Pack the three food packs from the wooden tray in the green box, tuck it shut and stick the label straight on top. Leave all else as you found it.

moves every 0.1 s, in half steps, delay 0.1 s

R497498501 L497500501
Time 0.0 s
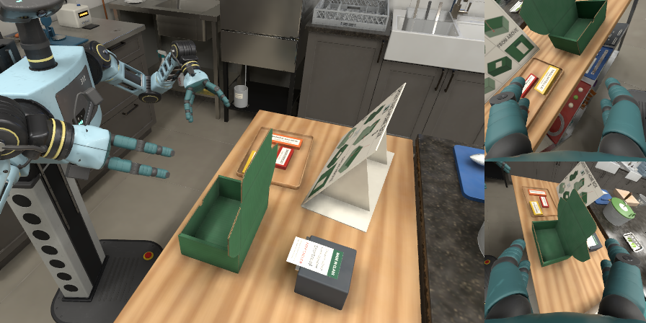C538 R457592369570557544569465436111t519434631i519566631m481566631r481434631e376623337 L474634488539562432408532477112t519566631i519434631m481434631r481566631e409652560

L497498501499500502500
L496496495493498505500
L493488487484496512500e501498503
L488482476473492522500e500496504
L484472466460490533500e498494508
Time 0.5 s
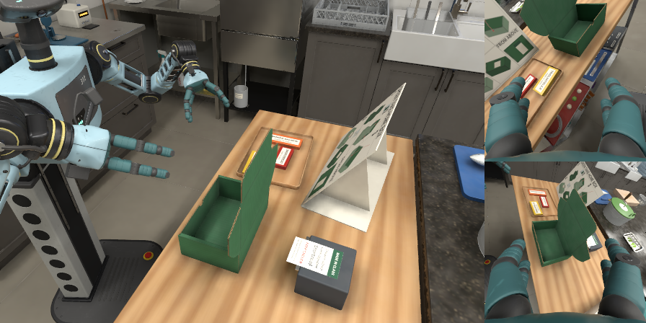C538 R457592369570557544569465436111t519434631i519566631m481566631r481434631e376623337 L474633486537561430407527474112t519566631i519434631m481434631r481566631e409651560

L479462459446488546500e498496508
L475448453433486562500e498496508
L474434452424484579500e497494510
L474420455414484597500e497492510
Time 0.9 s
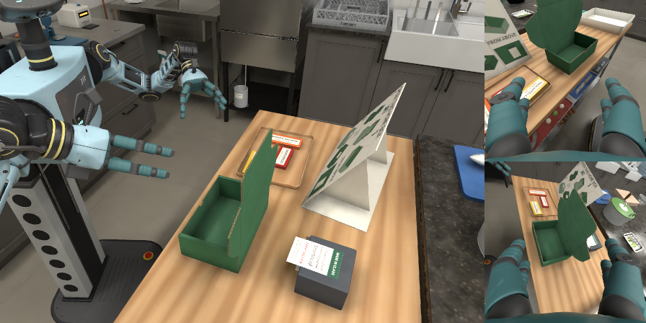C538 R456592369570557544569465436111t519434631i519566631m481566631r481434631e376623337 L470626479528545415407491464112t519566631i519434631m481434631r481566631e409650562

L479406464409486615500e496492512
L487394477402490632500e495492513
L501384494397496649500e495490513
L522380514393502665500e493490512
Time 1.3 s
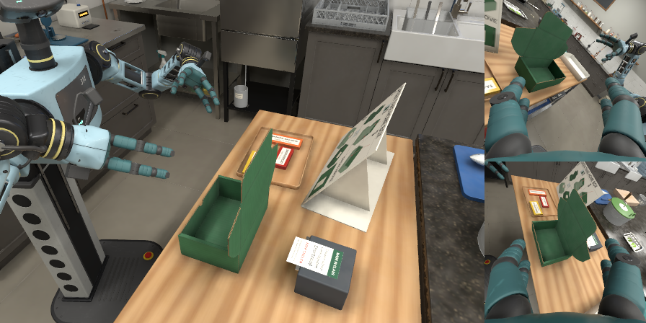C538 R457592369570557544569465436111t519434631i519566631m481566631r481434631e376623337 L467609472516511402442421482112t519566631i519434631m481434631r481566631e409648564

L546384533390510680500e493490512
L572396557386518688500e493492512
L595418576380526694500e493492512
L616446592372532697500
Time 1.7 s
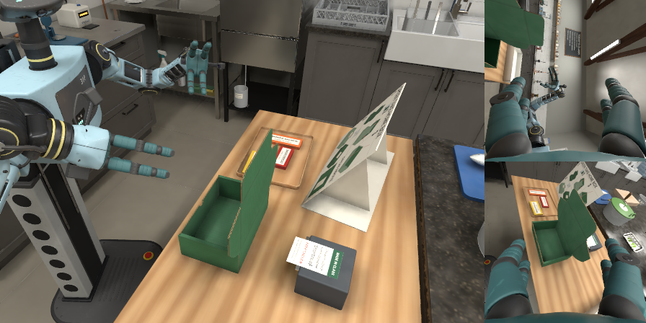C538 R456592369570557544569465436111t519434631i519566631m481566631r481434631e376623337 L475589478524467409539417540112t519566631i519434631m481434631r481566631e408646567

L631472611362534694500
L636488641349528689500
L630506665340520680500
L612534669334512670500e479476530
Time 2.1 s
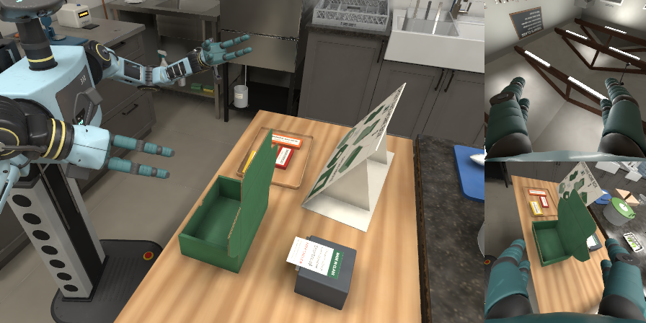C538 R457592369570557544569465436111t519434631i519566631m481566631r481434631e376623337 L498583498561451438579539547112t519566631i519434631m481434631r481566631e406643571

L585568654334504658500e481478526
L555596629340496646500e482478525
L526614600350488635500e483478523
L499620574365482625500e485478519
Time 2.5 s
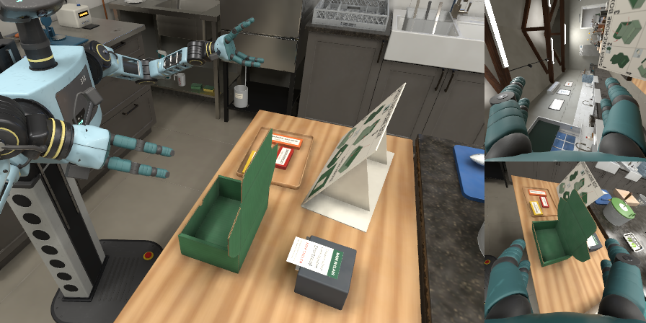C538 R456592369570557544569465436111t519434631i519566631m481566631r481434631e376623337 L513595524594482471508595470112t519566631i519434631m481434631r481566631e402638576

L475618550380478615500e488478518
L456606531398474602500e489478517
L445592518417474592500e492480514
L442574510433476578500e493482512
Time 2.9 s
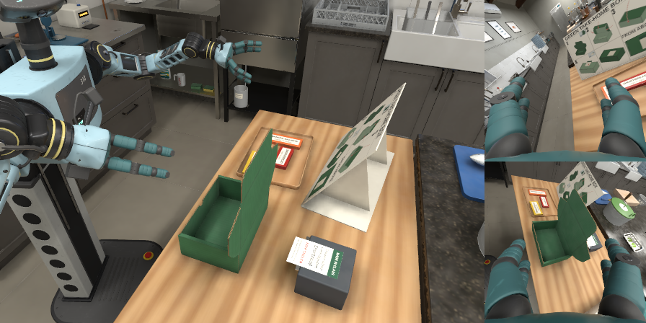C538 R457592369570557544569465436111t519434631i519566631m481566631r481434631e376623337 L510616532593529479468543416112t519566631i519434631m481434631r481566631e400635579

L447558506450478564500e494486511
L455542503465482549500e498488508
L467526503478488533500
hold
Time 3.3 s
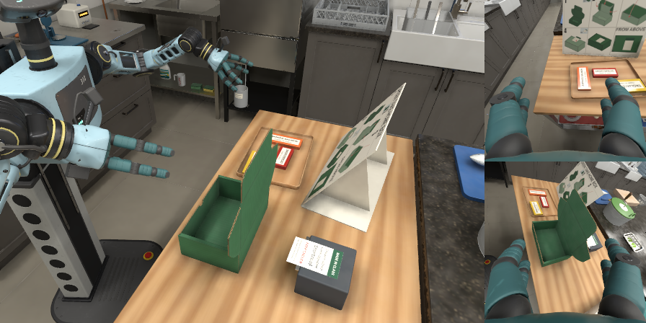C538 R457592369570557544569465436111t519434631i519566631m481566631r481434631e376623337 L501626533581554477470505405112t519566631i519434631m481434631r481566631e399633580

L490504502
hold
L497500501
hold
hold
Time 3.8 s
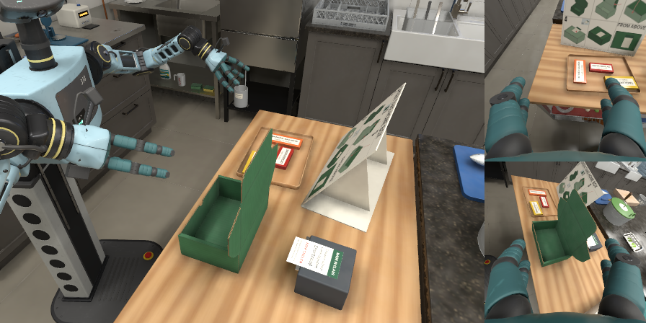C538 R457592369570557544569465436111t519434631i519566631m481566631r481434631e376623337 L500627533579557477471500404112t519566631i519434631m481434631r481566631e399633580

hold
hold
L496498500
hold
hold
L496498503
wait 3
B501501498
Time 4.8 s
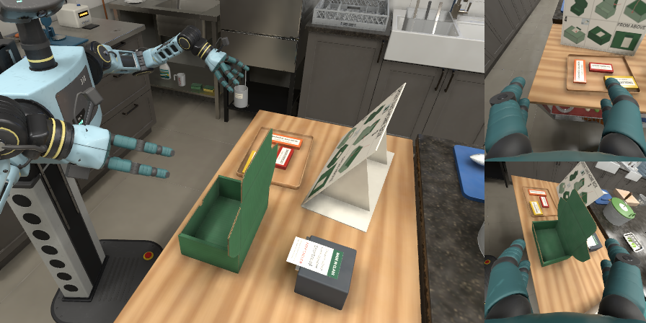C538 R457592369570557544569465436111t519434631i519566631m481566631r481434631e376623337 L499627533579557477471500404112t519566631i519434631m481434631r481566631e398633580

B507504488
B516509471
R503500504 B526514454
L508504502499500502500 B533518441
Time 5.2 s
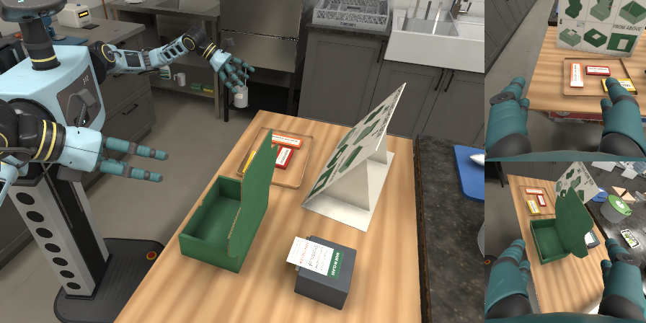C538 R454592365573557539564465431111t519434631i519566631m481566631r481434631e372623339 L509626525577557471464501407112t519566631i519434631m481434631r481566631e413633580

L505504503 B538521433
B539521431
B537520435
B531517444
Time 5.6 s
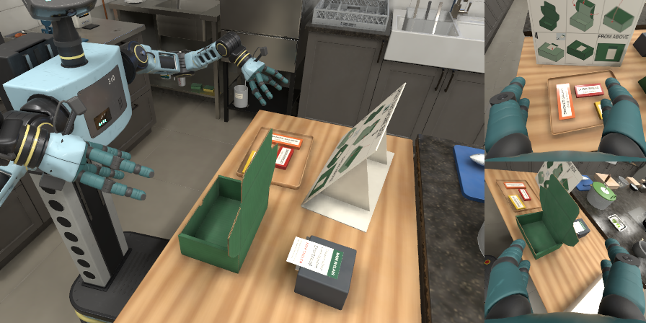C538 R452592356578557524550465421111t519434631i519566631m481566631r481434631e365623345 L536628503569558457447500415112t519566631i519434631m481434631r481566631e450633575

B523513458
B513507476
hold
hold
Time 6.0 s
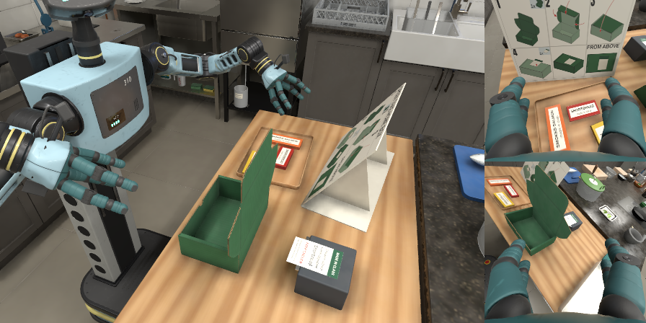C538 R449592352580557518543465417111t519434631i519566631m481566631r481434631e362624349 L545627492566558451440500420112t519566631i519434631m481434631r481566631e465632570

hold
hold
hold
hold
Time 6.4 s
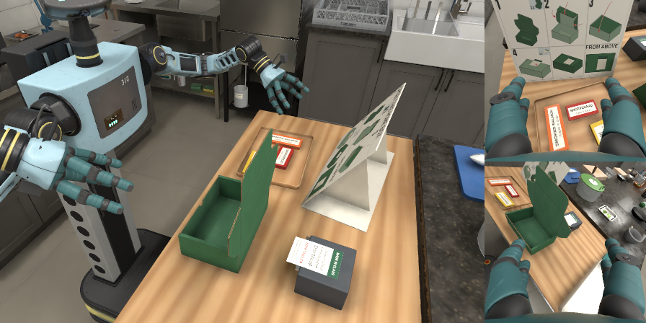C538 R449592352580557518543465417111t519434631i519566631m481566631r481434631e361623348 L544627492566557451441500419112t519566631i519434631m481434631r481566631e465633570

hold
hold
Rt500506500i500494500m500494500r500506500 L496510495502522501500t500494500i500506500m500506500r500494500
Rt500512500i500488500m500488500r500512500 L496524491502542501500t500488500i500512500m500512500r500488500
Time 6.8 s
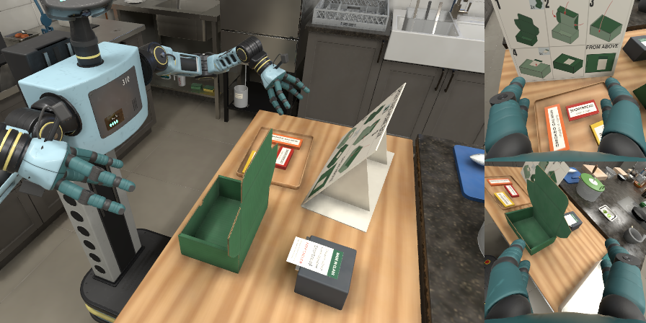C538 R448592352580557518543465417111t519436631i519565631m481565631r481435631e362623349 L544627491565558450439500421112t519564631i519435631m481435631r481565631e465633570

Rt500511500 L496534486502558501500t500488500i500512500m500512500r500488500
Rt500511500i500489500m500489500r500511500 L494534486500564500500t500489500i500511500m500511500r500489500
Rt500511500i500489500m500489500r500511500 L495534484500564500500t500489500i500511500m500511500r500489500
Rt500511500i500489500m500489500r500511500 L493534483503566499500t500489500i500511500m500511500r500489500
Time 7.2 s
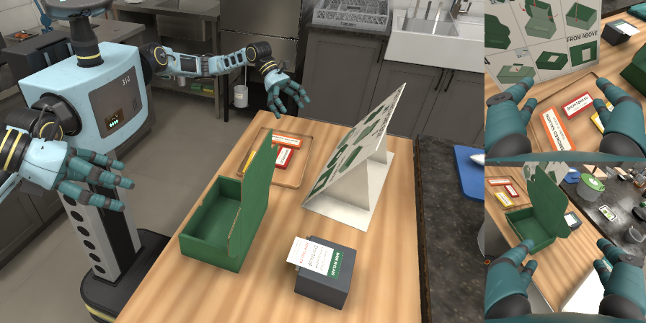C538 R449592352580557518543465417083t519451631i519550632m481550632r481450632e362623349 L543633488543559431415500447083t519549631i519449631m481449631r481550631e465634569

Rt500511500i500489500m500489500r500511500 L494534481503564499500t500496500i500510500m500510500r500490500
Rt500511500i500490500m500490500r500510500 L494534481503566499500t500493500i500512500m500512500r500488500
Rt500511500i500489500m500489500r500511500 L494536481502566501500t500497500i500503500m500503500r500497500
Rt500512500i500489500m500489500r500511500 L494534481502566501500t500490499i500513499m500513499r500487499
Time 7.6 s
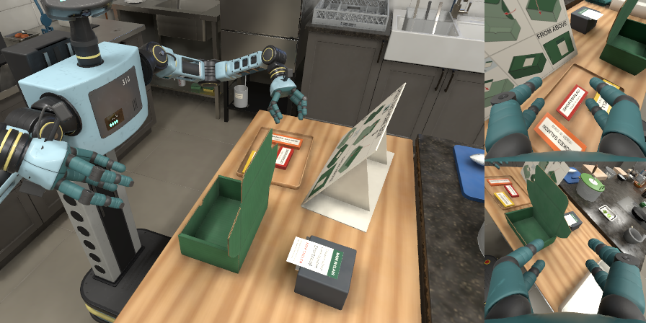C538 R449592352580557518543465417057t519465632i519538632m481538632r481462632e362623349 L542640485515560421402501482063t519541631i519461632m481461632r481539632e471637561

Rt500512499i500489499m500489499r500511499 L492534480503564499500t500499500i500499500m500499500r500501500
Rt500511499i500488499m500488499r500512499 L493534478503564499500t500501500
Rt500506500i500488500m500488500r500512500 L493534478503564499500
Rt500504500i500495500m500495500r500505500 L495532479503562499500t500502500
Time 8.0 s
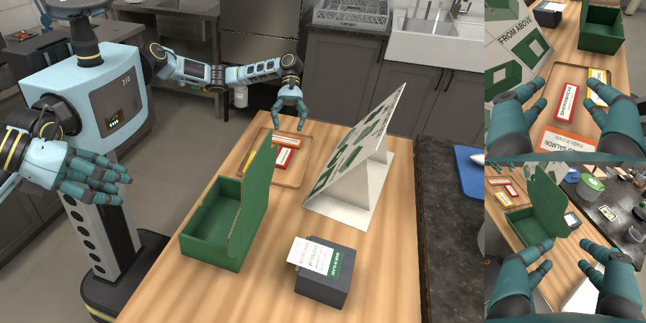C538 R449592352580557518543465417030t519478631i519525631m481525631r481475631e362623349 L540646481484560422402501520062t519539631i519461632m481461632r481539632e480635549

Ri500495500m500495500r500505500 L494522486503544499500
Rt500505499i500494498m500494498r500506498
Rt500501500i500499500m500499500r500501500
Ri500499500m500499500r500501500
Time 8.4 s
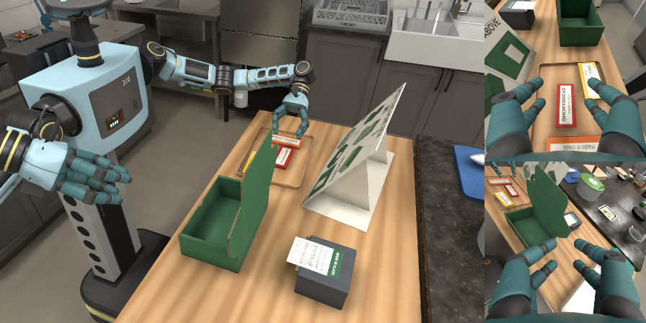C538 R449592351580557518543465417021t519482631i519519630m481519630r481481630e362623349 L540649479469561427408500539063t519540631i519461632m481460632r481539632e485632541

Ri500501501m500501501r500499501
hold
Rt500499500
hold
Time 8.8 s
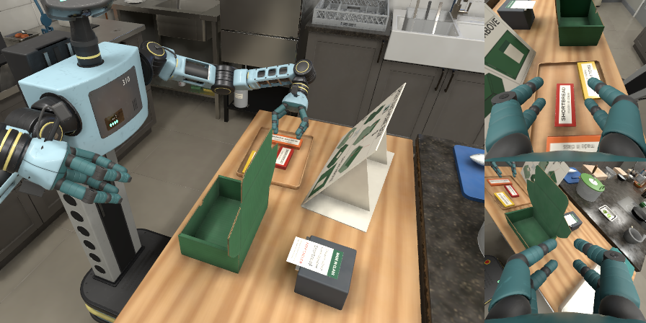C538 R449592352580557518543465417024t519480631i519520631m481520631r481480631e362623349 L540649479470561427408500539063t519540631i519461632m481460632r481539632e485632541

R496498503
hold
hold
hold
L493528492
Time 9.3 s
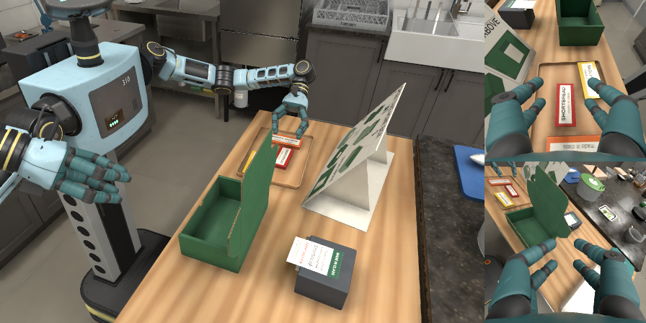C538 R448592352580557518543465417024t519480631i519520631m481520631r481480631e362623349 L540649479470561427408500539063t519540631i519461632m481460632r481539632e485632541

L490556481
L486578475
L488580476
L491574484
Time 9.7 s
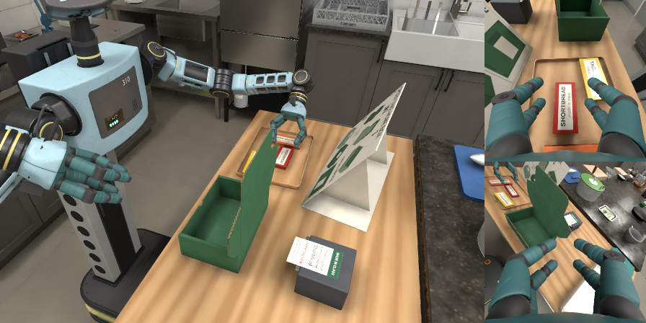C538 R448592352580557518543465417024t519480631i519520631m481520631r481480631e362623349 L538659476469561427408500539063t519540631i519460632m481460632r481540632e483637540

L494564494t500494500i500505500m500505500r500495500
L496546498t500498500i500502500m500503500r500498500
L497526501t500491499i500514498m500514498r500486498
L499512502t500495500i500505500m500505500r500495500
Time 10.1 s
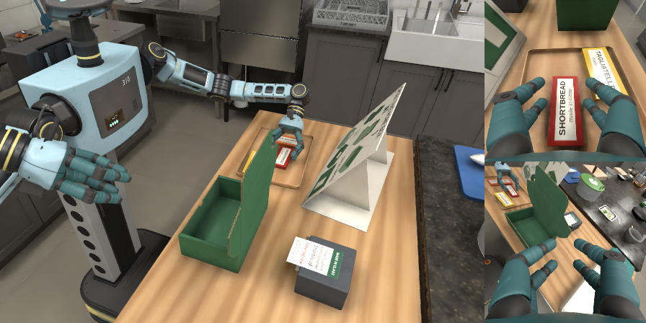C538 R448592352580557518543465417024t519480631i519520631m481520631r481480631e362623349 L538668475469561427408500539054t519536631i519465631m481465631r481535631e482640539

Lt500495500i500505500m500505500r500495500
Lt500497499i500505499m500506499r500494499
Lt500489498i500518496m500519496r500481496
Lt500483496i500528491m500529491r500470491
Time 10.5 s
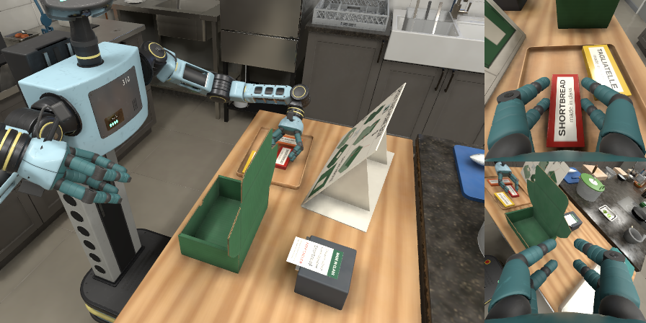C538 R448592352580557518543465417024t519480631i519520631m481520631r481480631e362623349 L538669475470561427408500539037t519528630i519475630m481470631r481531631e482640539

Lt500488497i500520493m500526492r500474492
L499492502t500507502i500487503m500501500r500498500
L497480501
L496456500
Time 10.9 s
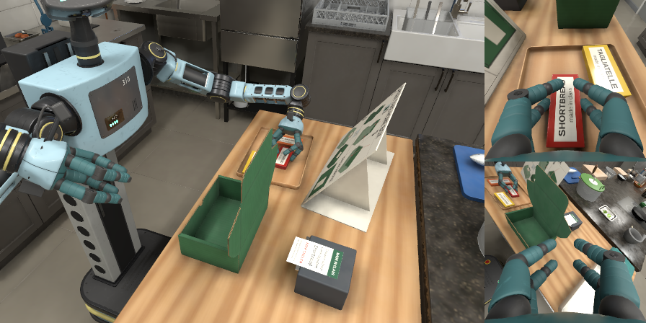C538 R448592352580557518543465417024t519480631i519520631m481520631r481480631e362623349 L538668475470561427408500539029t519525630i519480629m481469631r481532631e482640539

L489428494t500504501m500503500r500496500
L473418479500498500500m500504500
L448428457r500495499
L425446437m500505499r500495499
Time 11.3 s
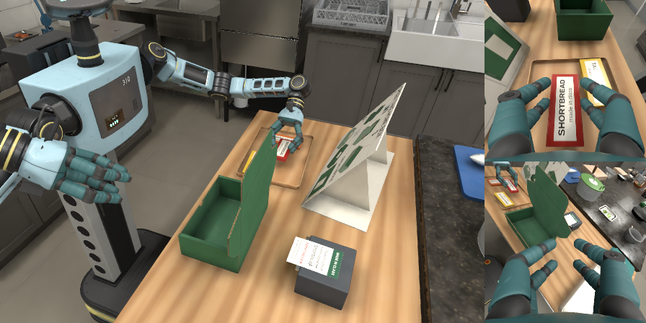C538 R448592352580557518543465417024t519480631i519520631m481520631r481480631e362623349 L534657471471562427407500538041t519529631i519471631m481468632r481531632e482639541

L411456425499498502500m500506499r500494499e482520513
L405462420
L403464419499498502500m500507499r500494499
L403464419497498501500
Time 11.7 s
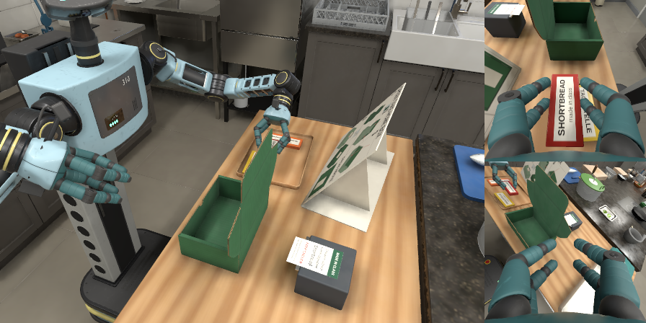C538 R448592352580557518543465417024t519480631i519520631m481520631r481480631e362623349 L519650458472562427407500536041t519529631i519471631m481468631r481531631e479642543

L403464419r500493499
L418470433497498501500m500508499
L449482459
L477492483m500509499r500492499
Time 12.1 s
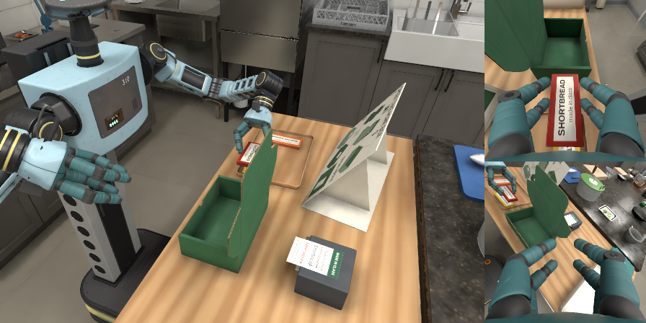C538 R448592352580557518543465417024t519480631i519520631m481520631r481480631e362623349 L506645446473562426406501535041t519529631i519471631m481469631r481531631e478645541

Lm500509498
Lr500491499
Lm500509498
L496498495m500509498r500490498
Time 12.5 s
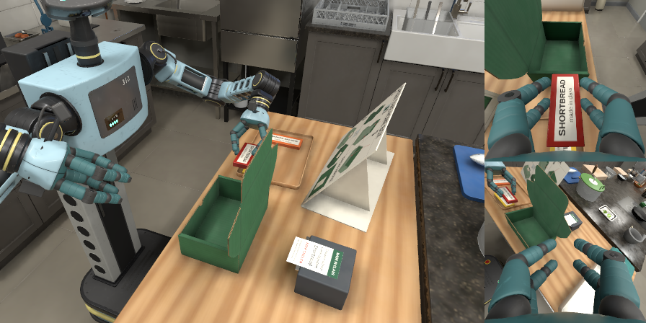C538 R448592352580557518543465417024t519480631i519520631m481520631r481480631e362623349 L505645446472562426406500535041t519529631i519471631m481469631r481531632e478645540

L482500457m500510498
L469500413r500489498
L459500378
L455500365m500511498
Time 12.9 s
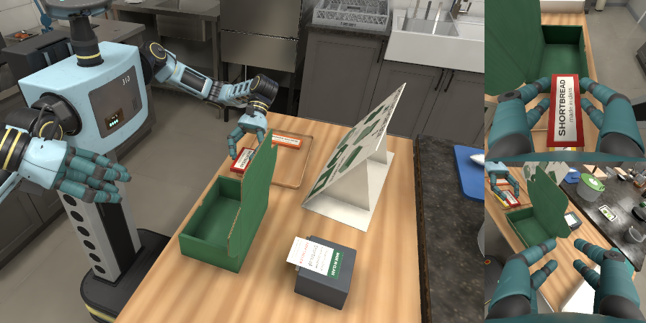C538 R448592352580557518543465417024t519480631i519520631m481520631r481480631e362623349 L502645434472562426406500535042t519529631i519471631m481469631r481531631e480645532

L451502363r500489498
L452504365r500488497
L457516377
L464532393m500512498
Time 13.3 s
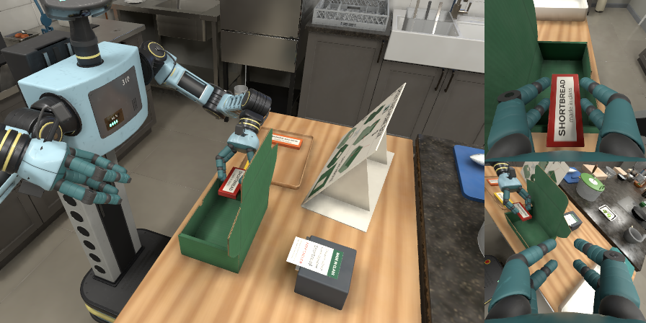C538 R448592351580557518543465417024t519480631i519520631m481520631r481480631e362623349 L494646411472562427407500536042t519529631i519471631m481469631r481531631e481644515

L472554412r500487497
L480572431
L486580450m500513497
L489578465
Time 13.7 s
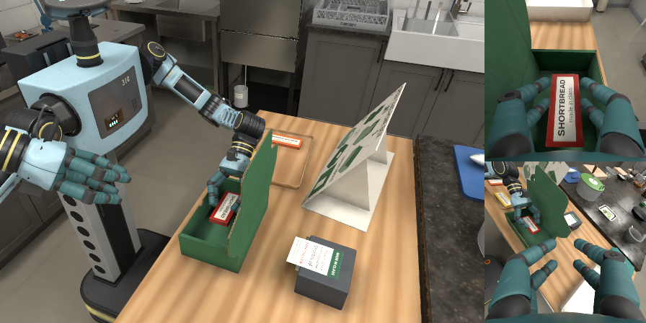C538 R448592351580557518543465417024t519480631i519520631m481520631r481480631e362623349 L491657397472562426407500536042t519529631i519471631m481469631r481530631e477646505

L494572481m500514497r500486497
L495562493t500506500i500494500m500507498r500493498
L500544500t500510500i500490500m500502499r500498499
L498526504m500501499r500499499
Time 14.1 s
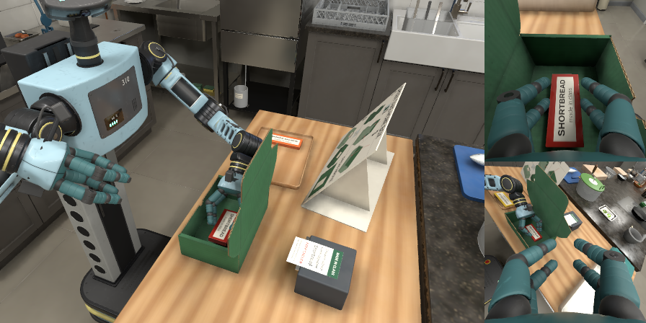C538 R448592352580557518543465417024t519480631i519520631m481520631r481480631e362623349 L490668395472561426406500535051t519534631i519467631m481469631r481531631e474649504

L499510502500498500500m500500499r500501500
Lm500499500r500501500
Lm500498500r500503500
Lm500497500r500503500
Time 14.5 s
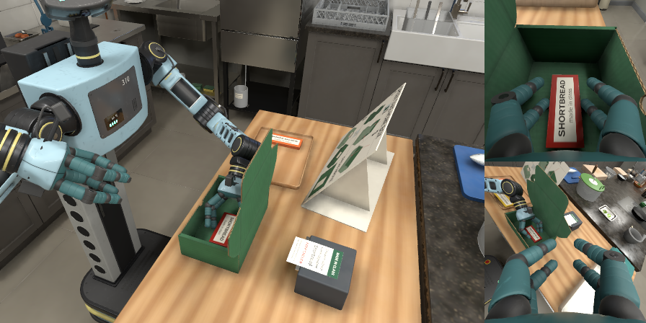C538 R448592352580557518543465417024t519480631i519520631m481520631r481480631e362623349 L490669394473561426406500535061t519539631i519462631m481467631r481533631e474650504

L498500504m500495500r500505500
Lm500495501r500505501
L500484504
L500458504
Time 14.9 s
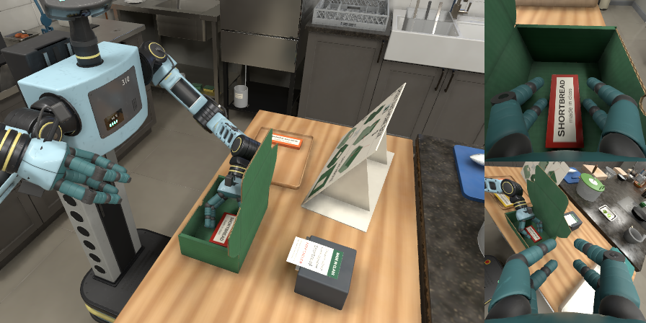C538 R448592352580557518543465417024t519480631i519520631m481520631r481480631e362623349 L490669395473562426406500535061t519539631i519462631m481462631r481538631e474650504

L501426514t500505500i500494500m500494500r500506500
L503404533
L507396554e532472533
L513402573i500498500
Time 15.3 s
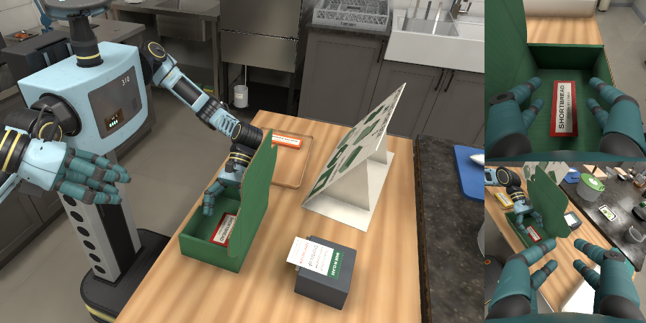C538 R448592351580557518543465417024t519480631i519520631m481520631r481480631e362623349 L490655399473562426406500534070t519543631i519457631m481457631r481543631e478647507

L523424589497500501500
L531450607
L538474620496500503500
L543486627496498503500
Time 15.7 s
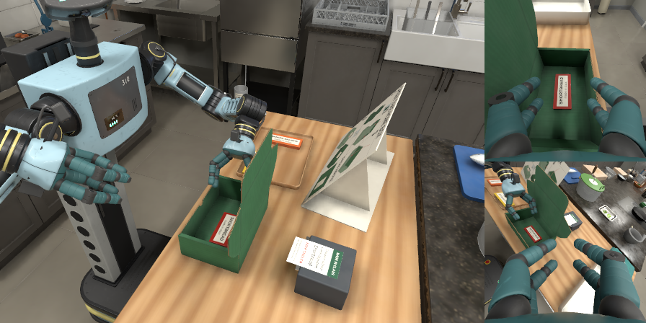C538 R448592352580557518543465417024t519480631i519520631m481520631r481480631e362623349 L495645415474560425406501533071t519544631i519456631m481456631r481544631e481645519

L544492630496498503500
L544494630496498503500
L543500632
L544504630497500501500
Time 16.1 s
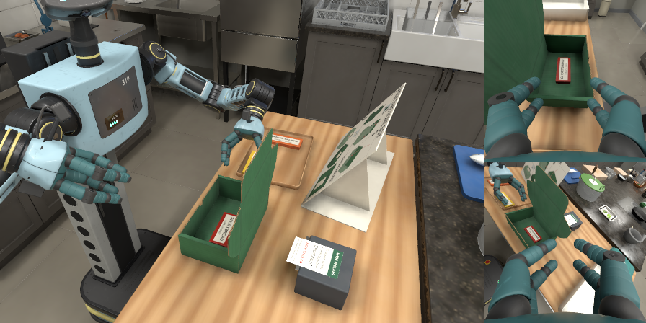C538 R448592352580557518543465417024t519480631i519520631m481520631r481480631e362623349 L503644436474558423405500532071t519544631i519456631m481456631r481544631e478646535

L544510630497500501500
L545516628499498502500
L545520628
L545524628500498500500
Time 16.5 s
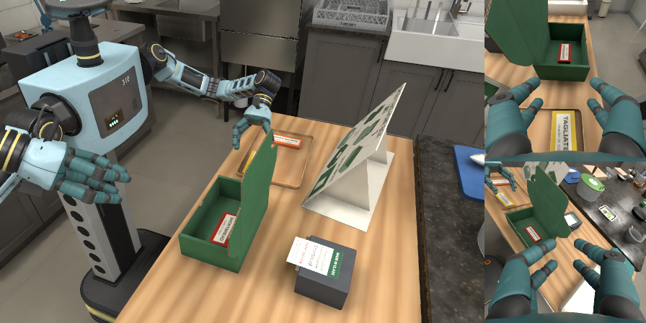C538 R448592352580557518543465417024t519480631i519520631m481520631r481480631e362623349 L510646458475557422405500531071t519544631i519456631m481456631r481544631e473646549

L536522606
L523514567
L509508530
L502502510502500501500
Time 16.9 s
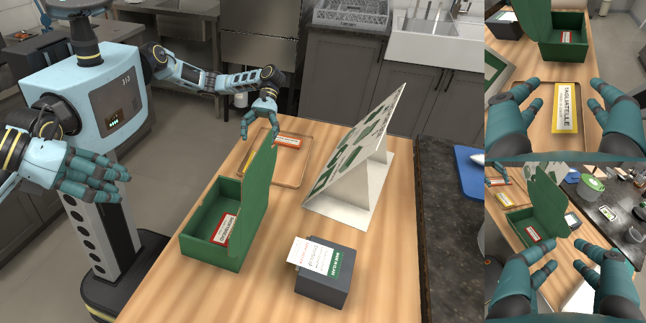C538 R448592352580557518543465417024t519480631i519520631m481520631r481480631e362623349 L515649471475557422405501530071t519544631i519456631m481456631r481544631e470644556

hold
hold
L504524488t500499500i500502500m500501500r500499500
L511548476i500501500
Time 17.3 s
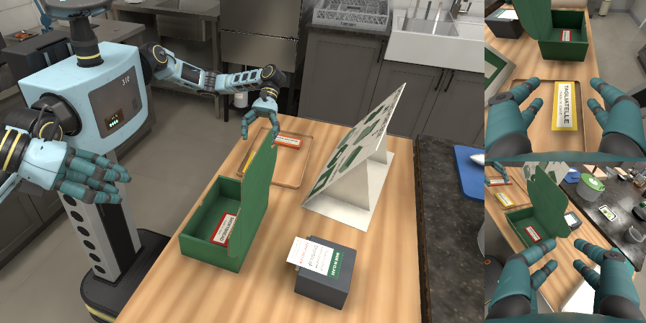C538 R448592352580557518543465417024t519480631i519520631m481520631r481480631e362623349 L515649471475557422405500530071t519544631i519456631m481456631r481544631e470644556

L514566465
L514570465
L509566475
L505558487t500501500
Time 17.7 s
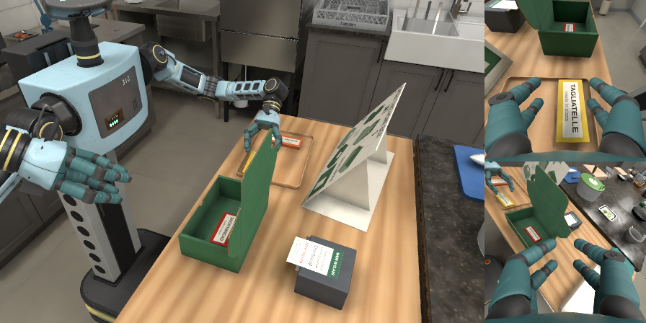C538 R449592352580557518543465417024t519480631i519520631m481520631r481480631e362623349 L518661465475557422405500531070t519543631i519457631m481457631r481543631e470648550

L500538496
L500520500
L505506498
L511504497
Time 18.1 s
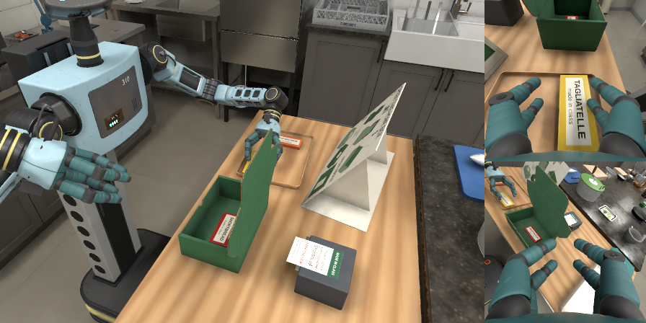C538 R448592352580557518543465417024t519480631i519520631m481520631r481480631e362623349 L518665464475557422405500530070t519544631i519457631m481457631r481544631e470649549

L516502495
L518502496r500498500
L514498496
L507494499r500495500
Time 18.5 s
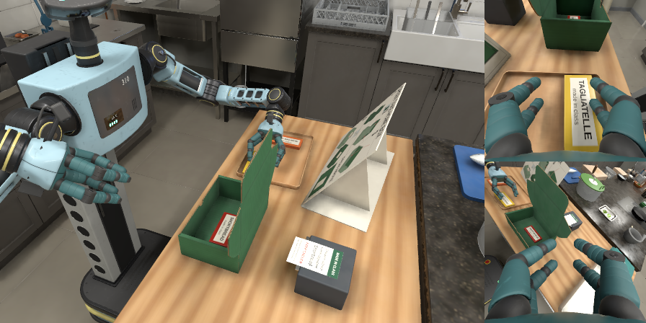C538 R448592352580557518543465417024t519480631i519520631m481520631r481480631e362623349 L521666463475557422405499530070t519544631i519457631m481457631r481548631e472649547

L491490504r500493501
L477486508
L468490513r500499500
L467498512r500501500
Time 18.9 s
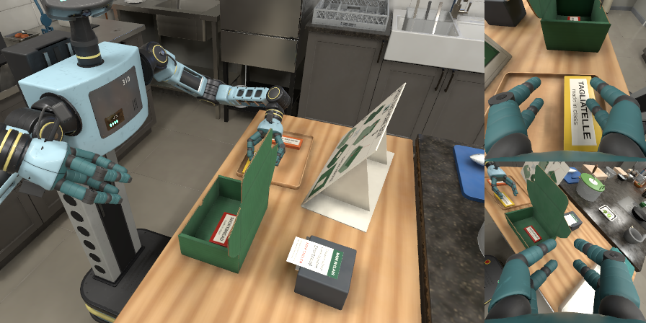C538 R448592352580557518543465417024t519480631i519520631m481520631r481480631e362623349 L519664464475558422405500530070t519544631i519457631m481457631r481541631e470649549

L477514508r500502500
L488528505t500494500i500505500m500506500r500495500
L496530503t500489500m500510500r500495500
L499522502t500494500i500505500m500505500r500500499
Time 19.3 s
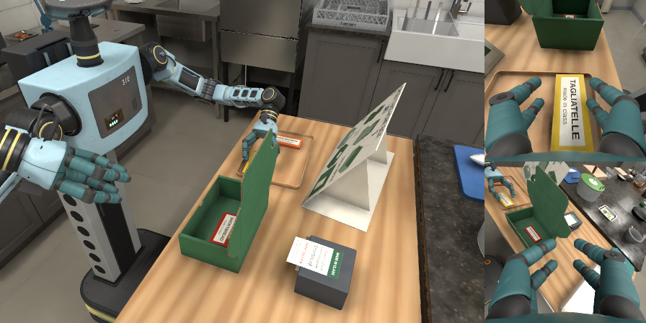C538 R448592352580557518543465417024t519480631i519520631m481520631r481480631e362623349 L516667465475558422405500530062t519538631i519460631m481461631r481541631e468650551

Lt500495500i500505500m500505500r500501500
L499504502i500505500m500503500
Lt500499500i500502500m500502500r500498500
Lt500494499i500509499m500510499r500487499
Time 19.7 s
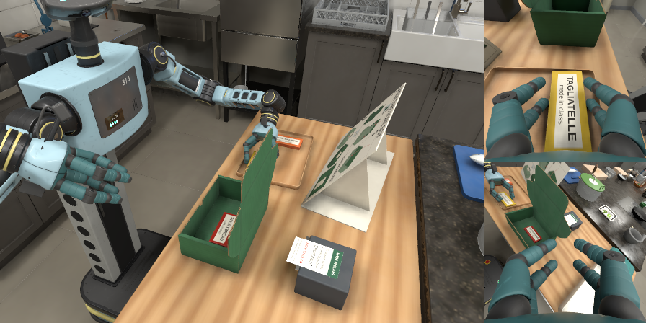C538 R448592352580557518543465417024t519480631i519520631m481520631r481480631e362623349 L516669465475557422405500530053t519534631i519465631m481466631r481542631e468650551

Lt500499500i500502500m500501500r500495500
Lt500499500i500502500m500502500r500498500
Lt500502500i500499500m500500499r500494500
L499492502i500499500r500493500
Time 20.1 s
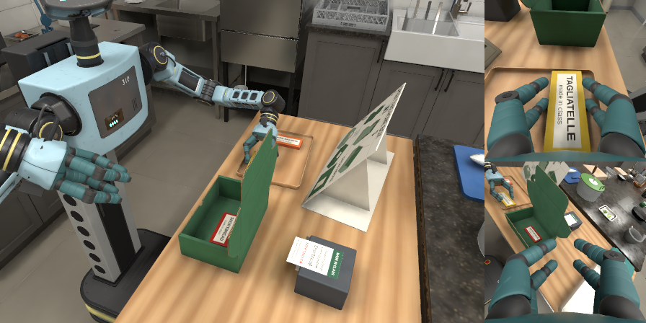C538 R448592352580557518543465417024t519480631i519520631m481520631r481480631e362623349 L516669465475557422405500530048t519532631i519468631m481467631r481538631e468650551

L499480502r500492500
L496454498m500502500r500492500
L493424492
L481408472500502500500m500504500r500493499
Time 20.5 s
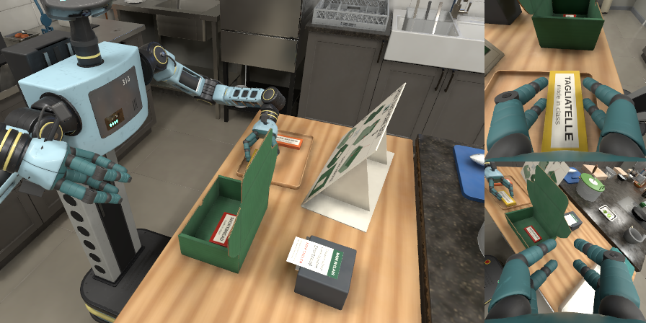C538 R448592352580557518543465417024t519480631i519520631m481520631r481480631e362623349 L516663464475558422405500530049t519533631i519467631m481463631r481534631e469649551

L466410445500504500500m500505500
L452420420498506499500m500506500
L444428406498506499500m500507500r500494499
L450442419498506499500m500508500
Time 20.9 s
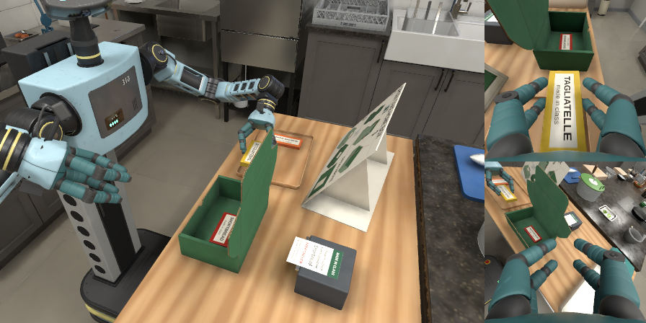C538 R448592352580557518543465417024t519480631i519520631m481520631r481480631e362623349 L509649453474558423405500533049t519533631i519467631m481463631r481533631e474647545

L467464451m500509499
L485484481m500509499
Lm500510499r500493499
Lm500510499
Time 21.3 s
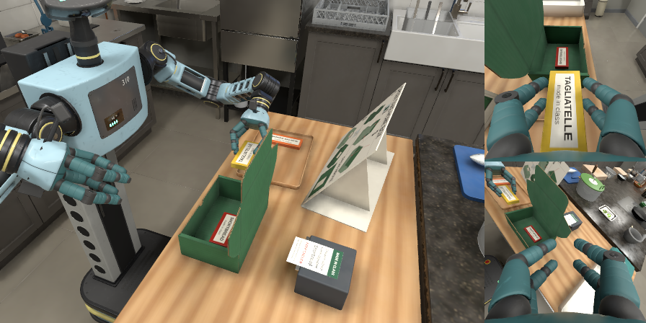C538 R448592352580557518543465417024t519480631i519520631m481520631r481480631e362623349 L505645446472558423406501534049t519533631i519467631m481464631r481534631e476647541

Lm500510499
Lm500511499r500492499
L497500494
L486500458r500491499
L472500417m500511498
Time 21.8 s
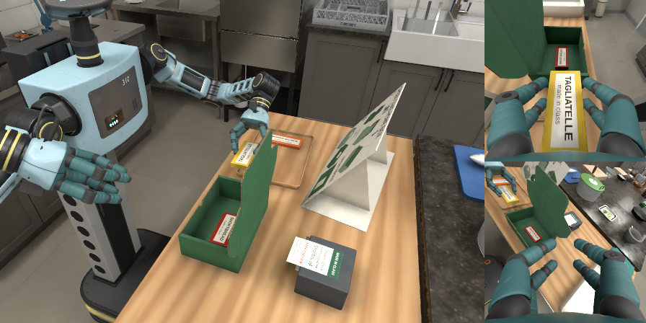C538 R448592352580557518543465417024t519480631i519520631m481520631r481480631e362623349 L505645446472557423406501534049t519533631i519467631m481465631r481535631e476647540

L460500383m500512498
L455500372500500500500r500490499
L454500369
L455502372m500512498
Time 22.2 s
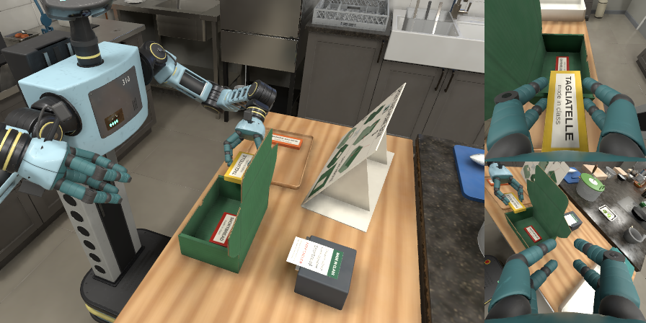C538 R448592351580557518543465417024t519480631i519520631m481520631r481480631e362623349 L499645427471558423406500535049t519533631i519467631m481466631r481535631e479647525

L458510380r500488498
L462520389
L470540404m500512498
L477556420m500513498r500487498
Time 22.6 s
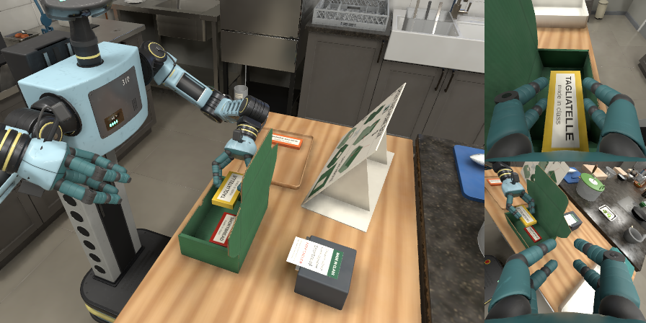C538 R448592351580557518543465417024t519480631i519520631m481520631r481480631e362623349 L493648406471558423406500535049t519533631i519467631m481466631r481535631e479647511

L484564441498500499500
L489566460r500486498
L494562481
L497558494t500507500i500493500m500507499r500492499
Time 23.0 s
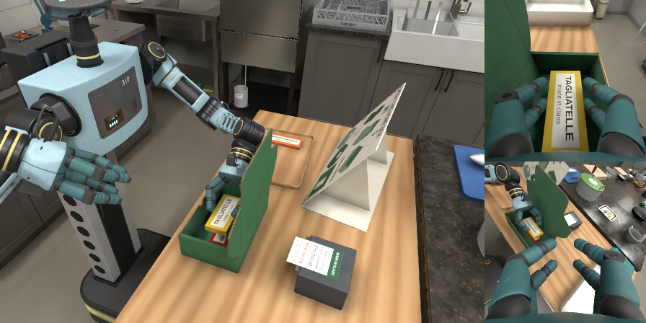C538 R448592351580557518543465417024t519480631i519520631m481520631r481480631e362623349 L490658396471557423407500536049t519533631i519467631m481466631r481535631e475649505

L499542502t500510500i500490500m500502499r500497499
L499524502m500500499r500499500
Lm500499500r500500499
L499502502m500498500r500501500
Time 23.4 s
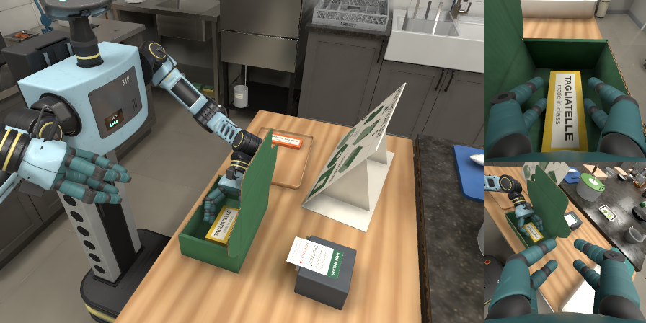C538 R448592352580557518543465417024t519480631i519520631m481520631r481480631e362623349 L490665395471557423406500535067t519542631i519459631m481464631r481536631e474651505

Lm500497500r500502500
Lm500496500r500503500
Lm500495500r500505500
Lr500505500
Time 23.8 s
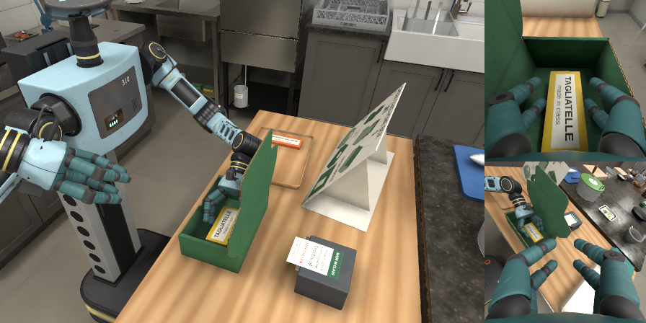C538 R448592352580557518543465417024t519480631i519520631m481520631r481480631e362623349 L490665395471557423406500535069t519543631i519458631m481460631r481539631e474651505

Lm500497500r500504500
L498494504
L500472504
L500444509e519480503
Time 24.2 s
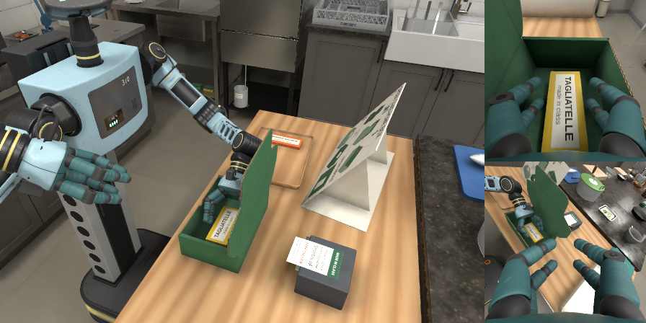C538 R448592352580557518543465417024t519480631i519520631m481520631r481480631e362623349 L490664395471557423406500535069t519543631i519458631m481458631r481542631e474650505

L503416529
L507404554500498500500
L516412581500490500500
L524430599500480500500
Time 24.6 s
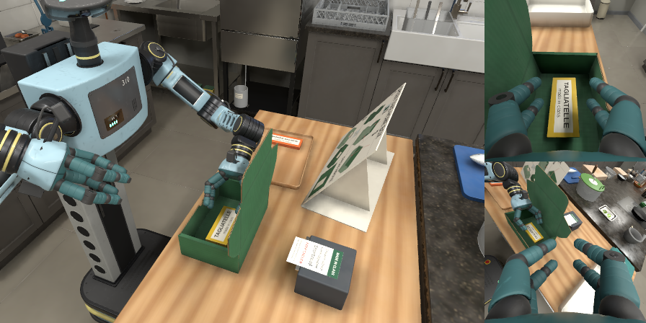C538 R448592351580557518543465417024t519480631i519520631m481520631r481480631e362623349 L491650402473557423406501533069t519543631i519458631m481457631r481543631e478647510

L532456615499468502500
L536478624499460502500
L540490628500454500500
L542494629502452501500
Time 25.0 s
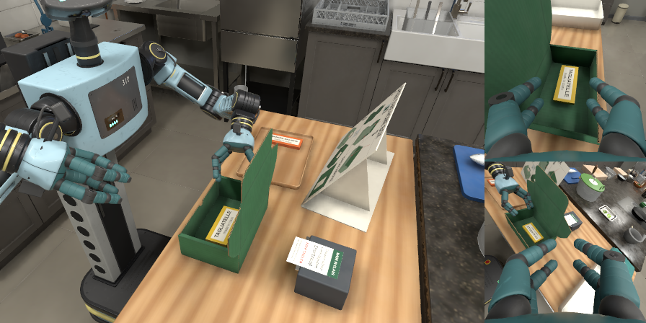C538 R448592352580557518543465417024t519480631i519520631m481520631r481480631e362623349 L498644421490557418401501512069t519543631i519458631m481457631r481543631e477650529

L544494630502450501500
L547496629500450500500
L549500628500448500500
L550504627500446500500
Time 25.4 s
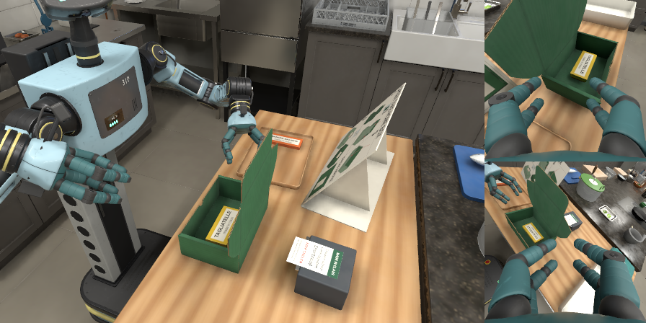C538 R448592352580557518543465417024t519480631i519520631m481520631r481480631e362623349 L506644443515557419402500483069t519543631i519458631m481457631r481543631e470650548

L554506624502444501500
L557508623500442500500
L559510622500442500500
L560512621500442500500
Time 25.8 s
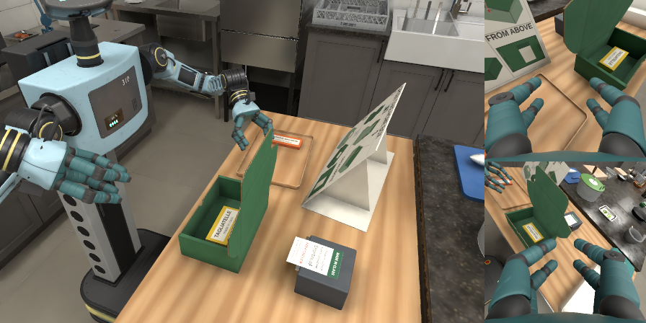C538 R448592352580557518543465417024t519480631i519520631m481520631r481480631e362623349 L516645464539557428412500452069t519543631i519458631m481457631r481543631e461646564

L560512621502440501500
L560512621502440501500
L560512621503438499500
L563512620501440498500
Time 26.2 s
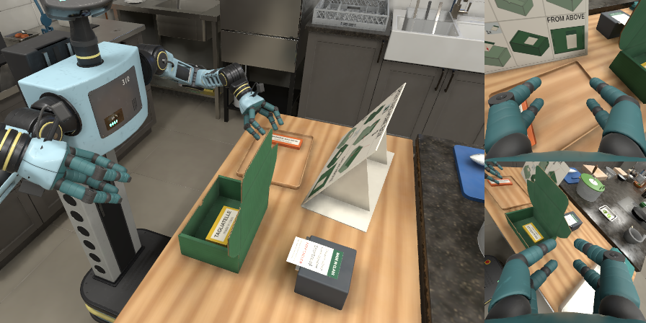C538 R448592352580557518543465417024t519480631i519520631m481520631r481480631e362623349 L527647484561557445433499426069t519543631i519458631m481457631r481543631e452645571

L563512620501438498500
L560512616501442498500e477512501
L542510583502456501500
hold
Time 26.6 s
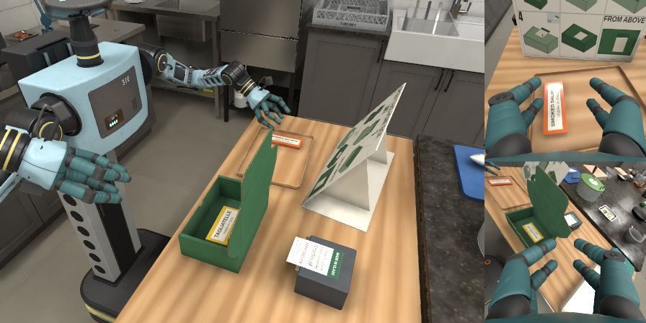C538 R448592352580557518543465417024t519480631i519520631m481520631r481480631e362623348 L537648502575557466459499409069t519543631i519458631m481457631r481543631e447647572

L507502517
hold
hold
hold
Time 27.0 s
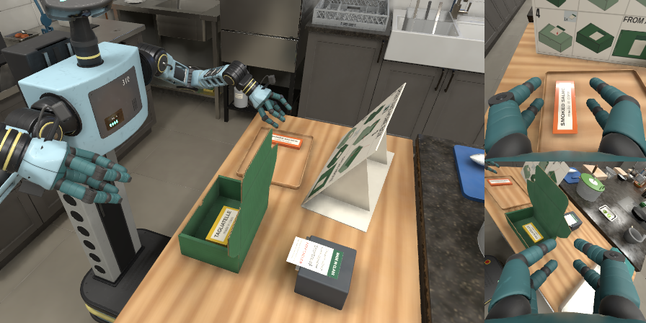C538 R448592352580557518543465417024t519480631i519520631m481520631r481480631e362623348 L538649504576558470463500407069t519543631i519458631m481457631r481543631e447647572

L508528498
L520556492
L525578491
L525580491
L516574495e487520486
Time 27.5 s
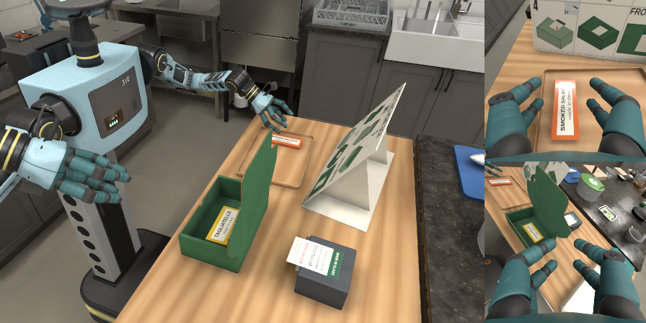C538 R448592352580557518543465417024t519480631i519520631m481520631r481480631e362623348 L541658503576558470464500407069t519543631i519458631m481457631r481543631e446650569

L506562497t500494500i500506500m500506500r500494500e485516490
L500544500t500489500r500489500e487510495
L497528501t500495500r500495500e490508497
Lt500495500i500505500m500505500r500495500e496504498
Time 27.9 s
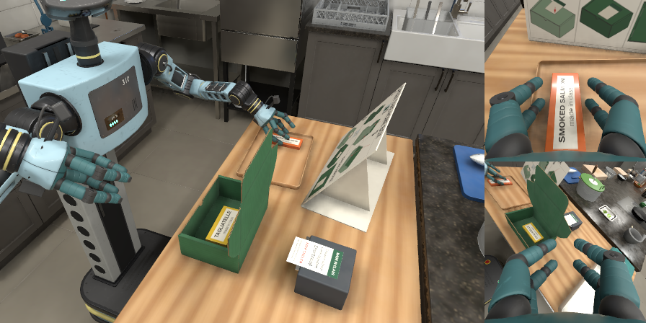C538 R448592352580557518543465417024t519480631i519520631m481520631r481480631e362623349 L543668502576558470464500407057t519535631i519462631m481462631r481536631e444652568

Li500505500m500505500r500499500
Lt500498500i500503500m500503500r500497500
Lt500492499i500512499m500512499r500487498
Lt500486497i500521496m500522496r500477495
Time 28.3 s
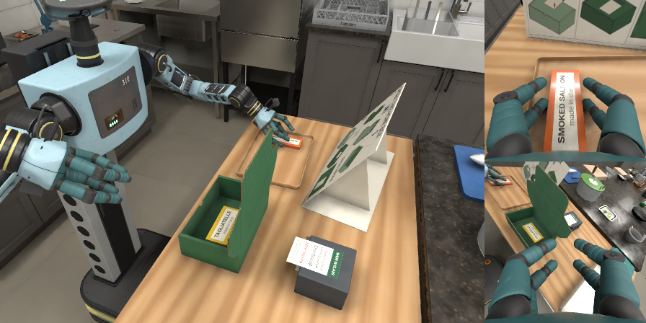C538 R448592352580557518543465417024t519480631i519520631m481520631r481480631e362623349 L543669502576558470464500407050t519533631i519466631m481465631r481535631e444653568

Lt500487497i500520495m500522495r500476494
L499492502t500506501i500493501m500502500r500498500
L499482502
L496458500
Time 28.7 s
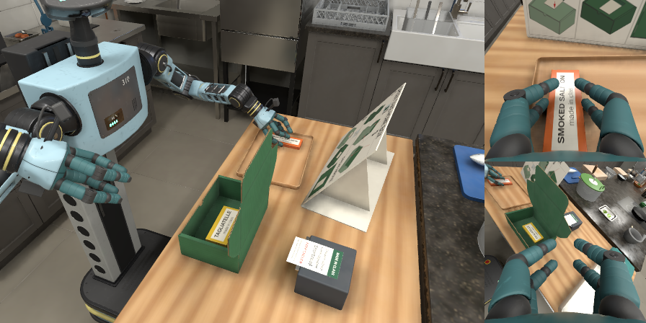C538 R448592352580557518543465417024t519480631i519520631m481520631r481480631e362623349 L543669502576558470464500407031t519526630i519478629m481466631r481534631e445652568

L494430494501504498500m500504500r500496500
L482422479501516498500e527468517
L466434453500534500500m500505500r500495500
L452456433500550500500
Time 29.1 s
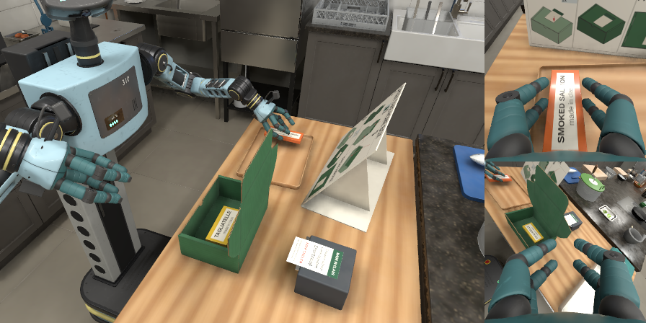C538 R448592352580557518543465417024t519480631i519520631m481520631r481480631e362623349 L541658500575557467459500409047t519532631i519468631m481465631r481534631e448648570

L443470420498560499500m500506499r500495500
L440476413498564499500r500494499
L439478411498564499500m500507499
L439478411499564502500r500493499
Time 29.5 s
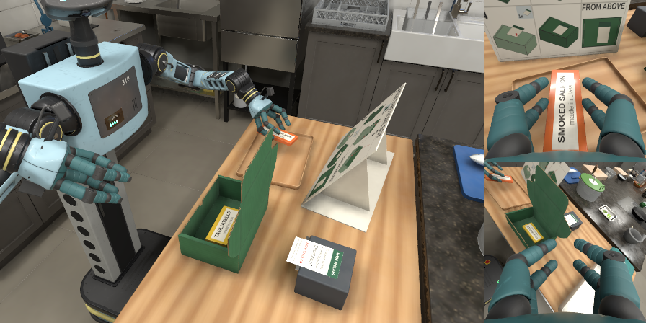C538 R448592352580557518543465417024t519480631i519520631m481520631r481480631e362623349 L532653486560557445432501427048t519532631i519468631m481466631r481534631e452643572

L439478411499566502500m500507499
L439478411499566502500m500508499r500492499
L440478409498566499500
L438478408498566499500
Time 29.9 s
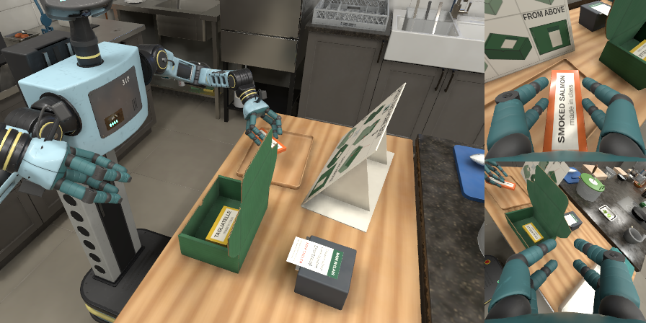C538 R448592352580557518543465417024t519480631i519520631m481520631r481480631e362623349 L522650470536558427410500456048t519532631i519468631m481466631r481534631e460642568

L438478408498566499500m500509499r500491499
L438478408497566501500
L438478408497566501500r500490499
L448482423500556500500m500510498
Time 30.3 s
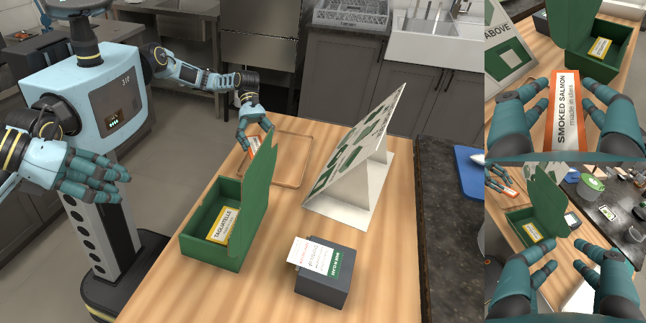C538 R448592352580557518543465417024t519480631i519520631m481520631r481480631e362623349 L511646455507558418400500492048t519532631i519468631m481466631r481534631e469645556

L466488453500536500500
Lr500489498
Lm500510498
L498498504
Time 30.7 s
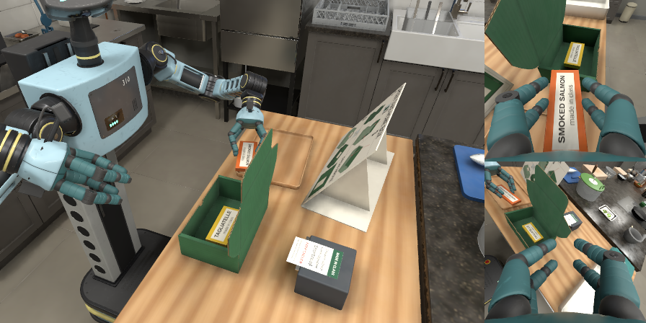C538 R448592351580557518543465417024t519480631i519520631m481520631r481480631e362623349 L506645446490558419401500512048t519532631i519468631m481466631r481534631e473646549

Lm500511498r500489498
Lr500488498
Lm500512498
L491500479500502500500
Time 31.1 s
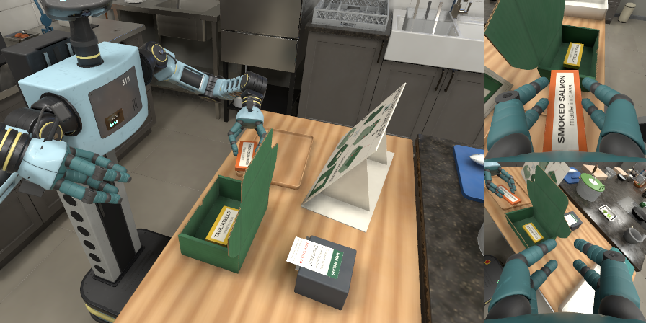C538 R448592352580557518543465417024t519480631i519520631m481520631r481480631e362623349 L506645446490557419401500512048t519532631i519468631m481466631r481534631e473646549

L479500441500510500500m500513498
L466500402500516500500r500487498
L461500382498520499500
L459500374498520499500m500514499
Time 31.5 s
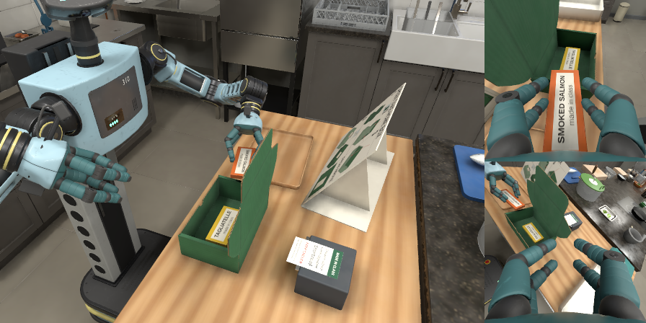C538 R448592352580557518543465417024t519480631i519520631m481520631r481480631e362623349 L501645433484557420402500520048t519532631i519468631m481466631r481534631e477647538

L456500374498520499500
L457500377500518500500m500514498r500486497
L459506383501516498500m500515498
L464516390499514497500
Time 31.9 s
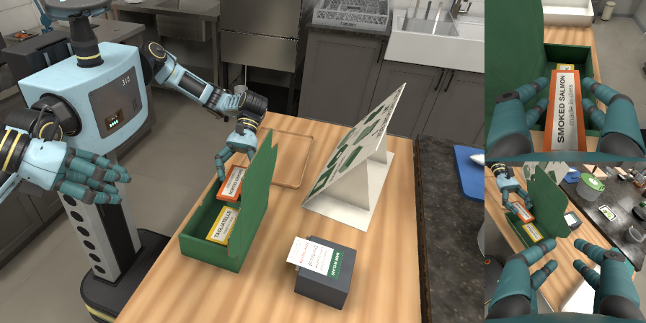C538 R448592352580557518543465417024t519480631i519520631m481520631r481480631e362623349 L495646412474558422405499531048t519532631i519468631m481466632r481533631e480646519

L470532403m500515497
L477544420498504499500r500485498
L485552444m500516497
L492552468
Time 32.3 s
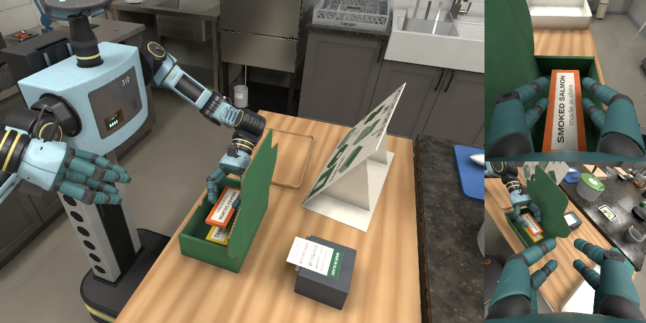C538 R448592351580557518543465417024t519480631i519520631m481520631r481480631e362623349 L490652397471558424406500535048t519532631i519468631m481467632r481534631e479645506

L495552488r500484497
L498544499t500510500i500490500m500505498r500495499
L499532502m500504498r500496499
Lm500502499r500498499
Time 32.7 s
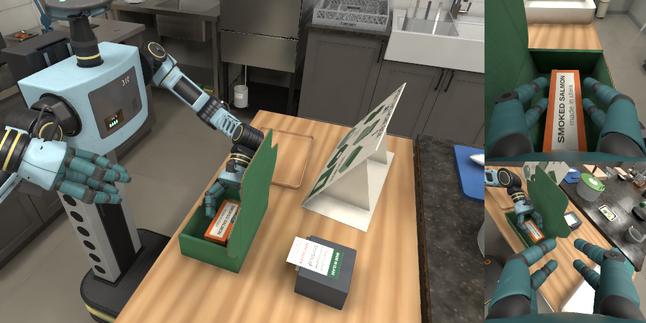C538 R448592352580557518543465417024t519480631i519520631m481520631r481480631e362623349 L490660395471557423406500535061t519539631i519462631m481466631r481534631e476648506

Lm500501500r500499500
L498500504m500499500r500500499
Lm500499500r500501500
Lm500498500r500502500
Lm500497500r500504500
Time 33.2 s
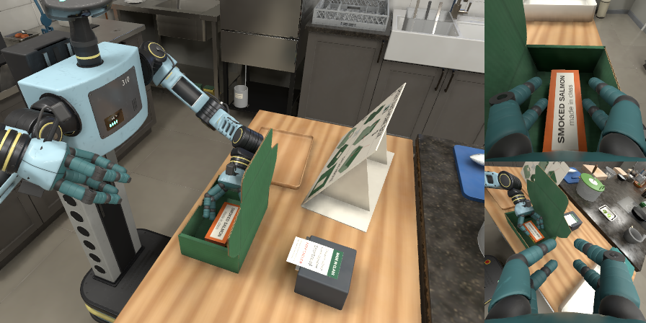C538 R448592352580557518543465417024t519480631i519520631m481520631r481480631e362623349 L490661395472557423406500535067t519542631i519458631m481464631r481536631e476648506

Lm500495500r500506500
Lm500495500
L498484504
L500458504
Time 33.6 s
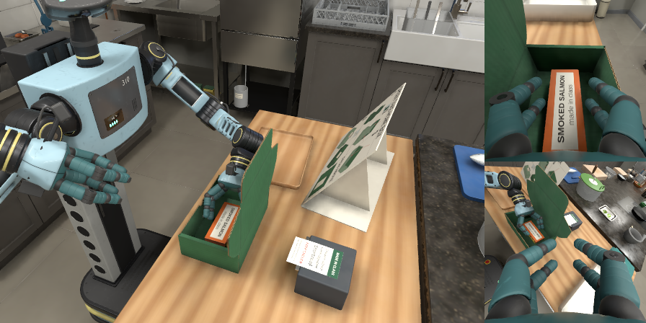C538 R448592352580557518543465417024t519480631i519520631m481520631r481480631e362623349 L490661395472557423406500535067t519542631i519458631m481459631r481541631e476648506

L502432522t500488500i500512500m500512500r500488500
L508416549
L516416581501498498500t500488500i500512500m500512500r500488500
L524426604502496496500t500488500i500512500m500512500r500488500
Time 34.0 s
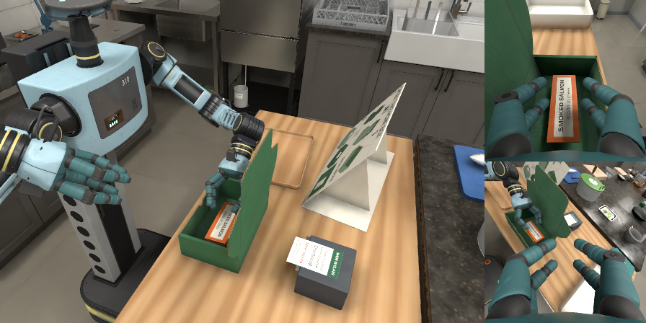C538 R448592351580557518543465417024t519480631i519520631m481520631r481480631e362623349 L491649401472558423406501534045t519530631i519469631m481470631r481531631e479645510

L531438616503494495500t500497500i500502500m500502500r500498500
L536448624504494493500t500494499i500510498m500510498r500490498e517484591
L538452625502494492500t500496500i500505500m500505500r500495500
L540454624504492493500
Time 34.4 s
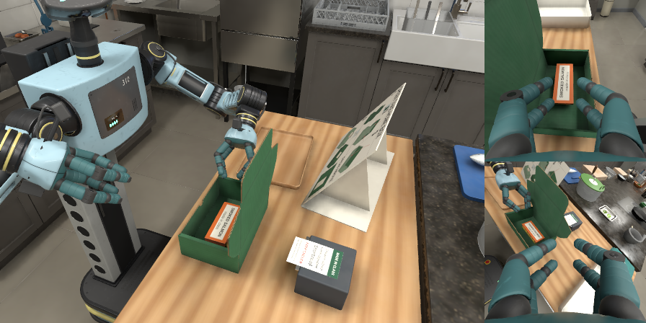C538 R448592352580557518543465417024t519480631i519520631m481520631r481480631e362623349 L497639421478560423405504530028t519522631i519478630m481478630r481522630e482643525

L545456619504492493500t500498500i500503500m500503500r500497500
L552460614505492491500t500489497i500516495m500516495r500484495
L563464606505492491500t500496499i500506499m500505499r500495499
L574468599505492491500t500502501i500498501m500497501r500503501
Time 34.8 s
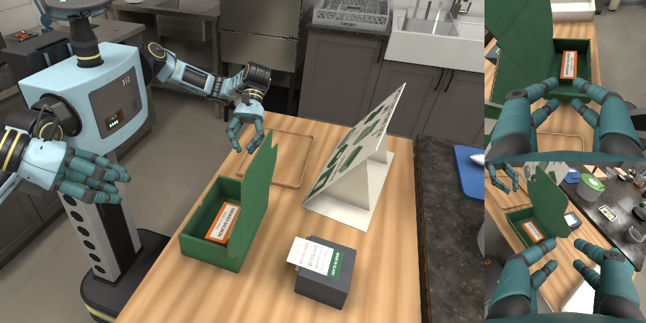C538 R448592352580557518543465417024t519480631i519520631m481520631r481480631e362623348 L506632440485562423404508525011t519514629i519487629m481488628r481512628e482640538

L587472587505492491500
L599476578505492491500
L610480570503492490500
L618482563503490490500
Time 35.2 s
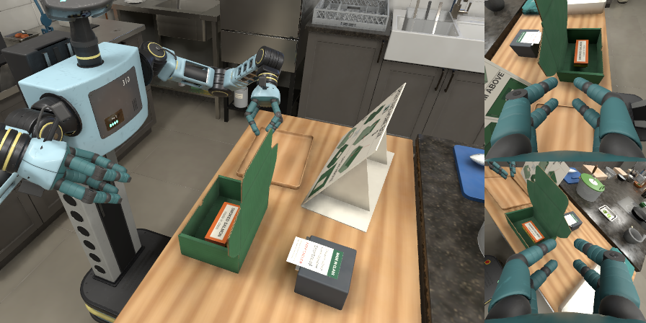C538 R448592352580557518543465417024t519480631i519520631m481520631r481480631e362623348 L522628453492564424403512521023t519520631i519481631m481481631r481520631e483635543

L620484560504490488500i500499500
L624486557506488489500
L624486557506488489500
L624486557504488488500
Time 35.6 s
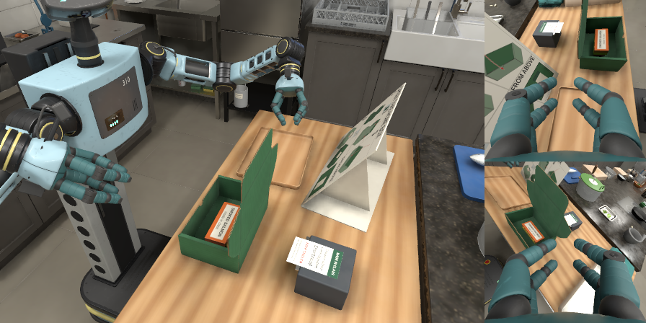C538 R448592352580557518543465417024t519480631i519520631m481520631r481480631e362623348 L543626463499566425403517516024t519520631i519480631m481480631r481520631e487628540

L599488548503490490500
L561494530
hold
hold
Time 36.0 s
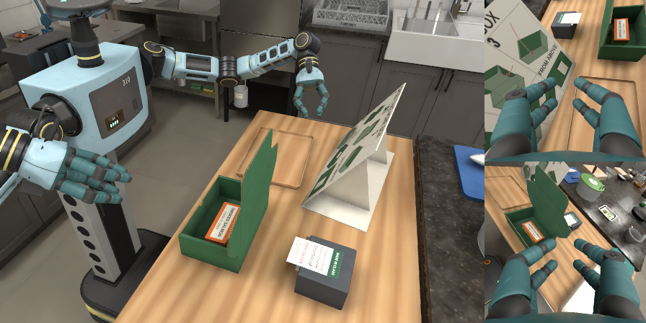C538 R449592352580557518543465417024t519480631i519520631m481520631r481480631e362624349 L556625469504567426403520513024t519520631i519480631m481480631r481520631e490622537

hold
hold
B500499500
B496492499
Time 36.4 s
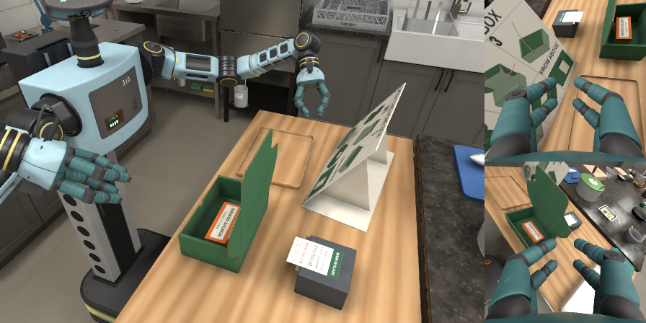C538 R448592352580557518543465417024t519480631i519520631m481520631r481480631e361623348 L556625469505567426403521512024t519520631i519480631m481480631r481520631e490622536

B489480497
B481466495
B476455494
B473450493
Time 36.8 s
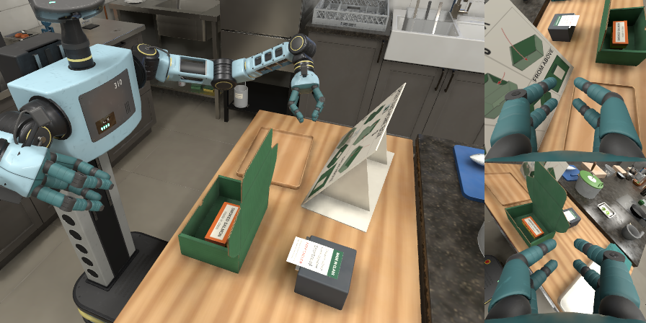C538 R437592343580557517542465416024t519480631i519520631m481520631r481480631e349624340 L546625459504567426403521513024t519520631i519480631m481480631r481520631e480622527

B473451493
B476457494
B483468496
L506502510 B491482498
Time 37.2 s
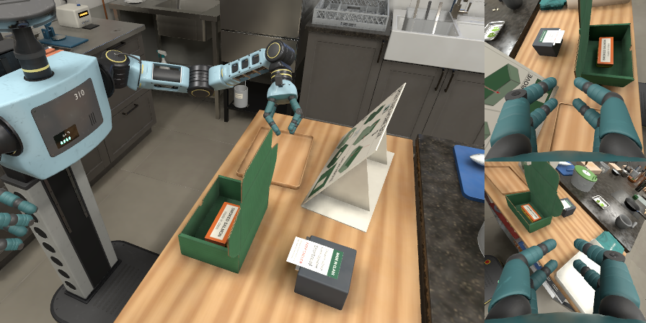C538 R417592327581557516541465416024t519480631i519520631m481520631r481480631e332623327 L528624442503568426403521515024t519520631i519480631m481480631r481520631e465622512

hold
hold
hold
hold
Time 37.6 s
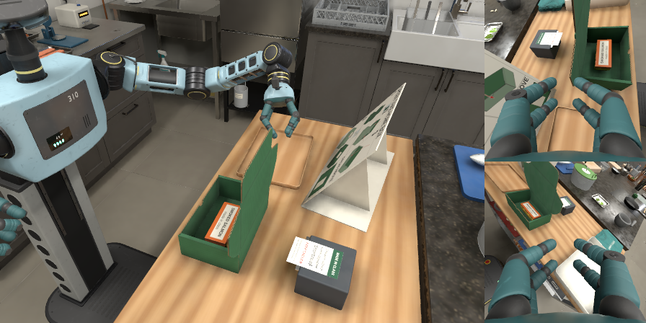C538 R418592328581557515541465416024t519480631i519520631m481520631r481480631e330623326 L529625442503567426403521515024t519520631i519480631m481480631r481520631e464621511

hold
hold
hold
hold
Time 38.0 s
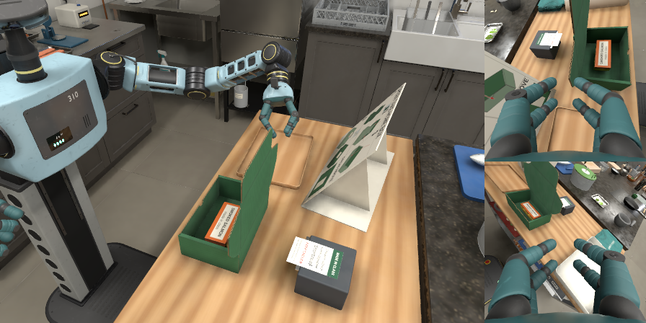C538 R417592327581557515541465416024t519480631i519520631m481520631r481480631e330623326 L528624441503567426403521515024t519520631i519480631m481480631r481520631e464622511

hold
Re513508498
Re530518495
Re546528495
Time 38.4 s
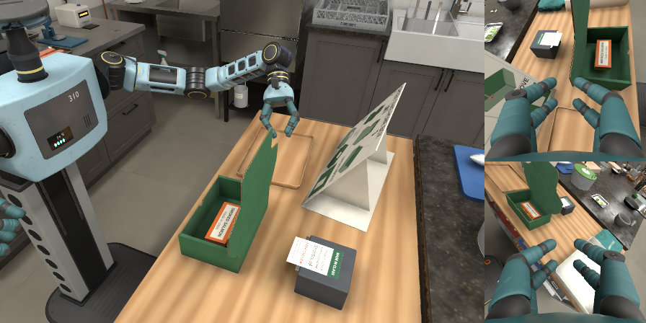C538 R417592327581557515541465416024t519480631i519520631m481520631r481480631e332625326 L528624441503567426403521515024t519520631i519480631m481480631r481520631e464622511

Re552528496
Re558528497
Re548522499
hold
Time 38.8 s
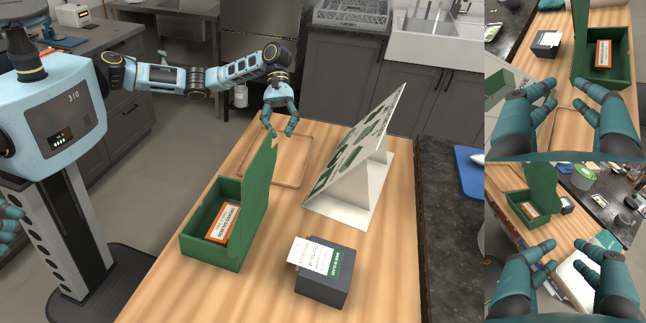C538 R417592327581557515541465416024t519480631i519520631m481520631r481480631e341630326 L528624441503567426403521515024t519520631i519480631m481480631r481520631e464621511

hold
hold
hold
R539518512501492503500 L499502502
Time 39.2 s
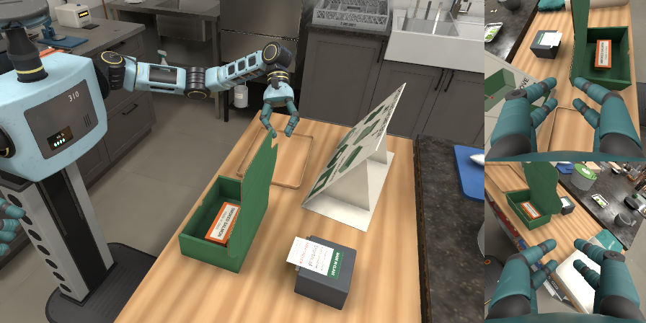C538 R417592327581557515541465416024t519480631i519520631m481520631r481480631e343630326 L528624441503567426403521515024t519520631i519480631m481480631r481520631e464621511

R580538520502484505500 L499504502
R613556526502478508500 L499506502
R624562528502476508500e530470487 L501506503
R624562528501476507500e551480489 L499506502
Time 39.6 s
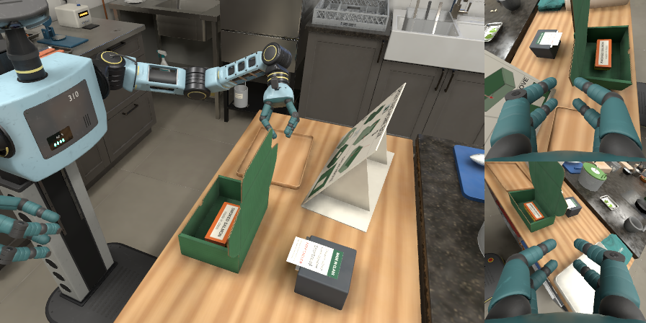C538 R433600331576561525551468420024t519480631i519520631m481520631r481480631e344626324 L528625441503567426403521515024t519520631i519480631m481480631r481520631e464622511

R623560529502476505500e580496495 L499506502
R623560529502476505500 L499506502
R624560530502476505500 L499506502
R626560531502476505500 L499506502
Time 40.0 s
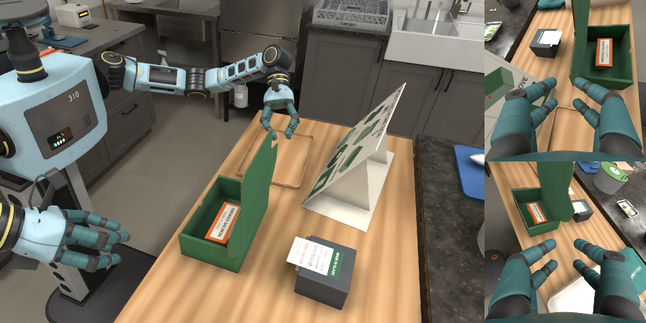C538 R454610335568563536564472428024t519480631i519520631m481520631r481480631e360626324 L529627441503567426403521515024t519520631i519480631m481480631r481520631e464622511

R625560533501476507500 L499506502
R625560533501476507500 L499506502
R626560531501478507500 L499504502
R626562531501478507500 L499504502
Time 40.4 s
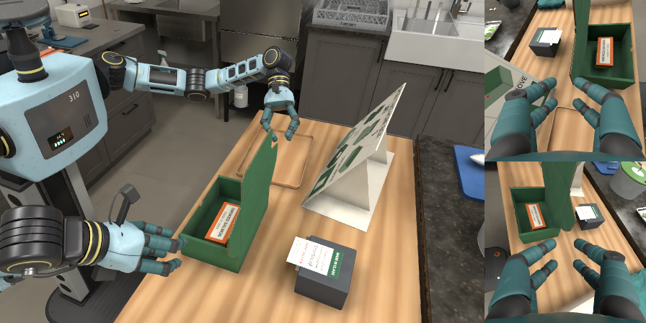C538 R475620341559566547575477438024t519480631i519520631m481520631r481480631e380626330 L529628441503567426403521515024t519520631i519480631m481480631r481520631e464623511

R618558529501478507500 L499504502
R583542524
hold
R511506506
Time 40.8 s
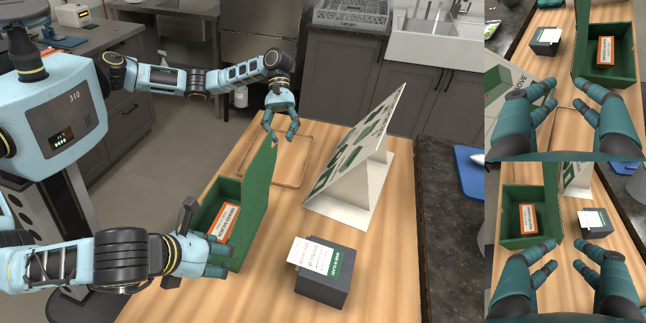C538 R491628345551568553582480446024t519480631i519520631m481520631r481480631e395621338 L530629442503567426403521515024t519520631i519480631m481480631r481520631e464623511

L493498501
hold
hold
R505502521 L492502482
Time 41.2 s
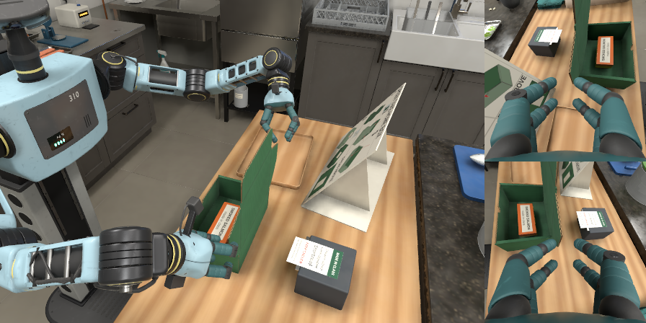C538 R491628345552568552581480446024t519480631i519520631m481520631r481480631e395621338 L529629442503567426403521515024t519520631i519480631m481480631r481520631e464623511

R511506540 L483504464
R515508553 L475506448500502500500
R515508556t500505500i500494500m500494500r500505500 L473508445t500495500i500505500m500504500r500496500
R517506557 L474508443
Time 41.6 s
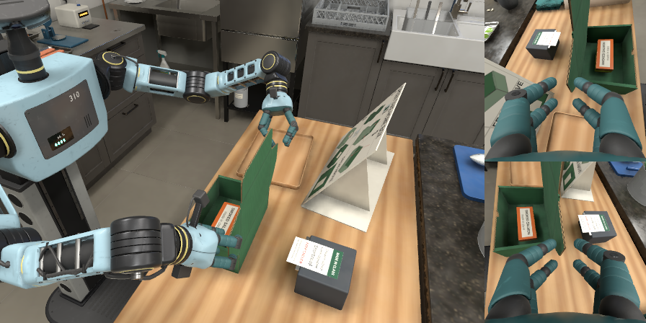C538 R494630352552568552581479446022t519481631i519519631m481519631r481481631e397623340 L526630434502567426403521516022t519519631i519481631m481481631r481519631e464625509

R516504554t500505500i500494500m500494500r500506500 L475506446t500495500m500504500r500496500
R511502540t500505500i500494500m500494500r500506500 L481502463t500494500i500505500m500504500r500496500
Rt500505500i500494500m500494500r500506500 L488498480t500495500i500505500m500504500r500496500
R500498509t500505500i500494500m500494500r500506500 L494498494t500494500m500504500r500496500
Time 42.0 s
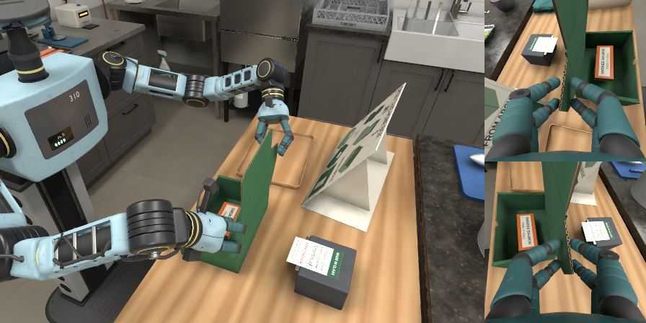C538 R496630359552568552581480446008t519488631i519512631m481512631r481488631e398625342 L523631427502567426403521516008t519512631i519487631m481486631r481514631e464626506

Rt500505500i500494500m500494500r500506500 Lt500494500i500505500m500504500r500496500
Rt500505500i500494500m500494500r500506500 Lt500496500i500505500m500504500r500496500
Rt500505500i500500499m500499499r500501499 Lt500500499m500504500r500496500
Rt500502499i500494497m500494497r500506497 Li500499500m500504500r500496500
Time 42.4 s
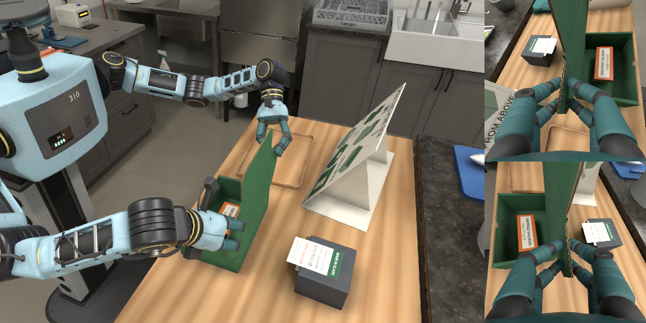C538 R496630359552568552581480446001t519492632i519509632m481508632r481491632e398625342 L523631427502567426404521516001t519508632i519491631m481490631r481510631e464626506

Rt500506496i500486493m500486493r500513493 Lm500505500r500496500
Rt500511493i500479489m500480489r500519490 Lt500498500i500503499m500501500r500499500
Ri500479489m500480489r500520490 Lt500494498i500510496m500508496r500492496
Lt500489495i500517492m500515492r500485492
Lt500487494i500519490m500519490r500482490
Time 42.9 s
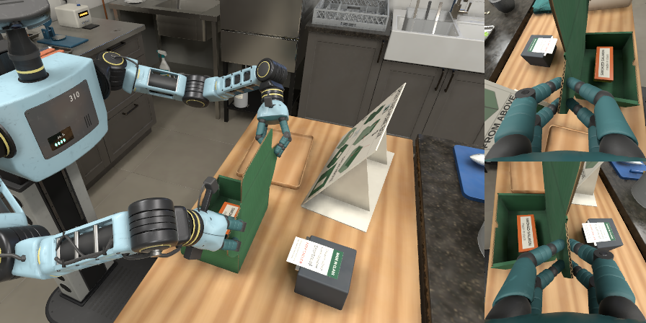C538 R496630359552568552581480446000t519493630i519507631m481507631r481493631e399625342 L523631427502567426403521516000t519508631i519492631m481492631r481508631e464626506

R492498502500512500500r500519490 L492498502502488501500t500488494m500518490
R486498506501532503500 L485498503503468504500
R480498512503550504500 L477498506502450505500
R475498516504558505500 L470498505501440507500
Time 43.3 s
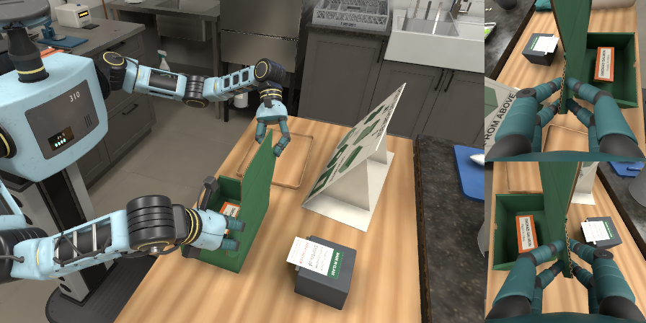C538 R496630360556568547576481438000t519493630i519507631m481507631r481493631e395628340 L522631427509568427402519507000t519507630i519493630m481493631r481507630e462629509

R476498519506562506500 L470498502500438509500
R479498523508562506500 L470498497499438511500
R483498523510564507500e487510495 L472498494496438512500
R484498526512562507500i500482490 L471498491495438513500
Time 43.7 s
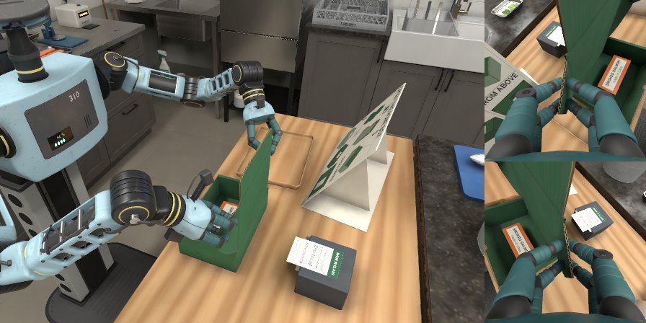C538 R492630362567569527549485414000t518492630i519506631m481507631r481493631e390632338 L518631427530569435405515471000t519507630i519493630m481492631r481506630e460632515

R488498527513562505500 L472498489495438513500
R489498528514562503500 L474498486493436512500r500485492
R493498530512562502500 L475498482492436511500e506502467
R496498532513564500500 L476498481490436510500
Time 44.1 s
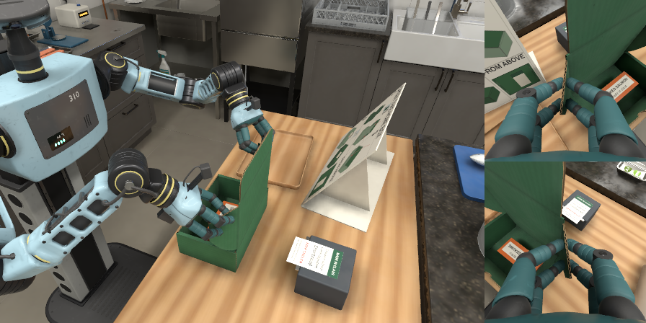C538 R491630366571570506516493402000t518492630i519506631m481507631r481494630e391633340 L514631426547570447421507439000t518507630i519493630m481493630r481506630e460634512

R496500532513562498500 L475500480490438506500
R495502534512562490500 L472502480486440501500
R488506535508558481500 L466506482481442492500m500516491
R478512536503552470500 L462512486478448482500
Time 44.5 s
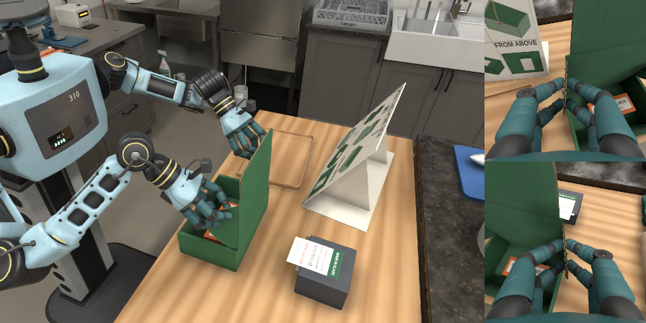C538 R490631370571569485480500402000t518492630i519506631m481507631r481494630e396635346 L511631423562569462448500415000t518507630i519494630m481493630r481507630e460635505

R470520534497540460500e481542510 L455520494476460469500
R461530531491526450500e454550493 L450530505473474456500e468548535
R454538527485512444500e429564489 L448538513473488449500e453560559
R451546524479502441500e408580498 L449546516476498444500e432572568
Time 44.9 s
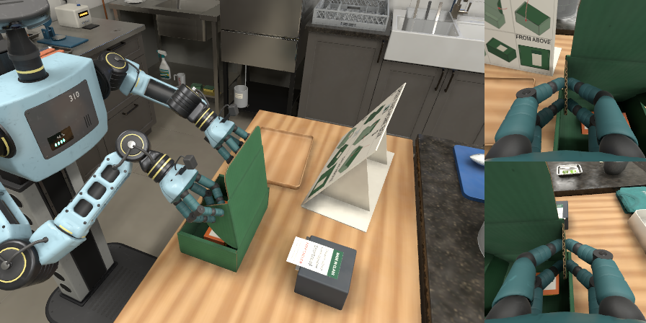C538 R485633375580550467459506409000t518492630i519506630m481507631r481494631e390643346 L505634423581550470468494405000t518507630i519494630m481493630r481507630e455643509

R456546515475490450500e400578501 L457544518485510447500e424568570
R464538503465480468500e404548485 L471538521503520452500e437538580
R474526497466478484500 L482526517513522464500
R486516497476484494500 L492514511514516478500
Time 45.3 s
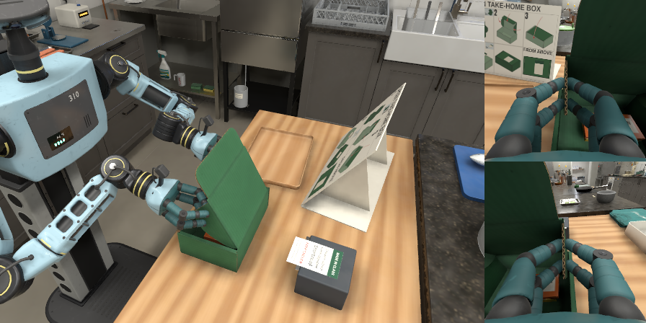C538 R479639377591523467465502406000t519492630i519506630m481507631r481493631e375652344 L499640427590522462461498408000t519507630i519494630m481493630r481507630e445651521

L495506504
hold
hold
Lt500488494m500515493
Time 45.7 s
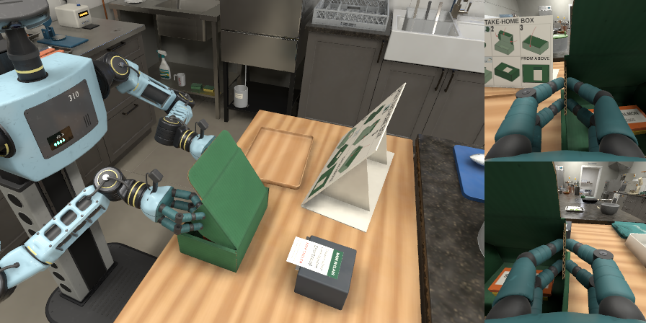C538 R477640376594519470470496405000t519493630i519506631m481506630r481492631e373652343 L498641427589518458457505410000t519507630i519493630m481494630r481507630e444650524

R498502499t500509497i500486494m500487494r500515493
R496502498t500503499i500495498m500495498r500505498
R496500500t500499500i500501500m500501500r500499500
R496500500t500497500i500503500m500503500r500497500
Rt500495500i500505500m500505500r500496500
Rt500488500i500513499m500513500r500488499
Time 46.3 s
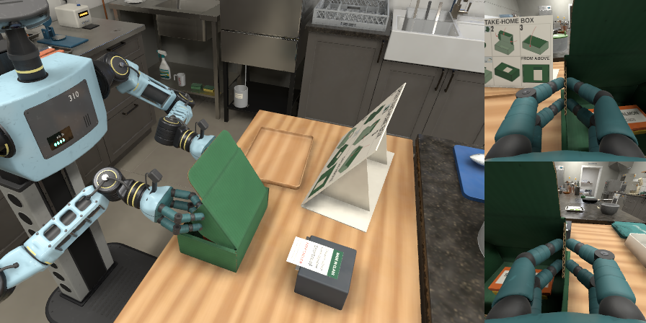C538 R477641377593519470470496405004t519489631i519509631m481509631r481489632e372652343 L498641427589518458457505410000t519507630i519493630m481494630r481507630e444650524

R498500499498500499500t500491500i500511500m500511500r500490499
Rr500493499
Ri500503500r500498500
hold
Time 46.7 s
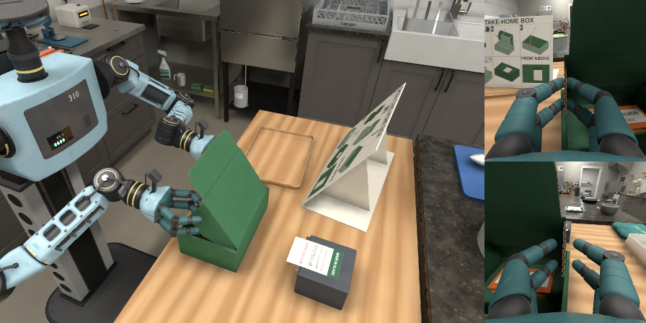C538 R477641376594518470470495405023t519480631i519520631m481519631r481480631e372652343 L498641427589518458457505410000t519507630i519493630m481494630r481507630e444650524

R485484508505504507500
R460460519515512524500
R444442533512512536500e566490524
R441440539501504541500e576478523
R452446538481492540500e570466513 Lm500514493
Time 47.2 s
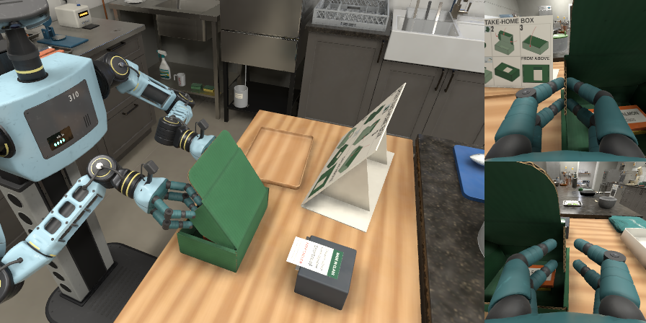C538 R471635380589532467466496406024t519480631i519520631m481520631r481480631e380651345 L498641427589518458457505410000t519507630i519493630m481494630r481507630e444650524

R463454535466480534500e557460503
R471458532457472534500
R475462530452468531500
R479462530452466531500
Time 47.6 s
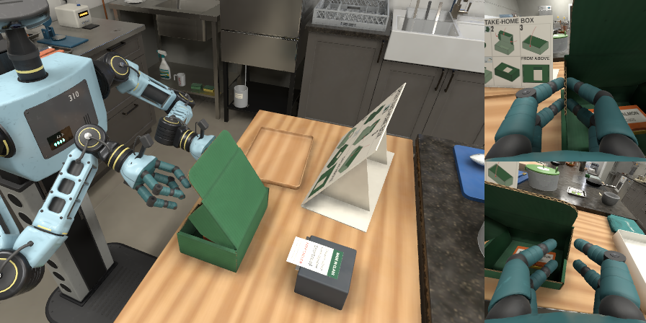C538 R465627385585543469479473406024t519480631i519520631m481520631r481480631e389644346 L498641427589518458457505410000t519507630i519493630m481494630r481507630e444650524

R485462533452466531500
R493462535452466531500
R502460535452468531500e555436511
R511460535451468528500 Lt500487493m500513494r500483491
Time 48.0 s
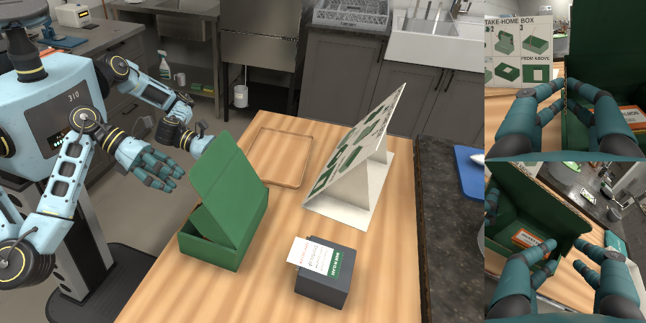C538 R463621391582550472505445417024t519480631i519520631m481520631r481480631e398635347 L498641427589518458457505410000t519507630i519493630m481494630r481507630e444650524

R517458536453466529500
R522458539453466529500e547412514
R524458540453466529500e542392511
R529460543453466529500e534378509
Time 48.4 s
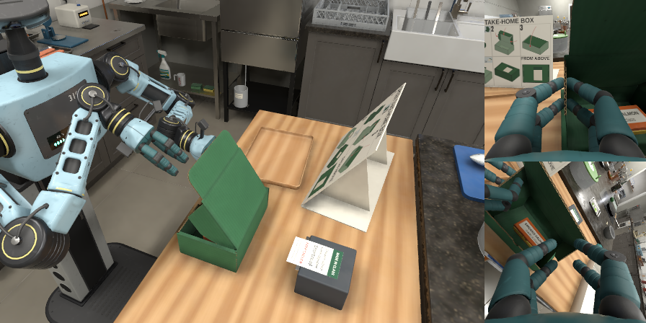C538 R466615397578556472530427439024t519480631i519520631m481520631r481480631e406620350 L498641427589518458457505410000t519507630i519493630m481493630r481507630e444650524

R540462549453466529500e531376523 Le502496501
R550470551459470526500e527386535
R557484551466476521500e520400538
R554502535476482515500e513432532
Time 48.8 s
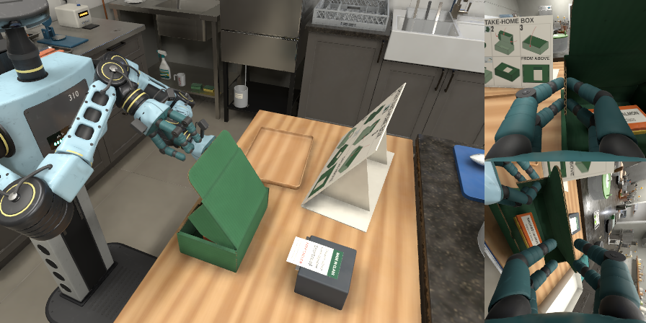C538 R473609406574560470551421467024t519480631i519520631m481520631r481480631e411601355 L498641427589518458457505410000t519507630i519493630m481493630r481507630e444650524

R544520515e504468514
R533534497t500504500i500496500m500496500r500505500
R529542488
R522536489t500504500i500496500m500496500r500505500
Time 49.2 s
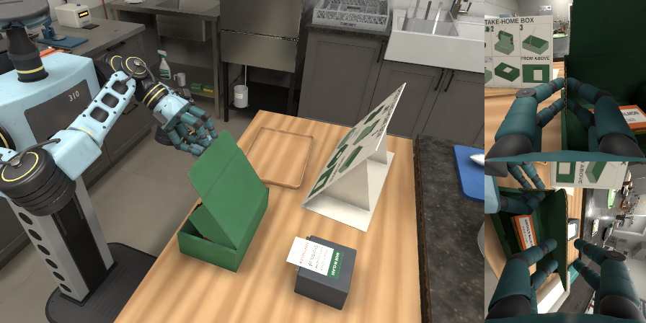C538 R480613408573562469557421477020t519482631i519519631m481518631r481482631e412597357 L498641427589518458457505410000t519507630i519493630m481493630r481507630e444650524

R513524493t500504500i500496500m500496500r500505500
Rt500504500i500496500m500496500r500505500
Rt500504500i500496500m500496500r500505500
Rt500504500i500496500m500496500r500505500
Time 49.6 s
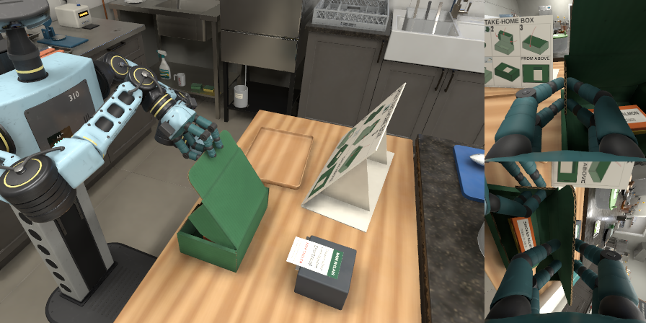C538 R483617407573561470557421477011t519487631i519514631m481514631r481488631e412599356 L498641427589518458457505410000t519507630i519493630m481493630r481507630e444650524

Rt500504500i500495500m500501500r500505500
Rt500504500i500495500m500501500r500505500
Rt500504500i500501500r500505500
Rt500504500
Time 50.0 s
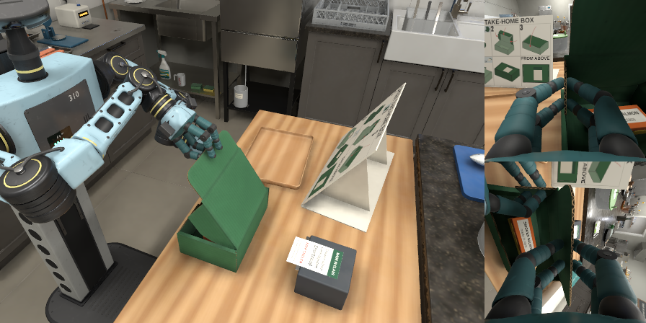C538 R483617407573561470557421477003t519492631i519511632m481514631r481493631e412599356 L498641427589518458457505410000t519507630i519493630m481493630r481507630e444650524

R497500496t500501499i500495498m500497499r500503498
Rt500504497i500486495m500489496r500510495
Rt500509495i500478490m500481492r500517490
Rt500512494i500475487m500478489r500522487
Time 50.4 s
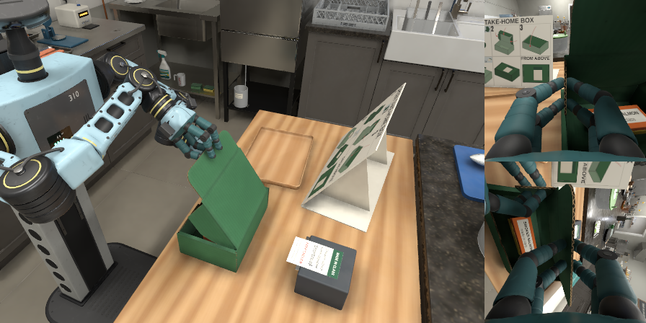C538 R483617407573561470557421477000t519495629i519510631m481511630r481495631e412599356 L498641427589518458457505410000t519507630i519493630m481493630r481507630e444650524

Rm500481490 Li500518491m500512495
Rt500511494i500477488r500522487
Rr500522486 Lt500490495i500514493m500509496r500487494
L497498505500502500500t500497498i500505498m500503498r500496498
Rm500481490 L495498509t500501500i500499500m500499500r500501500
L495498509500504500500t500503500i500497500m500497500r500503500
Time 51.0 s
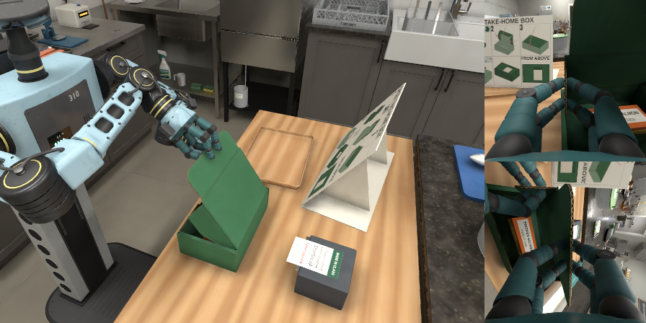C538 R483617407573562470557421476000t519496629i519509631m481510630r481496630e412599356 L498641428589518458456505410000t519508630i519493630m481493630r481509631e444650525

Lt500504499i500494500m500494500r500504499
R496498498 Lt500510500i500489501m500489501r500510500
Lt500511500i500490501m500490501r500510500
L496498498t500508501r500507500
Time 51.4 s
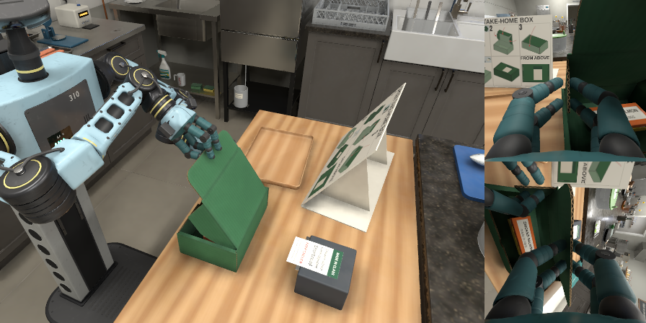C538 R483617407573562470557421476000t519496629i519509631m481510630r481496630e412599356 L498641429588519456455505411015t519516630i519486631m481486630r481516631e444649527

Lt500502500i500496500m500496500r500502500
Lm500498500
hold
L497498496t500499500
hold
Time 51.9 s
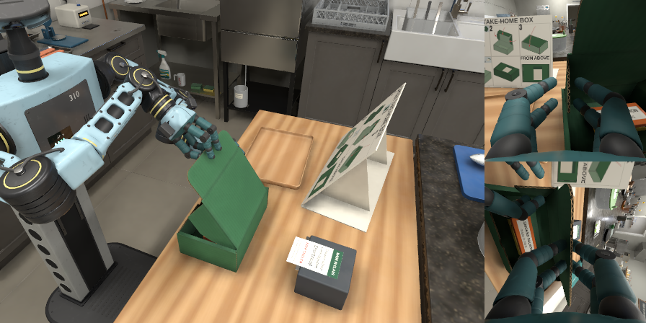C538 R483617407573562470557421476000t519496629i519509631m481510630r481496630e412599356 L497641429588519456455504411024t519521631i519480631m481480631r481520631e444649526

hold
L496498498
hold
hold
L487482502507510517500
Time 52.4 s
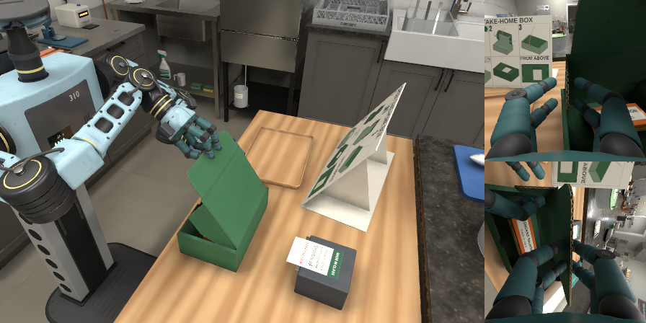C538 R483617407573562470557421476000t519496629i519509631m481510630r481496630e412599356 L497641428588519456455504411024t519520631i519480631m481480631r481520631e444649526

L477466508514522533500t500496500i500504500m500504500r500496500
L477458517520536543500
L483462527522544539500t500496500i500504500m500504500r500496500
L492472541525552534500t500496500i500504500m500504500r500496500
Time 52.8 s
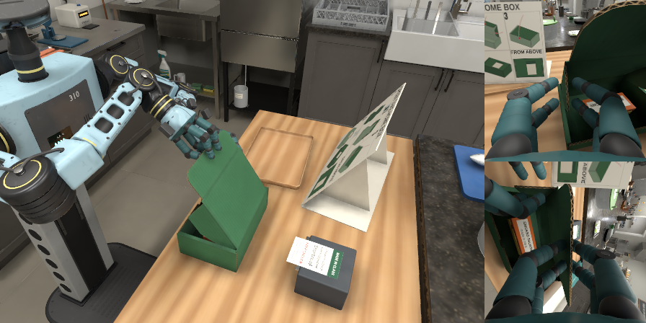C538 R483617407573562470557421476000t519496629i519509631m481510630r481496630e412599356 L495636430574539446441502420017t519516631i519484631m481484631r481517631e447640532

L499480549523554528500t500496500i500504500m500504500r500496500
L516486547522552530500t500496500i500504500m500504500r500499499
L534488534519546533500t500496500i500504500m500504500
Rt500510495i500477487 L552490517512536541500t500496500i500504500m500504500r500502500
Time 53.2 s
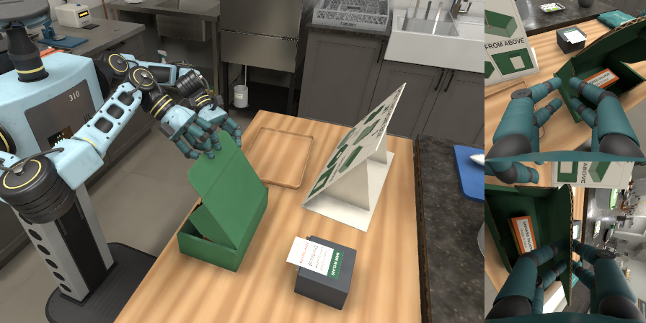C538 R483617407573561470557421477000t519496629i519509631m481510630r481496630e412599356 L496635438548559435420500441007t519511631i519488631m481488631r481516631e447626542

L564494500510524549500t500496500i500504500m500504500
L568498487507510556500t500496500i500504500m500504500
L569500473506502560500t500496500i500504500m500504500
L567500452506496560500t500496500i500504500m500504500
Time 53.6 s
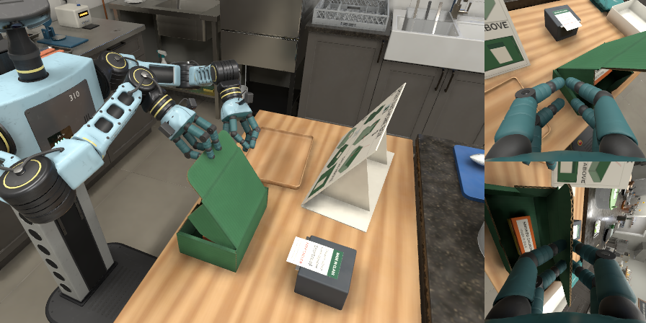C538 R483617407573562470557421476000t519496629i519509631m481510630r481496630e412599356 L507635437521572434418476448000t519507631i519492631m481493631r481517631e456627530

L562500431507496558500t500498499i500505498m500504498r500494499
L554504411508494552500t500493497i500512495m500511495r500487496
L546506402507494547500t500497498i500506497m500504498r500494498
L529516404507494533500t500497499i500505498m500501500r500498499
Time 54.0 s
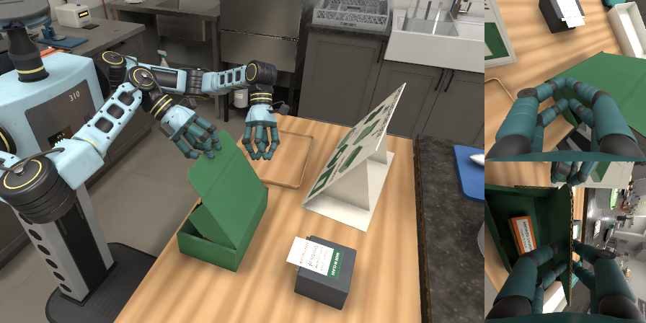C538 R483617407573562470557421476000t519496629i519509631m481510630r481496630e412599356 L517635424496577437430453446000t519506631i519494631m481498629r481511630e465621505

L510524414504496522500r500499500
L494536426i500504498
L487542436t500497499
L482542445501496498500
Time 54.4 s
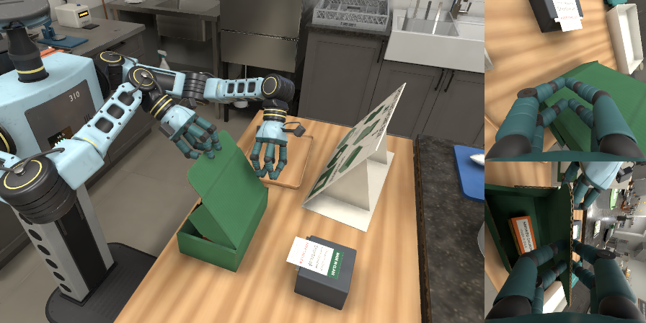C538 R483617407573562470557421476000t519496629i519509631m481510630r481496630e412599356 L518640411488578438436446445000t519506631i519493631m481497630r481512630e466618490

L478538452r500498499
L476530460
L478524470
L483514482
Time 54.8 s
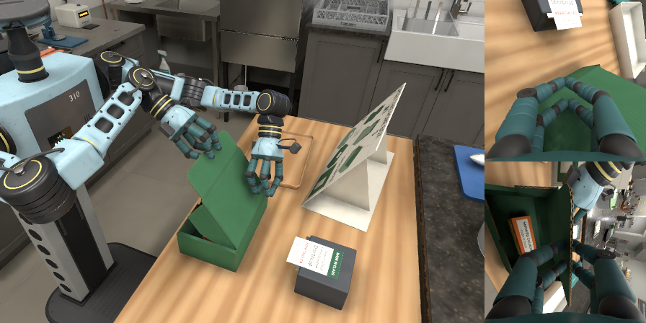C538 R483617407573562470557421476000t519496629i519509631m481510630r481496630e412599356 L515646403490578438437447444000t519506631i519493631m481497630r481511630e465621487

hold
Lt500498498
L496500500
Lt500498499i500504498
hold
R496500500496500491500t500509496i500476486 L498498499502500501500
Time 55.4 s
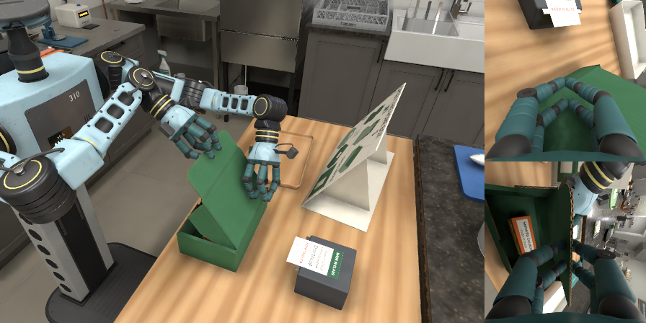C538 R483617407573562470557421476000t519496629i519509631m481510630r481496630e412599356 L514647402490578438437447444000t519506630i519493631m481497630r481511630e464622487

R495504502489500474500 L498498499505498503500
R492510502483500459500 L498498499507496504500t500498499
R489516503479500450500 L498498499507494504500
R486522504478500448500e499510497 L500500500504496505500
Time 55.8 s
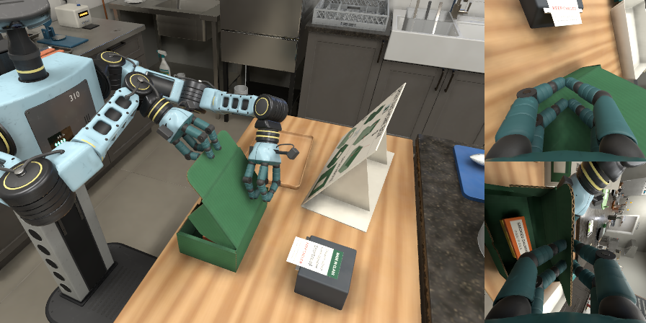C538 R483617407581548466544412481000t519496629i519509631m481510630r481496630e411601355 L514647402489579440438447442000t519506631i519493631m481497630r481511630e464621486

R486530504476500447500e502512501 L500500500504496505500
R486536504476500447500e506516510 Le503486490
R487546502475500448500m500479488r500520488e511524517 L498498499
R492550502477500449500e515528524 Lm500502499
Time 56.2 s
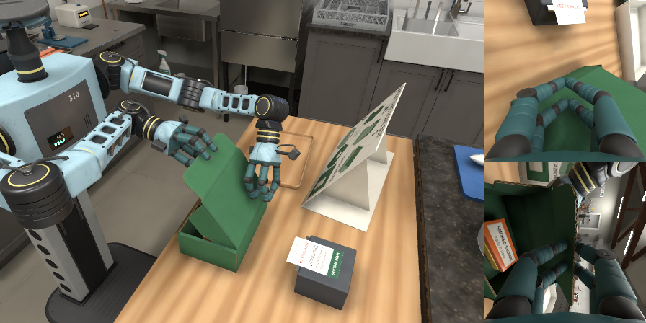C538 R480621408591516462515401493000t519496629i519510631m481511631r481497629e412603356 L514647402489580441441447439000t519506631i519493631m481497630r481511630e465619484

R497552501477500449500e516532529 L498500499e499498497
R505554498478500448500e518536534 Le499500497
R513552493476500447500e513554532
R518550492476500447500e505574528
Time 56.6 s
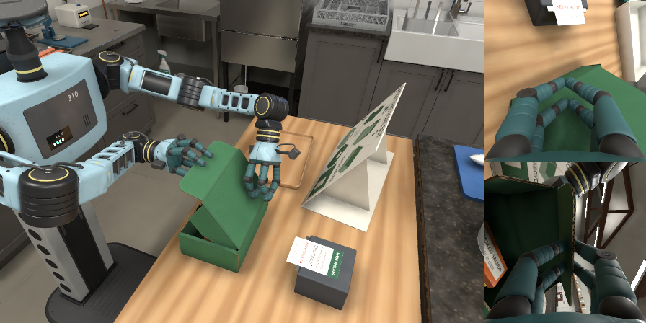C538 R479628408591484462485401506000t519497629i519510631m481510630r481497629e415609361 L514647402489580441441447439000t519506631i519493631m481497630r481511630e465619484

R521548491476500447500e498588524
R518542492480500457500e495578522 Li500503498
R512528495e495550513
R504512497494500490500m500481490
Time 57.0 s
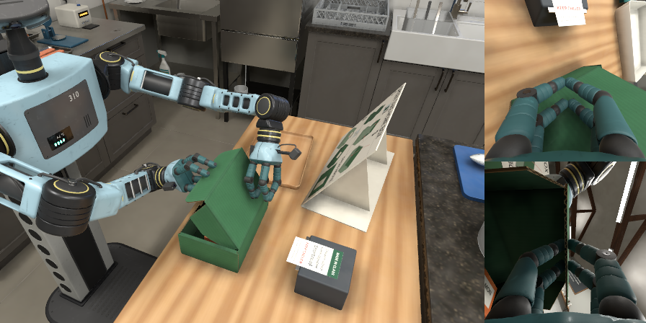C538 R483634407582454466457411517000t519496629i519509630m481509629r481496630e414621365 L514647402489580441441447439000t519506630i519493630m481498629r481511630e465619484

R500504500
hold
hold
R504510497505500516500t500507497i500481491m500486494r500517491e491510486 L498502499
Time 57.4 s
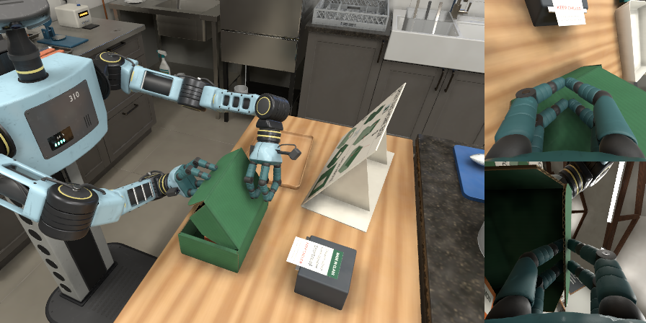C538 R483635407581451467455413518000t519495630i519509630m481509629r481496630e414622365 L514647402489580441441447439000t519506630i519493630m481498629r481511630e465619484

R505516496512500529500t500502499i500493497m500495498r500506497e483518473 L498502499499500497500
R502520496517500541500t500499500i500501500m500501500r500499500e481512467 L498502499497502496500
R496516498518500546500 L496500498496502495500
R493516501517500548500t500499499i500502500m500502500r500498499 L496500500494504494500
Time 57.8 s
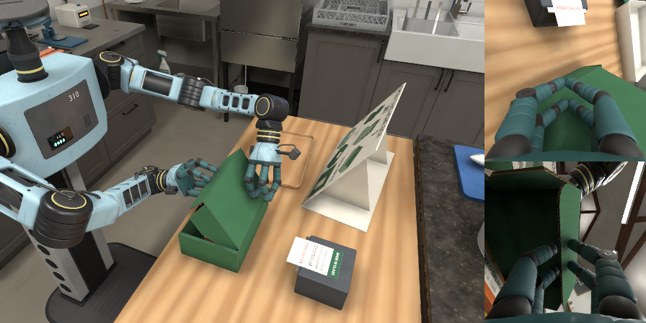C538 R483638407588470464472405511003t519493630i519513631m481513630r481494631e412624361 L514647402490580441440448440000t519506630i519493630m481498629r481511630e465619485

R487514502519500549500t500500499i500498499m500498499r500500499 L493500501492506494500
R486514504520500547500t500491500i500504499m500505500r500490500 L492500502490508493500
R484514505520500547500t500490501m500506500r500489500e492498485 L492500502489508492500
R484516505520500547500t500484500i500507499m500511500r500484499e494496486 L492502502487510491500
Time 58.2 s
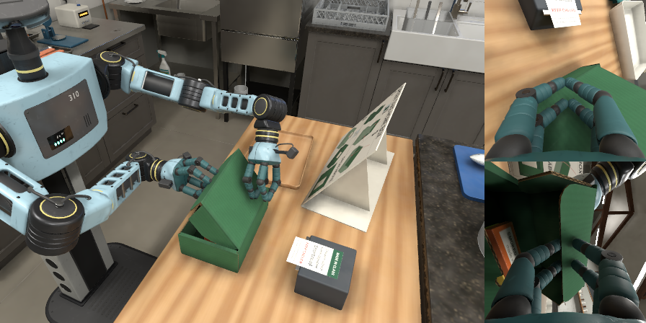C538 R481641408593499463499400500018t519486630i519520631m481520631r481486631e410624357 L514647402491577437435447445000t519506630i519493630m481497629r481511630e465622488

R481520506518500546500t500492501i500505499m500510500r500491500e495496488 L489502503486512488500
R481520506518500546500t500495500i500505498m500510499 L486502504485514485500
R480522508519500549500i500501499m500507500 L486504506485516485500
R483522507519500549500m500503500 L486506506484518483500
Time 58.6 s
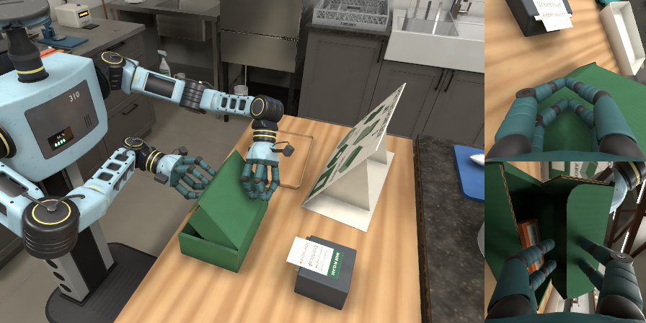C538 R478645409589527464525404490037t519477631i519530630m481531630r481477631e409623355 L513647402492572431428448454000t519506630i519493630m481497629r481511629e464626493

R483524507519500549500i500497500m500497501 L486506506484518483500
R486524506518500546500i500496500m500494500 L484508505484520480500
R486528504517500541500i500495500m500493500 L483508507484522478500
R488534505512500529500i500495500m500493500e497508501 L483508507485526474500
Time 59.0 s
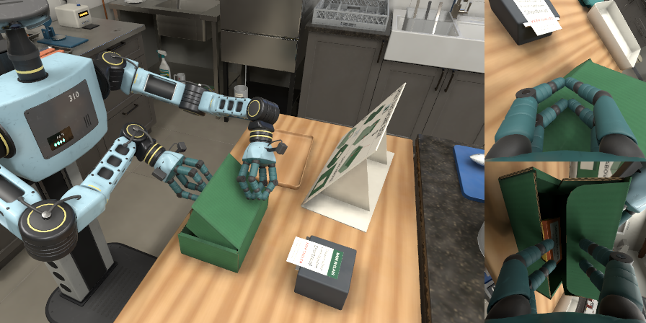C538 R475649410579553468549415481033t519477631i519526630m481527630r481477631e408625355 L511647402493566425418454467000t519506630i519493630m481497629r481511629e463630497

R488542505i500497501m500496501 L483510507484528471500r500499500
R486546506501500503500i500498501 L483510507485528469500
R486546506500500496500 L483512507487524470500
R489532503498500495500m500502501 L488510505493516478500
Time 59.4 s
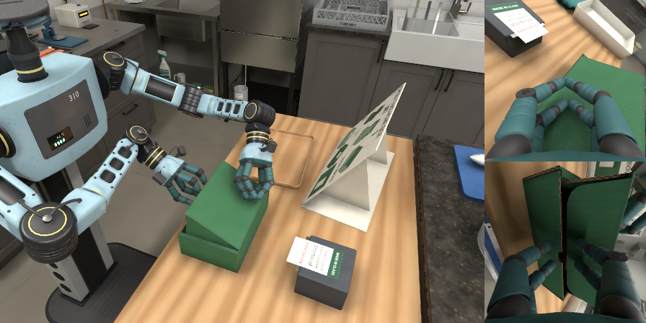C538 R473657411576557469553418479028t519477631i519521630m481521631r481477631e407628355 L508648403492560421407467484000t519506630i519493630m481497629r481511630e461634500

Ri500502501m500504501
L495506502500504496500
R500502500m500505501
Ri500503501m500506501
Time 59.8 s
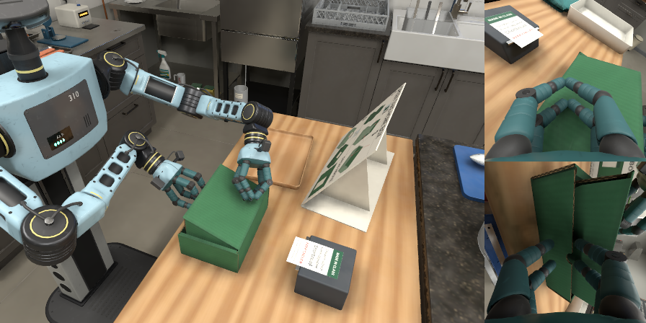C538 R472659411577556469552417479028t519477631i519521631m481522631r481477631e407629355 L508649403493559420405471488000t519506630i519493630m481497630r481511630e460635501

Rm500507501
R495496502t500501500i500498500m500499500r500502500 L496496503502500501500
R480488508t500506498i500490497m500490497r500510497 L494478503503500504500
R468478505501502503500t500511497i500483494m500483495r500517495 L479464509
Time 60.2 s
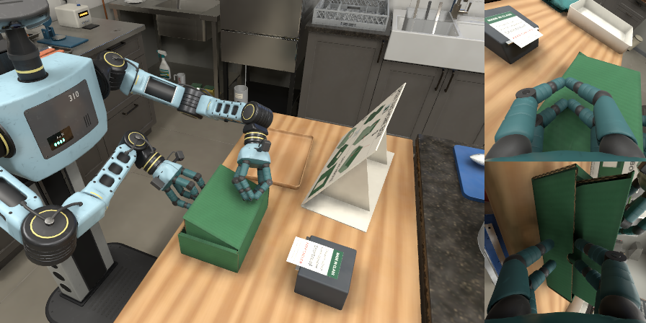C538 R471659412577556469552417479024t519478630i519519630m481520630r481480630e407629355 L508648404492560420405471488000t519506630i519493630m481497630r481511630e461635501

R461464493502504505500t500515495i500478491m500478491r500522491 L454454518
R461452475504506509500t500512496i500482492m500482492r500518492e494478477 L429456528
R465442459505506512500t500494504i500512505m500511505r500489505e488472467 L414460533
R470436450507508513500 L418474531
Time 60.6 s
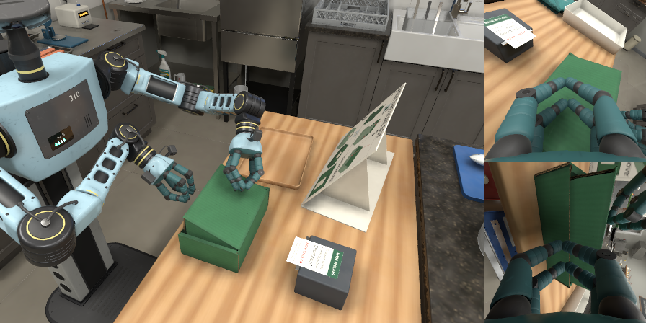C538 R465652409574560469555420477000t519489628i519504625m481507626r481493627e406627352 L498641408492560420405471487000t519506630i519493630m481497630r481511630e460635509

R472434446507508513500 L435498524499504497500
R477438445505508512500t500497501e481470463 L455520517498506492500
R485442444503506511500e481456460 L469532511495510484500
R498450444502506508500r500499500e479452459 L476534507495514479500
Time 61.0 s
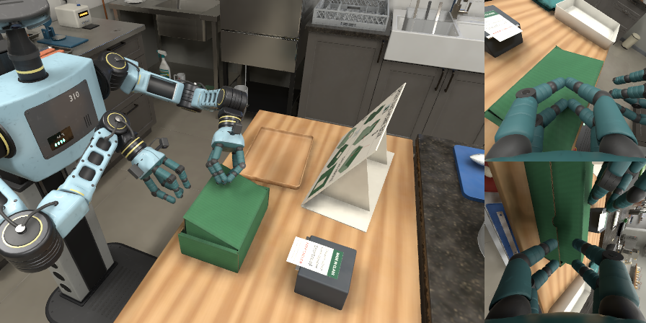C538 R461642400568566468559425472021t519481632i519518631m481518631r481482631e403622346 L490642411493559420404475490000t519506630i519493630m481497630r481511630e457638516

R513460446 L479536505495514475500
R531474446500500500500 L482534504495514475500
R548484449496496495500 L485532503495514475500i500504499
R560492448496494491500 L487530502496512478500
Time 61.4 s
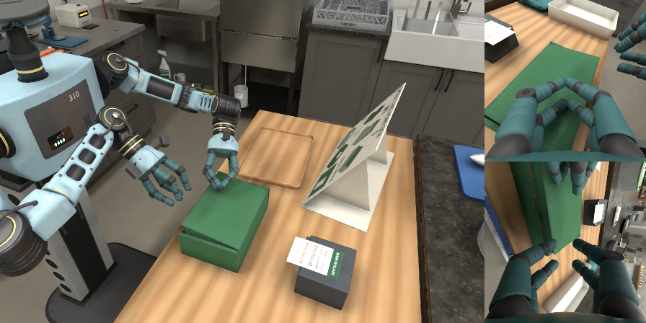C538 R465636391567567468560426471021t519481632i519519631m481519631r481481631e399617340 L487648412495558418401489498000t519506630i519493630m481497630r481511630e454641519

R568496450495494488500 L490528502498512478500
R571500452495494488500 L492524502500508484500
R572502455495494488500
R574504460496494491500 L496506500500502496500
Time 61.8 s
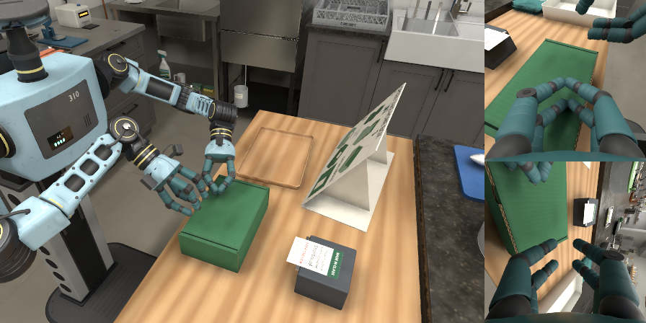C538 R478636383572562468557421475021t519481632i519519631m481519631r481481631e396617338 L486652412497557418400499503000t519506630i519493631m481497630r481511630e452642521

R575506465496496491500 L497502501
R579508474 L497490501
R581510480498500495500 L499468502
R583512485498500495500 L512450507500502500500
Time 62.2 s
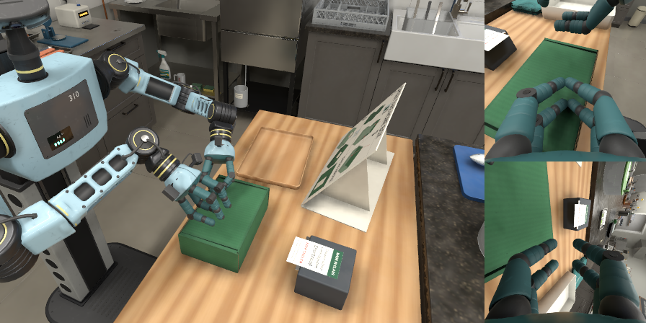C538 R491637377574559468554419477021t519481632i519519631m481519631r481481631e398618340 L486650412497557418400500504000t519506630i519493631m481497630r481511630e452642521

R583512485 L534446513500504500500
R584512488498502495500 L558452522500508500500
R584512488 L580460529500510500500
R585512489 L593466534500512500500
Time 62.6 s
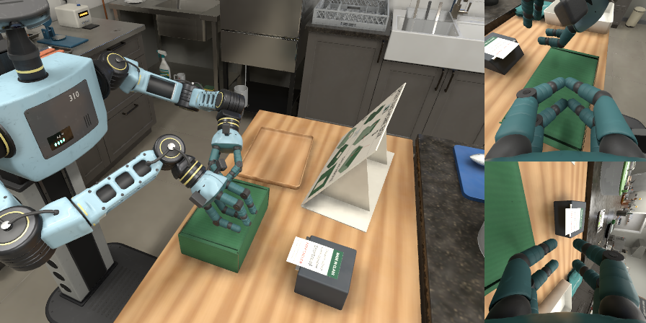C538 R506639375575557467553418477021t519481632i519519631m481519631r481481631e404618347 L494642415494558418400500507000t519506630i519493631m481497630r481511630e456638518

R585514489499502497500e541494556 L600468538500512500500
R567510493e534490547 L581474532498510499500
R539506496 L548482521498506499500
R513500498499500497500
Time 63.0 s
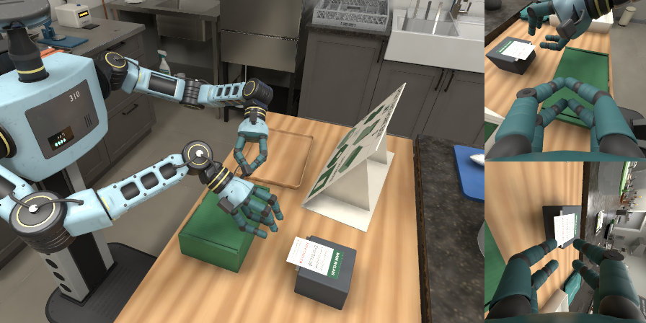C538 R519642373575557466552418477021t519481632i519519631m481519631r481481631e410617354 L509638421488557419401499514000t519506630i519493631m481497630r481511630e460633512

R500498500 L499494502501500498500
hold
hold
L498500499
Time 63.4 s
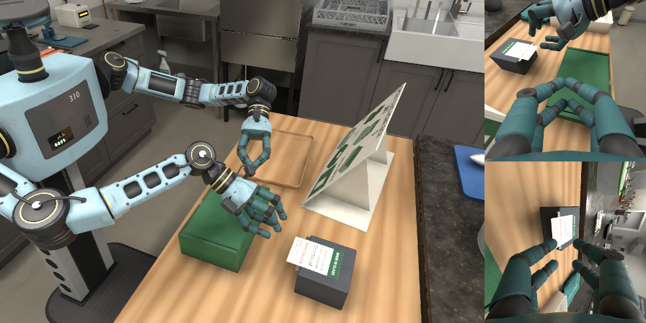C538 R519641373575556466551417477021t519481632i519519631m481519631r481481631e410617355 L509638421488557419401500514000t519506630i519493631m481497630r481511630e460633512

Li500503498
L498500499
R496498500 L500500500
hold
hold
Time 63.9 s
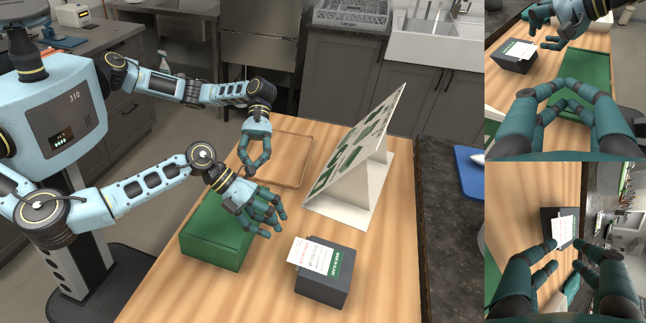C538 R519641373575556466551417477021t519481632i519519631m481519631r481481631e410617355 L509638421488557419401500514000t519506630i519493630m481497630r481511630e460633512

hold
hold
R507522495
R519546490
R528566486
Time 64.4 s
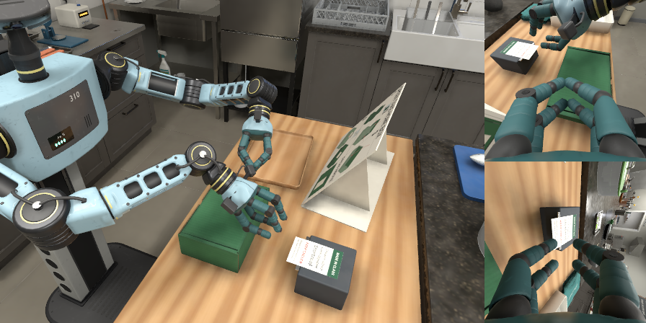C538 R520643373575556466551417477021t519481632i519519631m481519631r481481631e411618356 L509638421488557419401500514000t519506630i519493630m481497630r481511630e460633512

R531568485
R531560485
R531546485498498495500t500506500i500495500m500494500r500506500
R531530485497498489500 L496498500
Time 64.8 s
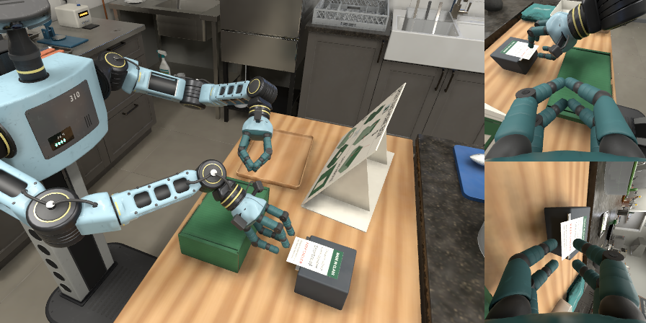C538 R526654370575557466552418477021t519481632i519519631m481518631r481481631e413622361 L510638421488557419401500514000t519506630i519493630m481497630r481511630e460633512

R529516484494500486500t500506500i500495500r500506500
R520506488495500488500t500506500i500495500m500494500r500506500
Rt500506500i500495500m500494500r500506500
Rt500506500i500495500m500494500r500506500
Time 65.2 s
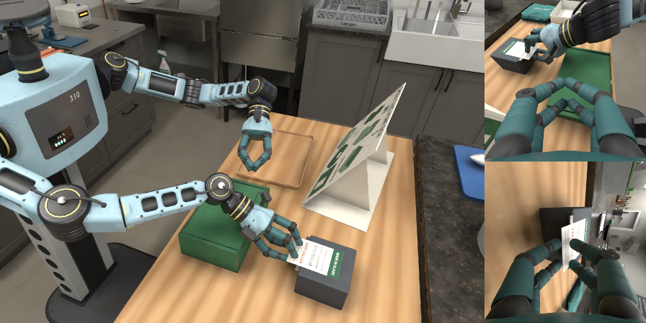C538 R531657368578551464546414479007t519490632i519513631m481511631r481489631e414623365 L509638421488557419401500514000t519506630i519493630m481497630r481511630e460633512

Rt500505500i500495500m500494500r500506500
Rt500502500i500495500m500499500 Li500504499
Rt500503499i500498500m500497499r500502499
Rt500505497i500495497m500492496r500506496
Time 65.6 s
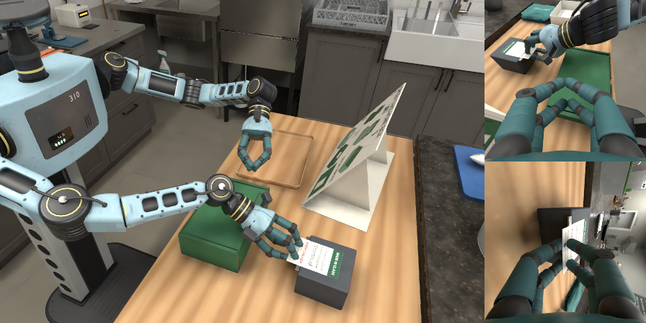C538 R531657368579550464546413479000t519493632i519509632m481509632r481492632e414623365 L509638421488557419401500514000t519506630i519493630m481497630r481511630e460633512

Rr500506497
Rt500504498i500495497m500493497
hold
hold
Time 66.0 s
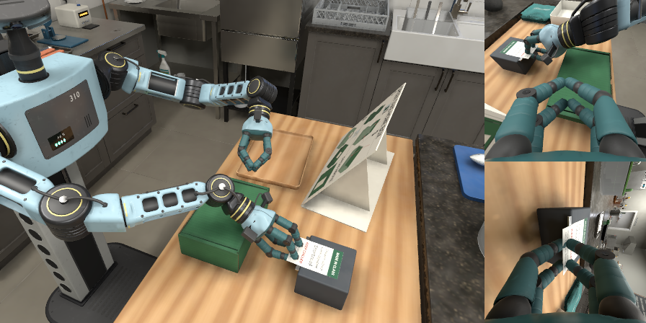C538 R531657368579550464546413480000t519494631i519509631m481508631r481493631e414623365 L509638421488557419401500514000t519506630i519493630m481497630r481511630e460633512

R500484500496500491500
R504468497492500482500
R505456496489500474500
R505452496488500471500
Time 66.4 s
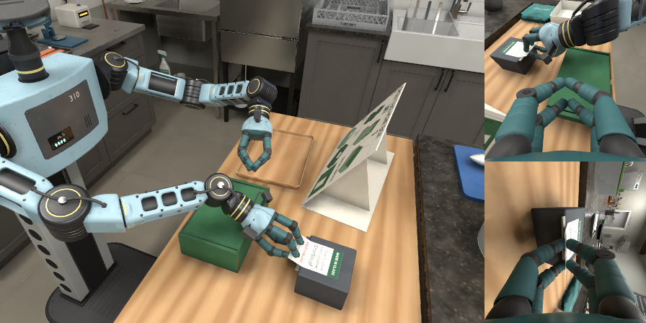C538 R532653367582543462539410483000t519495631i519508631m481508631r481495631e414623364 L509638421488557419401500514000t519506630i519493630m481497630r481511630e460633512

R505452496487500470500e498496492
R506452497487500470500
R506452494487500470500
R505454496487498473500
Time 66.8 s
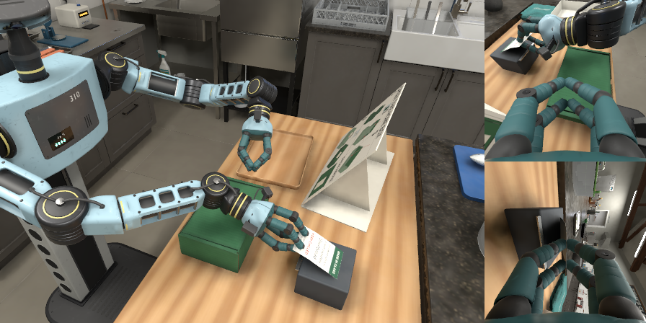C538 R533645367588525460523403490000t519495631i519508631m481507631r481494631e413623362 L509638421488557419401500514000t519506630i519493630m481497630r481511630e460633512

R502466496491498479500
hold
hold
hold
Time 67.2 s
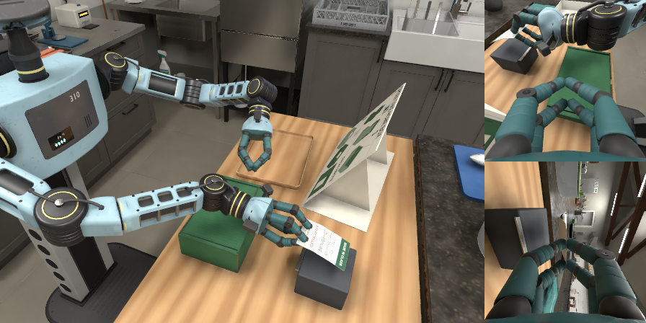C538 R534641366590516460514401494000t519495631i519508631m481507631r481494631e413623362 L509638421488557419401500514000t519506630i519493630m481497630r481511630e460633512

hold
hold
hold
R496496498
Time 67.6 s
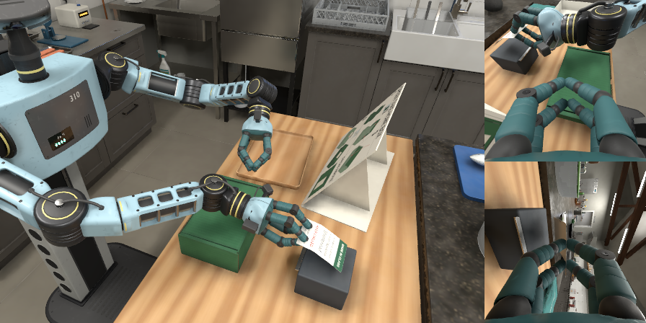C538 R534641366590516460514401494000t519495631i519508631m481507631r481494631e413623362 L509638421488557419401500514000t519506630i519493630m481497630r481511630e460633512

hold
hold
hold
R462498520
R426500540
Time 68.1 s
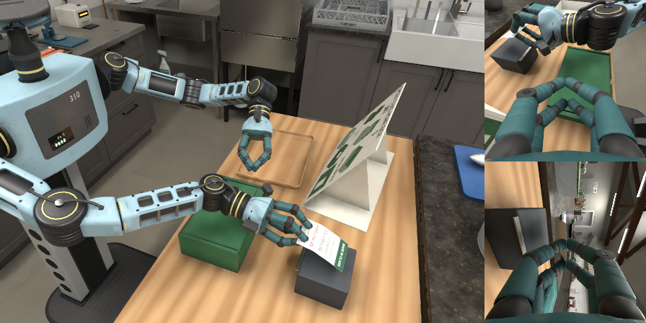C538 R534641366590516460514401494000t519495631i519508631m481507631r481494631e412623361 L509638421488557419401500514000t519506630i519493630m481497630r481511630e460633512

R398500559502498501500e463514442
R390500561
R391498564
R392502562499498502500
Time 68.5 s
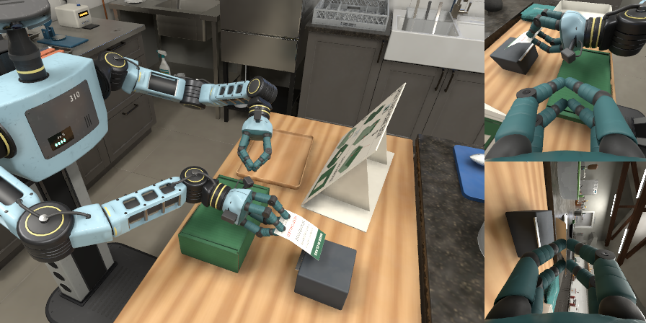C538 R518641376591516461515401493000t519495631i519508631m481507631r481494631e406626352 L509638421488557419401500514000t519506630i519493630m481497630r481511630e460633512

R394500563e477516479
R392500562e480514482 Lt500499499
R391500564500500500500e485514490
R391500564500500500500e488518496
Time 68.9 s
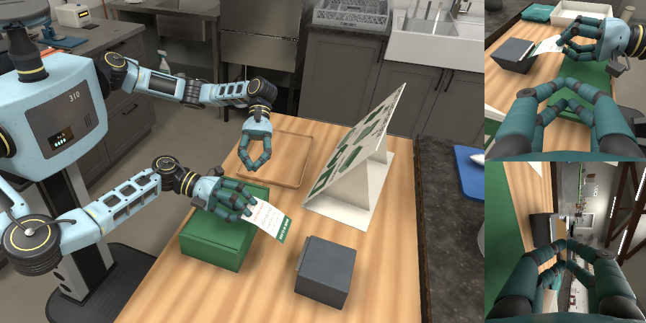C538 R500641387591517462516401494000t519495631i519508631m481507631r481494631e402629348 L509638421488557419401500514000t519507630i519493630m481497630r481511630e460633512

R391500564502498501500e492518502
R397502561e496520507 Li500503499
R425500542 Lt500500501i500500501m500499502r500498501
Lt500499501
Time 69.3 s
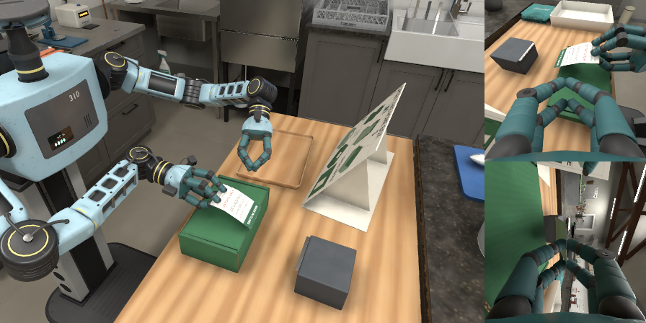C538 R483641397592517464516402493000t519495631i519508631m481507631r481494631e400632348 L509638421488557419401500514000t519507630i519493630m481497630r481511630e460633512

Lr500497501
Lr500496500
R497500501t500502499i500495498m500493497 Li500502500r500495500
Lt500500499i500501499m500502499r500498499
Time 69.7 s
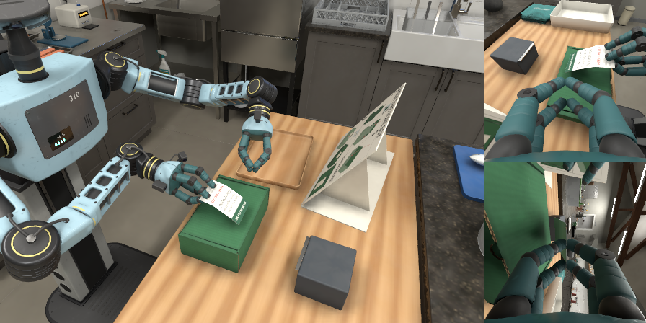C538 R480641399591518463516402493000t519495631i519508631m481507631r481494631e401632348 L509638421488557419401500514000t519507631i519492632m481495632r481509631e460633512

Lt500495497i500509495m500509495r500492496
Lt500490495i500516492m500516491r500485492
R499500502 Li500515492
Lt500497499i500504498m500505498r500496498
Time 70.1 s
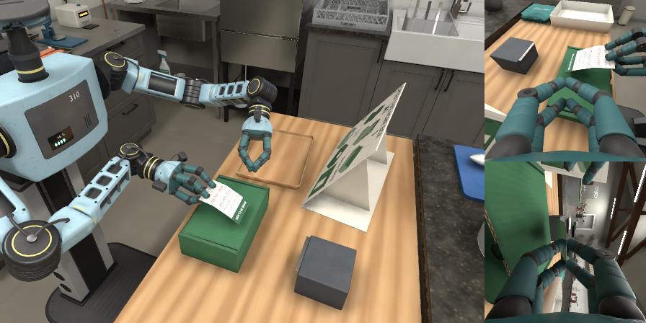C538 R480641399591518463516402493000t519495631i519508630m481507631r481494631e401632349 L509638421488557419401500514000t519506630i519494630m481496631r481508631e460633512

Lt500498499m500504498
Lt500499499i500503498r500497498
Li500504498m500504498
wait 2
R498510499501500503500 L489504469500506500500
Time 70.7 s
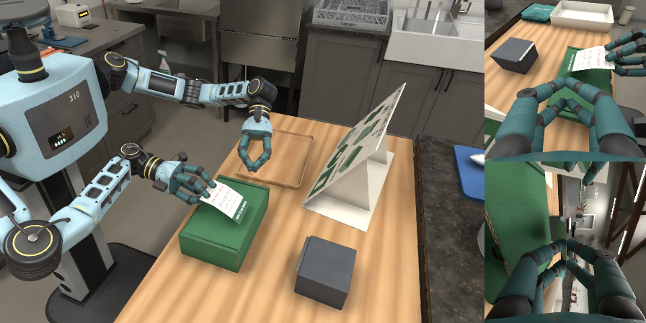C538 R480641399591518463516402493000t519495631i519508631m481507631r481494631e401632349 L509638421488557419401500514000t519507630i519494630m481496631r481509630e460633512

R498524499502500505500 L483510439500512500500
R498532499504500514500 L478516414500518500500
R497532496508500523500 L477518408501518498500m500503498
R496526498514500533500 L476520417501516498500e507488431
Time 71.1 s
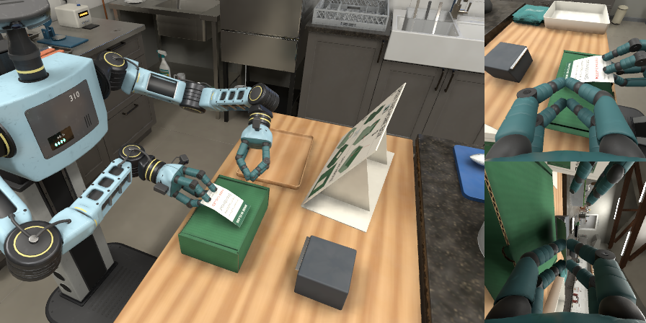C538 R480646399590524463523403491000t519495631i519508630m481507631r481494631e400634349 L507640409481557420403500523000t519507630i519494630m481496631r481509630e462632502

R496522498517500541500 L476522430501512498500
R497516501519500544500e508488502 L479526446
R499512502519500544500 L481528456
R499506502514500533500 L482530461
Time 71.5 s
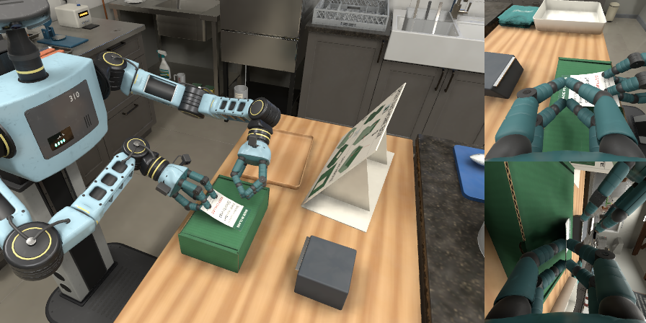C538 R480650399581549467545413482000t519495631i519508630m481507631r481494631e401633350 L503645399477558421404500528000t519507630i519494630m481496630r481509630e462631494

L484530466
L487532477
L490532488
L495530497i500503499
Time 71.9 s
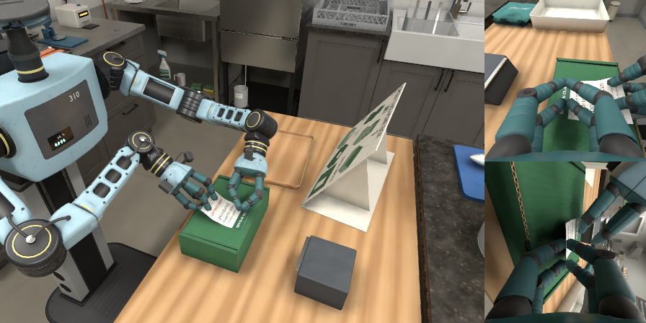C538 R480651399577556469552417479000t519495631i519508630m481507631r481494631e402632350 L502650394477558421404500528000t519507630i519494630m481496630r481509630e461634491

L497528501r500497499
L497524501
hold
Lm500503499
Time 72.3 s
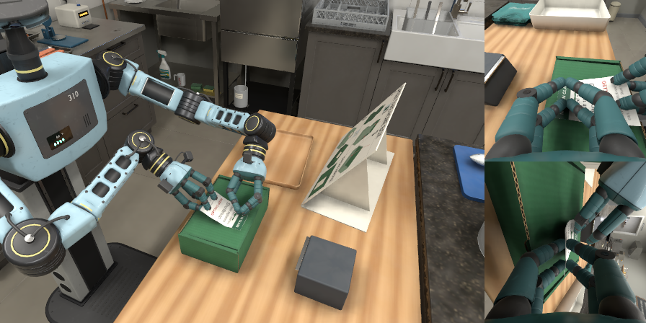C538 R480650399577556469552417479000t519495631i519508630m481507631r481494631e402632350 L501651394478557421404501528000t519507630i519493631m481496630r481508630e461634491

hold
hold
R498498499t500501499i500498499m500497498r500502499
R496498500t500499500i500501500m500499500r500499500
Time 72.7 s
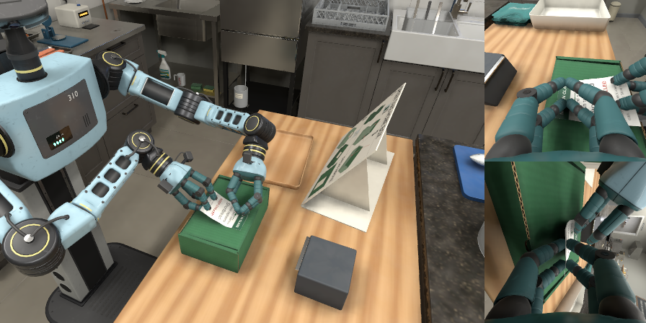C538 R480651399577556469552417479000t519495631i519508630m481507631r481494631e402632350 L501651394478557421404501528000t519507630i519493631m481496630r481509630e461634491

R495498502t500498500i500502500m500502500r500498500
R492498502t500496500i500504500m500505500r500496500
R492498502t500491500i500507500m500508500r500492500 Lm500502499
R489498503t500492499i500505500r500492499
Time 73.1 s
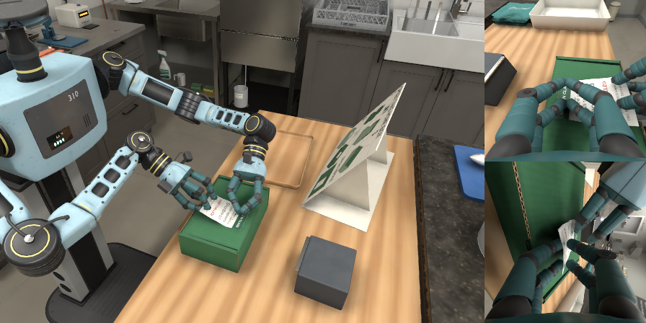C538 R480651399577556469552417479007t519489632i519512631m481511631r481488632e402633350 L501651394478557421404501528000t519507630i519493631m481496629r481509630e461634491

R488496505t500493499m500504500r500494499 Lr500497499
R486496506r500496498
R485496508 Lm500502500
R485496508m500498499r500502498 Li500504498
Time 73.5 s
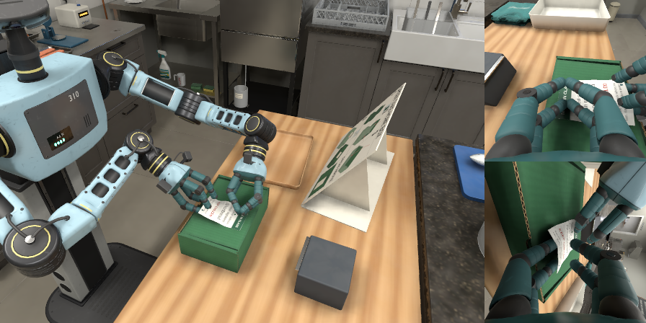C538 R479650399577555469551417479016t519482631i519515631m481515631r481482631e402633350 L501651394477557421404500528000t519507630i519493631m481497629r481510629e461634491

R483496507t500504499i500496499m500494498r500508498 Lr500497499
hold
R484496505
Rt500500501i500503501m500504501r500499500 Lm500499501r500496500
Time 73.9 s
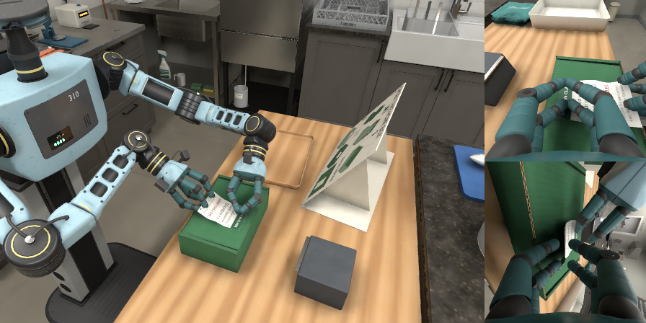C538 R478650400577555469551417479010t519486630i519512630m481510630r481487631e401633350 L501651394477557421404500528000t519507630i519494630m481498629r481511629e461634491

R488498501 Lr500497500
R490498502r500497499
Rr500498499
Rr500499499
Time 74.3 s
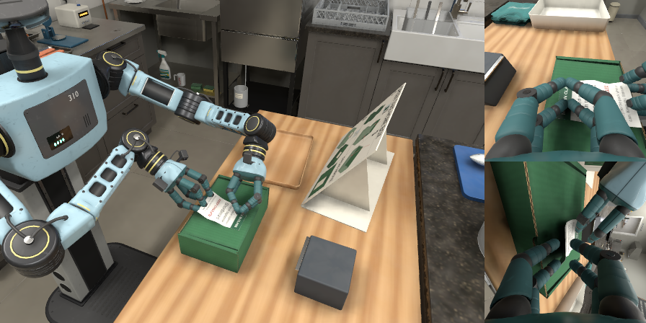C538 R477650401577556469551417479014t519485631i519515631m481514631r481484632e401633350 L501651394477557421404500528000t519507630i519494630m481498629r481510629e461634491

hold
Rr500500499 Li500503499
hold
R500500500r500501500 L502522501502500501500m500499500
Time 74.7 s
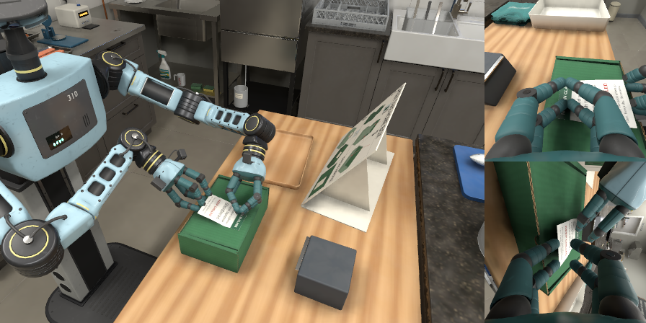C538 R476650401577556469552417479014t519485631i519515631m481515631r481484631e401633350 L501651394478557421404501528000t519507630i519494630m481497629r481510629e461634491

R500498500 Lr500498500
hold
hold
Lr500499500
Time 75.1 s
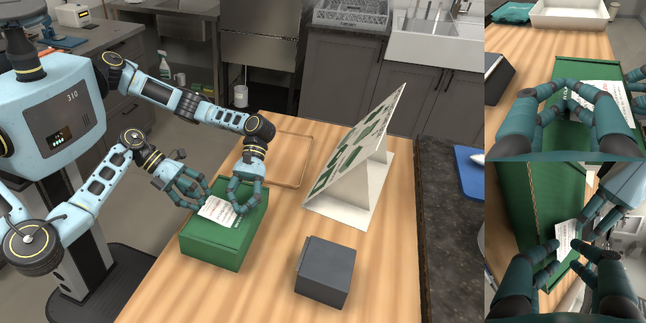C538 R475649401577556469552417479014t519485631i519515631m481515631r481485631e401633350 L501651394477557421404500528000t519507630i519493630m481497628r481509629e461634490

hold
hold
hold
hold
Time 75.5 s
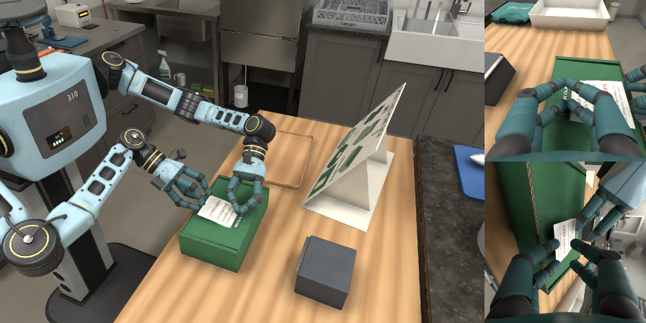C538 R475649401577556469552417479014t519485631i519515631m481515631r481485631e401633350 L501651394477557421404500528000t519507630i519493630m481497628r481510629e461634490

R504502500 Lm500499500
R505504498
Lm500498501
R503502499
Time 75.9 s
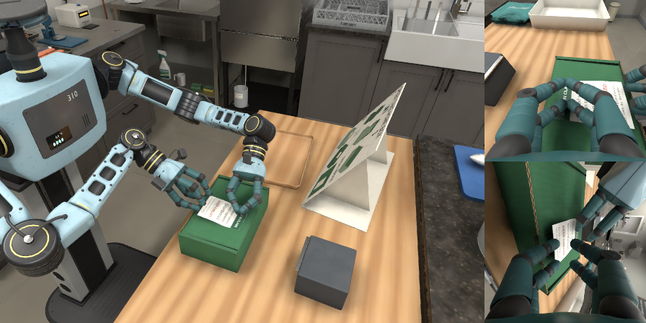C538 R476650401577556469552417479014t519485631i519515631m481515631r481485631e401633350 L501652394477557421404500528000t519507630i519493630m481497628r481510629e461634490

hold
hold
hold
R469492490 L502518501
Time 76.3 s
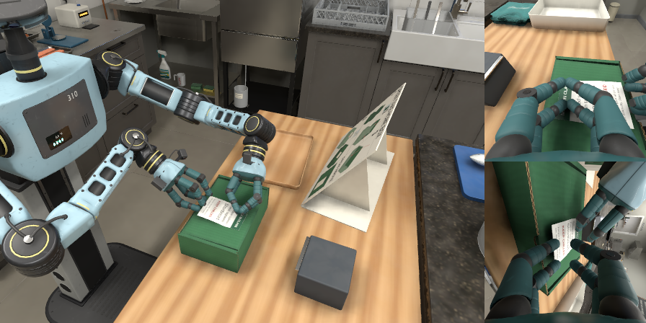C538 R476650401577556469552417479014t519485631i519515631m481515631r481485631e401633350 L501652394477557421404500528000t519507630i519493630m481497628r481510629e461634490

R438490480 L503514504
R420508484 L503510504
R426536494e468516476 L503508504r500500501
R452568501 L503504504
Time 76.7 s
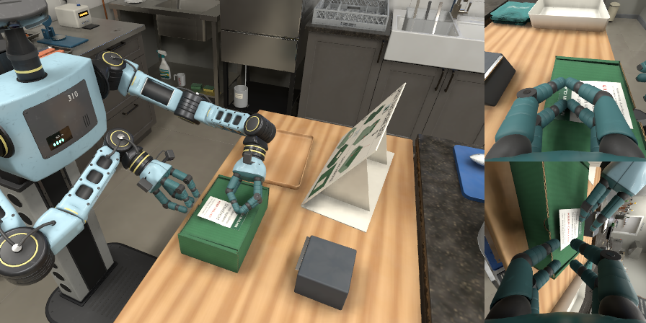C538 R465651398577556469552417479014t519485631i519515631m481515631r481485631e396635345 L501651394477557421404500528000t519507630i519493630m481497628r481510629e461634491

R478586502 L498502508r500499500
R502584496 L476502515
R514566496 L451502524
R511538497 L431504531m500502500r500498500
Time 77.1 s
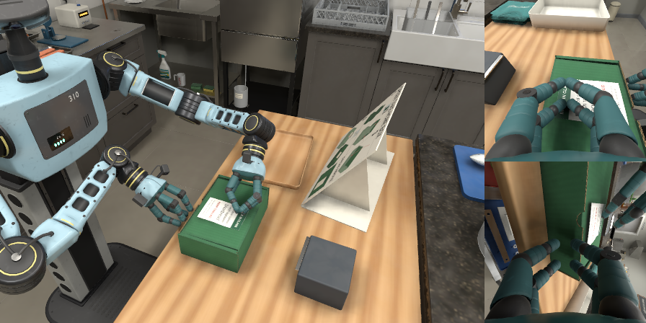C538 R464664398577556469552417479014t519485631i519515631m481515631r481485631e393639345 L499651395478557421404500527000t519507630i519493630m481494629r481510629e460636494

L423504534m500504500r500497500
L421506533e482524563
R500502500 L425504530
L440494520m500505498
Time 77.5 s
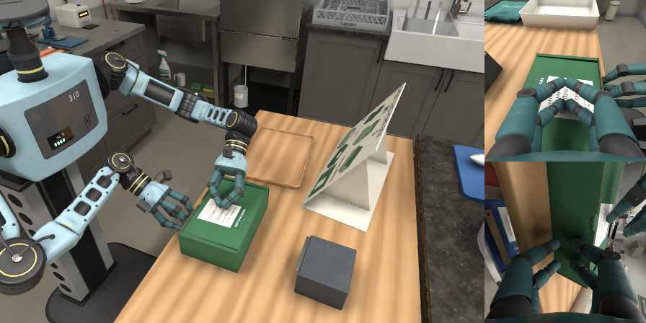C538 R465666398577556469552417479014t519485631i519515631m481515631r481485631e392640345 L486652401479557421404501527000t519507630i519493630m481494631r481508630e457641505

L464482503i500504498
R498500499 L511478472r500498499
L555486443
L586492419
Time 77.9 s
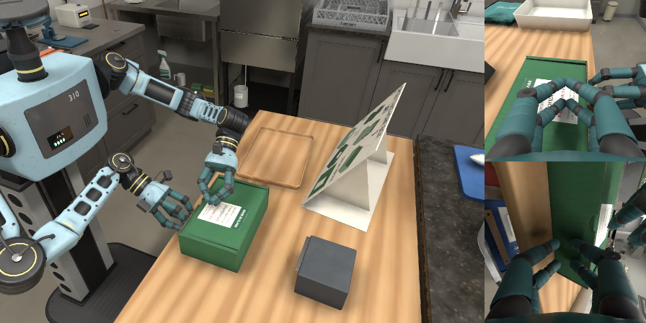C538 R465666398577556469552417479014t519485631i519515631m481515631r481485631e392640345 L486649398477557421404500528000t519507630i519494630m481495630r481508630e458640502

L593498416
L564508439
L527518471
L483518502
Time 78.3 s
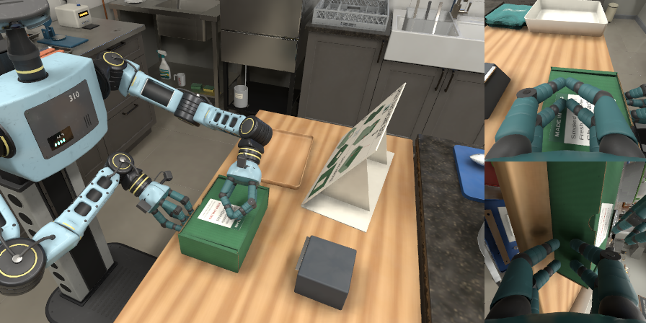C538 R465666398577556469552417479013t519485631i519514631m481515631r481485631e392640345 L498650387476557422404499529000t519507630i519494630m481495630r481508630e460633486

Ri500501501 L453512520
L432506529r500497500
L424506532m500504499
L421506533
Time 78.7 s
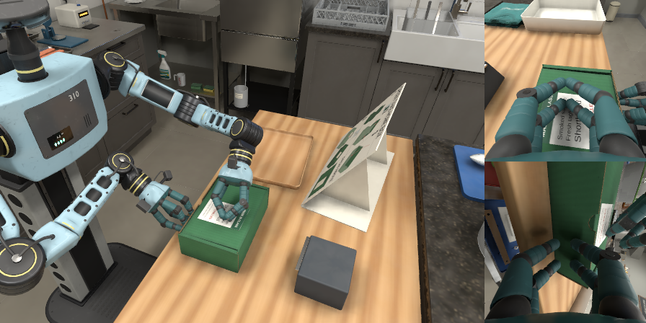C538 R464666398577556469552417479014t519485631i519515631m481515631r481485631e392640345 L489651390478557421404501527000t519507630i519494630m481495630r481508630e459639495

L425506530i500503499r500497499e488522557
L446506521
hold
hold
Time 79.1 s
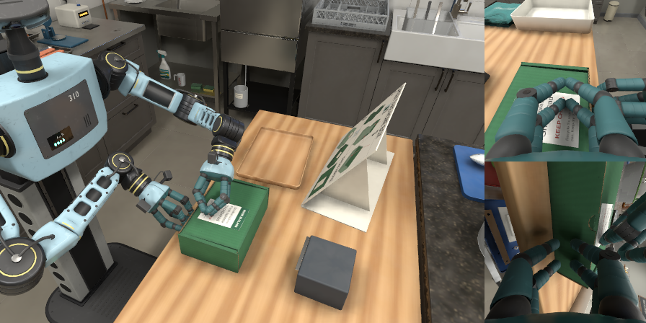C538 R464666398577556469552417479014t519485631i519515631m481515631r481485631e392640345 L480652394478557421404501527000t519507630i519493630m481495631r481508630e457642502

Ri500501499 L495504502m500505498
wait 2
Lr500497499
Ri500500501 L497504501
hold
R495498502
hold
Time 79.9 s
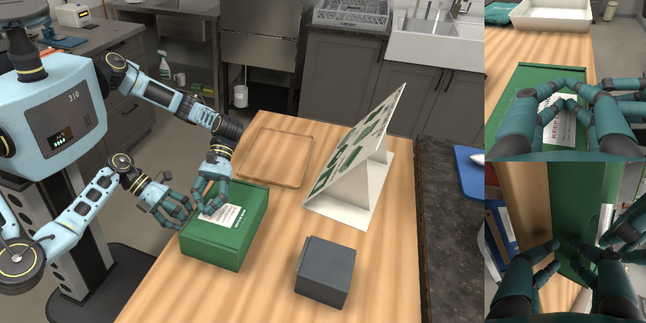C538 R464666398577556469552417479014t519485631i519515631m481515631r481485631e392640345 L479652394478557421404501528000t519507630i519493630m481495631r481508630e457642503

hold
hold
hold
R484484505t500488500i500512500m500512500r500488500 L497476501t500501500i500501499m500502499r500499499
R470470509499500502500t500482500i500518500m500518500r500482500e506490497 L498450504t500512502i500489501m500490501r500510501
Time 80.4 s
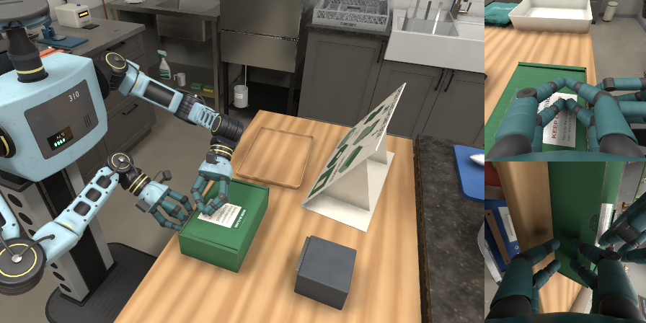C538 R464666398577556469552417479019t519482631i519517631m481517631r481483631e392640345 L479652394477557421404500528000t519507630i519493630m481495631r481508630e457642502

R469446504503500506500m500516500e508480493 L506432519500494500500t500524501i500476501m500476501r500522501
R477430492504500514500 L515440540500488500500t500525501i500474501m500473501r500524501
R488414480507500517500 L529462572500478500500m500480500
R494408474508500523500 L541478597500470500500t500507499m500490499
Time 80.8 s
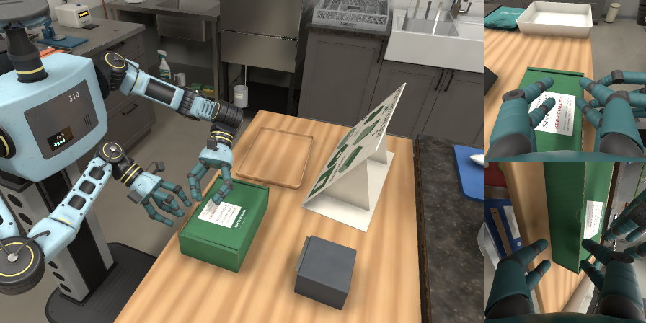C538 R459656397574561471557421477049t519467631i519532631m481532631r481468631e393636343 L482642400482557420402500522047t519533632i519470632m481470632r481530632e458638507

R498404470508500523500 L550492615500464500500t500501499
R497408471508500523500e516446486 L550496622500462500500
R498434478506500514500e513454489 L550496622500462500500
R498464487e508468493 L550498622500462500500i500501500
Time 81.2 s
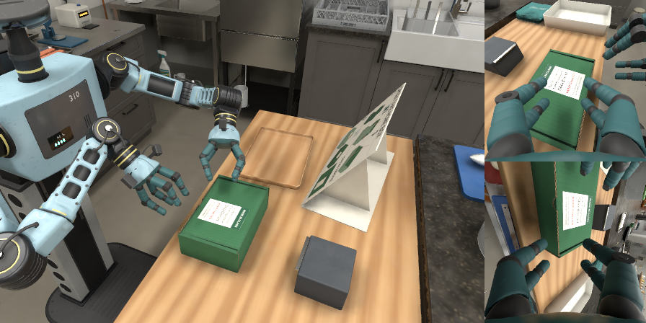C538 R459641393565571474566430474050t519467631i519533631m481533631r481467631e395628341 L491640419500557418400500500051t519534631i519466631m481467631r481533632e453637525

L550498622500462500500
L550498615500464500500
L534496581502474501500
L518498543
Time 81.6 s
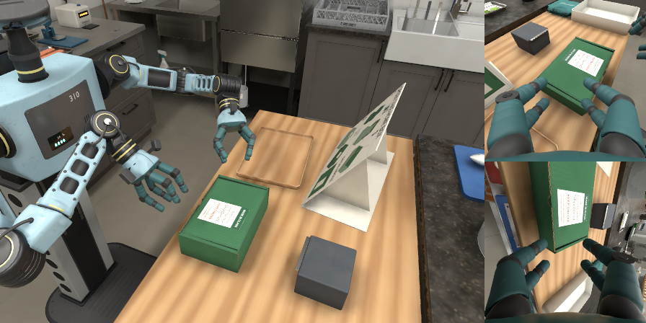C538 R459640392565572474567430474050t519467631i519533631m481533631r481467631e396627341 L499640439517557420402500480051t519534631i519467632m481467631r481534631e446632540

hold
hold
L498500499500500500500
hold
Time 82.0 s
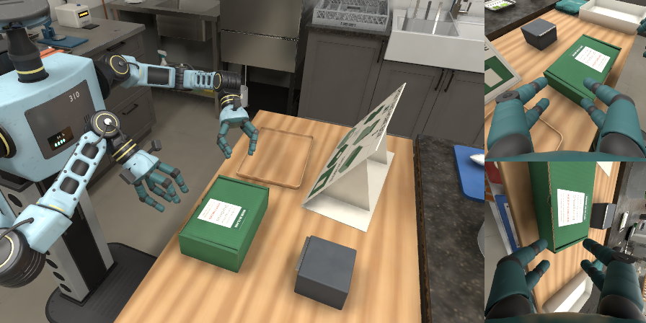C538 R459640392565572474567430474050t519467631i519533631m481533631r481467631e396627341 L501640440518557420403500478051t519534631i519467632m481467631r481534631e445631542

hold
hold
L496498498
hold
hold
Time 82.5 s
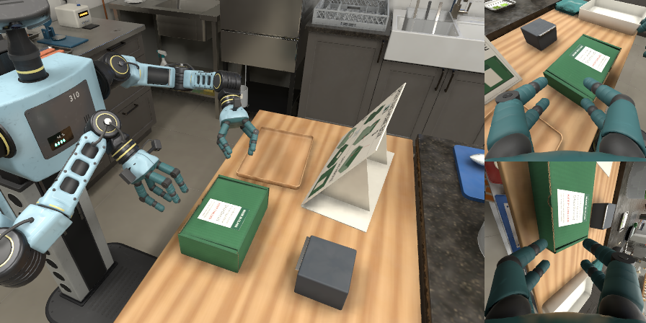C538 R459640392565572474567430474050t519467631i519533631m481533631r481467631e396627341 L500640440518557420403500478051t519534631i519467632m481467631r481534631e445631542

hold
hold
hold
hold
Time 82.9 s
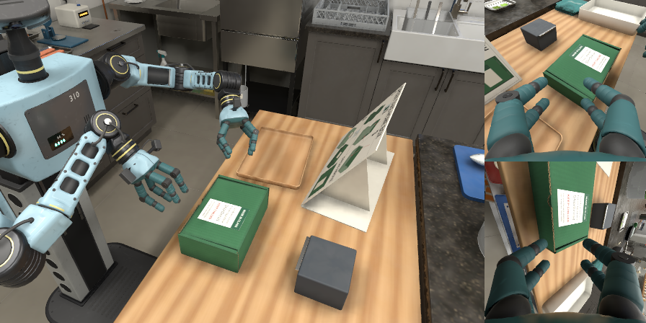C538 R459640392565572474567430474050t519467631i519533631m481533631r481467631e396627341 L500640440518557420403500478051t519534631i519467632m481467631r481534631e445631542

done
